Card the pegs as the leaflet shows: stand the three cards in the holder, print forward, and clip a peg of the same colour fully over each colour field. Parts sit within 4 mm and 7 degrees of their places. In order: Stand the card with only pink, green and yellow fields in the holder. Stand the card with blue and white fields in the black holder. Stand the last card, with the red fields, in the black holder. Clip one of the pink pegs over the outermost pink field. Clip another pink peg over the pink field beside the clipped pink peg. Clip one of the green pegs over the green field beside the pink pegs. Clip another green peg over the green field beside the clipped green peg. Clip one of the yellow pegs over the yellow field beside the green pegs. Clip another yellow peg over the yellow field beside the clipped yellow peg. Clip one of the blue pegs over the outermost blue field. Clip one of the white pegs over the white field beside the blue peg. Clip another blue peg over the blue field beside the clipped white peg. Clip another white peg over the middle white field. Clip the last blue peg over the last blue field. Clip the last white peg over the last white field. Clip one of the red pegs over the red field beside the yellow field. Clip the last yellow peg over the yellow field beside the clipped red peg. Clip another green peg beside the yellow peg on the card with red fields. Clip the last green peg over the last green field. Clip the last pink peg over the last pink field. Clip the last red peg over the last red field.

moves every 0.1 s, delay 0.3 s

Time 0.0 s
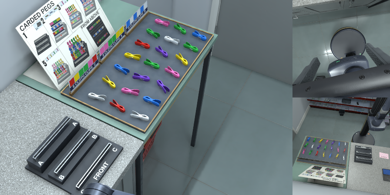C548 R474744344500600500536500593110e551665317

hold
B500498500
B501494500
B501488500
B501482500
B502476500
B503470500
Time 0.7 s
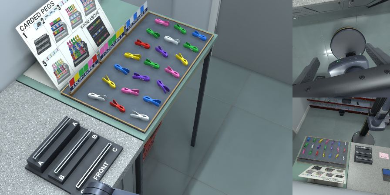C548 R474744346500600500536500593110e552665320

R500500501 B503464500
B503460500
B504455500
B505450500
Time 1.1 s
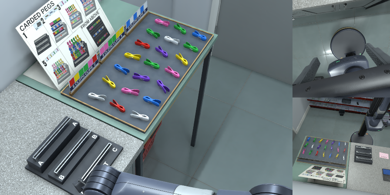C548 R478744359500600500536500593110e555665332

B505446500
B505442500
B505438500
B506435501
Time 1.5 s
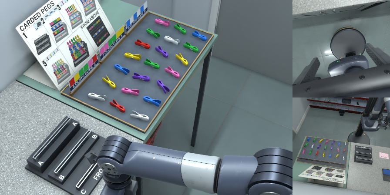C548 R483744379500600500536500593110e561665353

B506433501
B506431500
B506429500
B507428500
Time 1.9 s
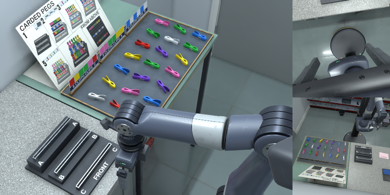C548 R491744406500600500536500593110e569665380

B507427500
B506427500
B506428500
B506427500
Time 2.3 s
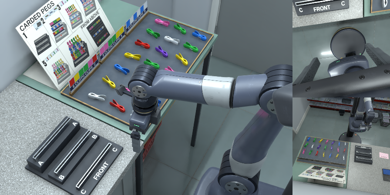C548 R499744437500600500536500593110e577665410

B506429500
B506431500
B506434500
B506437501
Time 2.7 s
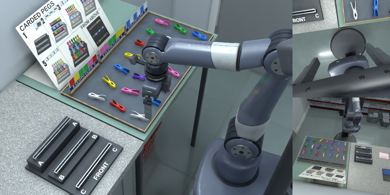C548 R509744471500600500536500593110e586665441

B506440501
B505444500
B504449500
B504453500
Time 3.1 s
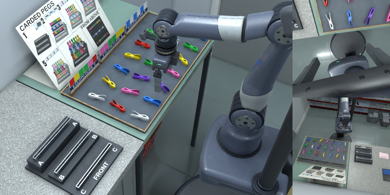C548 R516744498500600500536500593110e593665468

B504456500
B503461500
B503467500
B503473500
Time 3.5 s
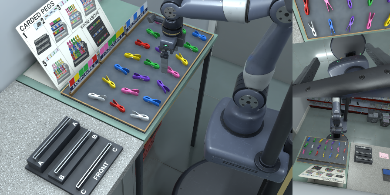C548 R521744515500600500536500593110e599665488

B502480500
B501485500
B500491500
hold
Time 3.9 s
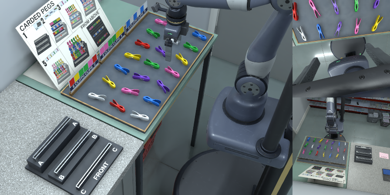C548 R524744527500600500536500593110e602665500

hold
hold
hold
hold
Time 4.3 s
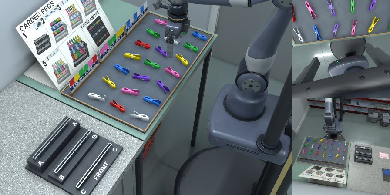C548 R525744529500600500536500593110e603665502

R500497500
R500490500e500491500
R500483501e500482500
R500481501e499478500
R501485501e500483500
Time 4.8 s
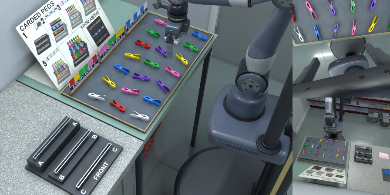C548 R525742529500600500536500593110e603664502

R501492500e500491500
hold
hold
hold
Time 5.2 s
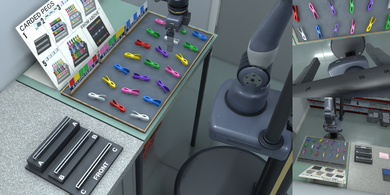C548 R525735529500600500536500593110e603657502

hold
R497504509500497501460
R492510519499493502460
R484514530498486504460
R477515538498479506460
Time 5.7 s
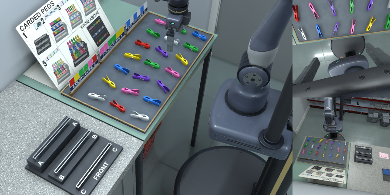C548 R524736530499600500534500594107e602657502

R473515542498475507460
R472514542498475507460
R471514541498475508465
R470514541498475508500
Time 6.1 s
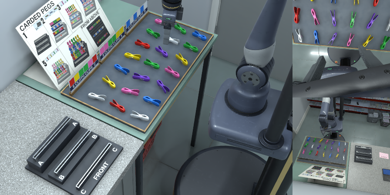C548 R516742545492600496506505600071e589657508

R469514540498475507500
R468514539498476507500
R467515539498475508500
R468516538498475508500
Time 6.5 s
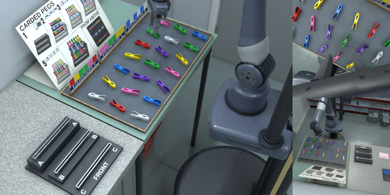C548 R501749565485598486464507593036e573661522

R468517537497475508500
R467519535497476508500
R468521532498477507500
R472522527499479506500
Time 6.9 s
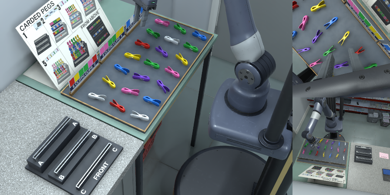C548 R489756580481595477435506576036e558672539

R479519518499485505500
R487513509499492503500
R494506503
hold
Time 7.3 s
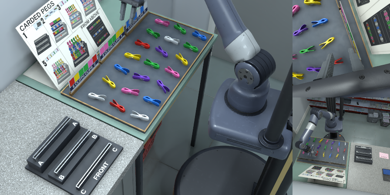C548 R476765592482593468415501552036e546689553

hold
hold
hold
hold
R502498499
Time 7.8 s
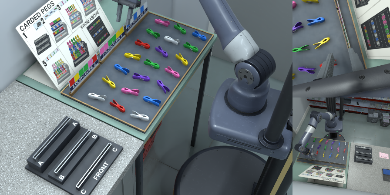C548 R475767593481593467414500550036e544691554

hold
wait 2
R497507502
R492515505
R490523506
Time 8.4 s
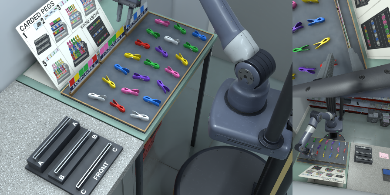C548 R475766593481593467414500550036e544691554

R491526505
R494525503
R498520501
R501516500
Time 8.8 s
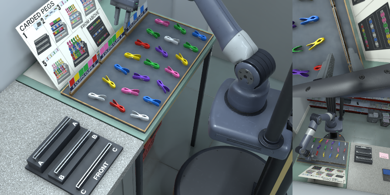C548 R471776595482593467414501550036e540698557

R501512500
R501507500
hold
hold
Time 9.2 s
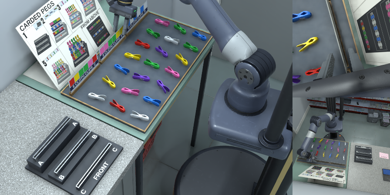C548 R470784596481593467414500550036e538702559

hold
R501499499500500500464
hold
hold
hold
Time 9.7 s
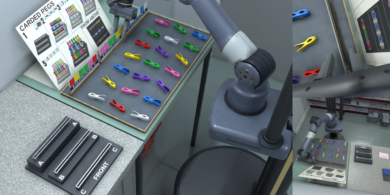C548 R470784596481593467414500550032e538702559

hold
hold
R501499500
hold
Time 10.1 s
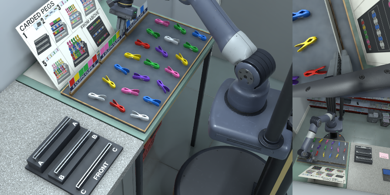C548 R470784595481593467414501550002e538702559

R501495500
R501488500
R505480494
R514474484
R519472470
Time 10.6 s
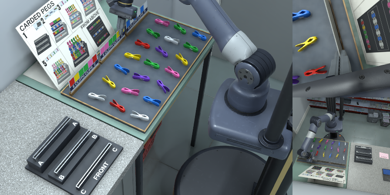C548 R470782596482593467414500550001e539701559

R518474456501499500500
R514478447
R509481444
R505483443500500500500
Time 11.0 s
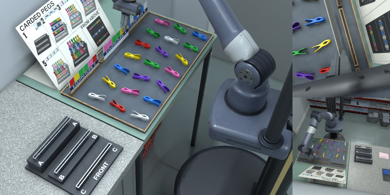C548 R477770580481593468413500550001e546686549

R501485442
R498486441500500499500
R496487441
R494488442501500500500
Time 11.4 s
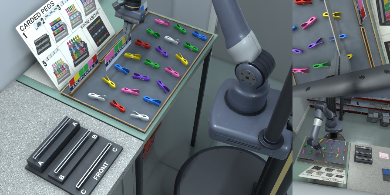C548 R478763555481593469413499550001e552673534

R492489442
R490490442
R488491443
R486491443500500500500
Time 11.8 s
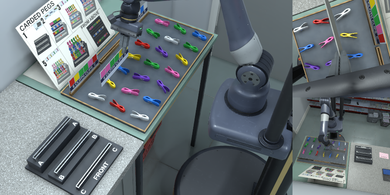C548 R475759533482594470413499550001e556667521

R485492444
R482493443500500500500
R480494445
R477495447
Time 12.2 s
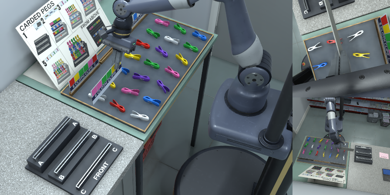C548 R468755508482594471413499550001e555666511

R474496447500500500500
R470498450
R466499453
R462501461
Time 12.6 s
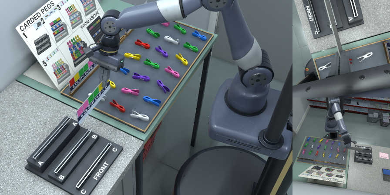C548 R456753481483594472414499550001e548670503

R457504471500500501500
R458506484
R461508496500500500500
R470507505
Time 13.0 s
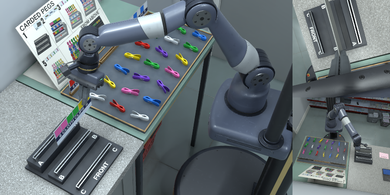C548 R441754466483594472414499550001e533682495

R481505507
R490501505
hold
hold
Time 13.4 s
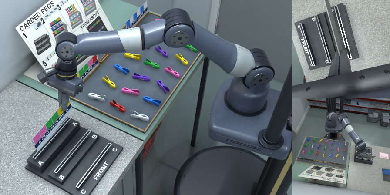C548 R427758466483595472414499550001e521696494

R501499501500500501500
R501499501
hold
R501502501
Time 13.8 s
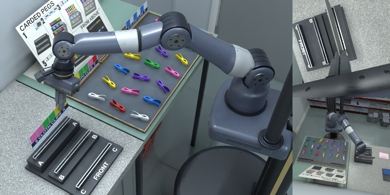C548 R426758467482595472414499550001e520697494

R499509501
R499513501
R500513501
R501511501
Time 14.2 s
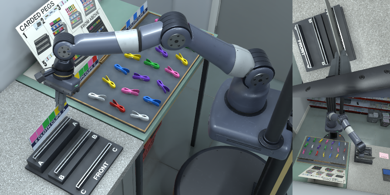C548 R426760467482595472414499550001e520698494

R502509501
R502508501
R501506500
R500504499
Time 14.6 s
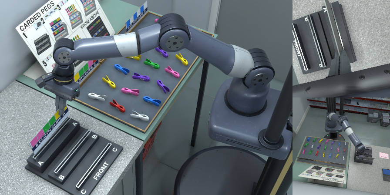C548 R425765467482595472414499550001e519699494

R499502498
R499501498
R500502499499500501500
R501505501498500502500
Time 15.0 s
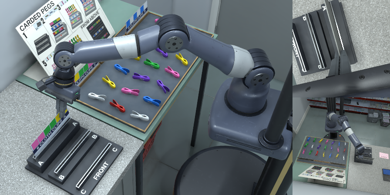C548 R425768466483594472413499550001e518700494

R502509503497500502500
R502510503
R502508503499501502500
R501504502499500502500
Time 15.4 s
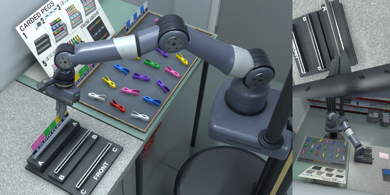C548 R425770466481593469413499550001e518700494

R501501502
hold
hold
hold
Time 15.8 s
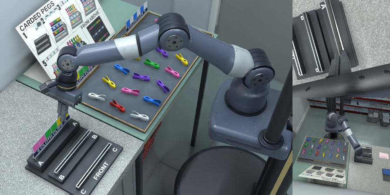C548 R425773467480593468413499550001e519699495

R501499501500500500535
hold
hold
hold
hold
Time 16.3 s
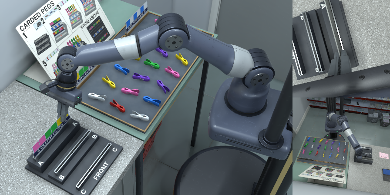C548 R425773467481593468413499550016e519700495

hold
hold
hold
R501494501
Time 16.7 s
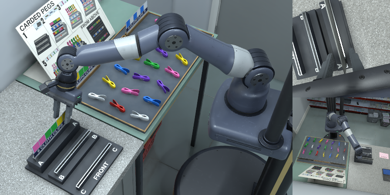C548 R425773467480593468413499550036e519699495

R501487501
R504478507
R509469517501500501500
R514468532503500501500
R520476547505500501500
R524486557506501501500
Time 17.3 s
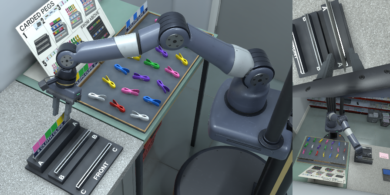C548 R426767469480593468413499550036e521695497

R526491560507501501500
R527494560508500500500
R526495561508500500500
R525496560507500499500
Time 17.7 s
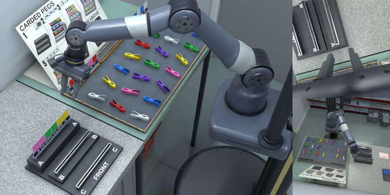C548 R434758490478594475414493550036e531683505

R526498560507500499500
R526499560507500498500
R526499560507501498500
R526501560507501498500
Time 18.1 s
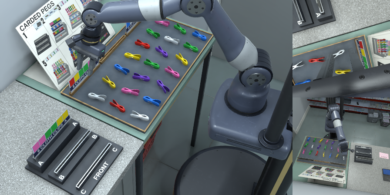C548 R446756516479597486414488549036e540676513

R526501560507500497500
R525502560506500497500
R525502560506501497500
R526502560506501496500
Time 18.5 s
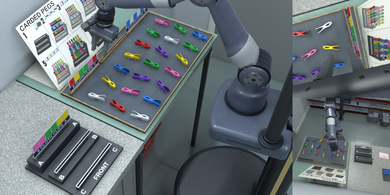C548 R457756542481598496414486549036e545673521

R525503560506501496500
R525504560506501496500
R525504559505500495500
R525505558504500495500
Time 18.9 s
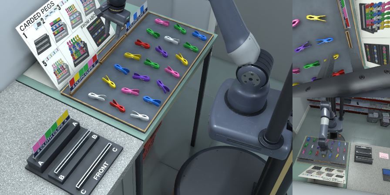C548 R468758568487599504413486548036e548674530

R525506560505501495500
R525507560505501495500
R525507558504501494500
R525509559503501494500
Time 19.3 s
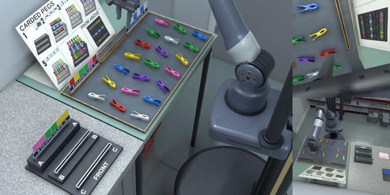C548 R480760598495599512413490548036e548679541

R524510558503501494500
R524513555503501494500
R522515552503501495500
R517516541502501496500
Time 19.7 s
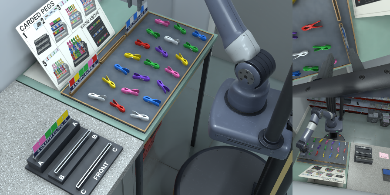C548 R490764620503599515413495549036e546689554

R511515525
R505510510
R503504503
hold
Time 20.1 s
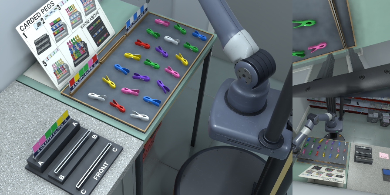C548 R499771641510598518413500550036e545702565

hold
hold
hold
R498505499
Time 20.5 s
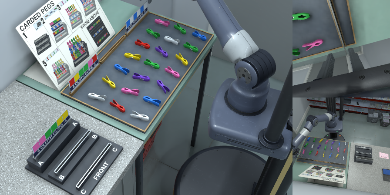C548 R499773642510598518413500550036e545702566

R495512500
R496519500
R498521500
R500517499
R501511499
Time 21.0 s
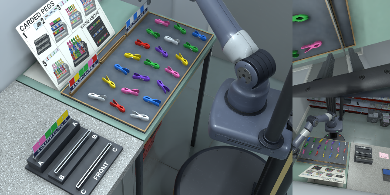C548 R498777642510598518413500550036e544705567

R501504499
hold
hold
R501499499500500500464
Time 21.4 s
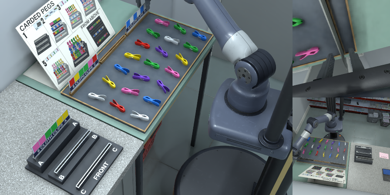C548 R497783642510598518413500550036e543707567

hold
hold
hold
hold
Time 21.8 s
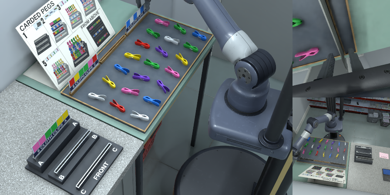C548 R497783642510598518413500550021e543707567

hold
hold
hold
R501495500
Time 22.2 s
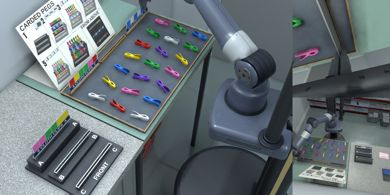C548 R497783642510598518413500550001e543707567

R501488500
R498478492
R494469478
R491469462
R488475450
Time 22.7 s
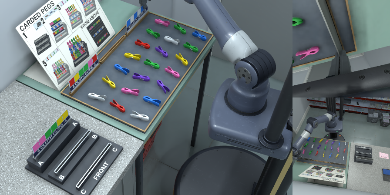C548 R497780642510598518413500550001e544705566

R485483443501500499500
R485486440
R485489440
R485490441
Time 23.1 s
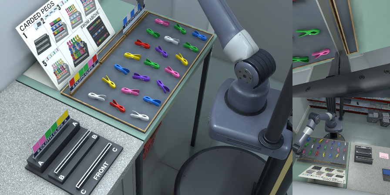C548 R492769625510598519413499550001e544690553

R485491441
R485492441500500500500
R485493441
R485494441
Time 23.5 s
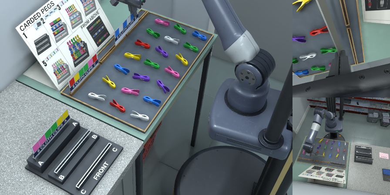C548 R485764599511597520413500550001e544680539

R485495440500500500500
R485495441
R485495440
R485496441500500500500
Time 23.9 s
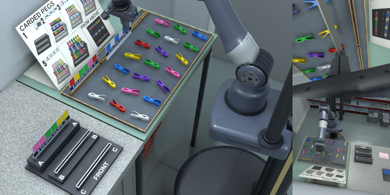C548 R477762573511597520413499550001e543676526

R484497441
R484497440
R485497440500500500500
R485498441
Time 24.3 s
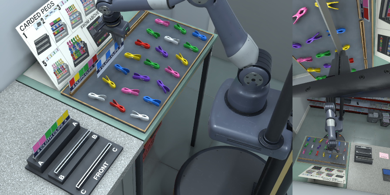C548 R470760547511597521413499550001e541675515

R485498442500500500500
R485499442
R485499441500500500500
R485500441
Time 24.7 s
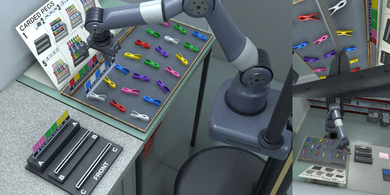C548 R462759520511597522413499550001e536678504

R485501441500500500500
R484502441
R484503442500500500500
R485505443
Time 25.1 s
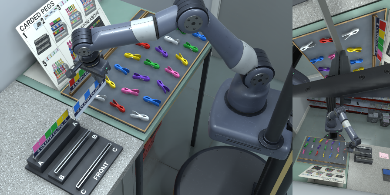C548 R455759494511597523413499550001e529686492

R488506450500500500500
R490507459
R493509470
R496509483
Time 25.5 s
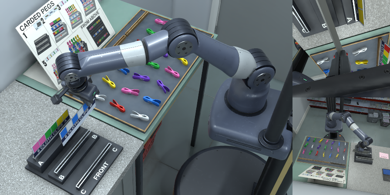C548 R447761469512597523413499550001e520702479

R499506493
R501503498
R501500500
hold
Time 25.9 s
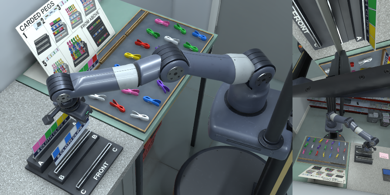C548 R444765458512596523413499550001e516714474

hold
R502504501
R502509501
R502511501
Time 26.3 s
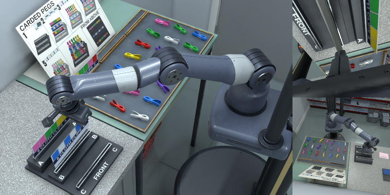C548 R444766457512597523413499550001e516715474

R502510501
R501507501
R501505500
R500503499
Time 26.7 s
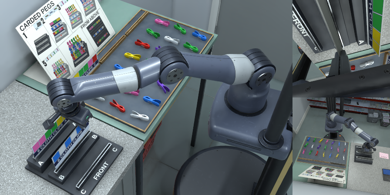C548 R444770457512597523413499550001e517714474

R500501497
R500502498499500500500
R501504500498501501500
R501508502497500502500
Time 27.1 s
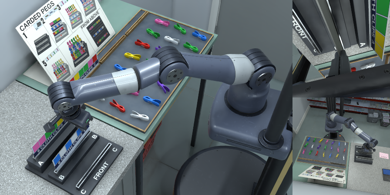C548 R444772457512597523413499550001e516716473

R502510502497500502500
R502509502498500502500
R502506502498500501500
R502503502
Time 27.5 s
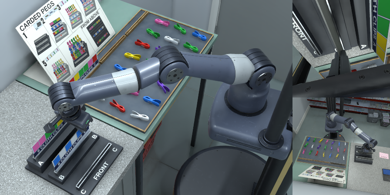C548 R444776457511597520414499550001e517712475

hold
hold
hold
hold
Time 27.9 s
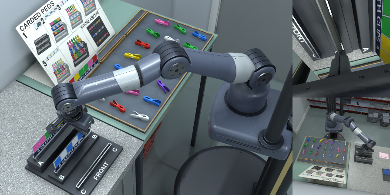C548 R444778457510598518414499550001e518710475

hold
R502498502
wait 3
R501499501501500500535
hold
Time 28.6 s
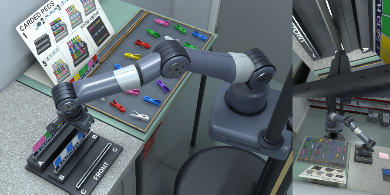C548 R444778458510598518414499550001e518709476

hold
hold
hold
hold
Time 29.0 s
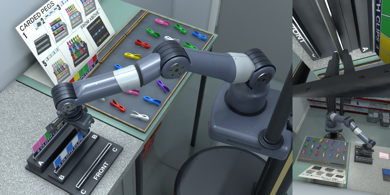C548 R444778458510598519414499550026e518710475

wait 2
R502495501
R502489501
R501478505
R501465512499500501500
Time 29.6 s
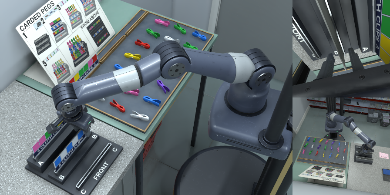C548 R444777458510598519414499550036e518710475

R502463526498500501500
R502472543497500501500
R501482555496500501500
R502489559496500502500
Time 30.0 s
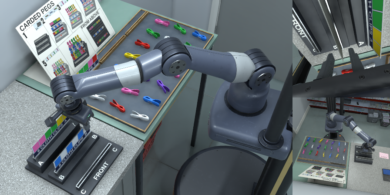C548 R445765463509598518414499550036e520703479

R502493559497500502500
R502496559497500502500
R502499560497500502500
R502500560497500502500
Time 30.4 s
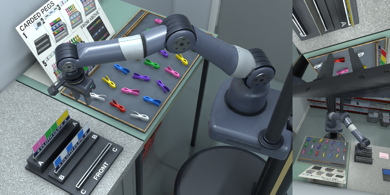C548 R445760485507599512414500550036e524692493

R502502560497500502500
R502505559497500502500
R502507559497500502500
R502510559497500502500
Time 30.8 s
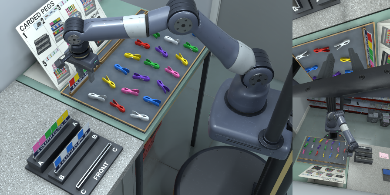C548 R445760511504600508413500550036e527688506

R502514556497500502500
R502518550497500501500
R501520539498500501500
R501518522
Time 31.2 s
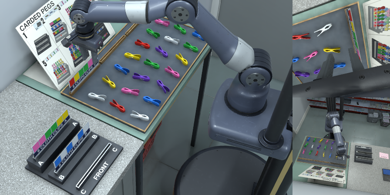C548 R446764536501600503413500550036e527690520

R501512509
hold
hold
hold
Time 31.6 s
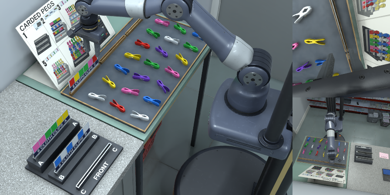C548 R446773551500600500413500550036e525694526

hold
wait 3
R498508500
R495516501
R495520501
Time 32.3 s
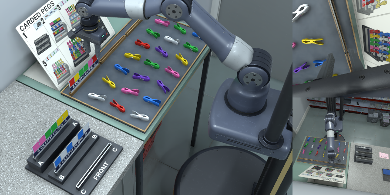C548 R446773551500600500413500550036e525694526

R499518500
R501515500
R501511500
R501506501
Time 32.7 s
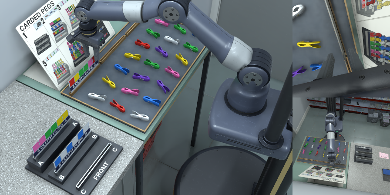C548 R444781551500600500413500550036e522699527

hold
hold
hold
R501499500500500500464
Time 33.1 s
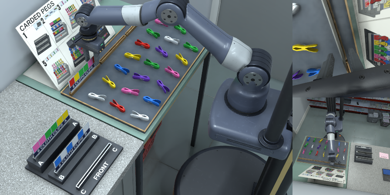C548 R444784551500600500413500550036e521700527

hold
hold
hold
hold
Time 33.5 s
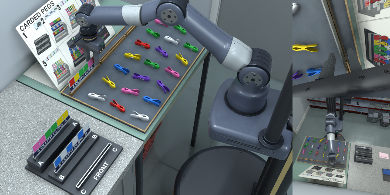C548 R444784551500600500413500550017e521700527

hold
R501495500
R501489500
R503476497
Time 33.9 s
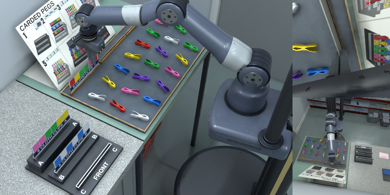C548 R444784551500600500413500550001e521700527

R507462491
R511455480
R515456468
R516463458501500500500
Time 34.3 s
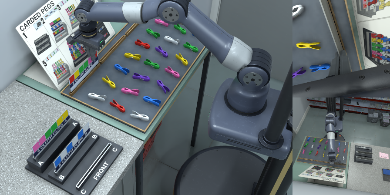C548 R445774549500600500413500550001e524695525

R517470452
R516476449
R515481447500500499500
R515485445501500499500
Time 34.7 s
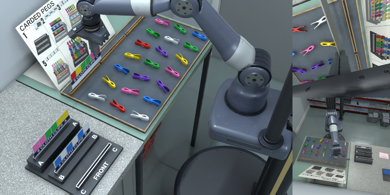C548 R452757529500600501413499550001e533682516

R515488444
R515491443
R514494443500500500500
R513497443
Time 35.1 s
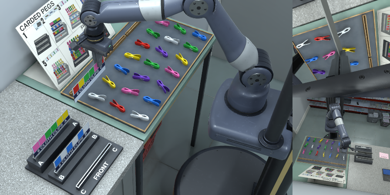C548 R457751508500600503413499550001e540675505

R512500443500500499500
R511503443
R510507443500500500500
R509512444501500500500
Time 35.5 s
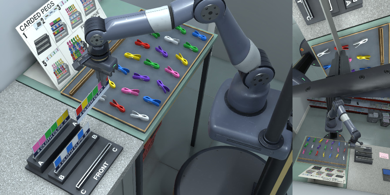C548 R462750482501600504414499550001e543674495

R507517446
R503526452
R498534463500500500500
R495533477
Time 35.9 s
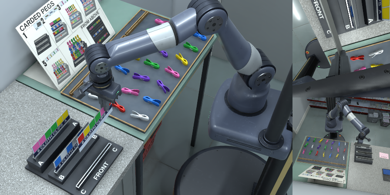C548 R465756457501600505414499550001e541677483

R494526491
R496514500
R499505502
hold
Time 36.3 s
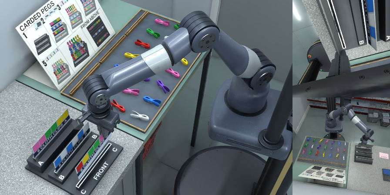C548 R463769446502600506414499550001e536685476

hold
hold
hold
R501499501
R501499502
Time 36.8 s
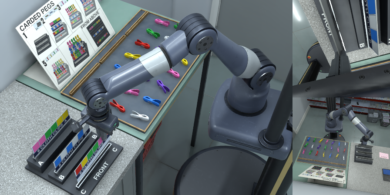C548 R463771446502600505414499550001e535685476

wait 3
R501506501
R501512501
R501513501
R501510501
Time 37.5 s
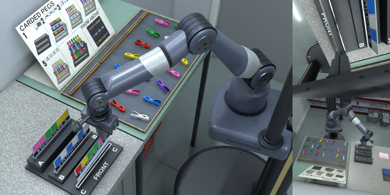C548 R463772446501600505414499550001e535686476

R501507500500500500500
R500505500
R499503498
R499501497
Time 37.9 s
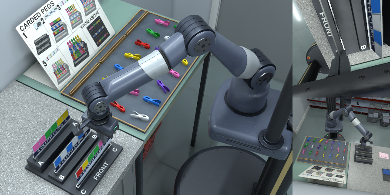C548 R463776447502600505414499550001e534687476

R500501499
R501503501498500501500
R502508502497500502500
R502510503497500502500
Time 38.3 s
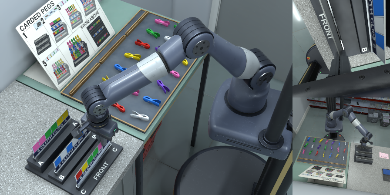C548 R462778446502600506414499550001e533688475

R502509503498500501500
R502506502498500501500
R501503501
R501500501
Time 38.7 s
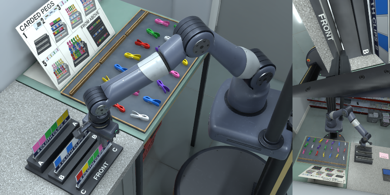C548 R462782446500600502414499550001e533688476

hold
hold
R501499501500500500535
hold
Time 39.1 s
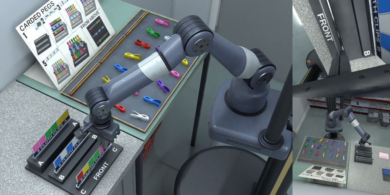C548 R462783446499600501414499550001e533687477

hold
hold
hold
hold
R501498500
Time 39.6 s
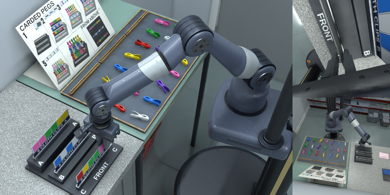C548 R462783447499600501414499550024e533687477

R501492500
R502484502
R504474511500501501500
R508468522500504501500
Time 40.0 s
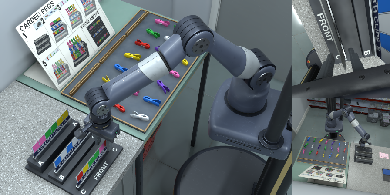C548 R462783446499600501414499550036e533687477

R513472538499508502500
R517483550499511503500
R520490557499513503500
R520494557499514503500
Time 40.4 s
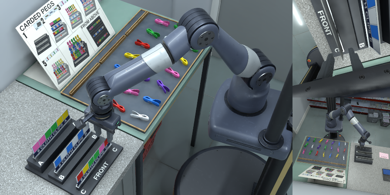C548 R465771455497600500417498555036e540679483

R520496558499514504500
R520497558499513504500
R520498558499513503500
R520499557499514503500
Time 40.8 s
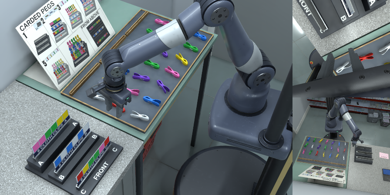C548 R473768477493600499428495569036e552668495

R520499557499514504500
R520500558499513504500
R520501558499513503500
R520502558500514503500
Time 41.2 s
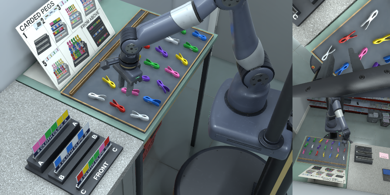C548 R482767502487599499444493583036e562663505

R519503558500514503500
R519503558499513504500
R519503558499513504500
R520504557499514503500
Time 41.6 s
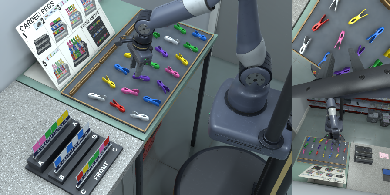C548 R490768527481598501463492593036e568661512

R519505557500514503500
R519505558500514503500
R519505559499514504500
R518506558499514504500
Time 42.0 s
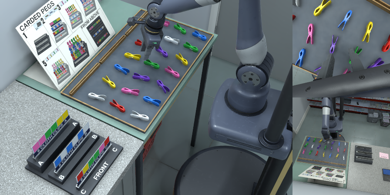C548 R500770555476597503485493599036e571661519

R519507558499514503500
R519508558499513503500
R519509558500513504500
R518509557500514504500
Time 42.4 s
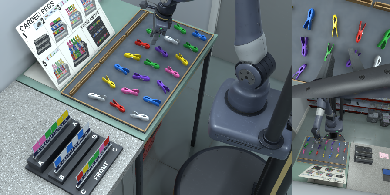C548 R508773578472596506504495600036e571663530

R518510557499514503500
R519513557499514503500
R518516553500513503500
R516517547500511503500
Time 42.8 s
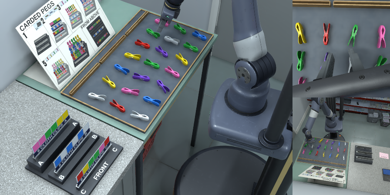C548 R516776603468594511525497597036e571669543

R510516532500507502500
R506513517500503501500
R502507506
hold
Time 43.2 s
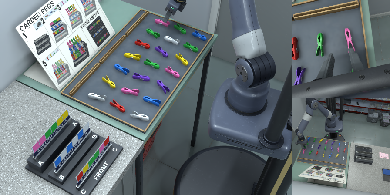C548 R524784626466593515542500591036e571677557

hold
hold
hold
hold
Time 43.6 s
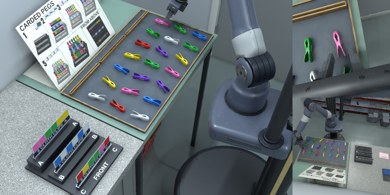C548 R525786627466593516543500590036e571678558

R500499498
hold
hold
R500500499
hold
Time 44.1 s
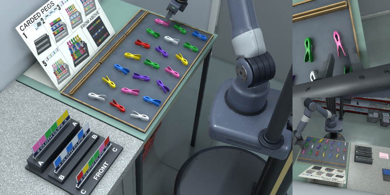C548 R525786627466593516543500590036e571678558

hold
R500505499
R499511499
R499516499
R499518499
R500514500
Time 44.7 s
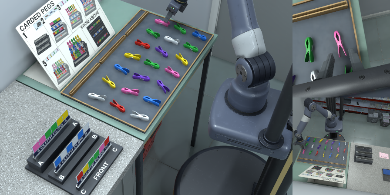C548 R524788627466593516543500590036e570679559

R500509499
R501503500
hold
hold
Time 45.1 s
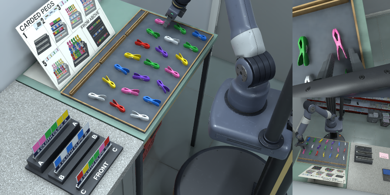C548 R524795627466593516543500590036e569682562

R500500499
R500500499500500500480
hold
hold
hold
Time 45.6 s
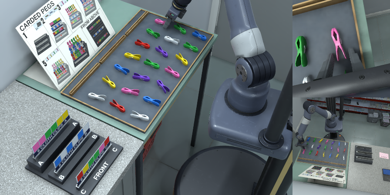C548 R524796627466593516543500590036e569682562

hold
hold
R501498499
R501492499
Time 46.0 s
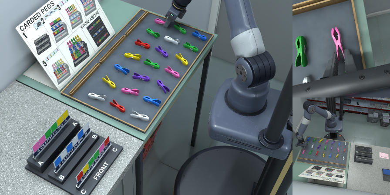C548 R524796627466593516543500590017e569682562

R499484496
R490475481497504503500
R481470463493508506500
R475472452490511507500
R472477448488513508500
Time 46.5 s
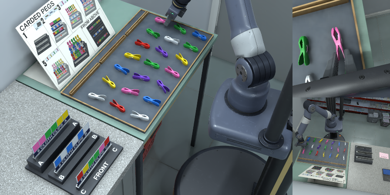C548 R522789623465592515545503589017e570678558

R471481446487513508500
R471483445486513508500
R471484445485512508500
R470484445484512507500
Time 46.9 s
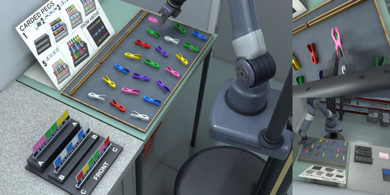C548 R512780605458590508557520580017e570670544

R469484445482512506500
R469484445482511505500
R470484445482511505500
R470485445481511504500
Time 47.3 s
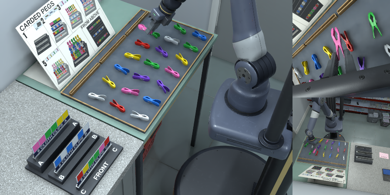C548 R497772578448585496568545558017e569665534

R469484446480510503500
R468484446479509502500
R469483447479509501500
R468483446478509500500
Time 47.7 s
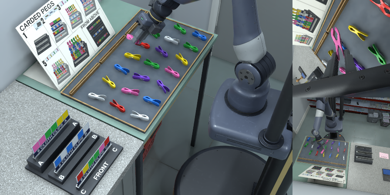C548 R485766557442580484572560535017e568663526

R468483446478508499500
R468484446477507497500
R467485447476506496500
R466485447476506495500
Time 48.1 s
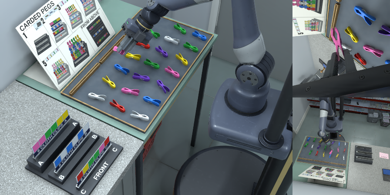C548 R471759534438572468575566504017e564664521

R466485447476505494500
R466486448476504492500
R465488449476504491500
R465489448476503490500
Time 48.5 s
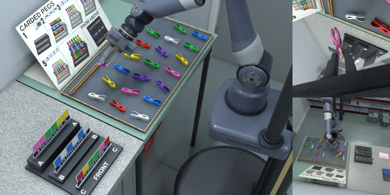C548 R456753510439562451578557475017e555667517

R465490449476502488500
R465492450477501487500
R466495452479500488500
R469498456483500489500
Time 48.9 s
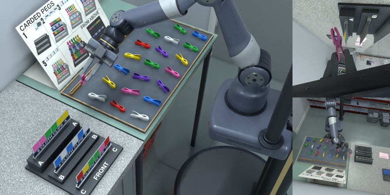C548 R440748488445550433583532455017e541675513

R478501468489500493500
R487502480494500497500
R495501492
R499500498
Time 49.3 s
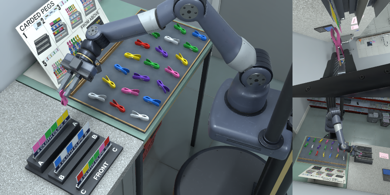C548 R425746467453539420587502450017e529686508

hold
hold
hold
hold
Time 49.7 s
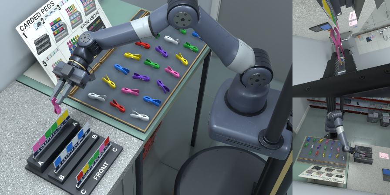C548 R424747464453537420586500450017e527688507

R502499502
R503498502
hold
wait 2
R497500493500500500492
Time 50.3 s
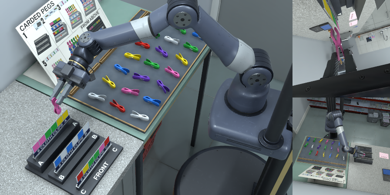C548 R424747465453537420586500450017e527687508

R492500483
R487500475
R484500471500500500497
R483502468
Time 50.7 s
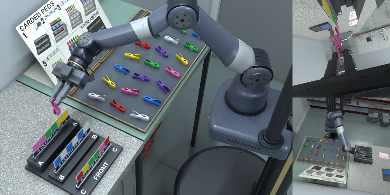C548 R421747460453537420587500450009e526689506

R483502468
R484503469
R485504471
R489508478
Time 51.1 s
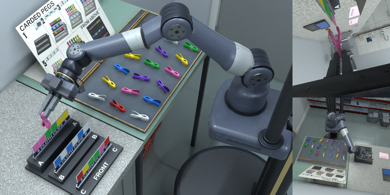C548 R413748446454538420587500450007e520696499

R494512487
R498515495
R500516499
R501513500
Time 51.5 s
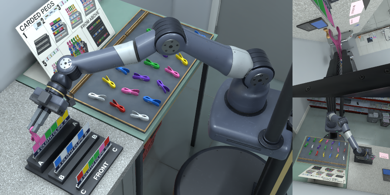C548 R408752437454538420587500450007e516705494

R501509500
R502504501
hold
hold
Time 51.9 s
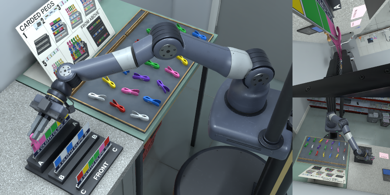C548 R408758437454538420587500450007e514708494

hold
R501499501500500500529
hold
hold
hold
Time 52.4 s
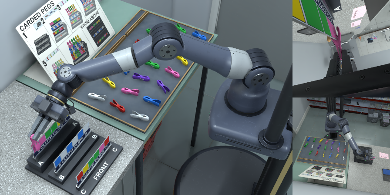C548 R408759437453537420587500450008e514708494

hold
hold
R503496503
R505491506
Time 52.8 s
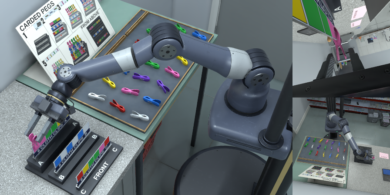C548 R408759437454537420587500450036e514708494

R510484514502498501500
R517478524505495502500
R524479532509491504500
R530488533514487507500
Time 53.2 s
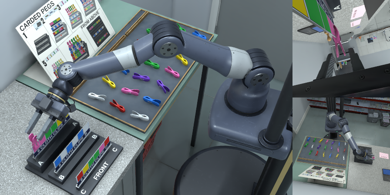C548 R410756440454538420587501451036e516704495

R532497533517484508500
R533502533518483508500
R533505533518483508500
R534506533519483508500
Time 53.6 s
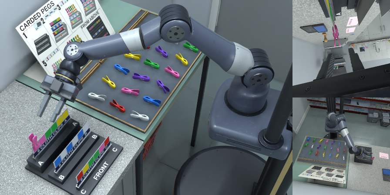C548 R423750455466552422594519472036e522693502

R534508533519482508500
R534509532519482507500
R533510532519483507500
R533511532518483508500
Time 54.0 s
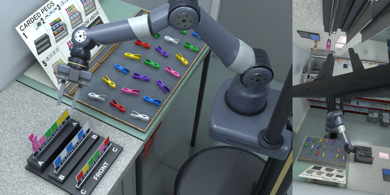C548 R437754469477569431594534504036e529685506

R534512532519483508500
R534513532519483508500
R533513531519483508500
R532514531518483508500
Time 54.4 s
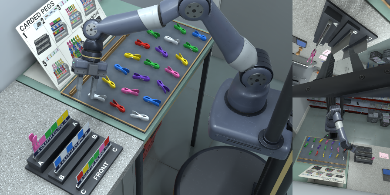C548 R450758481483582445586539532036e537677508

R532515531518483508500
R533516531519483507500
R533516530519483507500
R531517529519483508500
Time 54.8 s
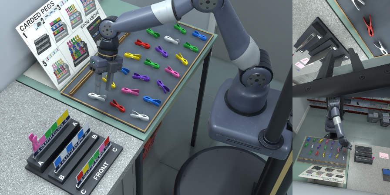C548 R463765494484592465569536562036e547670508

R531518529518483508500
R531520529518484508500
R529522528518485508500
R527524525518485507500
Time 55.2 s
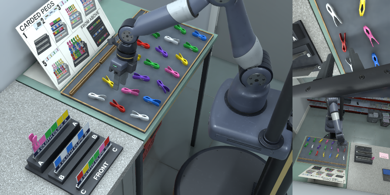C548 R477773507479597487546521586036e557665508

R521523519514488506500
R512519511508493503500
R506513506503497501500
R502506502
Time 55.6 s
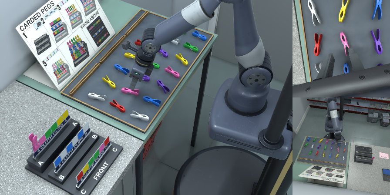C548 R488783517469595505525503597036e561663508

hold
hold
hold
hold
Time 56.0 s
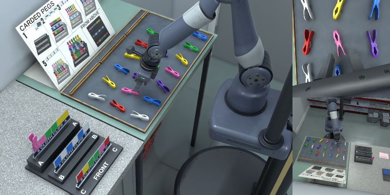C548 R489786519468595507523500597036e559664509

hold
R500500500
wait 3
R500505500
R500512499
R501517499
R501518499
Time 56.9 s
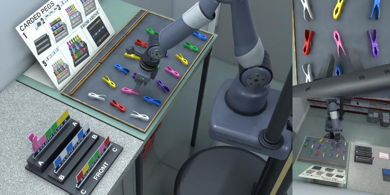C548 R489787519468595507523500597036e558664509

R501514500
R501509501
hold
hold
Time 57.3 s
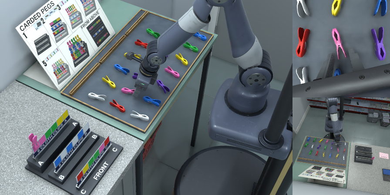C548 R489795518468595507523500597036e552667509

R501499500
hold
R501500500501499500480
hold
hold
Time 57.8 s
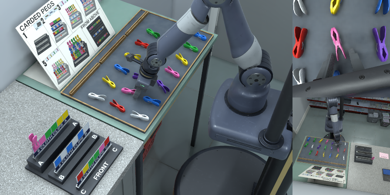C548 R489796518468595507523500597036e551668509

hold
hold
hold
R500498501500500500497
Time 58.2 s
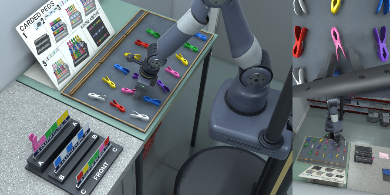C548 R489796518468595508522499598023e551668509

R500492501
R498484500498502500500
R489474497492508497500
R479467493486513494500
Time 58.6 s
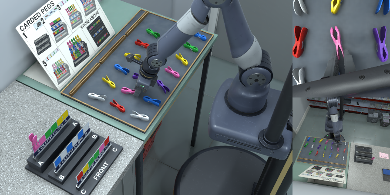C548 R489795518469595508522499598015e552667509

R473467487482515492500
R472470483480516491500
R472473481480517491500
R471474480480517492500
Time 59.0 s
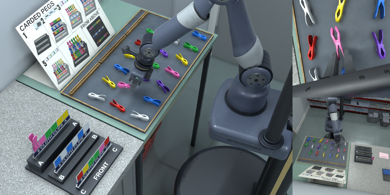C548 R481782515476597495538514591015e555666510

R470476479481517492500
R470477479481517492500
R470478479480517492500
R470478479480517492500
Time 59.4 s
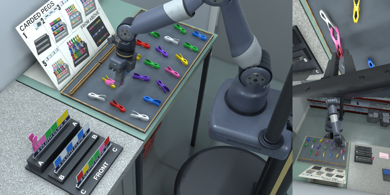C548 R470771507483595474560531574015e548670512

R470479479481516492500
R470480478480517492500
R471481478480517492500
R471482478480517492500
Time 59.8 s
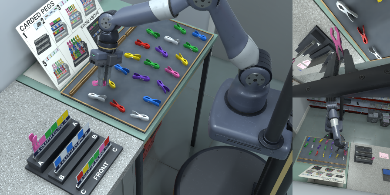C548 R454761497485585449582539542015e539677514

R471483478481517492500
R473484478481517492500
R474486477480517492500
R475487477480517492500
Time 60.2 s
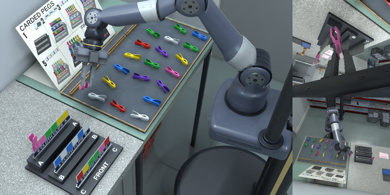C548 R441753487479569431593535508015e532683515

R476489476481518492500
R479491475481517492500
R484494475482516493500
R489498476483515493500
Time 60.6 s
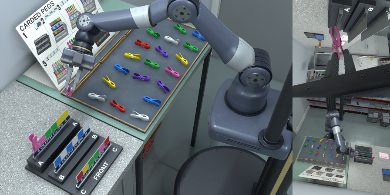C548 R429748477467550420595520474015e527688513

R496500479488512495500
R501502484493507497500
R503501492
hold
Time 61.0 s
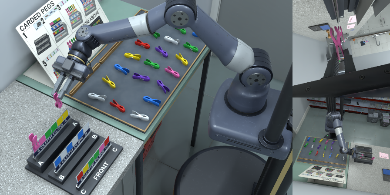C548 R424747467456535418589503454015e526689509

hold
hold
hold
R502498500
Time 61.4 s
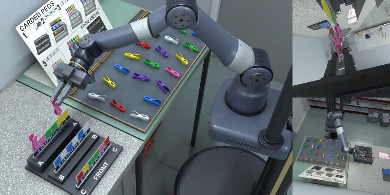C548 R424747464453533418587500450015e526688508

hold
R502498500
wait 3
R497499493500500500493
R492500484
R487501475
R485502471
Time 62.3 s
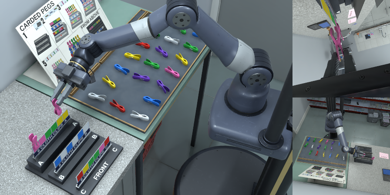C548 R423747463453533418587500450012e526689507

R484502469
R484504470500501500497
R488508477
R493512486
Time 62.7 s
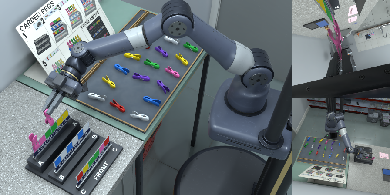C548 R416748451453533418587500450007e521695501

R497515495
R500517499
R502513501
R502509501
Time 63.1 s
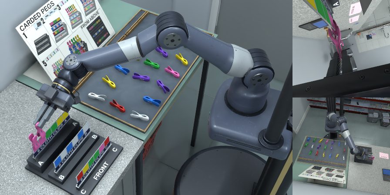C548 R412754443453533418586500450007e517701498

hold
hold
hold
R501499501500500500529
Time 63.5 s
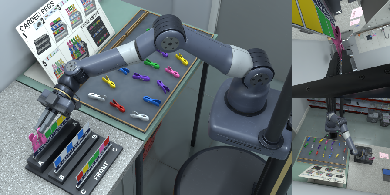C548 R412758443453533418586500450007e516703497

hold
hold
hold
hold
hold
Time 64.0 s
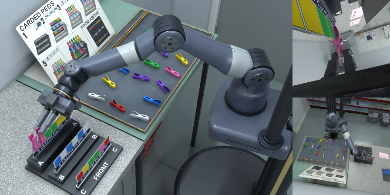C548 R412759444453533419586500450029e516703497

R503496503
R505490507
R512483516500499501500
R521478528501497501500
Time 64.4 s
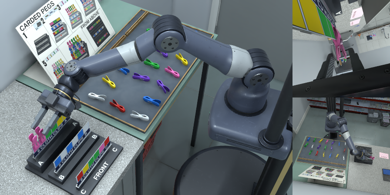C548 R412758444453533418586500450036e517703498

R531480539503494500500
R539488545505490501500
R543496548506487501500
R544500549506486501500
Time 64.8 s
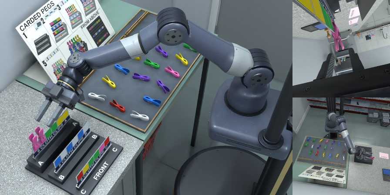C548 R418751453455534418588501452036e522693504

R545503549506486501500
R546504549507486501500
R546505549507486501500
R546506550507486500500
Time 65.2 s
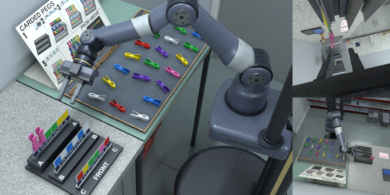C548 R436750473469541414595506469036e529686515

R546508550507485500500
R546509549507485501500
R546509549507486501500
R546509549507486501500
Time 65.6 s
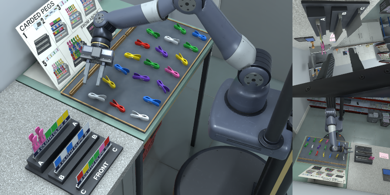C548 R458753497488550414599510492036e535682524

R546510549507485501500
R546511549507485500500
R546511549507486500500
R546512549507486501500
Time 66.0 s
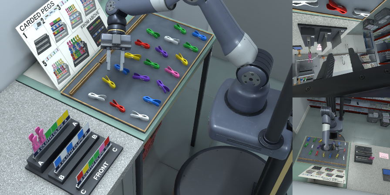C548 R475757515502557418599512510036e541680532

R546512549507485501500
R546513549507485501500
R546514549507486501500
R546514549507486501500
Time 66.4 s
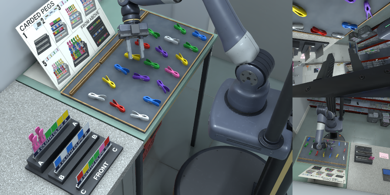C548 R495762536517565426594511531036e545680539

R546515549507486500500
R546517549508485500500
R545518548508485501500
R545519548507486501500
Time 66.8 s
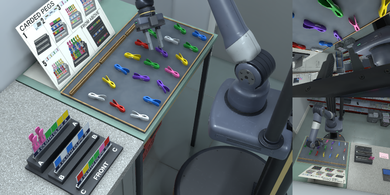C548 R515768557529572437586509550036e551680546

R543521546507487501500
R540524543507487501500
R531523533505490500500
R519519520503494500500
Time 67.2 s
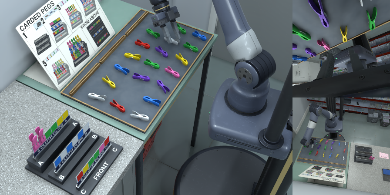C548 R534776577540578452574504567036e556682553

R509512510
R504505504
hold
hold
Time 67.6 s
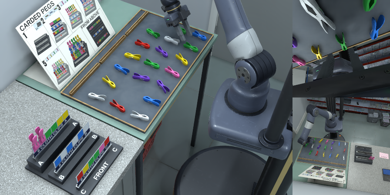C548 R545785589544581461566501575036e557684558

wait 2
R500500499
R499500499
hold
R500500499
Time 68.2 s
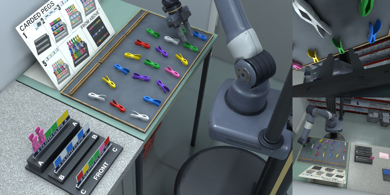C548 R546785590544581461565500576036e557685558

hold
hold
R501506499
R501512499
R501517499
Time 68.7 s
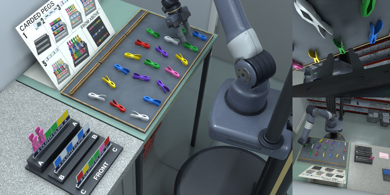C548 R545786589544581462565500576036e557685558

R501519498
R500515499
R500509499
hold
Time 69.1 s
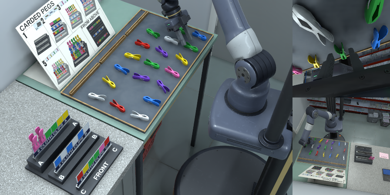C548 R546793589544581461565500576036e555688561

R501501499
hold
hold
R501499500500500500480
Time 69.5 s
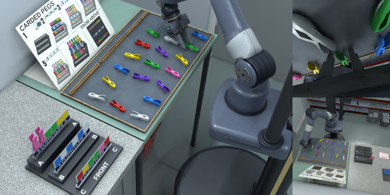C548 R545795589544581462565500576036e554689562

hold
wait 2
R500500499
hold
R501498499
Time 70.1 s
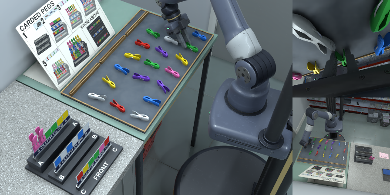C548 R545795589544581461565500576017e555689562

R501492499
R498484497500499501500
R485473487499495506500
R471466474498492511500
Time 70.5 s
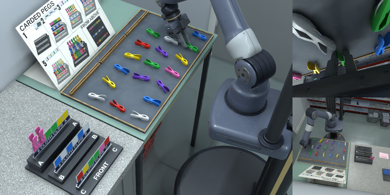C548 R545794589544581461565500576017e555689561

R462467464496489515500
R459472460495487517500
R457476459496486518500
R455477458496485518500
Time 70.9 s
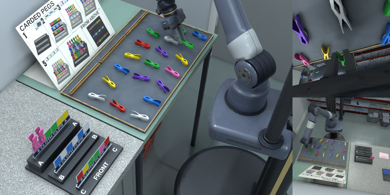C548 R534781579536586464555511582017e556679550

R456479457495485518500
R456480457495485519500
R455481456495485519500
R455481455496484519500
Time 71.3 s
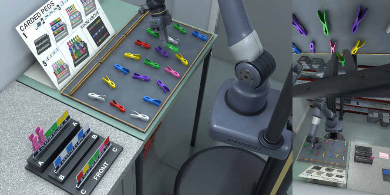C548 R515771561521591465530528591017e557671537

R455482455496484520500
R455482454496484520500
R456483455495485520500
R455483454495484520500
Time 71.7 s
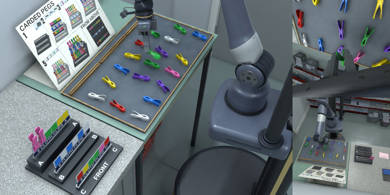C548 R495763542504593463499537593017e557668527

R456484454496484521500
R455485453496484521500
R455486453495485521500
R455486453495485521500
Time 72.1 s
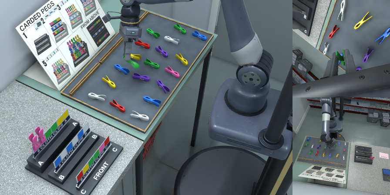C548 R476756522486589456465537586017e555668520

R455487453496485522500
R455489452495485522500
R456490452495486521500
R456492453495486521500
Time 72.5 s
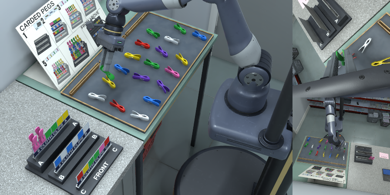C548 R456750501472579446436526572017e548670515

R458495454495487520500
R462498458495490518500
R473501469497494512500
R485502481498497506500
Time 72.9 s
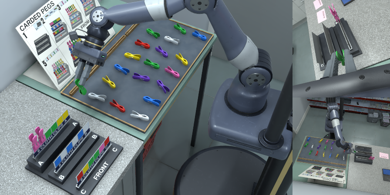C548 R434747478462564433416506553017e537678511

R493501492
hold
hold
hold
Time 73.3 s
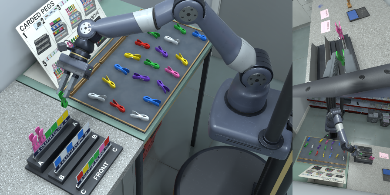C548 R428748471460559430413500550017e531684508

hold
hold
R502498501
hold
R502499501
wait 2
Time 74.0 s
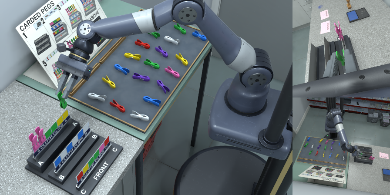C548 R428748471460559430413500550017e531683508

R497499492500500500492
R492500483
R487501474
R485502471501500500497
R483503468
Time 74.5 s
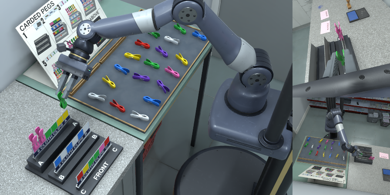C548 R427748469460559430413500550012e529685506

R484505470
R488510478
R493514486
R498516494
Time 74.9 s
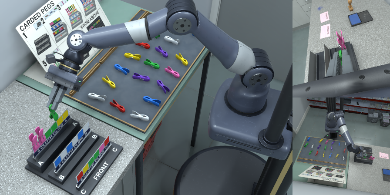C548 R418750454460560430413500550008e523692500

R501516499500501501500
R502514501
R501509501
hold
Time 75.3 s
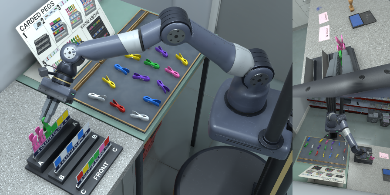C548 R416756450460560430413500550008e520696498

R501500501
hold
hold
R502499501500500500528
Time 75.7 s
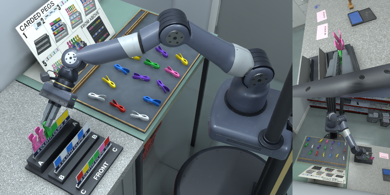C548 R416760451459559431414500550008e520697498

hold
hold
hold
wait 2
R503495502
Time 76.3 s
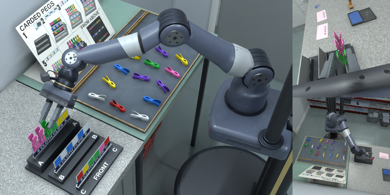C548 R416760451459559431414500550036e520697498

R505490506
R511484517500501499500
R518478531500504498500
R526479542501508497500
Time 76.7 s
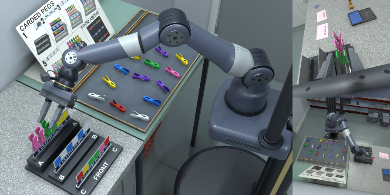C548 R416759451459559431414500550036e521696498

R531488550501513495500
R534497555501517493500
R535501557501518492500
R535503556502518493500
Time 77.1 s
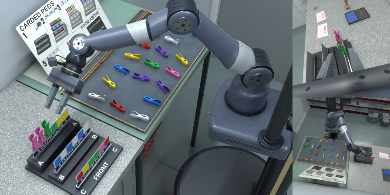C548 R425751465455561435418502558036e532682505

R535506556502518493500
R535507556502518492500
R535508557501518492500
R535508557501518492500
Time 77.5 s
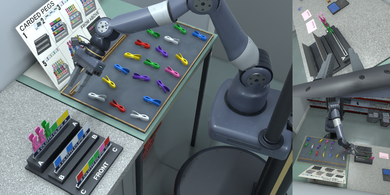C548 R440752489446567449438509578036e547671511

R534509557502519492500
R534510556502519492500
R535511557502519492500
R535512557502518492500
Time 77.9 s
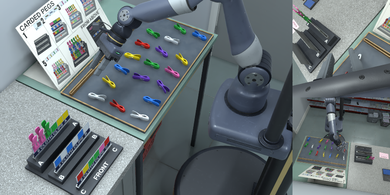C548 R455755514443574465462513592036e558665515

R534512557502519492500
R534513557502519492500
R534513556502519493500
R534515557501519493500
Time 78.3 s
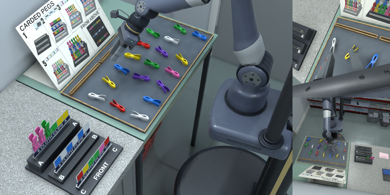C548 R470760538444581483490514599036e565663519

R534515557501519492500
R534516557502519492500
R533517557502519492500
R533519556502519492500
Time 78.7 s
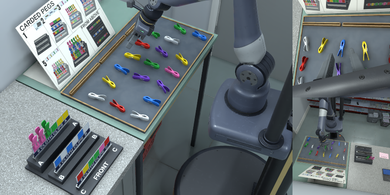C548 R487767565452588501523512597036e568663525

R533520556502519492500
R532522553502518492500
R530524550502517493500
R523524540502513495500
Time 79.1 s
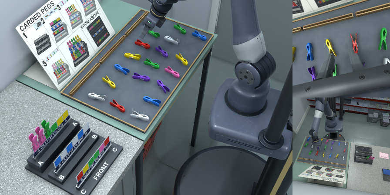C548 R500774586463592513547507588036e567666534

R514520524501507497500
R506513511
R502505504501501500500
R501501501
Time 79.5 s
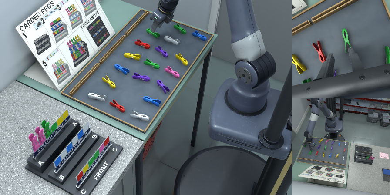C548 R511784605474594521565501576036e564672544

hold
hold
hold
hold
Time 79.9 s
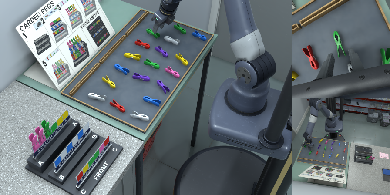C548 R512786606475594522566500575036e564672545

R500500499
hold
R500500499
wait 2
R500506499
R499512499
R499516499
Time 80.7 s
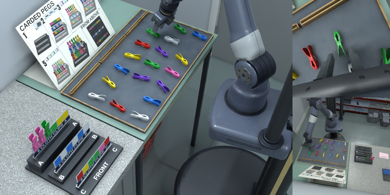C548 R512786606475594522566500575036e564672545

R500518499
R501515499
R501509500
R500503500500500500500
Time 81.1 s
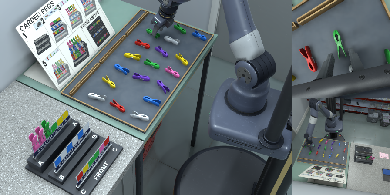C548 R512792606475594522566500575036e561675548

hold
hold
hold
R501499500500500500480
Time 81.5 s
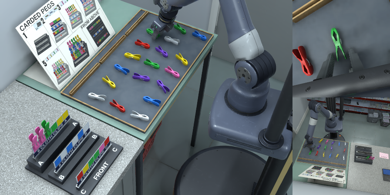C548 R512796606475594522566500575036e560676549

hold
hold
hold
hold
hold
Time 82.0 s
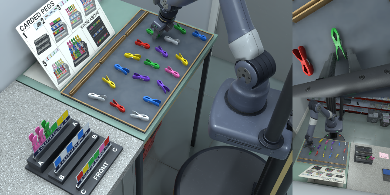C548 R512796606475594522566500575016e560676549

R500496499
R500488499
R491478492497502500500
R477470479493506501500
R467468466490509502500
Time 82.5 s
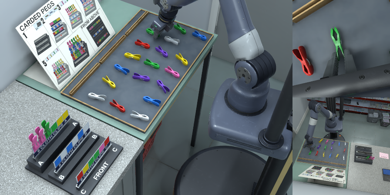C548 R512794606475594521566500575016e561675548

R464471457487511503500
R464476452484513503500
R464478449483513503500
R465479448483512503500
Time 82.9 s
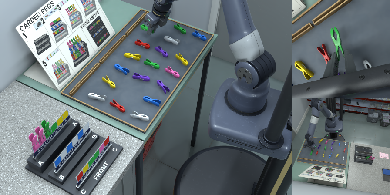C548 R501782595475596513573509568016e560671540

R465480447482512503500
R465481447482512502500
R465481446481512501500
R465482446480512501500
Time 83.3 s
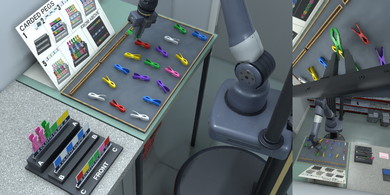C548 R483771571471595492584529545016e557670533

R465483445480512501500
R466483445479512501500
R466483445478512500500
R465483445478511499500
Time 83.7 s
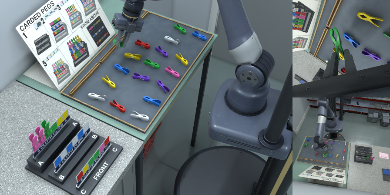C548 R469764550467591474589539523016e552671528

R466484445478510499500
R467484444477510498500
R467485444477510497500
R467486444477510497500
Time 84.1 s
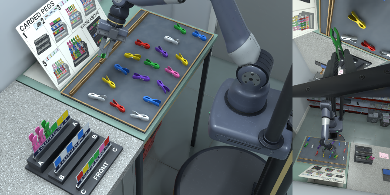C548 R453757526462580453591540495016e545674524

R468488444476510497500
R470490444476509496500
R471491443476508495500
R474493443477507494500
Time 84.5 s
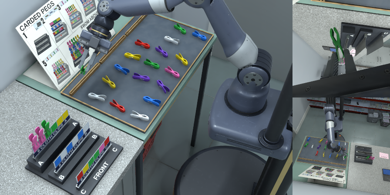C548 R439751501457563435590530469016e537679519

R479497445479506494500
R486500454483504496500
R495502468490503498500
R500502484
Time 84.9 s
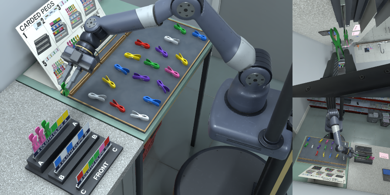C548 R426748476454542422588509453016e528687512

R502500495
hold
hold
hold
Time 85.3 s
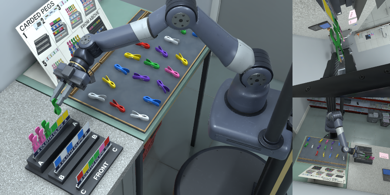C548 R424748464453533418586500450016e526689508

hold
R502499501
R503499502
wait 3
R499499497500500500492
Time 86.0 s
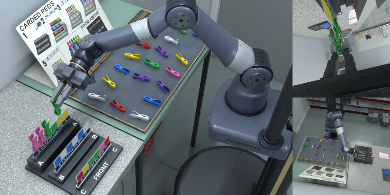C548 R424748465453533419586500450016e526688508

R497500492
R493502485
R491505482500500500497
R493510486
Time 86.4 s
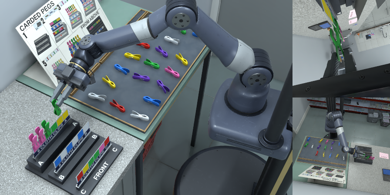C548 R423749463453534419586500450009e526689507

R497514493
R500515499
R502514501
R502511501
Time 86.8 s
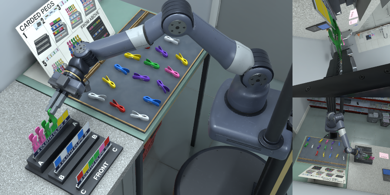C548 R419753457453534419586500450007e522694504

R501507501
hold
hold
hold
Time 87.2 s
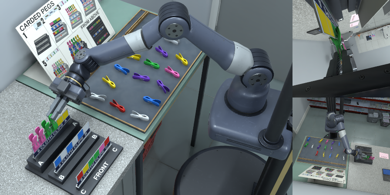C548 R419759457453534419586500450007e520696504

R502499500500500500529
hold
hold
hold
hold
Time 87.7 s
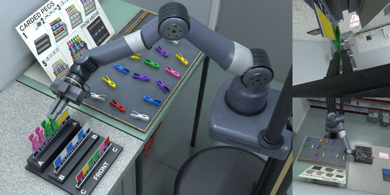C548 R420759457453534419586500450007e520696504

hold
hold
hold
R503496503
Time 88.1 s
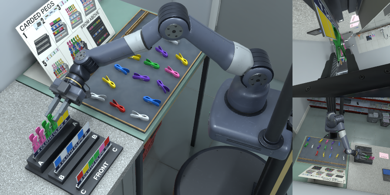C548 R419759457453534419586500450032e520696504

R505490507
R511483516500499501500
R520478527501497501500
R530480536503494500500
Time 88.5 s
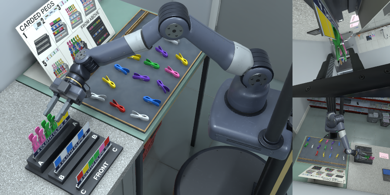C548 R420757458453534419586500450036e521695505

R539488542506491500500
R543497544507489500500
R546502545507487500500
R547505545508487500500
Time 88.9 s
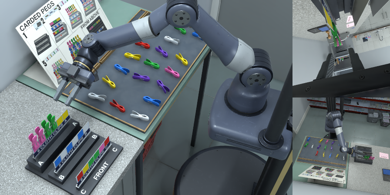C548 R434750475460538417591503459036e529686512

R546506545508487500500
R547507545507487500500
R547509545507487499500
R547510545508487500500
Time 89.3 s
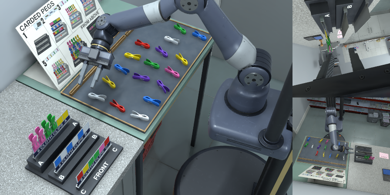C548 R452752492474547415596507474036e536680521

R547511545508486500500
R547512544508486500500
R547512545508487500500
R547513544508487500500
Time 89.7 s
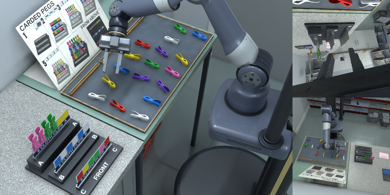C548 R474757513492557418600509496036e542678529

R547515544508487499500
R546515544508487499500
R547516544508487500500
R547517543508486500500
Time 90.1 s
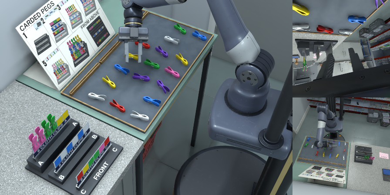C548 R494763532506566425599508515036e548677536

R546518544508486500500
R545520543508487500500
R545521543508487500500
R544523541508487500500
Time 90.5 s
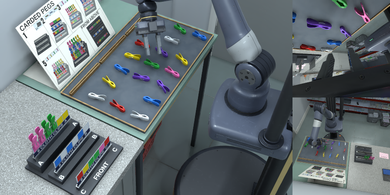C548 R512769549518573434595506532036e552677542

R540526538508488500500
R532525529506491499500
R519521518503495499500
R509514508502497500500
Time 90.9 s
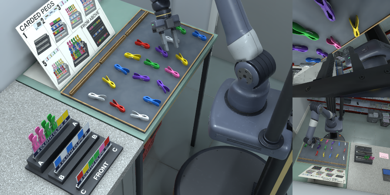C548 R532781568529580447587502550036e556678549

R503506503
hold
hold
hold
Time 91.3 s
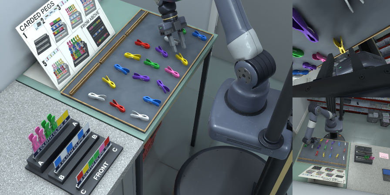C548 R536786571531581450585500553036e556680552

hold
R500500499
hold
R500500499
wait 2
R501506499
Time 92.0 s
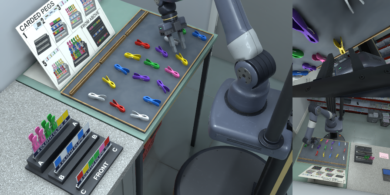C548 R535786571531581450585500553036e556681552

R501512499
R501517499
R501518499
R500515500
R500508500
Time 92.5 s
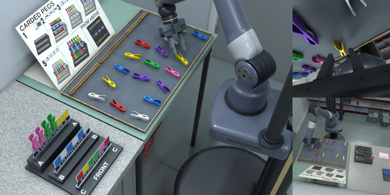C548 R535790571531581450585500553036e554683554

R501503500
R501501499
hold
hold
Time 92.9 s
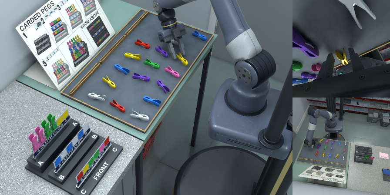C548 R535795571531581450585500553036e553685556

R501499500500500500480
hold
hold
hold
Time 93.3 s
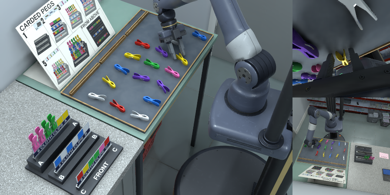C548 R535795571531581450585500553031e553685556

R500500499500500500497
hold
R501498500
R501492500
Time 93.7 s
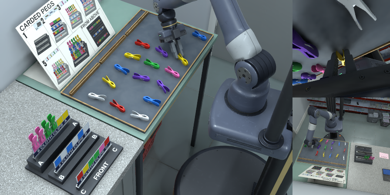C548 R535795571531581450585500553015e553685556

R498484498500499501500
R485473488500494507500
R471465477499489513500
R462466468498486517500
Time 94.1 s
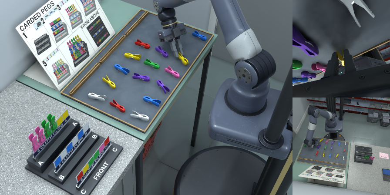C548 R534790570531581451584502554015e554683554

R458472465498484519500
R456476464498483521500
R456477463498483521500
R457479463498483520500
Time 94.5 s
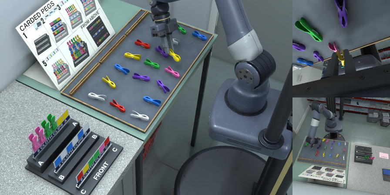C548 R519778558521586454570519569015e555674541

R456480462499483521500
R456481462499482521500
R458482462498482521500
R458483462498483521500
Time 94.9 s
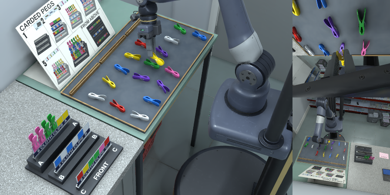C548 R500769542505590457540538583015e556669530

R459483462499483521500
R459483461499483521500
R460484461499483521500
R461485462499483521500
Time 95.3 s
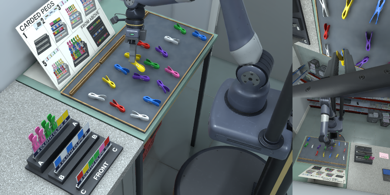C548 R481761526490589455504546589015e555668522

R461486463499483521500
R462487463499483521500
R462488462498483521500
R462489462498483522500
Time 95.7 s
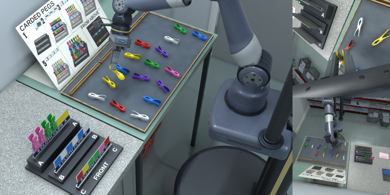C548 R464755509476583450467542585015e551669517

R463491462499484522500
R464491462499484522500
R464493462499484522500
R465496464499485521500
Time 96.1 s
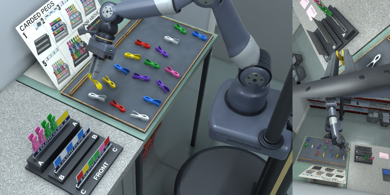C548 R447750492466573441435527571015e544673513

R468498465499486519500
R476501473499491513500
R486503483499496506500
R494502493
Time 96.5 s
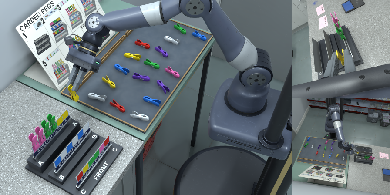C548 R432748476460561432415505553015e534681509

R499501498500500501500
hold
hold
hold
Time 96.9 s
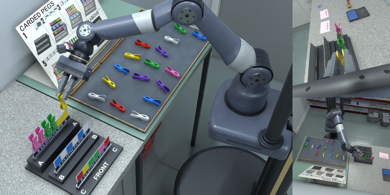C548 R428749471460559430413500550015e530684508

hold
R502498502
hold
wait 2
R500499498500500500493
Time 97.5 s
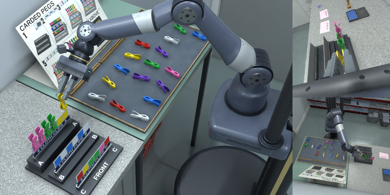C548 R428749471459559430413500550015e530684508

R497500493
R494503486
R492506482
R494511487
R497514494
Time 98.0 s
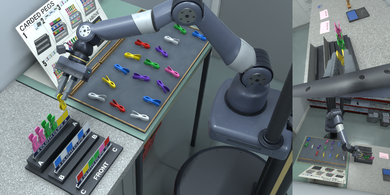C548 R427749469460559430413500550015e529685506

R500515499
R501514501499500501497
R502511501
R502508501
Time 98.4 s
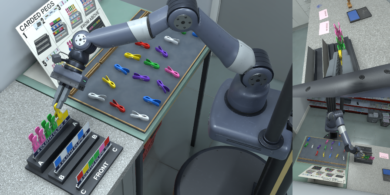C548 R424756464460559430413500550008e526689504

hold
hold
R501499501500500500529
hold
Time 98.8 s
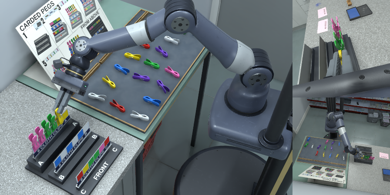C548 R424760464459558429413500550008e525690505

hold
hold
hold
hold
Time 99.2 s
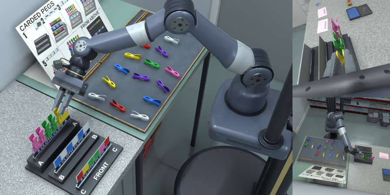C548 R424760464459558429413500550025e525690505

R502498501
R504493505
R507487511500501499500
R515480524501504498500
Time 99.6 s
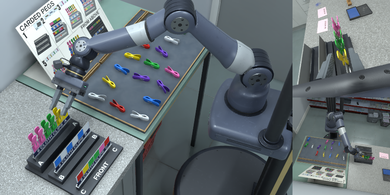C548 R424760464459558429413500550037e525690505

R523477536502507497500
R530484547503513494500
R534496553503518491500
R536504556504519490500
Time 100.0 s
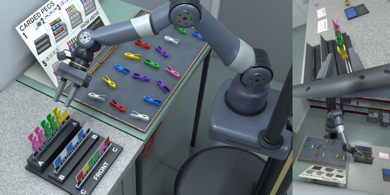C548 R429752474457560433417502555037e532682508

R536508556504519490500
R536511556504520490500
R536513556505520490500
R536514556505520490500
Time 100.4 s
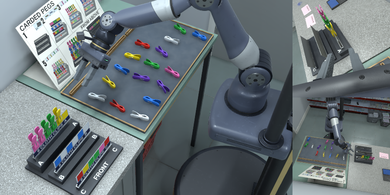C548 R445753497449569449436509576037e547671513

R535516556504521490500
R535518556504521490500
R535520556505520490500
R535521555505520490500
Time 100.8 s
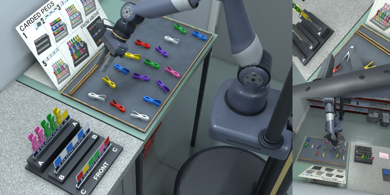C548 R462760524448580472467512594037e557666517

R535523556505521489500
R534525555504521489500
R533528553504521490500
R531531549505520490500
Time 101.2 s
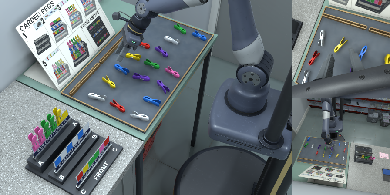C548 R477769548455589492498508600037e562664521

R527532542504517491500
R518527529503512494500
R509520515502506497500
R504511505
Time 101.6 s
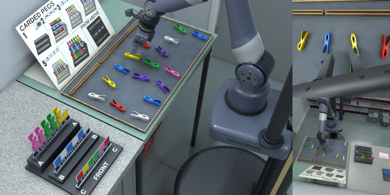C548 R488781566466594506523502597037e559667528

hold
hold
hold
hold
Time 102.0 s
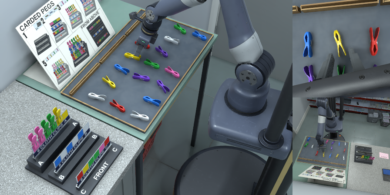C548 R491786569469595509528500596037e557669531

hold
R500500500
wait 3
R500505499
R499511499
R500517499
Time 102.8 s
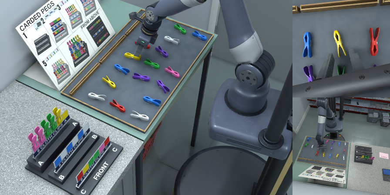C548 R491787569469595509528500596037e557670531

R500518499
R500514499
R501509500
hold
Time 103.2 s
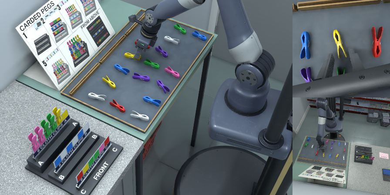C548 R490793569469595509528500596037e553672533

hold
hold
R501500500500500500479
hold
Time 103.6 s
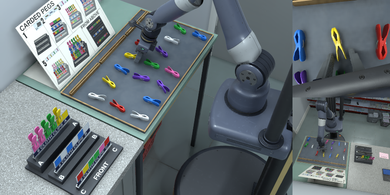C548 R490796569469595509528500596037e551674534

hold
hold
hold
R500499499
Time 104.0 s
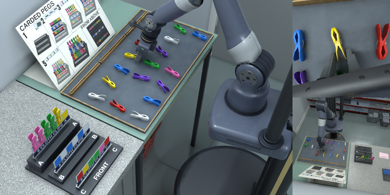C548 R490796569469595509528500596017e551674534

R500495499
R501488500
R497477493496504499500
R491466480489509496500
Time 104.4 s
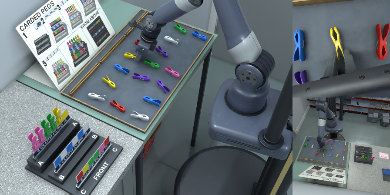C548 R490795569469595509528500596016e552673534

R485463468484513493500
R481466461481516492500
R479472459480517492500
R478474458480517492500
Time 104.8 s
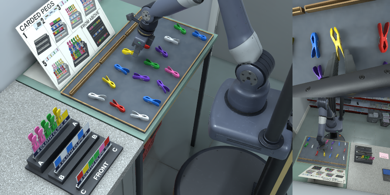C548 R486782561475597499540511591016e555669529

R477476457480516492500
R477477457480516492500
R476479458479517492500
R476480459479517492500
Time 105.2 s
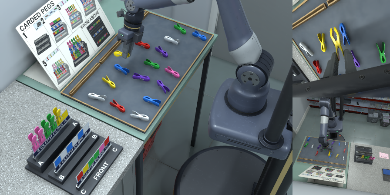C548 R477771543483596477563529572016e551671526

R475480459479517492500
R475481459479517493500
R475482460479517493500
R475483461480517492500
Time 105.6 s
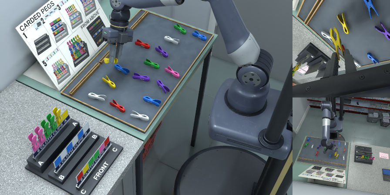C548 R466762526485587453582537543016e545674525

R475484462480517492500
R475485462480517493500
R474486463479517493500
R475488464479517492500
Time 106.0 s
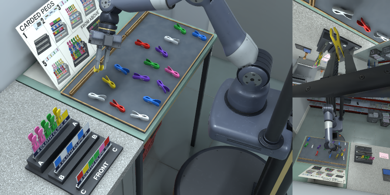C548 R454755509480572433593535510016e539678523

R475490465480517492500
R475491465480517493500
R476494466481517493500
R477496468481516493500
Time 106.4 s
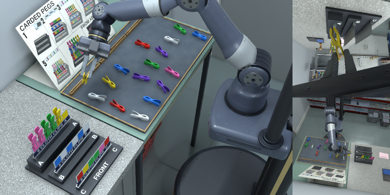C548 R443749493469553421595522477016e535681520

R481499473485513494500
R486503480491509497500
R492503487496505499500
hold
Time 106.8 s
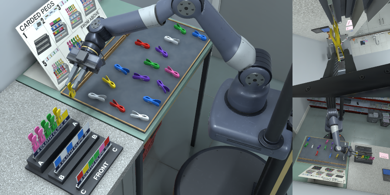C548 R432748478455534418588502452016e531684515

hold
hold
hold
hold
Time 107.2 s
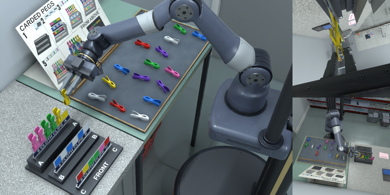C548 R430749476452533418586500450016e530685513

hold
R502499501
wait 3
R500499498499500500492
R499500495
R496502490
R495504487500500500497
R496509490
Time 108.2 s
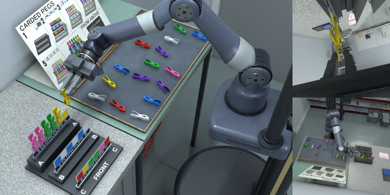C548 R430749475452532418586500450008e529686513

R499513495
R500516499
R501515500
R502512500
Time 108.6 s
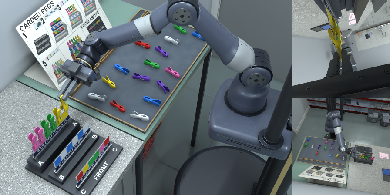C548 R427752471453532418586499450007e526689511

R502507500
R501502501
hold
hold
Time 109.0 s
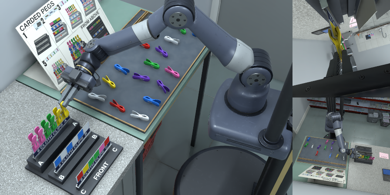C548 R427759470452532418586500450007e524691511

hold
R502499500500500500529
hold
hold
hold
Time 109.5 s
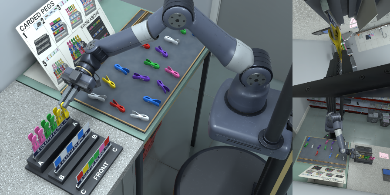C548 R427759470452532418586499450010e524691511

hold
hold
R502496503
R504491507
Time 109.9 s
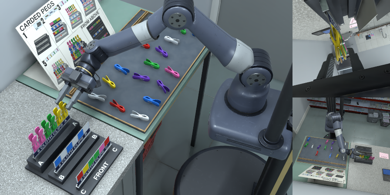C548 R427759470452532418586499450036e524691511

R511484515501499501500
R520478526502497501500
R530479536503494500500
R537488543504491500500
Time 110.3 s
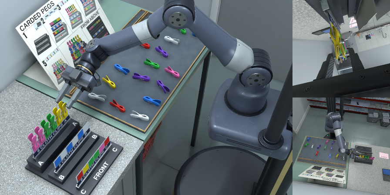C548 R428757472453532418586500450036e526689513

R541496546505488501500
R544500547506486501500
R544503546507486501500
R544504546507486501500
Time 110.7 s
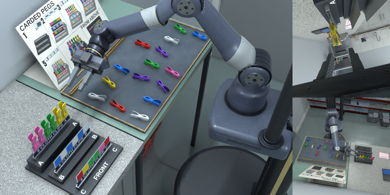C548 R444750491462537415592504461036e534682521

R544506547506486501500
R545507547506486501500
R545508547507486501500
R545508547507486501500
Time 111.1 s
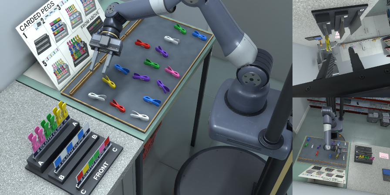C548 R460751508477544413597508478036e540680531

R544509546507486501500
R545510546507486501500
R545511546507486501500
R545511546507486500500
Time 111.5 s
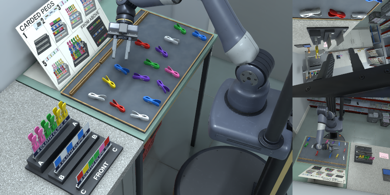C548 R482755531495553416599511500036e544680539

R545511546507486500500
R544512546507485501500
R545513546507485501500
R544513546507486501500
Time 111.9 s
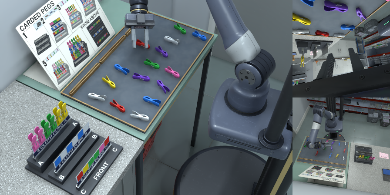C548 R498759548508561421598511518036e549682547

R544514546507486501500
R545516546507486501500
R544516545507486501500
R544516545507486501500
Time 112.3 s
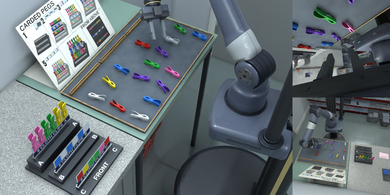C548 R518765568522568431592510539036e553684554

R544518546507486501500
R543520545508486501500
R542521543507486500500
R538523539506487500500
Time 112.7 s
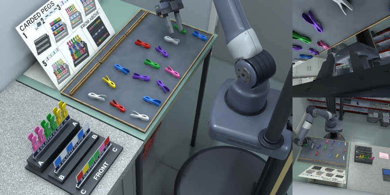C548 R537772587533575443582507557036e558686561

R530523532505490501500
R519520519
R509513509502498500500
hold
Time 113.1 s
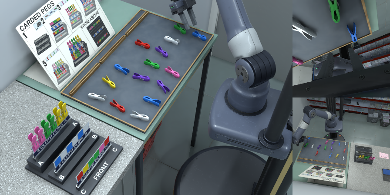C548 R554781605542580457570502571036e563690567

R501501500
hold
hold
hold
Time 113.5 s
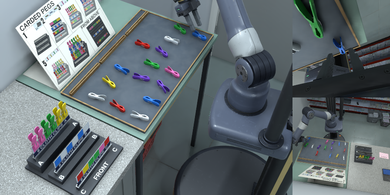C548 R557786609543581460568501573036e563692569

hold
R499500498
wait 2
R501499499
hold
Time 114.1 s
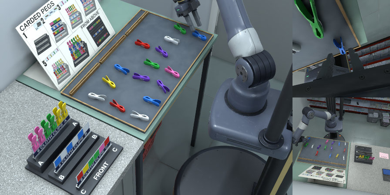C548 R557786608543581460568500573036e563692569

R501500499
R501505500
R500511500500499500500
R500515500
R500517499
R501514499
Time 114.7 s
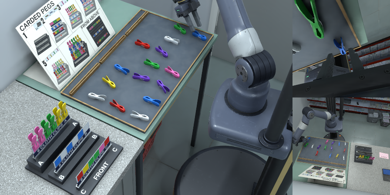C548 R557788609543581460568500573036e562693570

R501508499
R501503500
hold
hold
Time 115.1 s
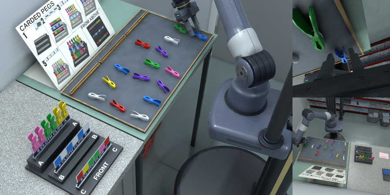C548 R557794609544581460567500574036e561696572

hold
R500500499500500500480
hold
hold
hold
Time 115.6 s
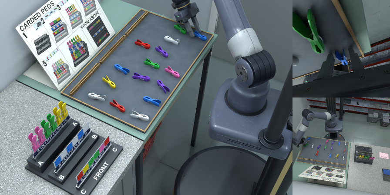C548 R557795609543581460567500574036e561696572

hold
R501499499500500500497
hold
hold
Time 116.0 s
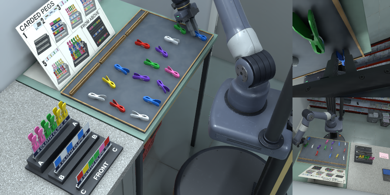C548 R557795609544581460567500574017e561696572

hold
hold
R499491498
R495481493500499502500
R484474479499495506500
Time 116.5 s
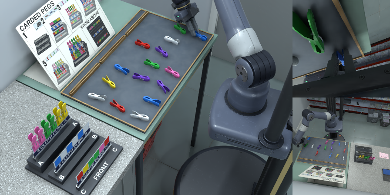C548 R557795609544581460567500574015e561696572

R472471465498491511500
R464472456498489515500
R463475453497488516500
R462478451497487516500
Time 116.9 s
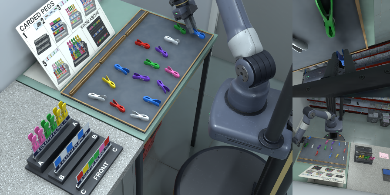C548 R550785600539584462561507579015e561687563

R462481451497487517500
R462482450497487518500
R462482450497487517500
R461483449496487517500
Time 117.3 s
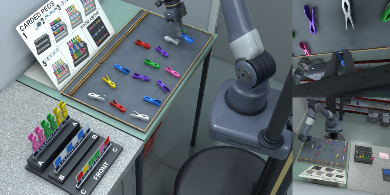C548 R531775577523591466538524589015e562674546

R462484449496487518500
R462484448496487518500
R462484448497487518500
R461485448497486518500
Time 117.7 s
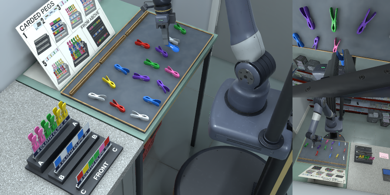C548 R516768558508593465516534593015e564667532

R462485447496486519500
R462486447496486519500
R462486447496486519500
R462487447496486519500
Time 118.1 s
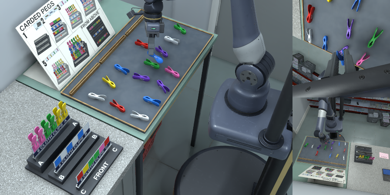C548 R499762536491592461486538592015e566663522

R462488446496486519500
R462489446496485519500
R462489446497485520500
R462490446496485520500
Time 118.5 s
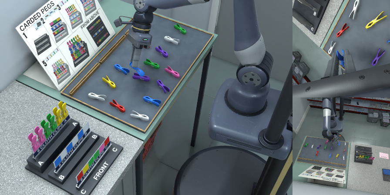C548 R482756512476585453457534584015e564663515

R463491446496485520500
R462493446496485520500
R463494446496486520500
R465497449497487518500
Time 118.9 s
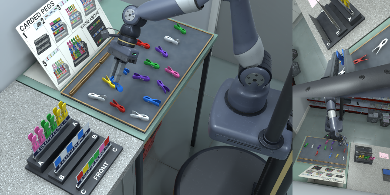C548 R466752489465574443431521569015e558665511

R468499453497488516500
R476501465498492511500
R486503479499496506500
R494502491499499502500
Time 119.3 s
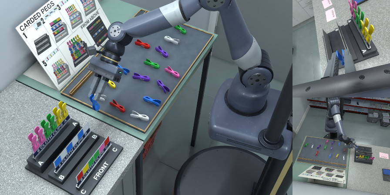C548 R450751467460562432415504553015e546671505

R498500497
hold
hold
hold
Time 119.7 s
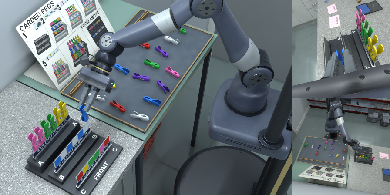C548 R446752461460559430413500550015e542673503

hold
R502499502
R502499503
hold
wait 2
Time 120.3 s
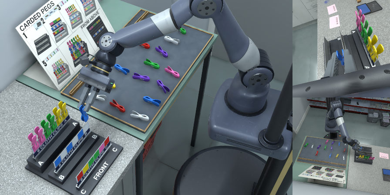C548 R446752461460559430414500550015e543673503

R497499492500500500493
R492500483
R487501475
R484500470
R483501468
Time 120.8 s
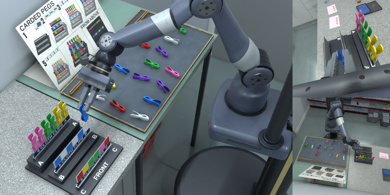C548 R445752459460559430414500550008e541675502

R483501468500500501497
R483501468
R483501469
R484503470
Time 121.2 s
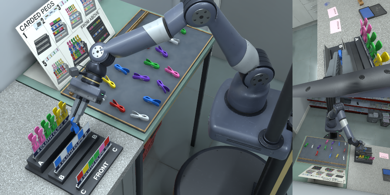C548 R436753444460559430413500550008e535680495

R485505472
R489509479500500500500
R494513487
R498515494
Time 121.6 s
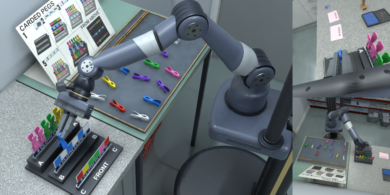C548 R430755432460559430413500550008e529688489

R500515499
R501513501
R501509501
R502504501
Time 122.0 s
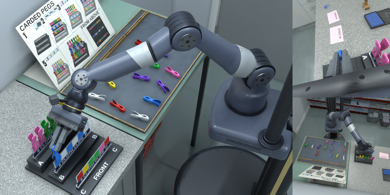C548 R427762426460560430413500550008e525692486

hold
hold
hold
R501501501501500500529
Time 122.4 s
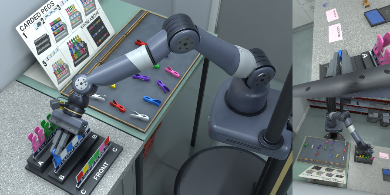C548 R427764426459559430413500550008e525693486

hold
R502501501
hold
hold
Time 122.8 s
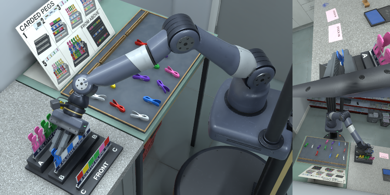C548 R426765427460560431413500550025e525693486

hold
R502496503
R504491506
R508481513500502499500
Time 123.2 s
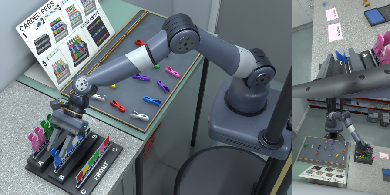C548 R427765427460560431413500550037e525693486

R512470522501506498500
R517468534502511495500
R520476546503518492500
R520487554504522491500
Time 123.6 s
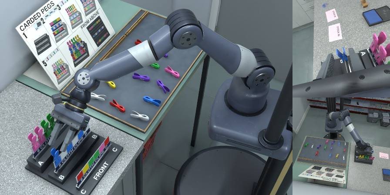C548 R430755434457561434417501556037e530687489

R521496556504523490500
R520504557504523490500
R519510557504523490500
R519515557504523490500
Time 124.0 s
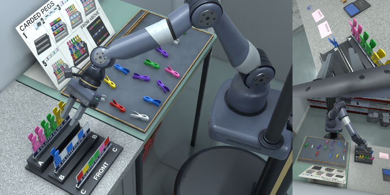C548 R439751457448571453439508579037e544673495

R519518555505523490500
R518521554505524490500
R517525553504523490500
R516529552504523490500
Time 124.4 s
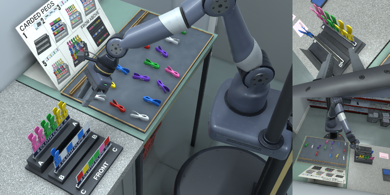C548 R446757478446580473467510594037e551668500

R516534549505524490500
R514538542505523490500
R511541536504521490500
R508537525503517493500
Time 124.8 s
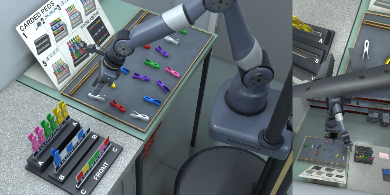C548 R453769500453588496503506600037e550669503

R505527513502510496500
R503516505501505498500
hold
hold
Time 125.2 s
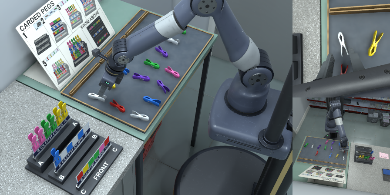C548 R457785511464593510528501596037e542674504

R501499500
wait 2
R501505500
R500511500
R500516500
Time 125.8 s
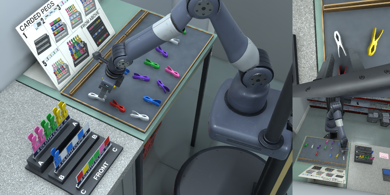C548 R457786511464593510529500596037e541675504

R500518500
R501514500
R501508500
R501503500
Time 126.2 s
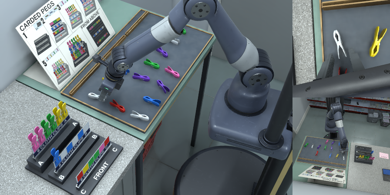C548 R456793511464593510529500596037e537678504

hold
hold
R502499501500500500479
hold
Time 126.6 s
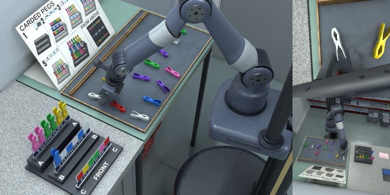C548 R456795510464593510529500596037e535679504

hold
hold
R501498500
R501492500
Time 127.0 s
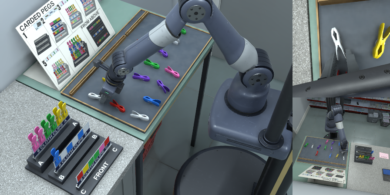C548 R457795511464593511529500596016e535679504

R500484500499501499500
R500473496493507497500
R499466491485513494500
R499465486481515493500
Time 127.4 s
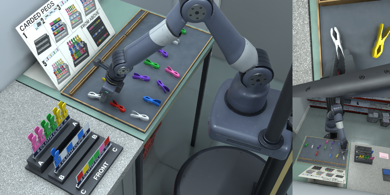C548 R456792510465593510529501596016e537678504

R499466482481516492500
R499469479481516492500
R498471477480516492500
R497472476480516492500
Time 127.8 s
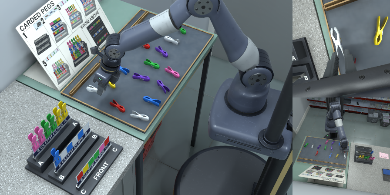C548 R456776503476597490553521582016e541674506

R497474476481516492500
R497476475481516492500
R496477474480517492500
R496479475480516493500
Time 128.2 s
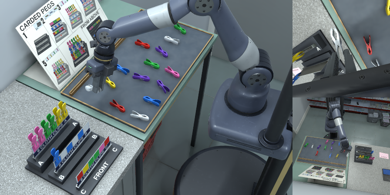C548 R454765494481594470571534561016e542674507

R496480475480516493500
R496482475481516492500
R495483474481516492500
R495486474481516493500
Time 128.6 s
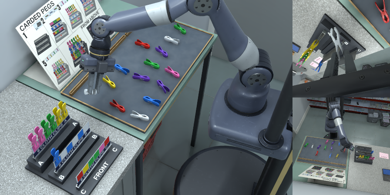C548 R452756483481584448587539530016e541675508

R495488475480517493500
R495490476480517493500
R494492476481516492500
R494495476481516492500
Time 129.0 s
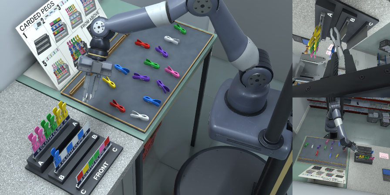C548 R449750470474566430595530493016e541675507

R494499478481516493500
R493504480482516493500
R493507483483514494500
R494509487488510496500
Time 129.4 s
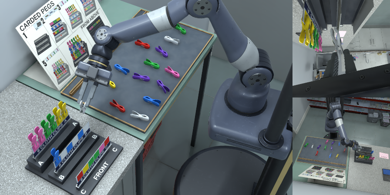C548 R445749459462548421592513463016e540675505

R496508491493506497500
R498505496496503499500
hold
hold
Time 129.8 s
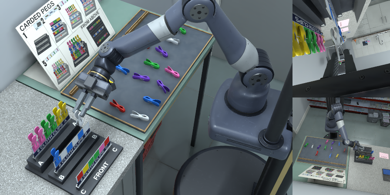C548 R442753454454538420587500450016e537678503

hold
hold
hold
R502498500
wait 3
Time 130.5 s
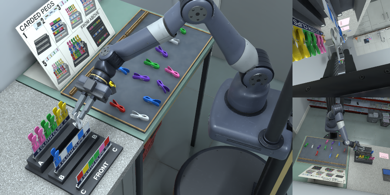C548 R442753454453537420587500450016e536678503

R496499492500500500492
R491500483
R487501475
R485501472500500500497
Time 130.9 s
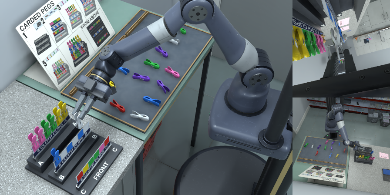C548 R441752451454537420587500450011e536679502

R484502469
R484504470
R488509477501501500500
R493513486
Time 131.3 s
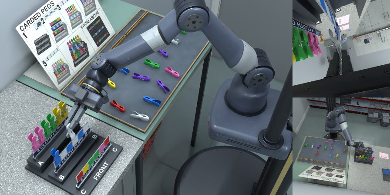C548 R435754440454538420587500450007e531684496

R497515494
R500516499
R502512501
R502509501
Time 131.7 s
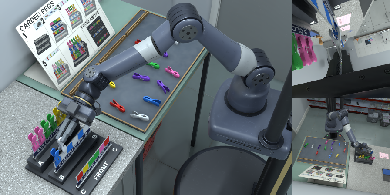C548 R430759433454539420586500450007e527689492

hold
R501501501
hold
hold
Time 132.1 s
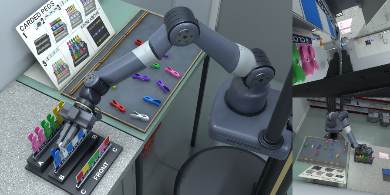C548 R430764433453538420586500450007e525691491

hold
R502499501500500500529
hold
R501499500
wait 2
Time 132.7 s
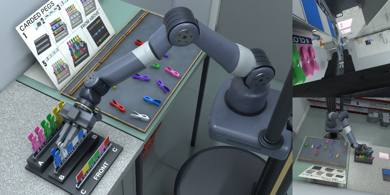C548 R430764433453538420586500450024e525691491

hold
R503496503
R505491507
R509483515502498500500
R514476526505496501500
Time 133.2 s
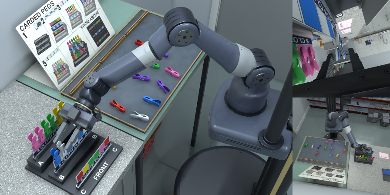C548 R430764433453538420586500450036e525691492

R518479537509493502500
R521487545515489503500
R521496549519486504500
R521500550520484505500
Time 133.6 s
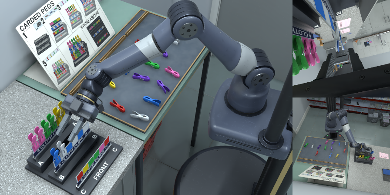C548 R436755444457544421589505455036e531683497

R521504550521484505500
R522506551521485504500
R521507550520485504500
R521509551521485504500
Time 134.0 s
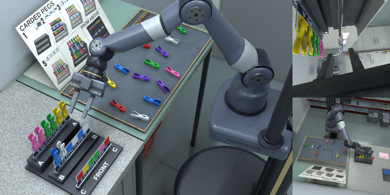C548 R444755462469561427595520476036e537678505

R521510550521485504500
R521510550521485504500
R520511550521484505500
R520513549521484504500
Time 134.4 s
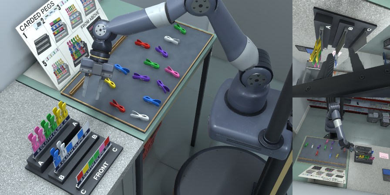C548 R453759484478580443596529504036e542674510

R520514549521485504500
R520515549521485504500
R520516549521485505500
R519517548521485505500
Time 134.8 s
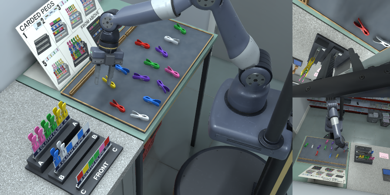C548 R462765508484594469588528538036e546671513

R519518547521485504500
R519520547521485504500
R518523546520485505500
R516525542519486505500
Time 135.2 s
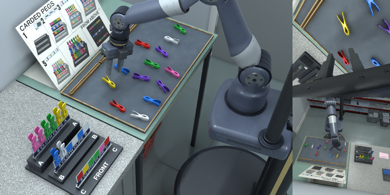C548 R471772529481598495575518563036e551669515

R513524531515489503500
R508521518509494502500
R504514508504497501500
R502506503502499500500
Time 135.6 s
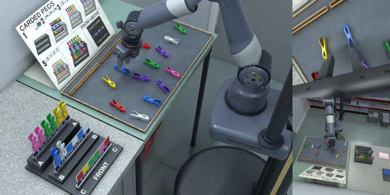C548 R478783546475595516561503579036e551669518

hold
R500499500
hold
hold
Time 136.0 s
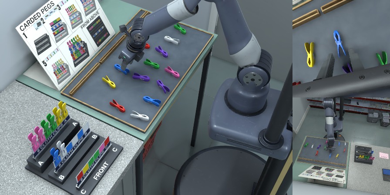C548 R479786548474595519559500581036e550670519

hold
R500500500
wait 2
R501500500
hold
R501501500
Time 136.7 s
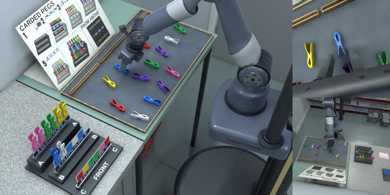C548 R478787548474595519559500581036e550670519

R501505500
R501511499
R501516499
R501518500
R501514500
R501508500
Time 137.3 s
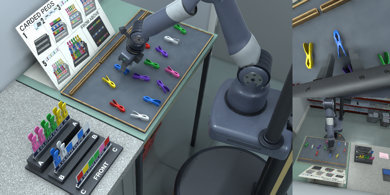C548 R478791548474595519559500581036e547672520

R501504500
hold
hold
hold
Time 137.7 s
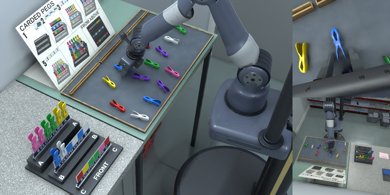C548 R478796548474595519559500581036e544674520

R501499500500500500480
hold
hold
hold
R501499500500500501497
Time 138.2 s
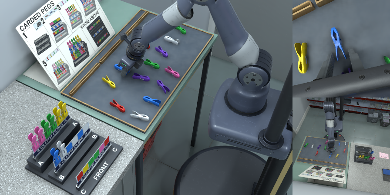C548 R478796548474595519559500581028e544674520

hold
R501495500500500500500
R501488500
R502478492495503499500
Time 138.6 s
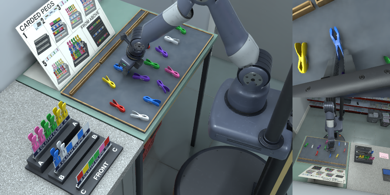C548 R478796548473594519559500581015e544674520

R504467476488508497500
R502463462482512496500
R498466455479514496500
R494471452478515495500
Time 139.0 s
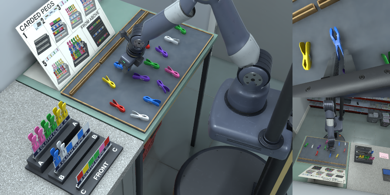C548 R479787543476596513563505577015e550670518

R491474451477515494500
R490476452477515495500
R489477453478515495500
R488478453477515495500
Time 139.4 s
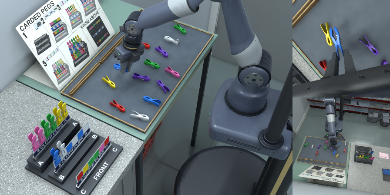C548 R476773523483598486579522557015e554667514

R487480453477515495500
R486482454477516495500
R485483456477516495500
R485483457477515495500
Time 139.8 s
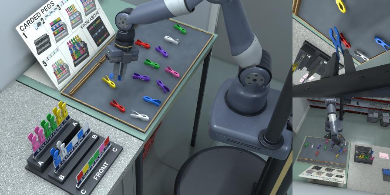C548 R471765505483591462590530533015e552668513

R484484457477515495500
R482486458477516495500
R481488459478516496500
R481490461478515496500
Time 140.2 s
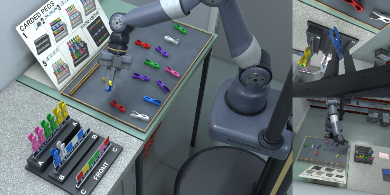C548 R464757483477573436596528497015e549670511

R479492462477515495500
R476494464478516495500
R474498468479515495500
R476501475483512496500
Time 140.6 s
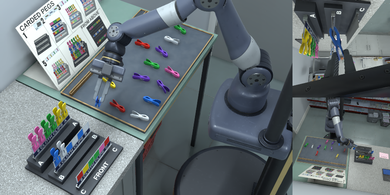C548 R456752467466554423594518472015e544673507

R480503484490508498500
R487503493495504500500
R495502498
hold
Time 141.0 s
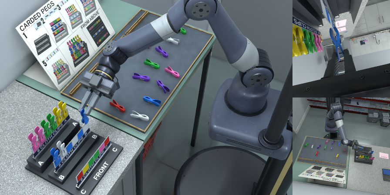C548 R444752454453534418587501451015e537678503

hold
hold
hold
hold
R502498501
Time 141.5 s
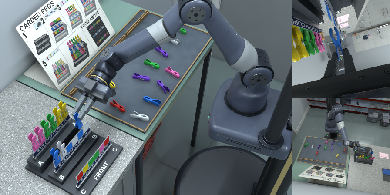C548 R442752453452532418587500450015e535679503

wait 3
R496500493500500500493
R491501484
R487503475
R485504472
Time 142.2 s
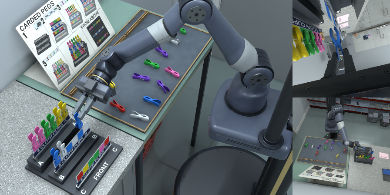C548 R442752453452532418586500450014e535680502

R488509477500500499500
R493513486501500499497
R497516494
R500517499
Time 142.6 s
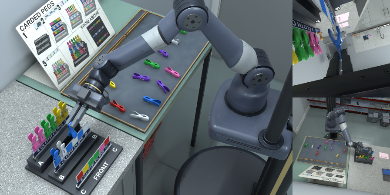C548 R436754442453533418587500450007e530685497

R501513501
R502508501
R502504501
hold
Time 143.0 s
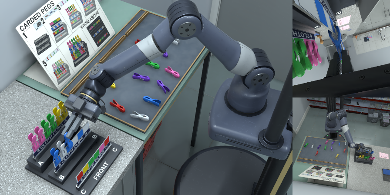C548 R434762439453534418587500450007e527689495

hold
hold
R501498500500500500529
hold
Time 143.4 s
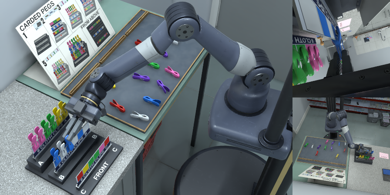C548 R434764439453534418587500450007e526689495

hold
R502499501
hold
hold
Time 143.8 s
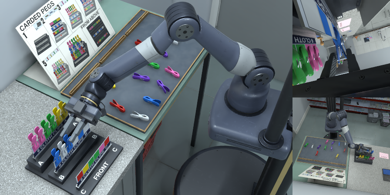C548 R434763439453534418587500450034e526689495

R502496503
R505490507
R510483514501497501500
R516476523503491502500
R522479528505485503500
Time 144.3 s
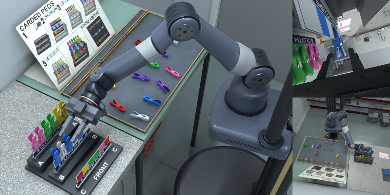C548 R434763440453534418587500450036e527688496

R527488530508479503500
R529497529509475503500
R530503529510474503500
R531508529510474503500
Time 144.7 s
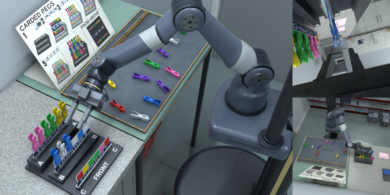C548 R442755450465537414593505464036e531683503

R531510528510474503500
R531512527510474503500
R531514526510474504500
R530515526509474504500
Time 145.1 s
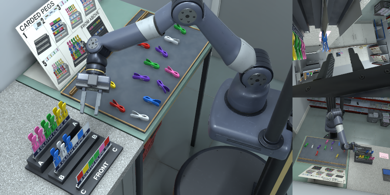C548 R455757462496550413599512503036e529685509

R530516525510474503500
R529518524510474503500
R529520524510473503500
R529522523510473503500
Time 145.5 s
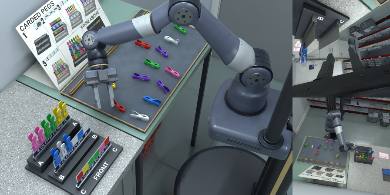C548 R467763473524562425590514541036e528687510

R528523522510474504500
R525525520510475504500
R522527518510476503500
R517526513508480503500
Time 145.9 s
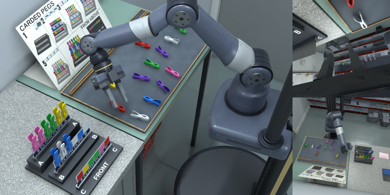C548 R479772483545573449567509573036e527688508

R510520508505487502500
R505513504502494501500
R502506502501498500500
hold
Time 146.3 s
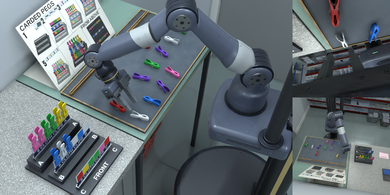C548 R488784490554581476539501592036e526689504

hold
R502505499
R501511499500499501500
R501516499
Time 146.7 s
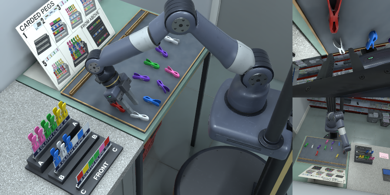C548 R488786490555581478538500593036e525690504

R501518500
R501515500
R501509501
hold
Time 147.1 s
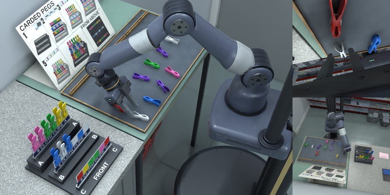C548 R488792490555581479537500593036e523693503

hold
R501499500
hold
hold
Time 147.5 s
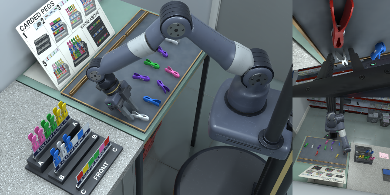C548 R488795490554581478537500593036e522694503

hold
R501499501500500500480
hold
hold
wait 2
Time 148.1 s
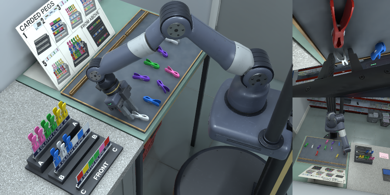C548 R488795490555581478537500593019e522694503

hold
R502495500
R501488500
R498479498498497505500
R493471495495491513500
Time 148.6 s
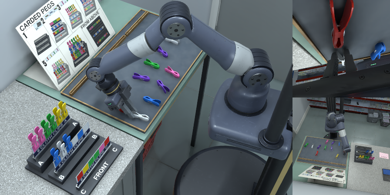C548 R488794490555581478537500593017e522694503

R489467492493487518500
R485469491493486520500
R482472490493486521500
R481474489493486521500
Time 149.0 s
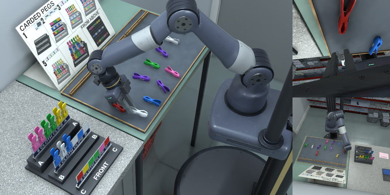C548 R485783488543588479525511596017e530685502

R481476488492486520500
R480478488492486520500
R481479488493486521500
R481479488493486521500
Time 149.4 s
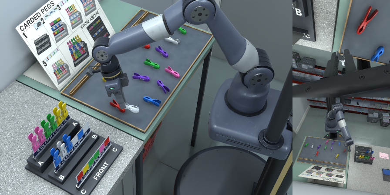C548 R476772483519595476498525597017e539676501

R481480488492486521500
R481483489492486521500
R482484489492487521500
R482484488492487520500
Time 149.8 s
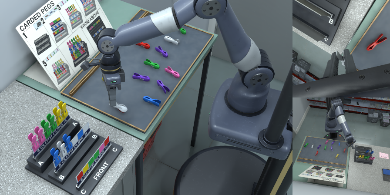C548 R467763477495594467469530590017e546671501

R482485488493486521500
R483487488493486521500
R484489488492486521500
R483491488492486521500
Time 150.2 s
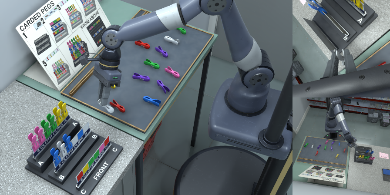C548 R458756471473584452439524576017e549669502

R483493488493486520500
R485496487493487520500
R488499487494489516500
R492501489496492511500
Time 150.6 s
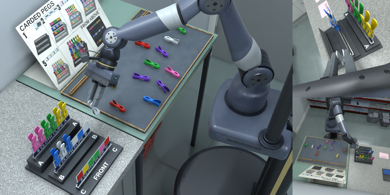C548 R450753465462568437420509559017e546671503

R496501492498496506500
R499500497
hold
hold
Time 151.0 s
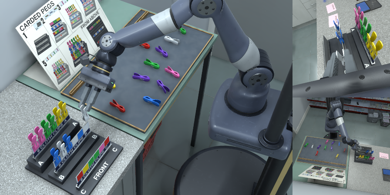C548 R446753461459559430414501551017e542674503

hold
R497499492500500501492
R492500483
R487502475500500500500
R485504471500500500497
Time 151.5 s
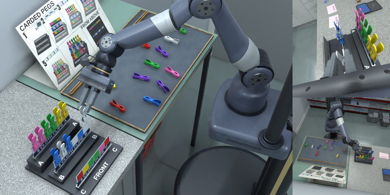C548 R446753461459559430414500551017e541674503

R488509476
R493513484500500500500
R497516493
R500517499
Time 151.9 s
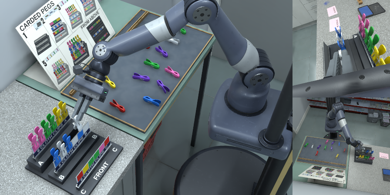C548 R440755450459559430414500550007e536679498

R502513502
R502508501
R501504501
hold
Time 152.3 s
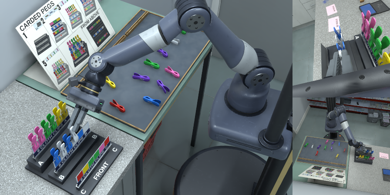C548 R438763447459559430414500550007e533682496

hold
hold
R501499501500500500529
hold
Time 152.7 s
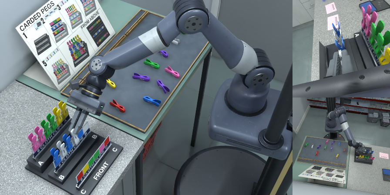C548 R438764447459559430414500550007e532683496

hold
hold
hold
hold
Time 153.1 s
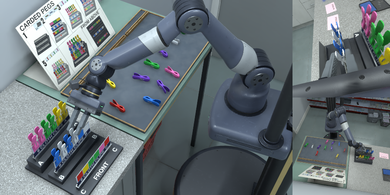C548 R438764447459559430414500550035e532683496

R503496503
R505490506
R511481512500502498500
R519472517501505495500
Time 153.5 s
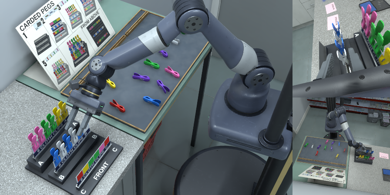C548 R438764447459559430414500550036e532682496

R529471521503510491500
R537477523505515487500
R541486524506518485500
R543493526507520486500
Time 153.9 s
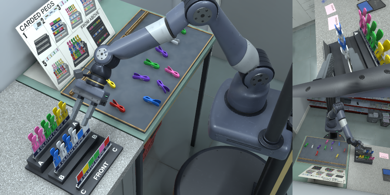C548 R446754454458563435418505557036e543673499

R544499527507521487500
R544504528507522487500
R544508529507522488500
R544511531507523490500
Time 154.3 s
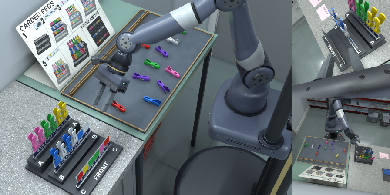C548 R464750465456577454441514580036e563663500

R545514531507524491500
R545517532507524492500
R545521533507524493500
R544525534506525494500
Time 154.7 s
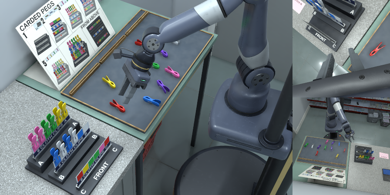C548 R486756479457588480479512597036e579658502

R541531535505525495500
R537535535505524497500
R530539533504522497500
R519540528503519498500
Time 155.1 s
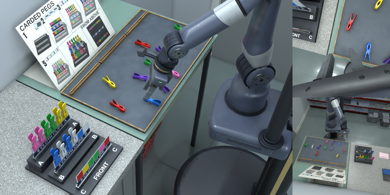C548 R502766492461592500512505599036e588657503

R508535521502515499500
R501525512500509499500
R499515506
R499505502500501500500
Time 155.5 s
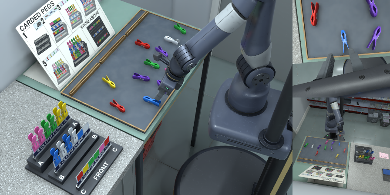C548 R511784504466593515541500591036e578658502

R500500501
hold
hold
hold
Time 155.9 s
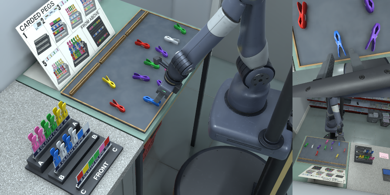C548 R510786505466593515542500591036e573659501

hold
R499500500
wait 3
R500505500
R500512500
R500517500
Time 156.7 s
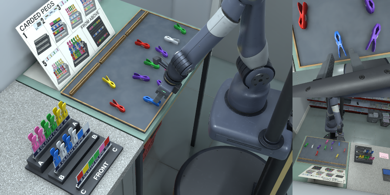C548 R510786505466593516542500591036e573659501

R500518500
R500514500
R501509500
hold
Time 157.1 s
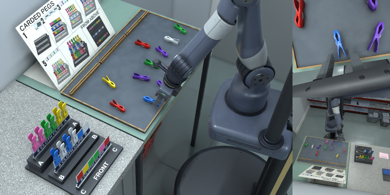C548 R510792505466593516542500591036e564662500

hold
hold
R501500501500500500479
hold
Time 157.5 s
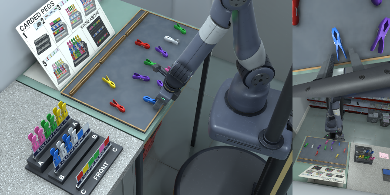C548 R509796504466593516542500591036e562663500

hold
hold
hold
hold
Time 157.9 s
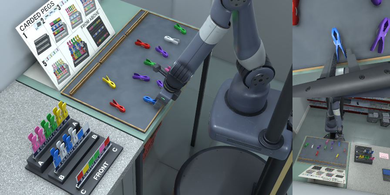C548 R510796505466593516542500591016e562663500

R500497501
R500493501
R500487499499502500500
R501479495497505499500
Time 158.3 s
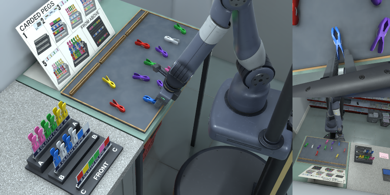C548 R510795505466593516542500591016e562663500

R498473488494510498500
R493471480490516497500
R486471474486520496500
R480472471484521495500
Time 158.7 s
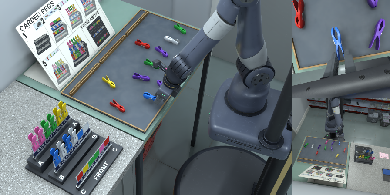C548 R509787502468594514550504587016e571660501

R476474471483521494500
R474476472482521494500
R473478474481520494500
R472479475480519495500
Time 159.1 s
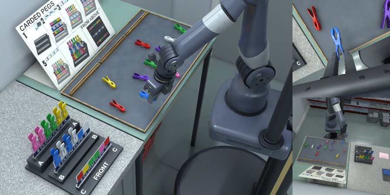C548 R500773488479598498577518562016e574659501

R471480477480519495500
R470481478480518495500
R469483479479517495500
R469484481479517496500
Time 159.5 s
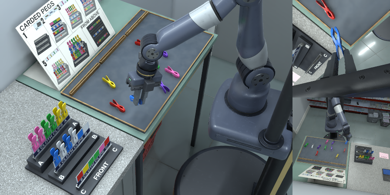C548 R487764477483595475592525530016e568661501

R470484482478517496500
R470485483477516496500
R470487484477515497500
R469489486477515498500
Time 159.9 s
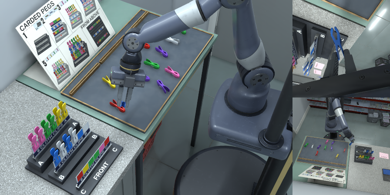C548 R475758470480586453597523501016e559664502

R469491487476515499500
R469492488476514499500
R470495489477514500500
R472498492478513501500
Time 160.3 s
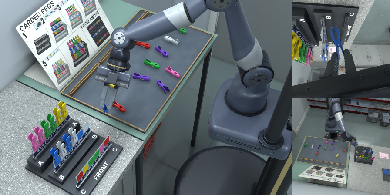C548 R459753462468563430594513469016e550669504

R475500495481511501500
R480502497487507501500
R488502497494503501500
R496501499498501500500
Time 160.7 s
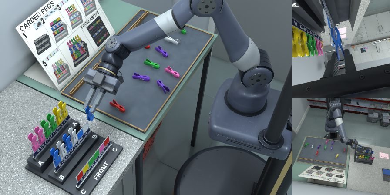C548 R447752459455541420587502451016e540675505

hold
hold
hold
hold
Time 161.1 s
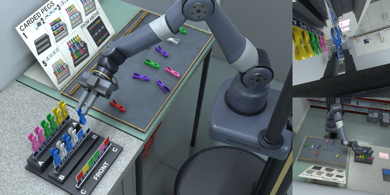C548 R444753458454538420587500450016e537677505

hold
R503499500
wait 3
R499499498500500500492
R497500494
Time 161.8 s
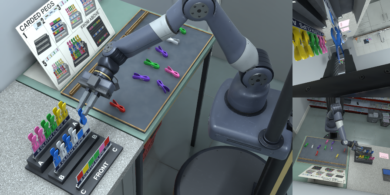C548 R445753458454538420587500450016e538677505

R495503489499500501500
R494507487499501501497
R496511491
R499514497
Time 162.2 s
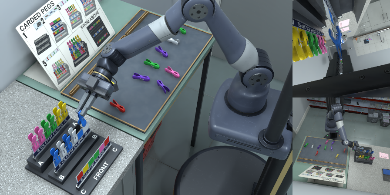C548 R443754455454537420587500450008e536678503

R501514500
R501514500
R501510500
R501507501
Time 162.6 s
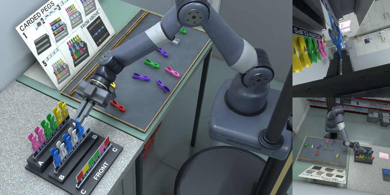C548 R442760453453537420586500449007e533682502

R502503501
hold
hold
hold
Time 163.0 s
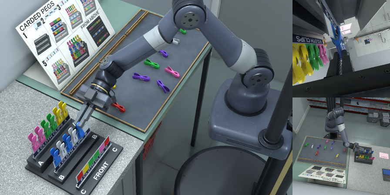C548 R442763453453537420586500449007e531683502

R501499501500500500529
hold
hold
hold
hold
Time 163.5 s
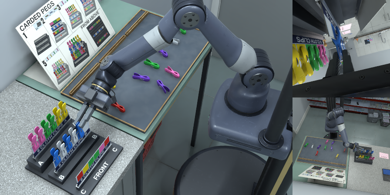C548 R442763453453537420586500449022e531683502

hold
R502498501
R504493504
R507487511
R515480524503498502500
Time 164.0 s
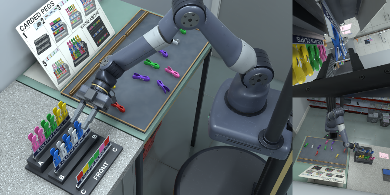C548 R442763453453537420586500449036e531683502

R522477536507497504500
R529483546513495506500
R534492552518492508500
R537498556521491509500
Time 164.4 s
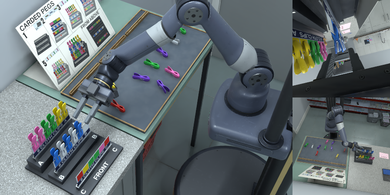C548 R447756462453540421587505451036e538677506

R537502556522490509500
R537504556523489508500
R536506557523489507500
R536508556523489507500
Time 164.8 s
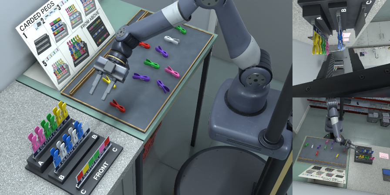C548 R461754482456554428590526464036e552668513

R536509556523488506500
R537509556523488505500
R537510557523487504500
R537511557523487504500
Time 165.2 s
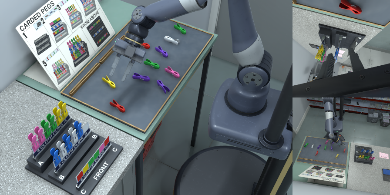C548 R476757506459571443589544490036e564663517

R536512556522487503500
R536513556522486502500
R536513556522485501500
R537514556522485501500
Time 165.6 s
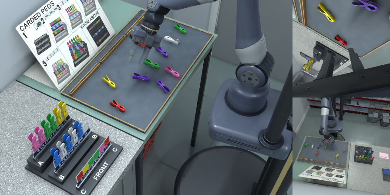C548 R492762531463585462585547522036e572661519

R536515556521486501500
R535516555521486500500
R535517555521485498500
R535519555520484498500
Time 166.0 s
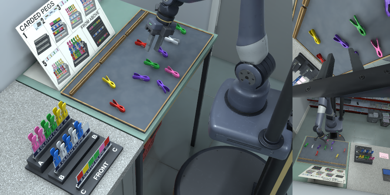C548 R508767555467593482576537553036e577660522

R534521553519485498500
R533524551517486497500
R528524544515488497500
R519522530510492498500
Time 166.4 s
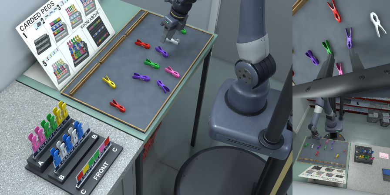C548 R523775578470595503561517577036e578661529

R511517516505496499500
R504510507
hold
hold
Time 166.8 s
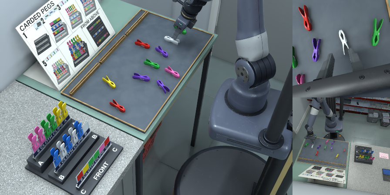C548 R534785594471595515549502587036e577665538

hold
hold
hold
R499500499
hold
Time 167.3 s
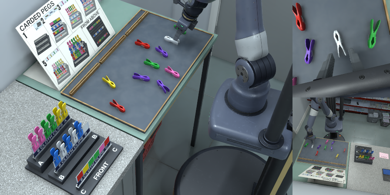C548 R534787595471595515549500587036e576665539

hold
hold
R500505499
R500512499
R500517499500499500500
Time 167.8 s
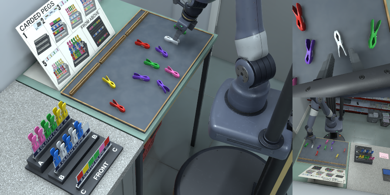C548 R534787595471595516549500587036e576665539

R501518499
R501514500
R500508500
R500504500
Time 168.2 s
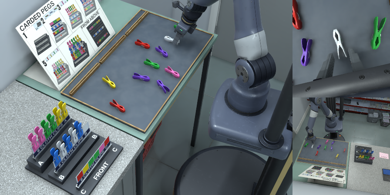C548 R534793594471595515548500588036e574668544

hold
hold
hold
R500499499500500500480
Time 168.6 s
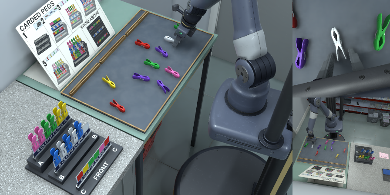C548 R534796595471595515548500588036e573669545

hold
hold
hold
hold
hold
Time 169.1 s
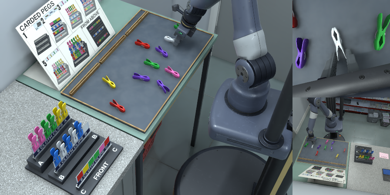C548 R534796594471595515548500588017e573669545

R501495500
R501488500
R495478490497503499500
R485468472491507498500
R477465457487510496500
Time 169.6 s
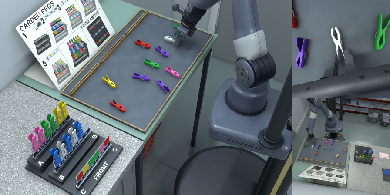C548 R534794595471595515548500588017e574668544

R473470450483512495500
R470475448481513495500
R469478446480514495500
R468479444480514495500
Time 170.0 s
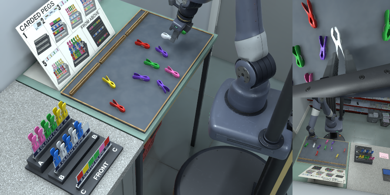C548 R526781581477597505558510581017e575663531

R467480445480514494500
R466481444479515494500
R465482443479515495500
R464482444479515495500
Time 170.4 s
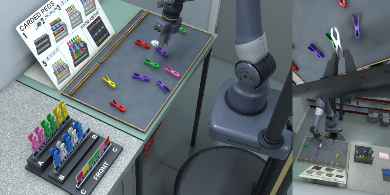C548 R512772558483597481575525562017e571662525

R464483444478515495500
R463484444478515495500
R463484444478516495500
R462485444478516495500
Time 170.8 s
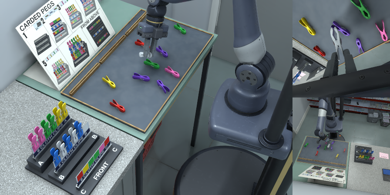C548 R497764534484589457588533534017e565664523

R463487445478516494500
R462487444478517494500
R461488445477517495500
R462490446477517495500
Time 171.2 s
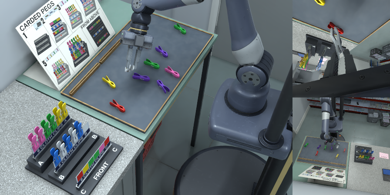C548 R479757507477571433596529499017e556667520

R462492447478517494500
R464495448479516495500
R465498450479516495500
R472500460484512496500
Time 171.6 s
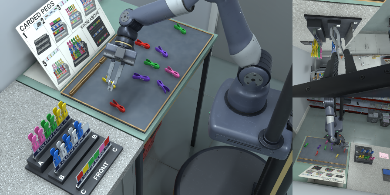C548 R464753486466552422594517471017e547671515

R482503473491507498500
R491503487496504500500
R497501495
hold
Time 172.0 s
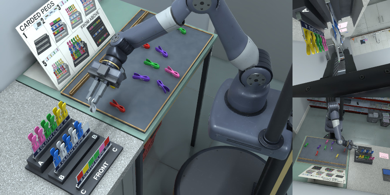C548 R450752466454534418588501452017e539676509

hold
hold
hold
R501499501
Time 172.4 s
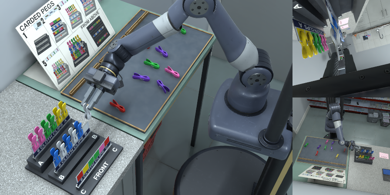C548 R448753464452533418586500450017e538677508

R502499502
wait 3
R500499498500500500492
R498500496
R495503491
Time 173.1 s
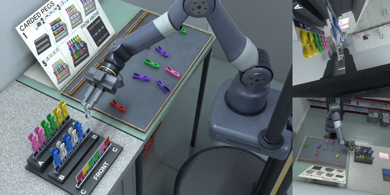C548 R449753464452533418586500450016e539676508

R494505488500500500497
R496510491
R498514497
R500516499
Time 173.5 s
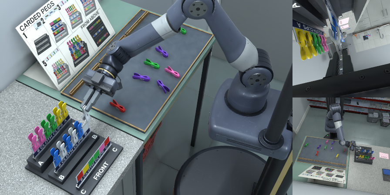C548 R446755460453533418586500450007e537678506

R501515500
R502512501
R501507501
R501503500
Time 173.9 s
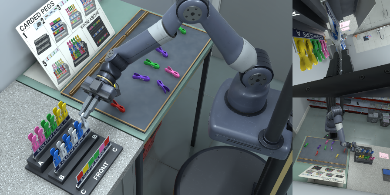C548 R445762459452533418586500450007e533682506

hold
R502499501501500500500
hold
hold
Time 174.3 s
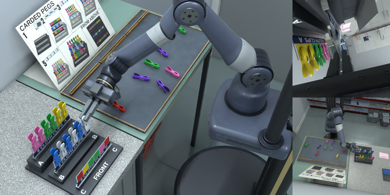C548 R445763459452533418586500450007e531683506

R501499500500500500529
hold
hold
hold
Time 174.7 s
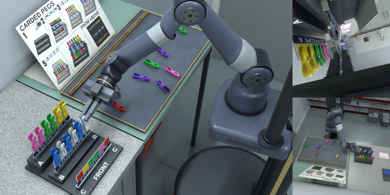C548 R446763459452534419586500450020e532682506

hold
hold
R501498501
R503494505
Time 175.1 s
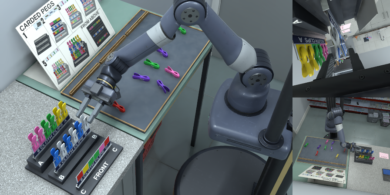C548 R446763459452534419586500450036e532682506

R506488509500499501500
R511482517502495501500
R514480524505490501500
R515487528507483501500
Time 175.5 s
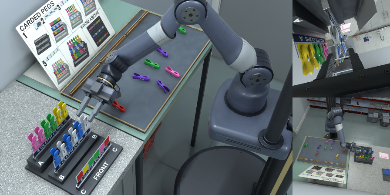C548 R447760462453533418587501451036e533681507

R515498529510479501500
R514507529511478502500
R514511528511477502500
R514514528511476502500
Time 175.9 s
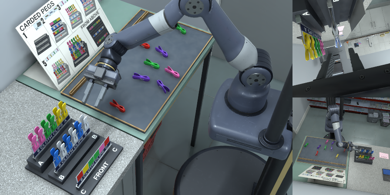C548 R452756472471542414595506471036e535680513

R513516527511477502500
R513517526511477502500
R513518524511477501500
R512520523511477501500
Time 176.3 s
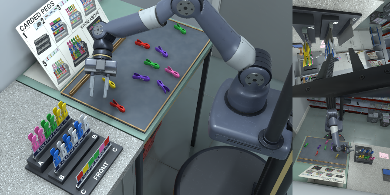C548 R459763486502558418599511511036e530686518

R512521523511477502500
R511522522511477502500
R511523520511478502500
R510524518511478502500
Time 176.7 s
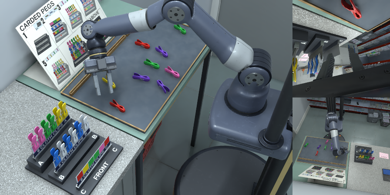C548 R463771495524569432591509541036e523694519

R508523515510480502500
R505519509507486502500
R504514505504491501500
R503507503502496500500
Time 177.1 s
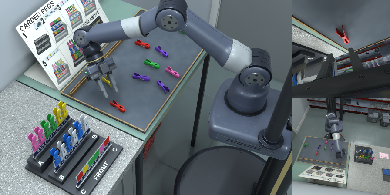C548 R467782503541579454573502569036e519700517

R501502501501499500500
hold
hold
R501505499
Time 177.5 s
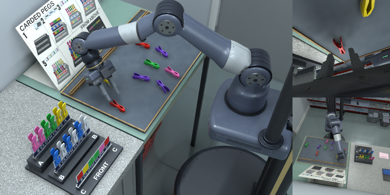C548 R468786504544581461567500575036e517702516

R502512499
R502517499
R501518500
R501514500
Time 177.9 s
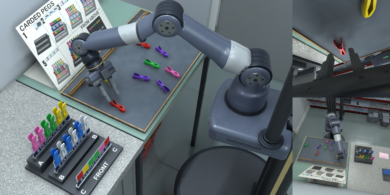C548 R468788504544581461567500575036e517703516

R501509500
hold
hold
hold
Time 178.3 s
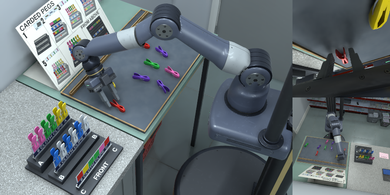C548 R468795504544581461567500575036e515706516

R501499501500500500480
hold
hold
hold
R501499500500500500497
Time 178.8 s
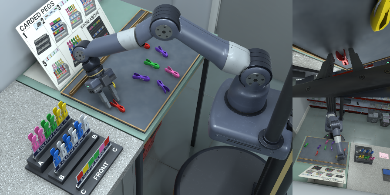C548 R468795504544581461567500575030e515706516

hold
R501496500
R501489500500499501500
R501480497499496505500
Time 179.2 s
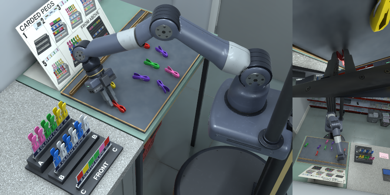C548 R467795504544581461567500575015e515707516

R499474492498490513500
R498473487497486518500
R497474484497484520500
R497477482497484520500
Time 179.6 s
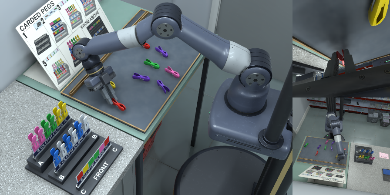C548 R467788502539584463561507579015e519699514

R498478480496484520500
R498480479496484520500
R499480478496484521500
R500481477496484521500
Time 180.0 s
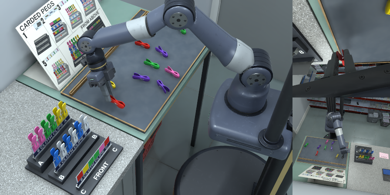C548 R465779495524591466539523589015e528686509

R500482478497485520500
R500482477496485520500
R501483478496484520500
R502485478497484521500
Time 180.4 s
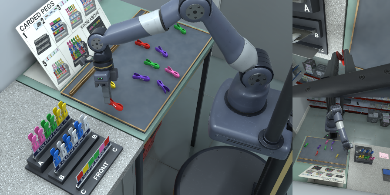C548 R464771485503593464506535593015e539676504

R502486477497484520500
R502486477496484520500
R502487478496485520500
R503488478496484521500
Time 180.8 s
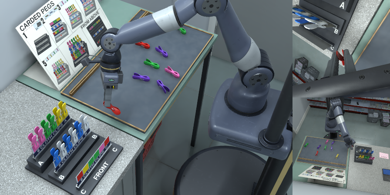C548 R464763474482589457469536588015e549669502

R503489478496484520500
R503491479496484520500
R502493479497484520500
R502495480497485520500
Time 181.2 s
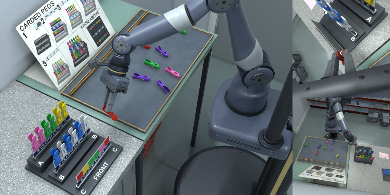C548 R465759465469580448442528577015e555666501

R502497481496485519500
R501499484497487516500
R499501488498491511500
R499501492499496506500
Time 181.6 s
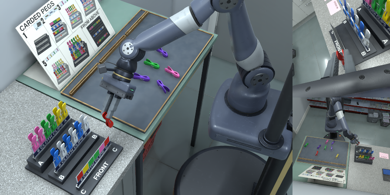C548 R465756455461566436420510560015e555666500

R500500497
hold
hold
R496500492500499500493
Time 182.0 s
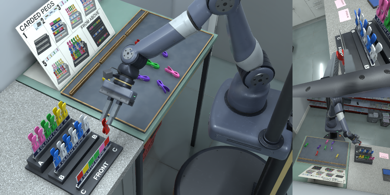C548 R465757450459559431414500551015e553667499

R491500483
R487501475
R484500471
R483501468
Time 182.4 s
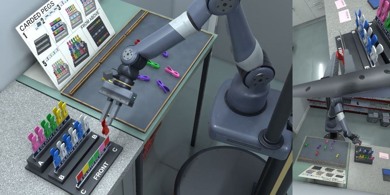C548 R463757448460559430413500550015e551668497

R483501468500500500497
R483501468
R483502468
R484503470
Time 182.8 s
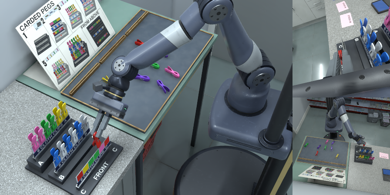C548 R456758435460559430413500550007e545673491

R485504472
R489508480
R493513487
R497516495
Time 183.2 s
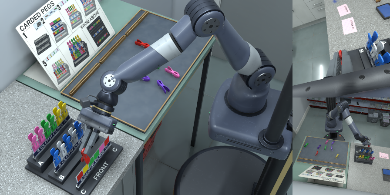C548 R448760421460560430413500550007e538680484

R500516499
R502513501
R502509501
R501505501
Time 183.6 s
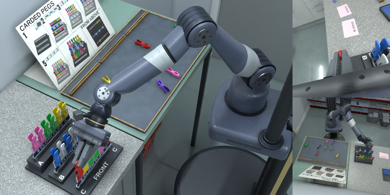C548 R445766416460560430413500550007e534684481

hold
hold
hold
R501499500501500500529
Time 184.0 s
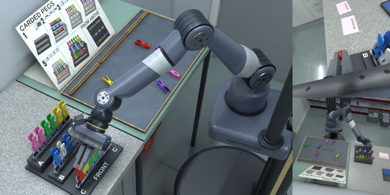C548 R445769416460559430413500550007e533685481

hold
hold
hold
hold
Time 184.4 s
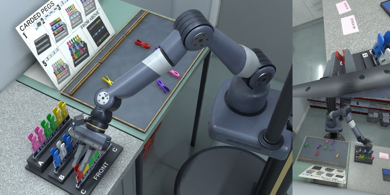C548 R445769415460560431413500550026e533685480

hold
R503496503
R505491507
R509482514500502498500
R515472521500505495500
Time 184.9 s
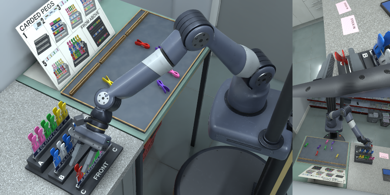C548 R445769416460560431413500550036e534685481

R519469530500509491500
R518475538501513486500
R515485544502516482500
R513491548502518481500
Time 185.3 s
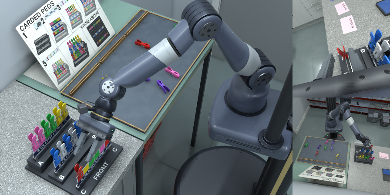C548 R451759425459563434418506556036e542676486

R512496550502518481500
R510499551503518481500
R509502552503518481500
R508504552502518481500
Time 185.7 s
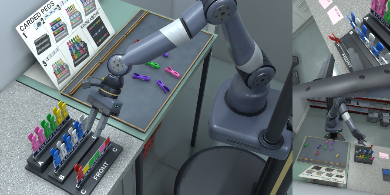C548 R457754444463575445439524575036e551669493

R507505551502518481500
R506507551502518480500
R505509551502518480500
R504510550502518481500
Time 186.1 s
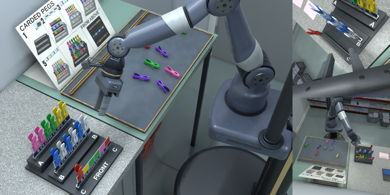C548 R461756469474587458474536590036e552668500

R503511550503518481500
R503512549502517481500
R503514550502517481500
R502515550502518481500
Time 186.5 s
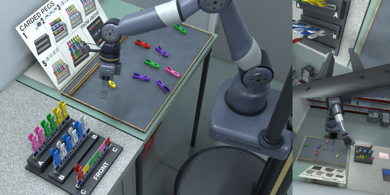C548 R462761491490593465510536593036e546671506

R501516548502518482500
R500518546502517482500
R498521546503517482500
R497523545503517481500
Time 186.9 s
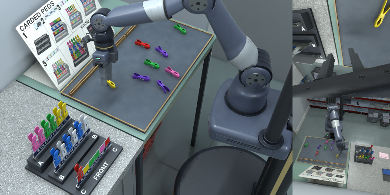C548 R463767509505594467539528588036e537679515

R495526541502517482500
R493529535502516484500
R493526526501512488500
R494520515501507493500
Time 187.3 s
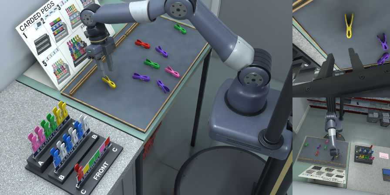C548 R461777529523591467566510574036e524695525

R496512507501503497500
hold
hold
hold
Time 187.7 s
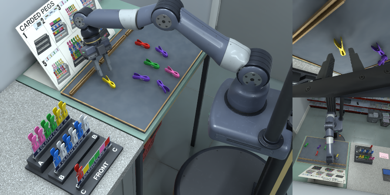C548 R458786537531588465576500565036e517710531

hold
hold
R500499499
hold
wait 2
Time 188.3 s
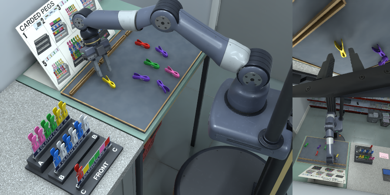C548 R458786537530588465576500565036e517710531

R502505500
R502512500
R502517500
R502518500
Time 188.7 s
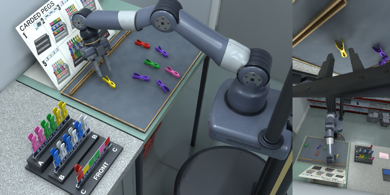C548 R458786536530589465576500565036e517710531

R502514500
R501508500
R501503500
hold
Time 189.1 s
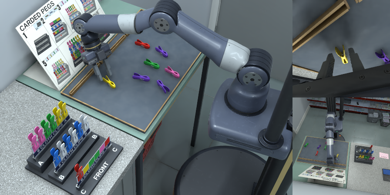C548 R458794536531588465576500565036e515713531

hold
R501499500500500500480
hold
hold
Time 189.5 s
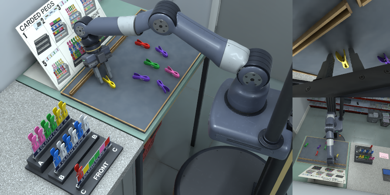C548 R458795536530588465576500565036e515713531

hold
R501498500500500500497
R501492500
R501483499499498502500
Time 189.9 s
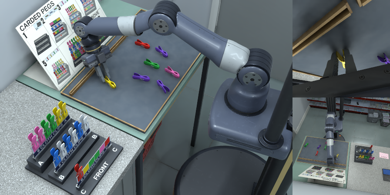C548 R458795536531588465576500565017e515714531

R501474492499492509500
R501467484498487516500
R502468477498484520500
R502472474498483521500
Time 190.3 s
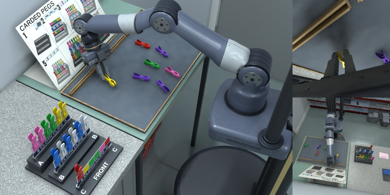C548 R458787534525591466570507571015e518707530

R503476471498483521500
R504478469498483521500
R505479467498483521500
R506480468497484521500
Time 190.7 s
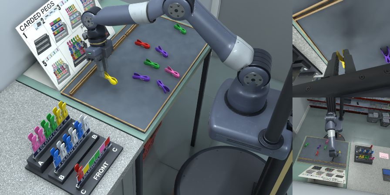C548 R458777524507594467548526584015e529688522

R507481467497483521500
R507482468498483521500
R508483467498483521500
R509484467497483520500
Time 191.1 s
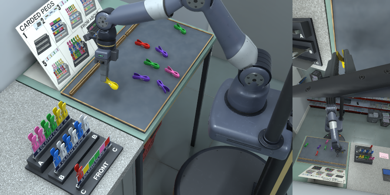C548 R460768509486592463514539591015e542675515

R509485466497483521500
R509486467498483521500
R510488467498483521500
R509489468497483521500
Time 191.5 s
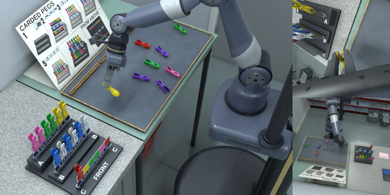C548 R464761492467582453474539588015e552667511

R509490468497483521500
R510491468498483521500
R510493468498482521500
R509495469498482521500
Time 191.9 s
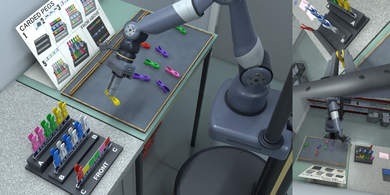C548 R467757478456568441442528576015e558664507

R507498470498483520500
R505500473498485518500
R502502478498489514500
R499503485498493508500
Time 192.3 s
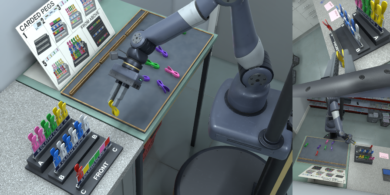C548 R470755466454554430421511560015e558665505

R499502492499497504500
hold
hold
hold
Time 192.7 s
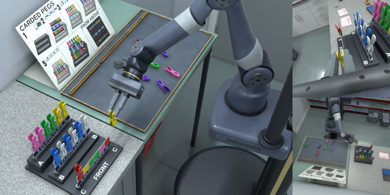C548 R470756458455546423414500550015e553667504

hold
hold
R501499501
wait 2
R497500494500500500493
R492500485
R488500478
R486501473
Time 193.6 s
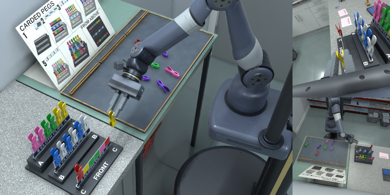C548 R469756457455546424414500550010e553667503

R485501472
R484501472500500500497
R484500472
R485501471
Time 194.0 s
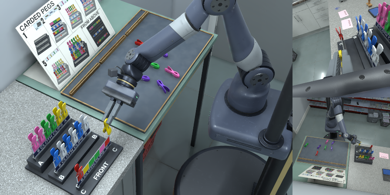C548 R463757446456547424414500550008e548670498

R485502472
R485502472
R486503475
R488505478500500500500
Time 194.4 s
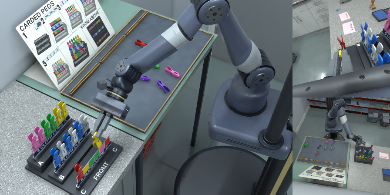C548 R456758435456547423413500550007e543674492

R491509484
R495513491
R499516496
R501515500
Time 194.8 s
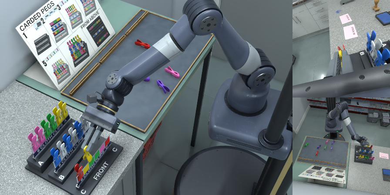C548 R450760424456547424413500550007e538679487

R501512501
R501508501
hold
hold
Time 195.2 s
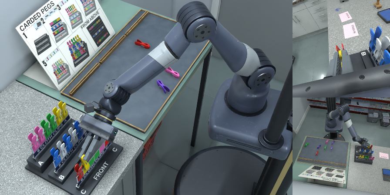C548 R449767422456547423413500550007e534683485

hold
R501500501500500500529
hold
hold
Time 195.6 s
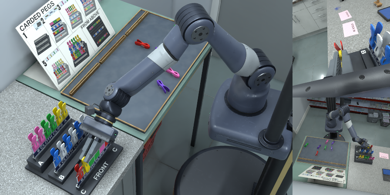C548 R449769422456547423413500550007e534683485

hold
hold
hold
R502496503
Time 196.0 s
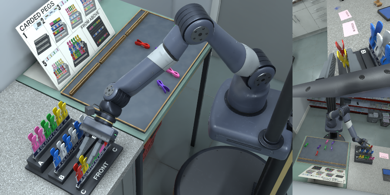C548 R449769422456547423413500550036e534683485

R504491506
R509484515501501498500
R515478528501503495500
R518478540502506491500
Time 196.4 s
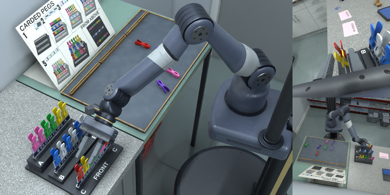C548 R449768423456547423413500550036e535682486

R520485549504510484500
R521494553505513480500
R521498555505514479500
R521501556505514478500
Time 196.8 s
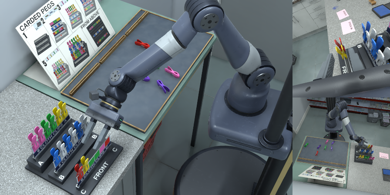C548 R455760436456553428418508556036e545672494

R520503556506514478500
R520504556506514478500
R520505555505514479500
R520506556505514478500
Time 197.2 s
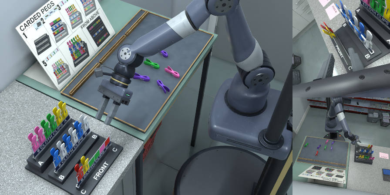C548 R464759460462571441437527573036e555666501

R521507556506513478500
R520508556506513478500
R519509556506514478500
R519510556506514478500
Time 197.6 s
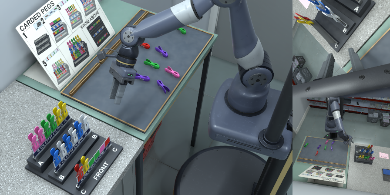C548 R473762484477585453464537586036e557665508

R520511555505514478500
R520512555505514478500
R519512555506514478500
R519513555506514478500
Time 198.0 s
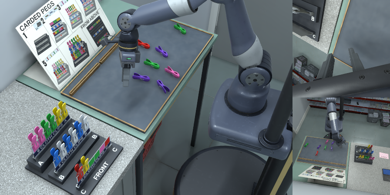C548 R483766511500593463499537593036e553667515

R519514555505514478500
R519516555505513478500
R519518554506513478500
R518520551506513479500
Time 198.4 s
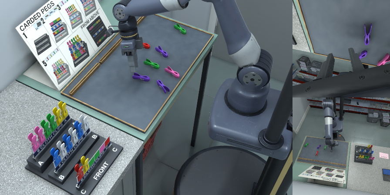C548 R491772534522592468529525592036e545674525

R517522547505512481500
R514523537504509485500
R508519521502505492500
R504513509501502497500
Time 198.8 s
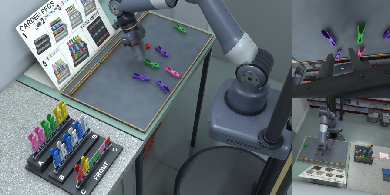C548 R499780556544584468552506585036e536688539

R502505503
hold
R501500500
hold
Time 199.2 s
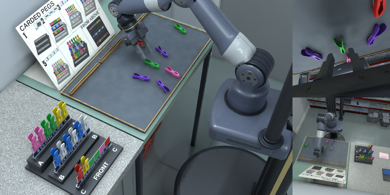C548 R501786562548581467556500583036e533694543

R501503499
R502508498
R502514498
R501518499
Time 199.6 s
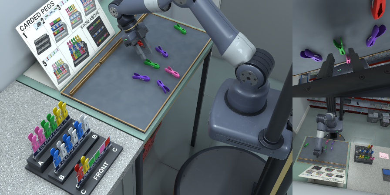C548 R501786562548581467556500583036e533694543

R501517499
R501512500
R501505500
R501501500
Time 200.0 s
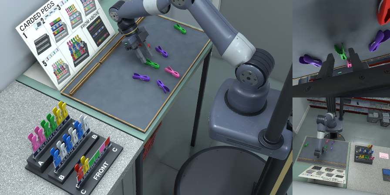C548 R501793562549581467556500583036e531697544

hold
hold
hold
hold
R501499499
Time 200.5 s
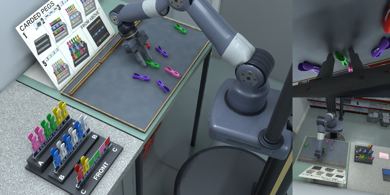C548 R501795562548581467556500583036e530698545

hold
R501500499
hold
hold
R501499500500500500480
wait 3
R501498499500500500497
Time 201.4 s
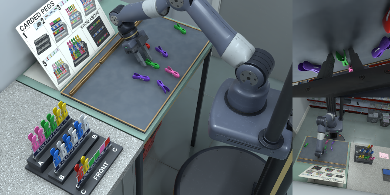C548 R501795562548581467556500583027e530698545

R501492499
R500484497500499501500
R495473486499494507500
R490465472497490513500
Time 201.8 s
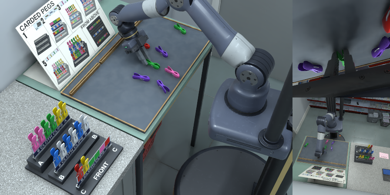C548 R501794562549581467556500583015e531697544

R486465460495487518500
R484472455495485519500
R483476454495485520500
R484478453495485521500
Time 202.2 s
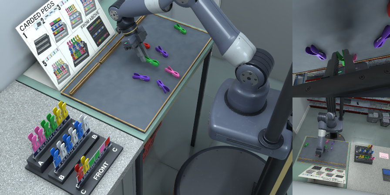C548 R498783553541586469546510588015e537684535

R485480453495485520500
R485482452494485520500
R485483452494486520500
R486484452495485521500
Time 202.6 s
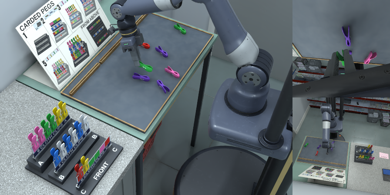C548 R490773533520593470519526595015e546673522

R486485453495485521500
R487485453494485520500
R488486454494485520500
R487488454494485521500
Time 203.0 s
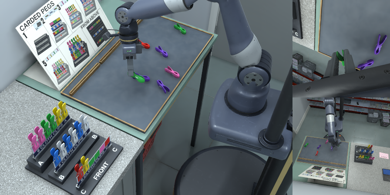C548 R482765509496593465483534593015e555666513

R488489454495485520500
R488490454495485520500
R488491455494485521500
R489493456494485521500
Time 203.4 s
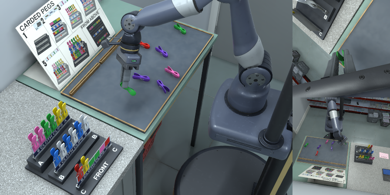C548 R476760488478586455453531583015e560664508

R489494456495485520500
R489496456495485520500
R489499458494486519500
R489501462495487518500
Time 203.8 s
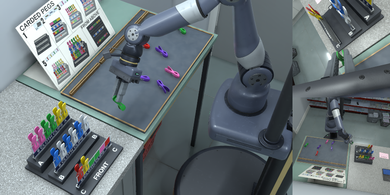C548 R472757471466575444430520569015e560664504

R490502471496491513500
R493503481498495506500
R496503491499498502500
hold
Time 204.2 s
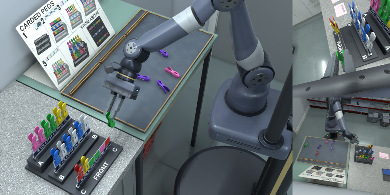C548 R466757453460561432415502552015e554667500

hold
hold
hold
hold
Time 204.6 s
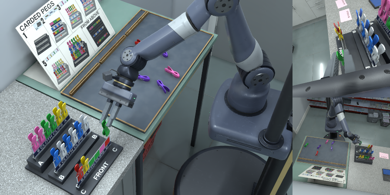C548 R465758449460559430413500550015e552668499

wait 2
R497500493500500501493
R492500484
R487501475500500500500
R483501471
R482503469
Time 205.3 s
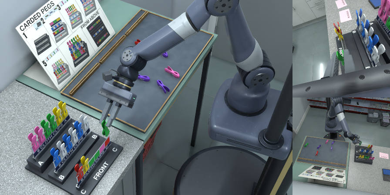C548 R463758447459559430413500550009e550669497

R484505470500500500497
R488509478
R493513487
R497516495
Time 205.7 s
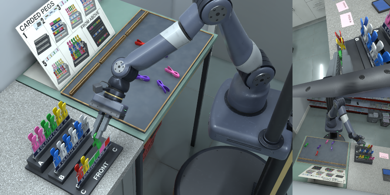C548 R455760433460559430413500550008e544674491

R500517499
R502514501
R502508501
R501504501
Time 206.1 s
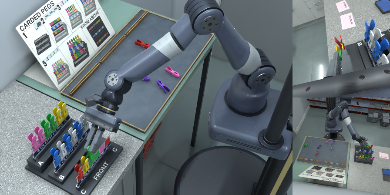C548 R453767429460559430413500550007e539678488

hold
hold
R501501501501500500529
hold
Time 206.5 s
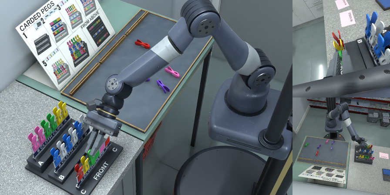C548 R453769429460559430413500550007e538679488

hold
hold
hold
hold
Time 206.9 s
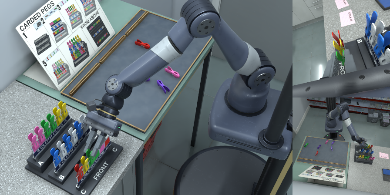C548 R453770429460559430413500550027e538679487

R502495503
R504490507
R510484517500501499500
R516478531500502497500
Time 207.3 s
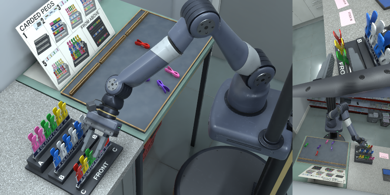C548 R453769429460560430413500550036e538679488

R521479544499504495500
R524486553500507491500
R526493557500510488500
R527497560500511487500
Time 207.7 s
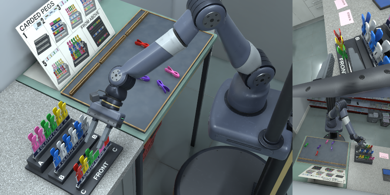C548 R458762439460561431415502552036e547671494

R527500561501511487500
R526501561501511486500
R526502562501511485500
R526503562501512485500
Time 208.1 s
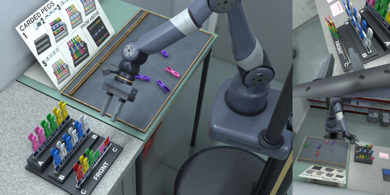C548 R469759464461567437425516564036e557665504

R526504561502512485500
R526505560502512485500
R526505561502513485500
R526505561502513484500
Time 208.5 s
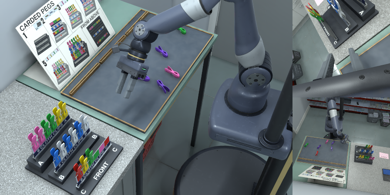C548 R480760490466575444442530576036e565662511

R525506561502514484500
R525507562503514483500
R525507561503514483500
R525508561503515483500
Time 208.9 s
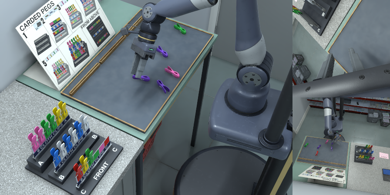C548 R491762516474583451466539585036e568662518

R526509562502516483500
R525508561502515483500
R525509562503516483500
R524510560503516483500
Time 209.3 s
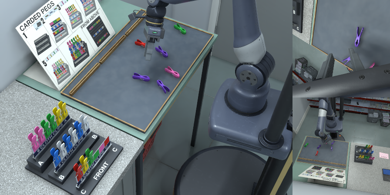C548 R503766542485590459495541591036e566664527

R525510560503516483500
R525511561503517482500
R525512561503517482500
R524513559503517483500
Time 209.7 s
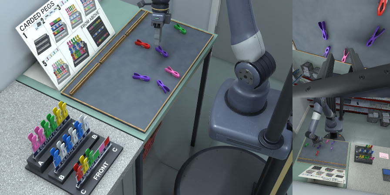C548 R513769568499593463527536589036e563670540

R525514559503518483500
R524515558503518482500
R523517557503517483500
R522520552503515485500
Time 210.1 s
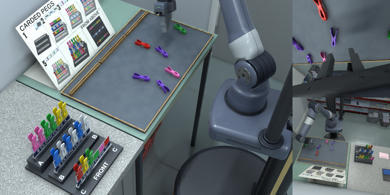C548 R524774594513593465557522579036e559682556

R518520541503512488500
R511518525502506493500
R505512511501502498500
hold
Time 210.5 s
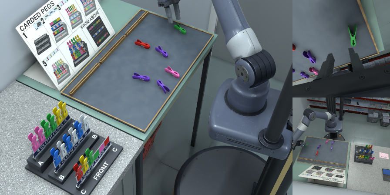C548 R535783619527589462579502562036e557700572

R501501500
hold
hold
hold
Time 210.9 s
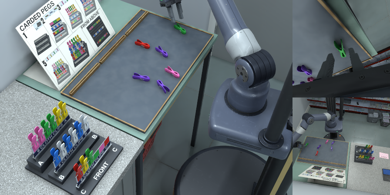C548 R536786622528588463580500560036e557704575

hold
R500499498
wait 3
R500505499
R500511498
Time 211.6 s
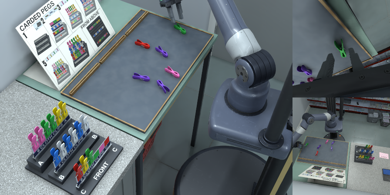C548 R536786622528588463580500560036e557704575

R501516498
R501517498
R501514499
R501509499
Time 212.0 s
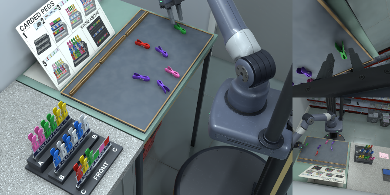C548 R536791622528588463580500560036e556705575

hold
hold
R500499499
hold
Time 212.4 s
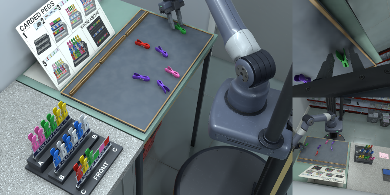C548 R536795622528588462580500560036e556707576

R500500499500500500479
hold
R501499499
hold
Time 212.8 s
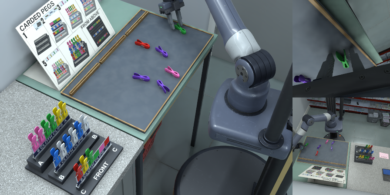C548 R536795622528588463580500560030e556707576

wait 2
R501498500
R500492499
R499484496500499501500
R492474481500495505500
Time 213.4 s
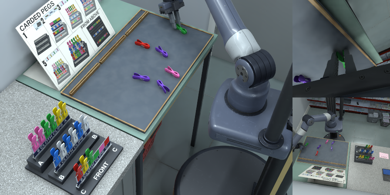C548 R536795622528588462580500560016e556707576

R484468465499491510500
R478469453499488514500
R476476448499487516500
R476480445498486517500
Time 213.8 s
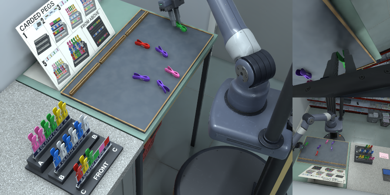C548 R532785614524590464575506566016e557696569

R476481445498485518500
R475483444498485518500
R476484443498486518500
R476485443498486518500
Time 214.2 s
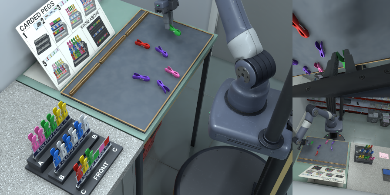C548 R523777594510593466559522578016e560679552

R476485442498485519500
R477486443498485519500
R478486443498485518500
R478486442498485518500
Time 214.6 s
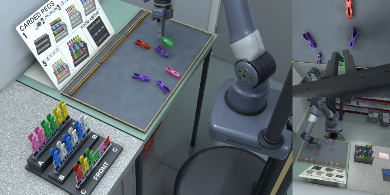C548 R510770566490593464528537588016e564668537

R478487441498484519500
R478488440498484520500
R478489440498484520500
R479489440498484520500
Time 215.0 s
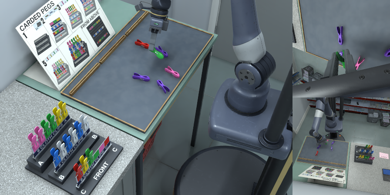C548 R501765544477588459501542591016e569663524

R479490440498484520500
R479491440498484520500
R479491440498484520500
R479492440498483520500
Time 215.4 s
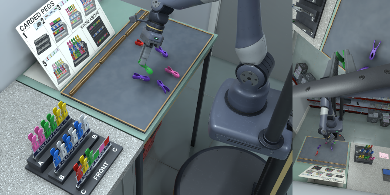C548 R492760518463578450467539586016e571660516

R480494441498483520500
R479495440498483520500
R480496441498484520500
R480499443498485519500
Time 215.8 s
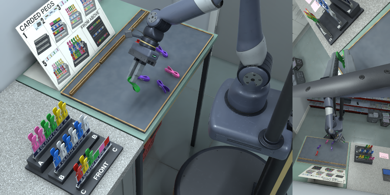C548 R481757489455563437434524571016e567661511

R482501448498486517500
R485502462498491511500
R490503477499496506500
R495502490
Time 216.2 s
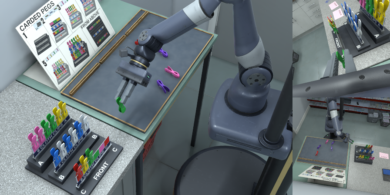C548 R473756467455551427417506556016e557665506

hold
hold
hold
hold
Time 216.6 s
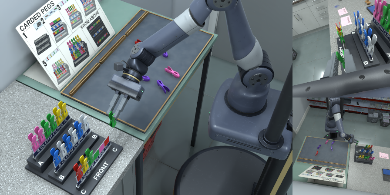C548 R470757458455547424414500551016e553667503

hold
R501499502
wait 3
R497500493500499500492
R493501486
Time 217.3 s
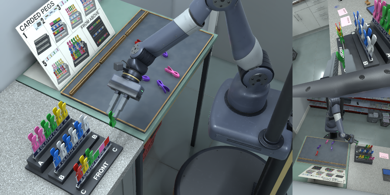C548 R470757458455547424414500551016e553667504

R489501479500500500495
R486501475
R485502473
R485502473
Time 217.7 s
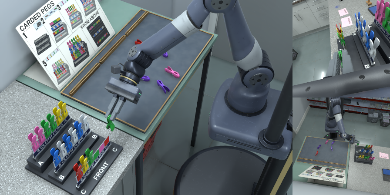C548 R466758453456547423413500550007e550668501

R486503474
R487505477
R492510484
R496513492
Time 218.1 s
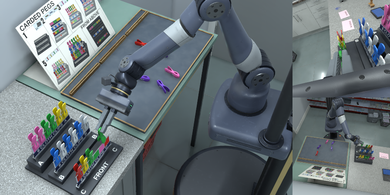C548 R459759440456547424413500550007e545672495

R499515497
R501516500
R501512501
R501508501
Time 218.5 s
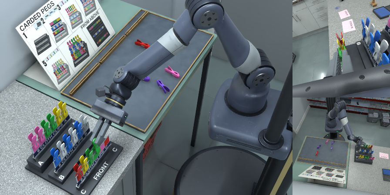C548 R456766435456547424413500550007e540676492

hold
hold
hold
hold
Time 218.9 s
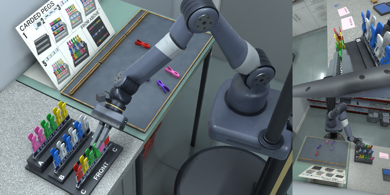C548 R456769435456547424413500550007e538678492

R501499501499500500529
hold
R501499501500500500500
R502499501
hold
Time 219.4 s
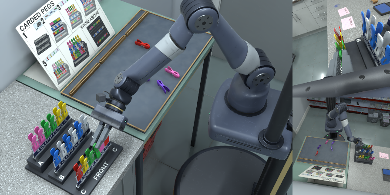C548 R456769435456546423413501550020e537678492

R501499501
R501498502
R503494505
R507487510
R513480522500503496500
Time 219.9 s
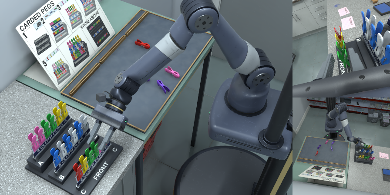C548 R456769435456547423413500550036e538678492

R519476533501506491500
R523482540502510486500
R525491543503513481500
R526497545503515478500
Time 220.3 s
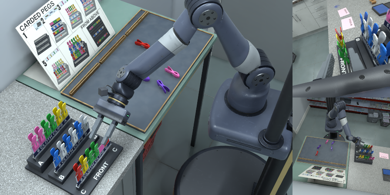C548 R461761444456550426416506554036e546671497

R526499545504515478500
R526502546504515478500
R526504546503515478500
R526505545503515477500
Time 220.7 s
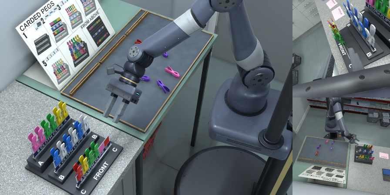C548 R471759461458564435431524569036e560664503

R525505544504515477500
R525507545504515478500
R526507545503515478500
R526508545503515477500
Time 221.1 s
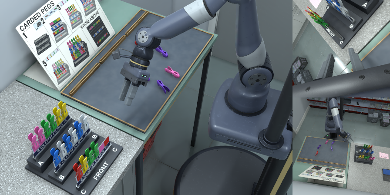C548 R484761483470580449463540584036e567661507

R525509545504515477500
R525511545504515477500
R525511544504515478500
R525511544503514478500
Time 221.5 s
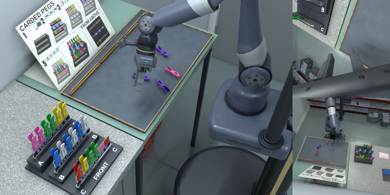C548 R493764499485589456493544590036e568661511

R525513545503515477500
R525514544504515477500
R525515544504515477500
R525516544503515478500
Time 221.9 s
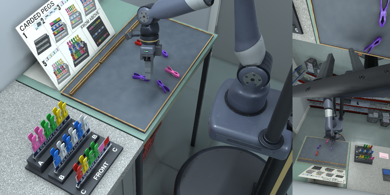C548 R504769518506592461527536589036e562664518

R524518543503515478500
R523521540504514478500
R520523535503512481500
R514522524502508487500
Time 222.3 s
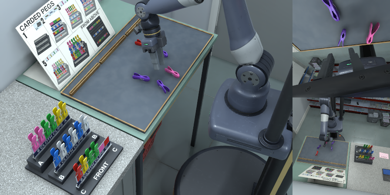C548 R515775537527588461556519581036e554670529

R508517512501504494500
R504509505501501497500
hold
hold
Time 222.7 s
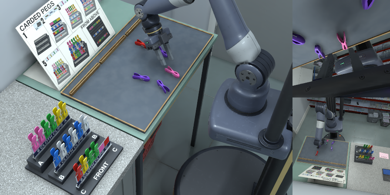C548 R522784550541581458570501571036e547679539

R501500499
R501501499
R501506499
R501511499
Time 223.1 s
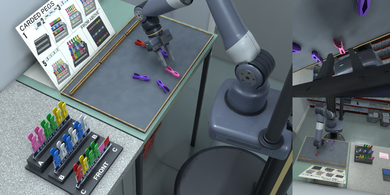C548 R523786551542581458571500571036e547679540

R501516499
R500518499500500501500
R500515499
R501508500
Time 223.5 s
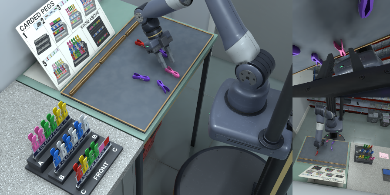C548 R523789550542581458571500571036e545681541

R501504500
R501501500
hold
hold
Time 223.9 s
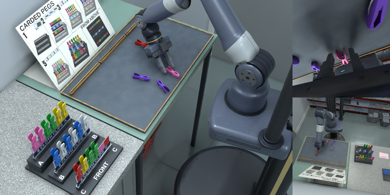C548 R523795550542581458571500571036e543684542

hold
hold
R501499499
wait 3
R501500500500500500479
hold
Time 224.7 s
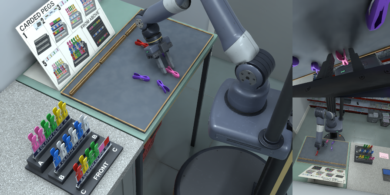C548 R523795550542581458571500571036e543683542

hold
hold
hold
hold
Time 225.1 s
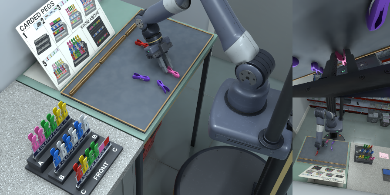C548 R523795550542581458571500571016e543683542

R501495499
R501488499
R496478492500496504500
R486468480498491511500
R479466469497487517500
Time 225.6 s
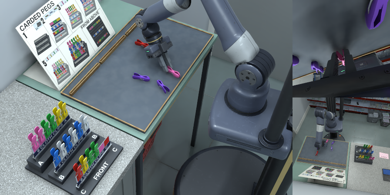C548 R523793550542581458571500571016e544682541

R475470463497484520500
R474476460497483521500
R474479459497484521500
R474480458496484521500
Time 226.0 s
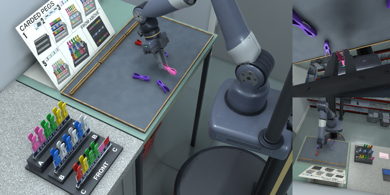C548 R513778536528589463551519584016e551672529

R474482458496483521500
R475484457497483521500
R476484457497484521500
R476485457496484522500
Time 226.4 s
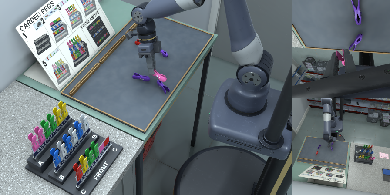C548 R503771520511593464524533591016e559665518

R476486458496483522500
R477488459496484521500
R478488459496484521500
R478489459496483521500
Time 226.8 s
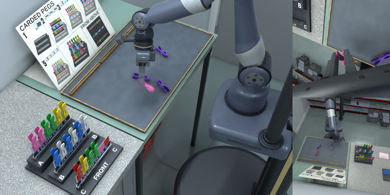C548 R490764499488591459484539591016e565662511

R478490458497483522500
R479492459497484522500
R480493460496483522500
R480494461496483521500
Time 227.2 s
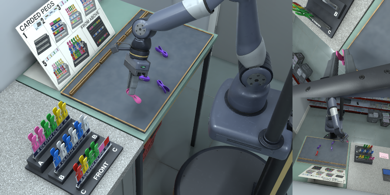C548 R482760482474584452454533582016e565662506

R480496461496484521500
R481498461497484521500
R482500463497485520500
R485502469497488516500
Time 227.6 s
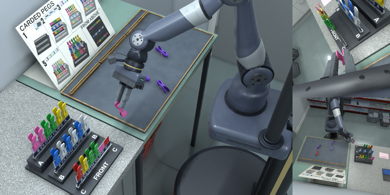C548 R473757465463571440427518566016e561663503

R488504478498492510500
R492504487499496505500
hold
hold
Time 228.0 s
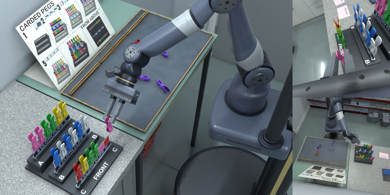C548 R465758450460560430414501550016e553667499

hold
hold
hold
hold
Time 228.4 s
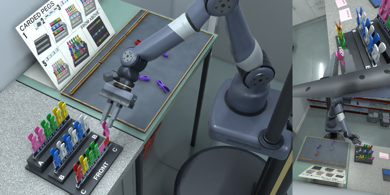C548 R465759450460559430413500550016e551668499

R501499502
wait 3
R498499497500500500492
R496500493
R493503486
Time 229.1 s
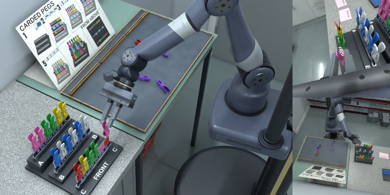C548 R465759450460559430413500550016e551668499

R490506482500500500497
R492511487
R497515494501500500500
R500516499
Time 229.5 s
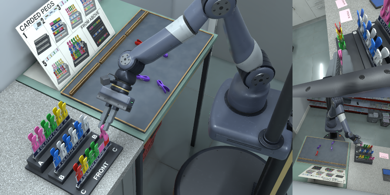C548 R461761443460559430413500550008e548670496

R501515500
R501512501
R501508501
hold
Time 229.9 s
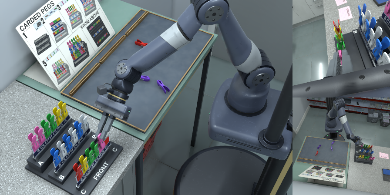C548 R460767442460560431413500550008e544673494

hold
hold
hold
R501499501500500500528
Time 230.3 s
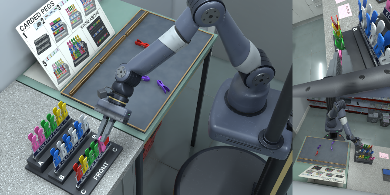C548 R460770442460560431413500550008e542674494

hold
hold
hold
hold
hold
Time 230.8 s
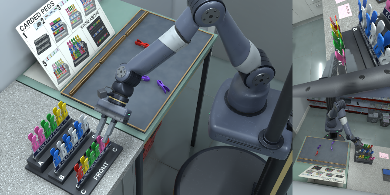C548 R460770442460560431413500550029e542674494

R502498502
R503494505
R506488510
R510481522500502498500
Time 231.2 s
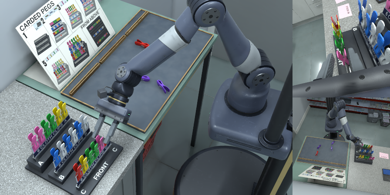C548 R460769443460560431413500550036e543674494

R514476535501505495500
R515481547503509489500
R514490556504513484500
R513496561504515482500
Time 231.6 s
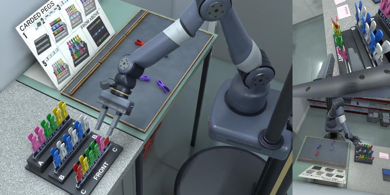C548 R464762452460562432415503553036e550669499

R512500561505516482500
R512502561505516482500
R512504562505516481500
R511505562505515481500
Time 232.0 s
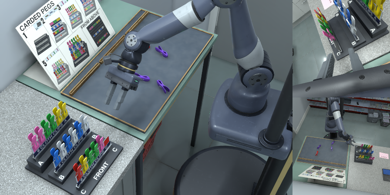C548 R470760477464575445431518570036e558664506

R511506562505516481500
R511507562506516481500
R510508561506515481500
R510509560505515482500
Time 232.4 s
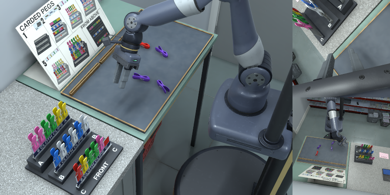C548 R475762503475587457456529585036e559664513

R510510560505516482500
R510511561505516482500
R510511561505515481500
R510512560505515482500
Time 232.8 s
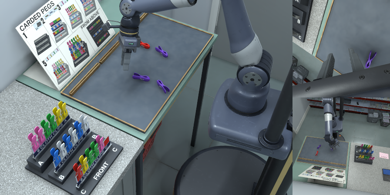C548 R480765529491594468486531594036e553668521

R510513559505515482500
R510514559505515482500
R509515557505515482500
R510517557505515482500
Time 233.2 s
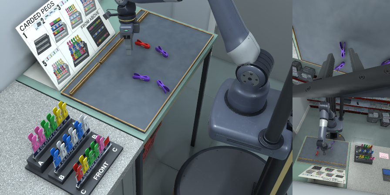C548 R484770556511596474516524596036e544678533

R509519555505514483500
R508521549505513485500
R508522542504511487500
R506519528503507491500
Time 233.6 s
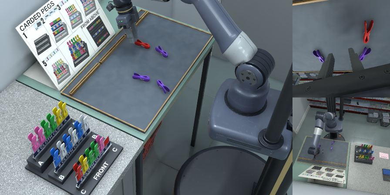C548 R488777580530592475542510590036e535695548

R503516515
R501508505501501499500
hold
hold
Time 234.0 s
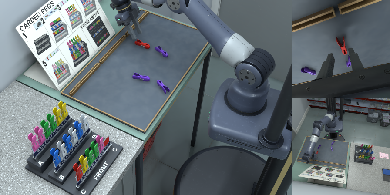C548 R490786594540588475553500585036e530711557

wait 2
R501500498
R501500497
R500499498
hold
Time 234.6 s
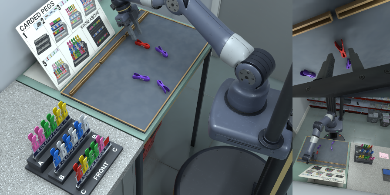C548 R490786594540588475553500585036e530711557

hold
hold
R502505500
R503511500
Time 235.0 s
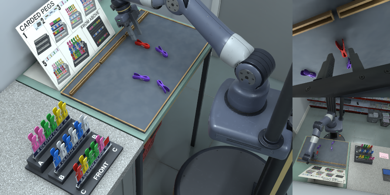C548 R490786593540588475553500585036e530711557

R503516501500499500500
R502517500
R502514500
R501508499
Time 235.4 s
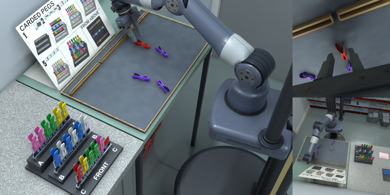C548 R491791594540588475553500585036e530713557

R501503500
hold
hold
hold
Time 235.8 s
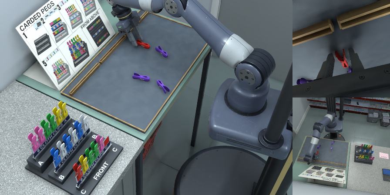C548 R491795594540588475552500585036e529715558

R500499499500500500480
hold
R501500499
hold
R501496500
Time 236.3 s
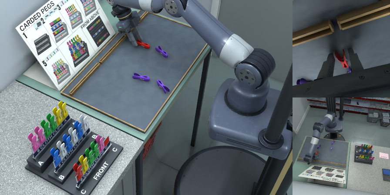C548 R491795594540588475552500585025e529715558

R501489500
R499478491499498504500
R496468475498494509500
R493465460497489514500
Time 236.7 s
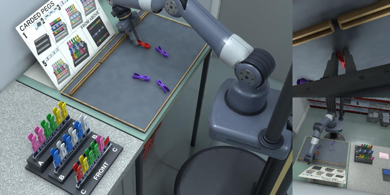C548 R491794594540588475552500585016e529714557

R491469450495487518500
R490475445494486519500
R490478444494485520500
R491479443494485520500
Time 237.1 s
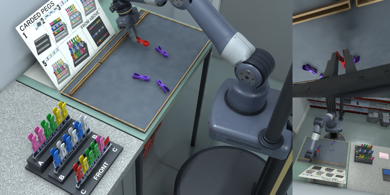C548 R488782581529593476541511591016e536693547

R492480442494486520500
R492482441494486521500
R492483441494485521500
R493484442494485521500
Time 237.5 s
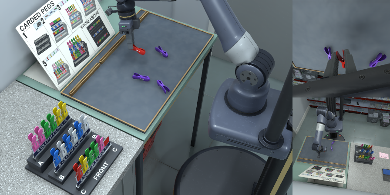C548 R483771553503596472511528595016e546676532

R493485442494485521500
R493486442494485521500
R494487442494485521500
R495488443494485520500
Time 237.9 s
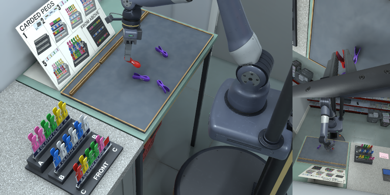C548 R480765531483592464483534593016e556667521

R495489443494484521500
R494491444494484521500
R494491444494485521500
R494493444494485521500
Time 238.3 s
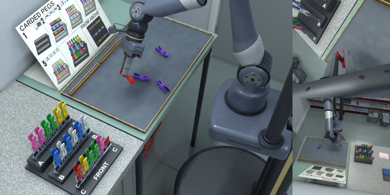C548 R477760505466581451453530583016e562663514

R495495446494485521500
R494497447494485520500
R493499450495486519500
R493502458496488515500
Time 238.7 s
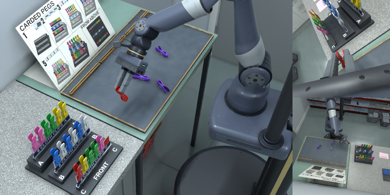C548 R474757481457564436428517567016e561663509

R494503471497493509500
R495502484498497504500
R498501494
hold
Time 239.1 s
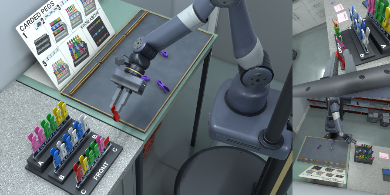C548 R471757461456549425414501551016e554667504

hold
hold
hold
R501500502
hold
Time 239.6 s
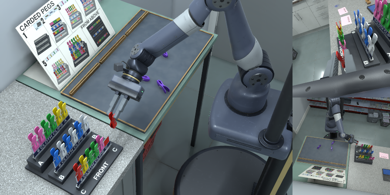C548 R470758458456547424413500550016e552667504

hold
R501499501
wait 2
R497500494500500500492
R492501487
R489504481500500500495
R488507480
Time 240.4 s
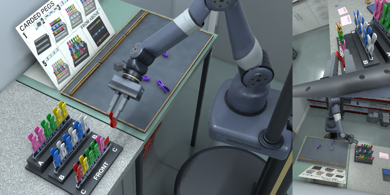C548 R469758458456547424413500550012e552668503

R492511486501500500500
R497514493
R500516499
R501515501
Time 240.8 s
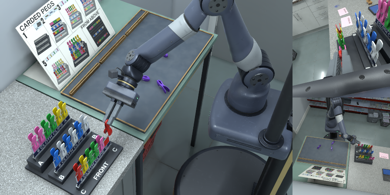C548 R465761450456548424413500550007e547671500

R501511501
R501507501
R501504500
hold
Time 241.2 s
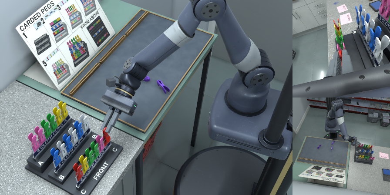C548 R464767449456548424413500550007e542674499

hold
hold
R501499501500500500529
hold
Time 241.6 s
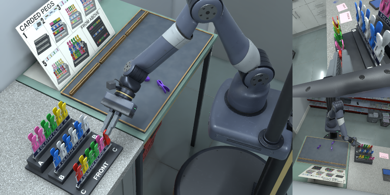C548 R464769449456548424413500550007e542674499

hold
hold
hold
hold
R502496502
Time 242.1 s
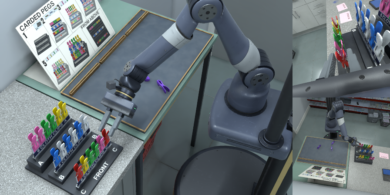C548 R464769449456548424413500550036e542674499

R504492506
R508486510
R514478514
R522473513
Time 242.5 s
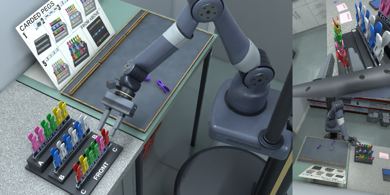C548 R464768450456548424413500550036e543673499

R532475508
R532482503
R523489502
R513495501
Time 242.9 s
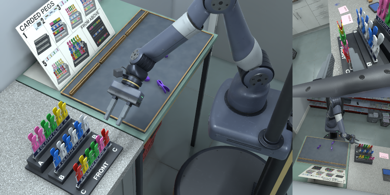C548 R474758455456548424413500550036e555666502

R506498501
hold
hold
R500500501
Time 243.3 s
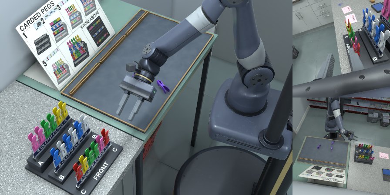C548 R480755455456548424413500550036e562663502

hold
hold
hold
hold
hold
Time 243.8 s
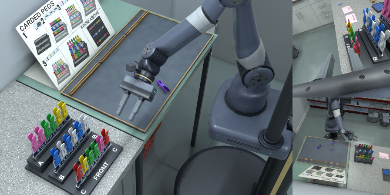C548 R480755455456548424413500550036e561663502

hold
hold
hold
hold
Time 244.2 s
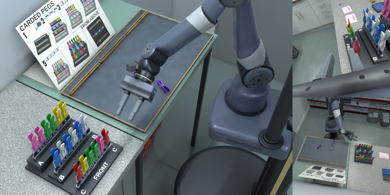C548 R480755455456548424413500550036e561663502

hold
hold
hold
hold
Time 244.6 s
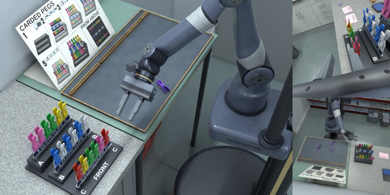C548 R480755455456548424413500550036e561663502

done
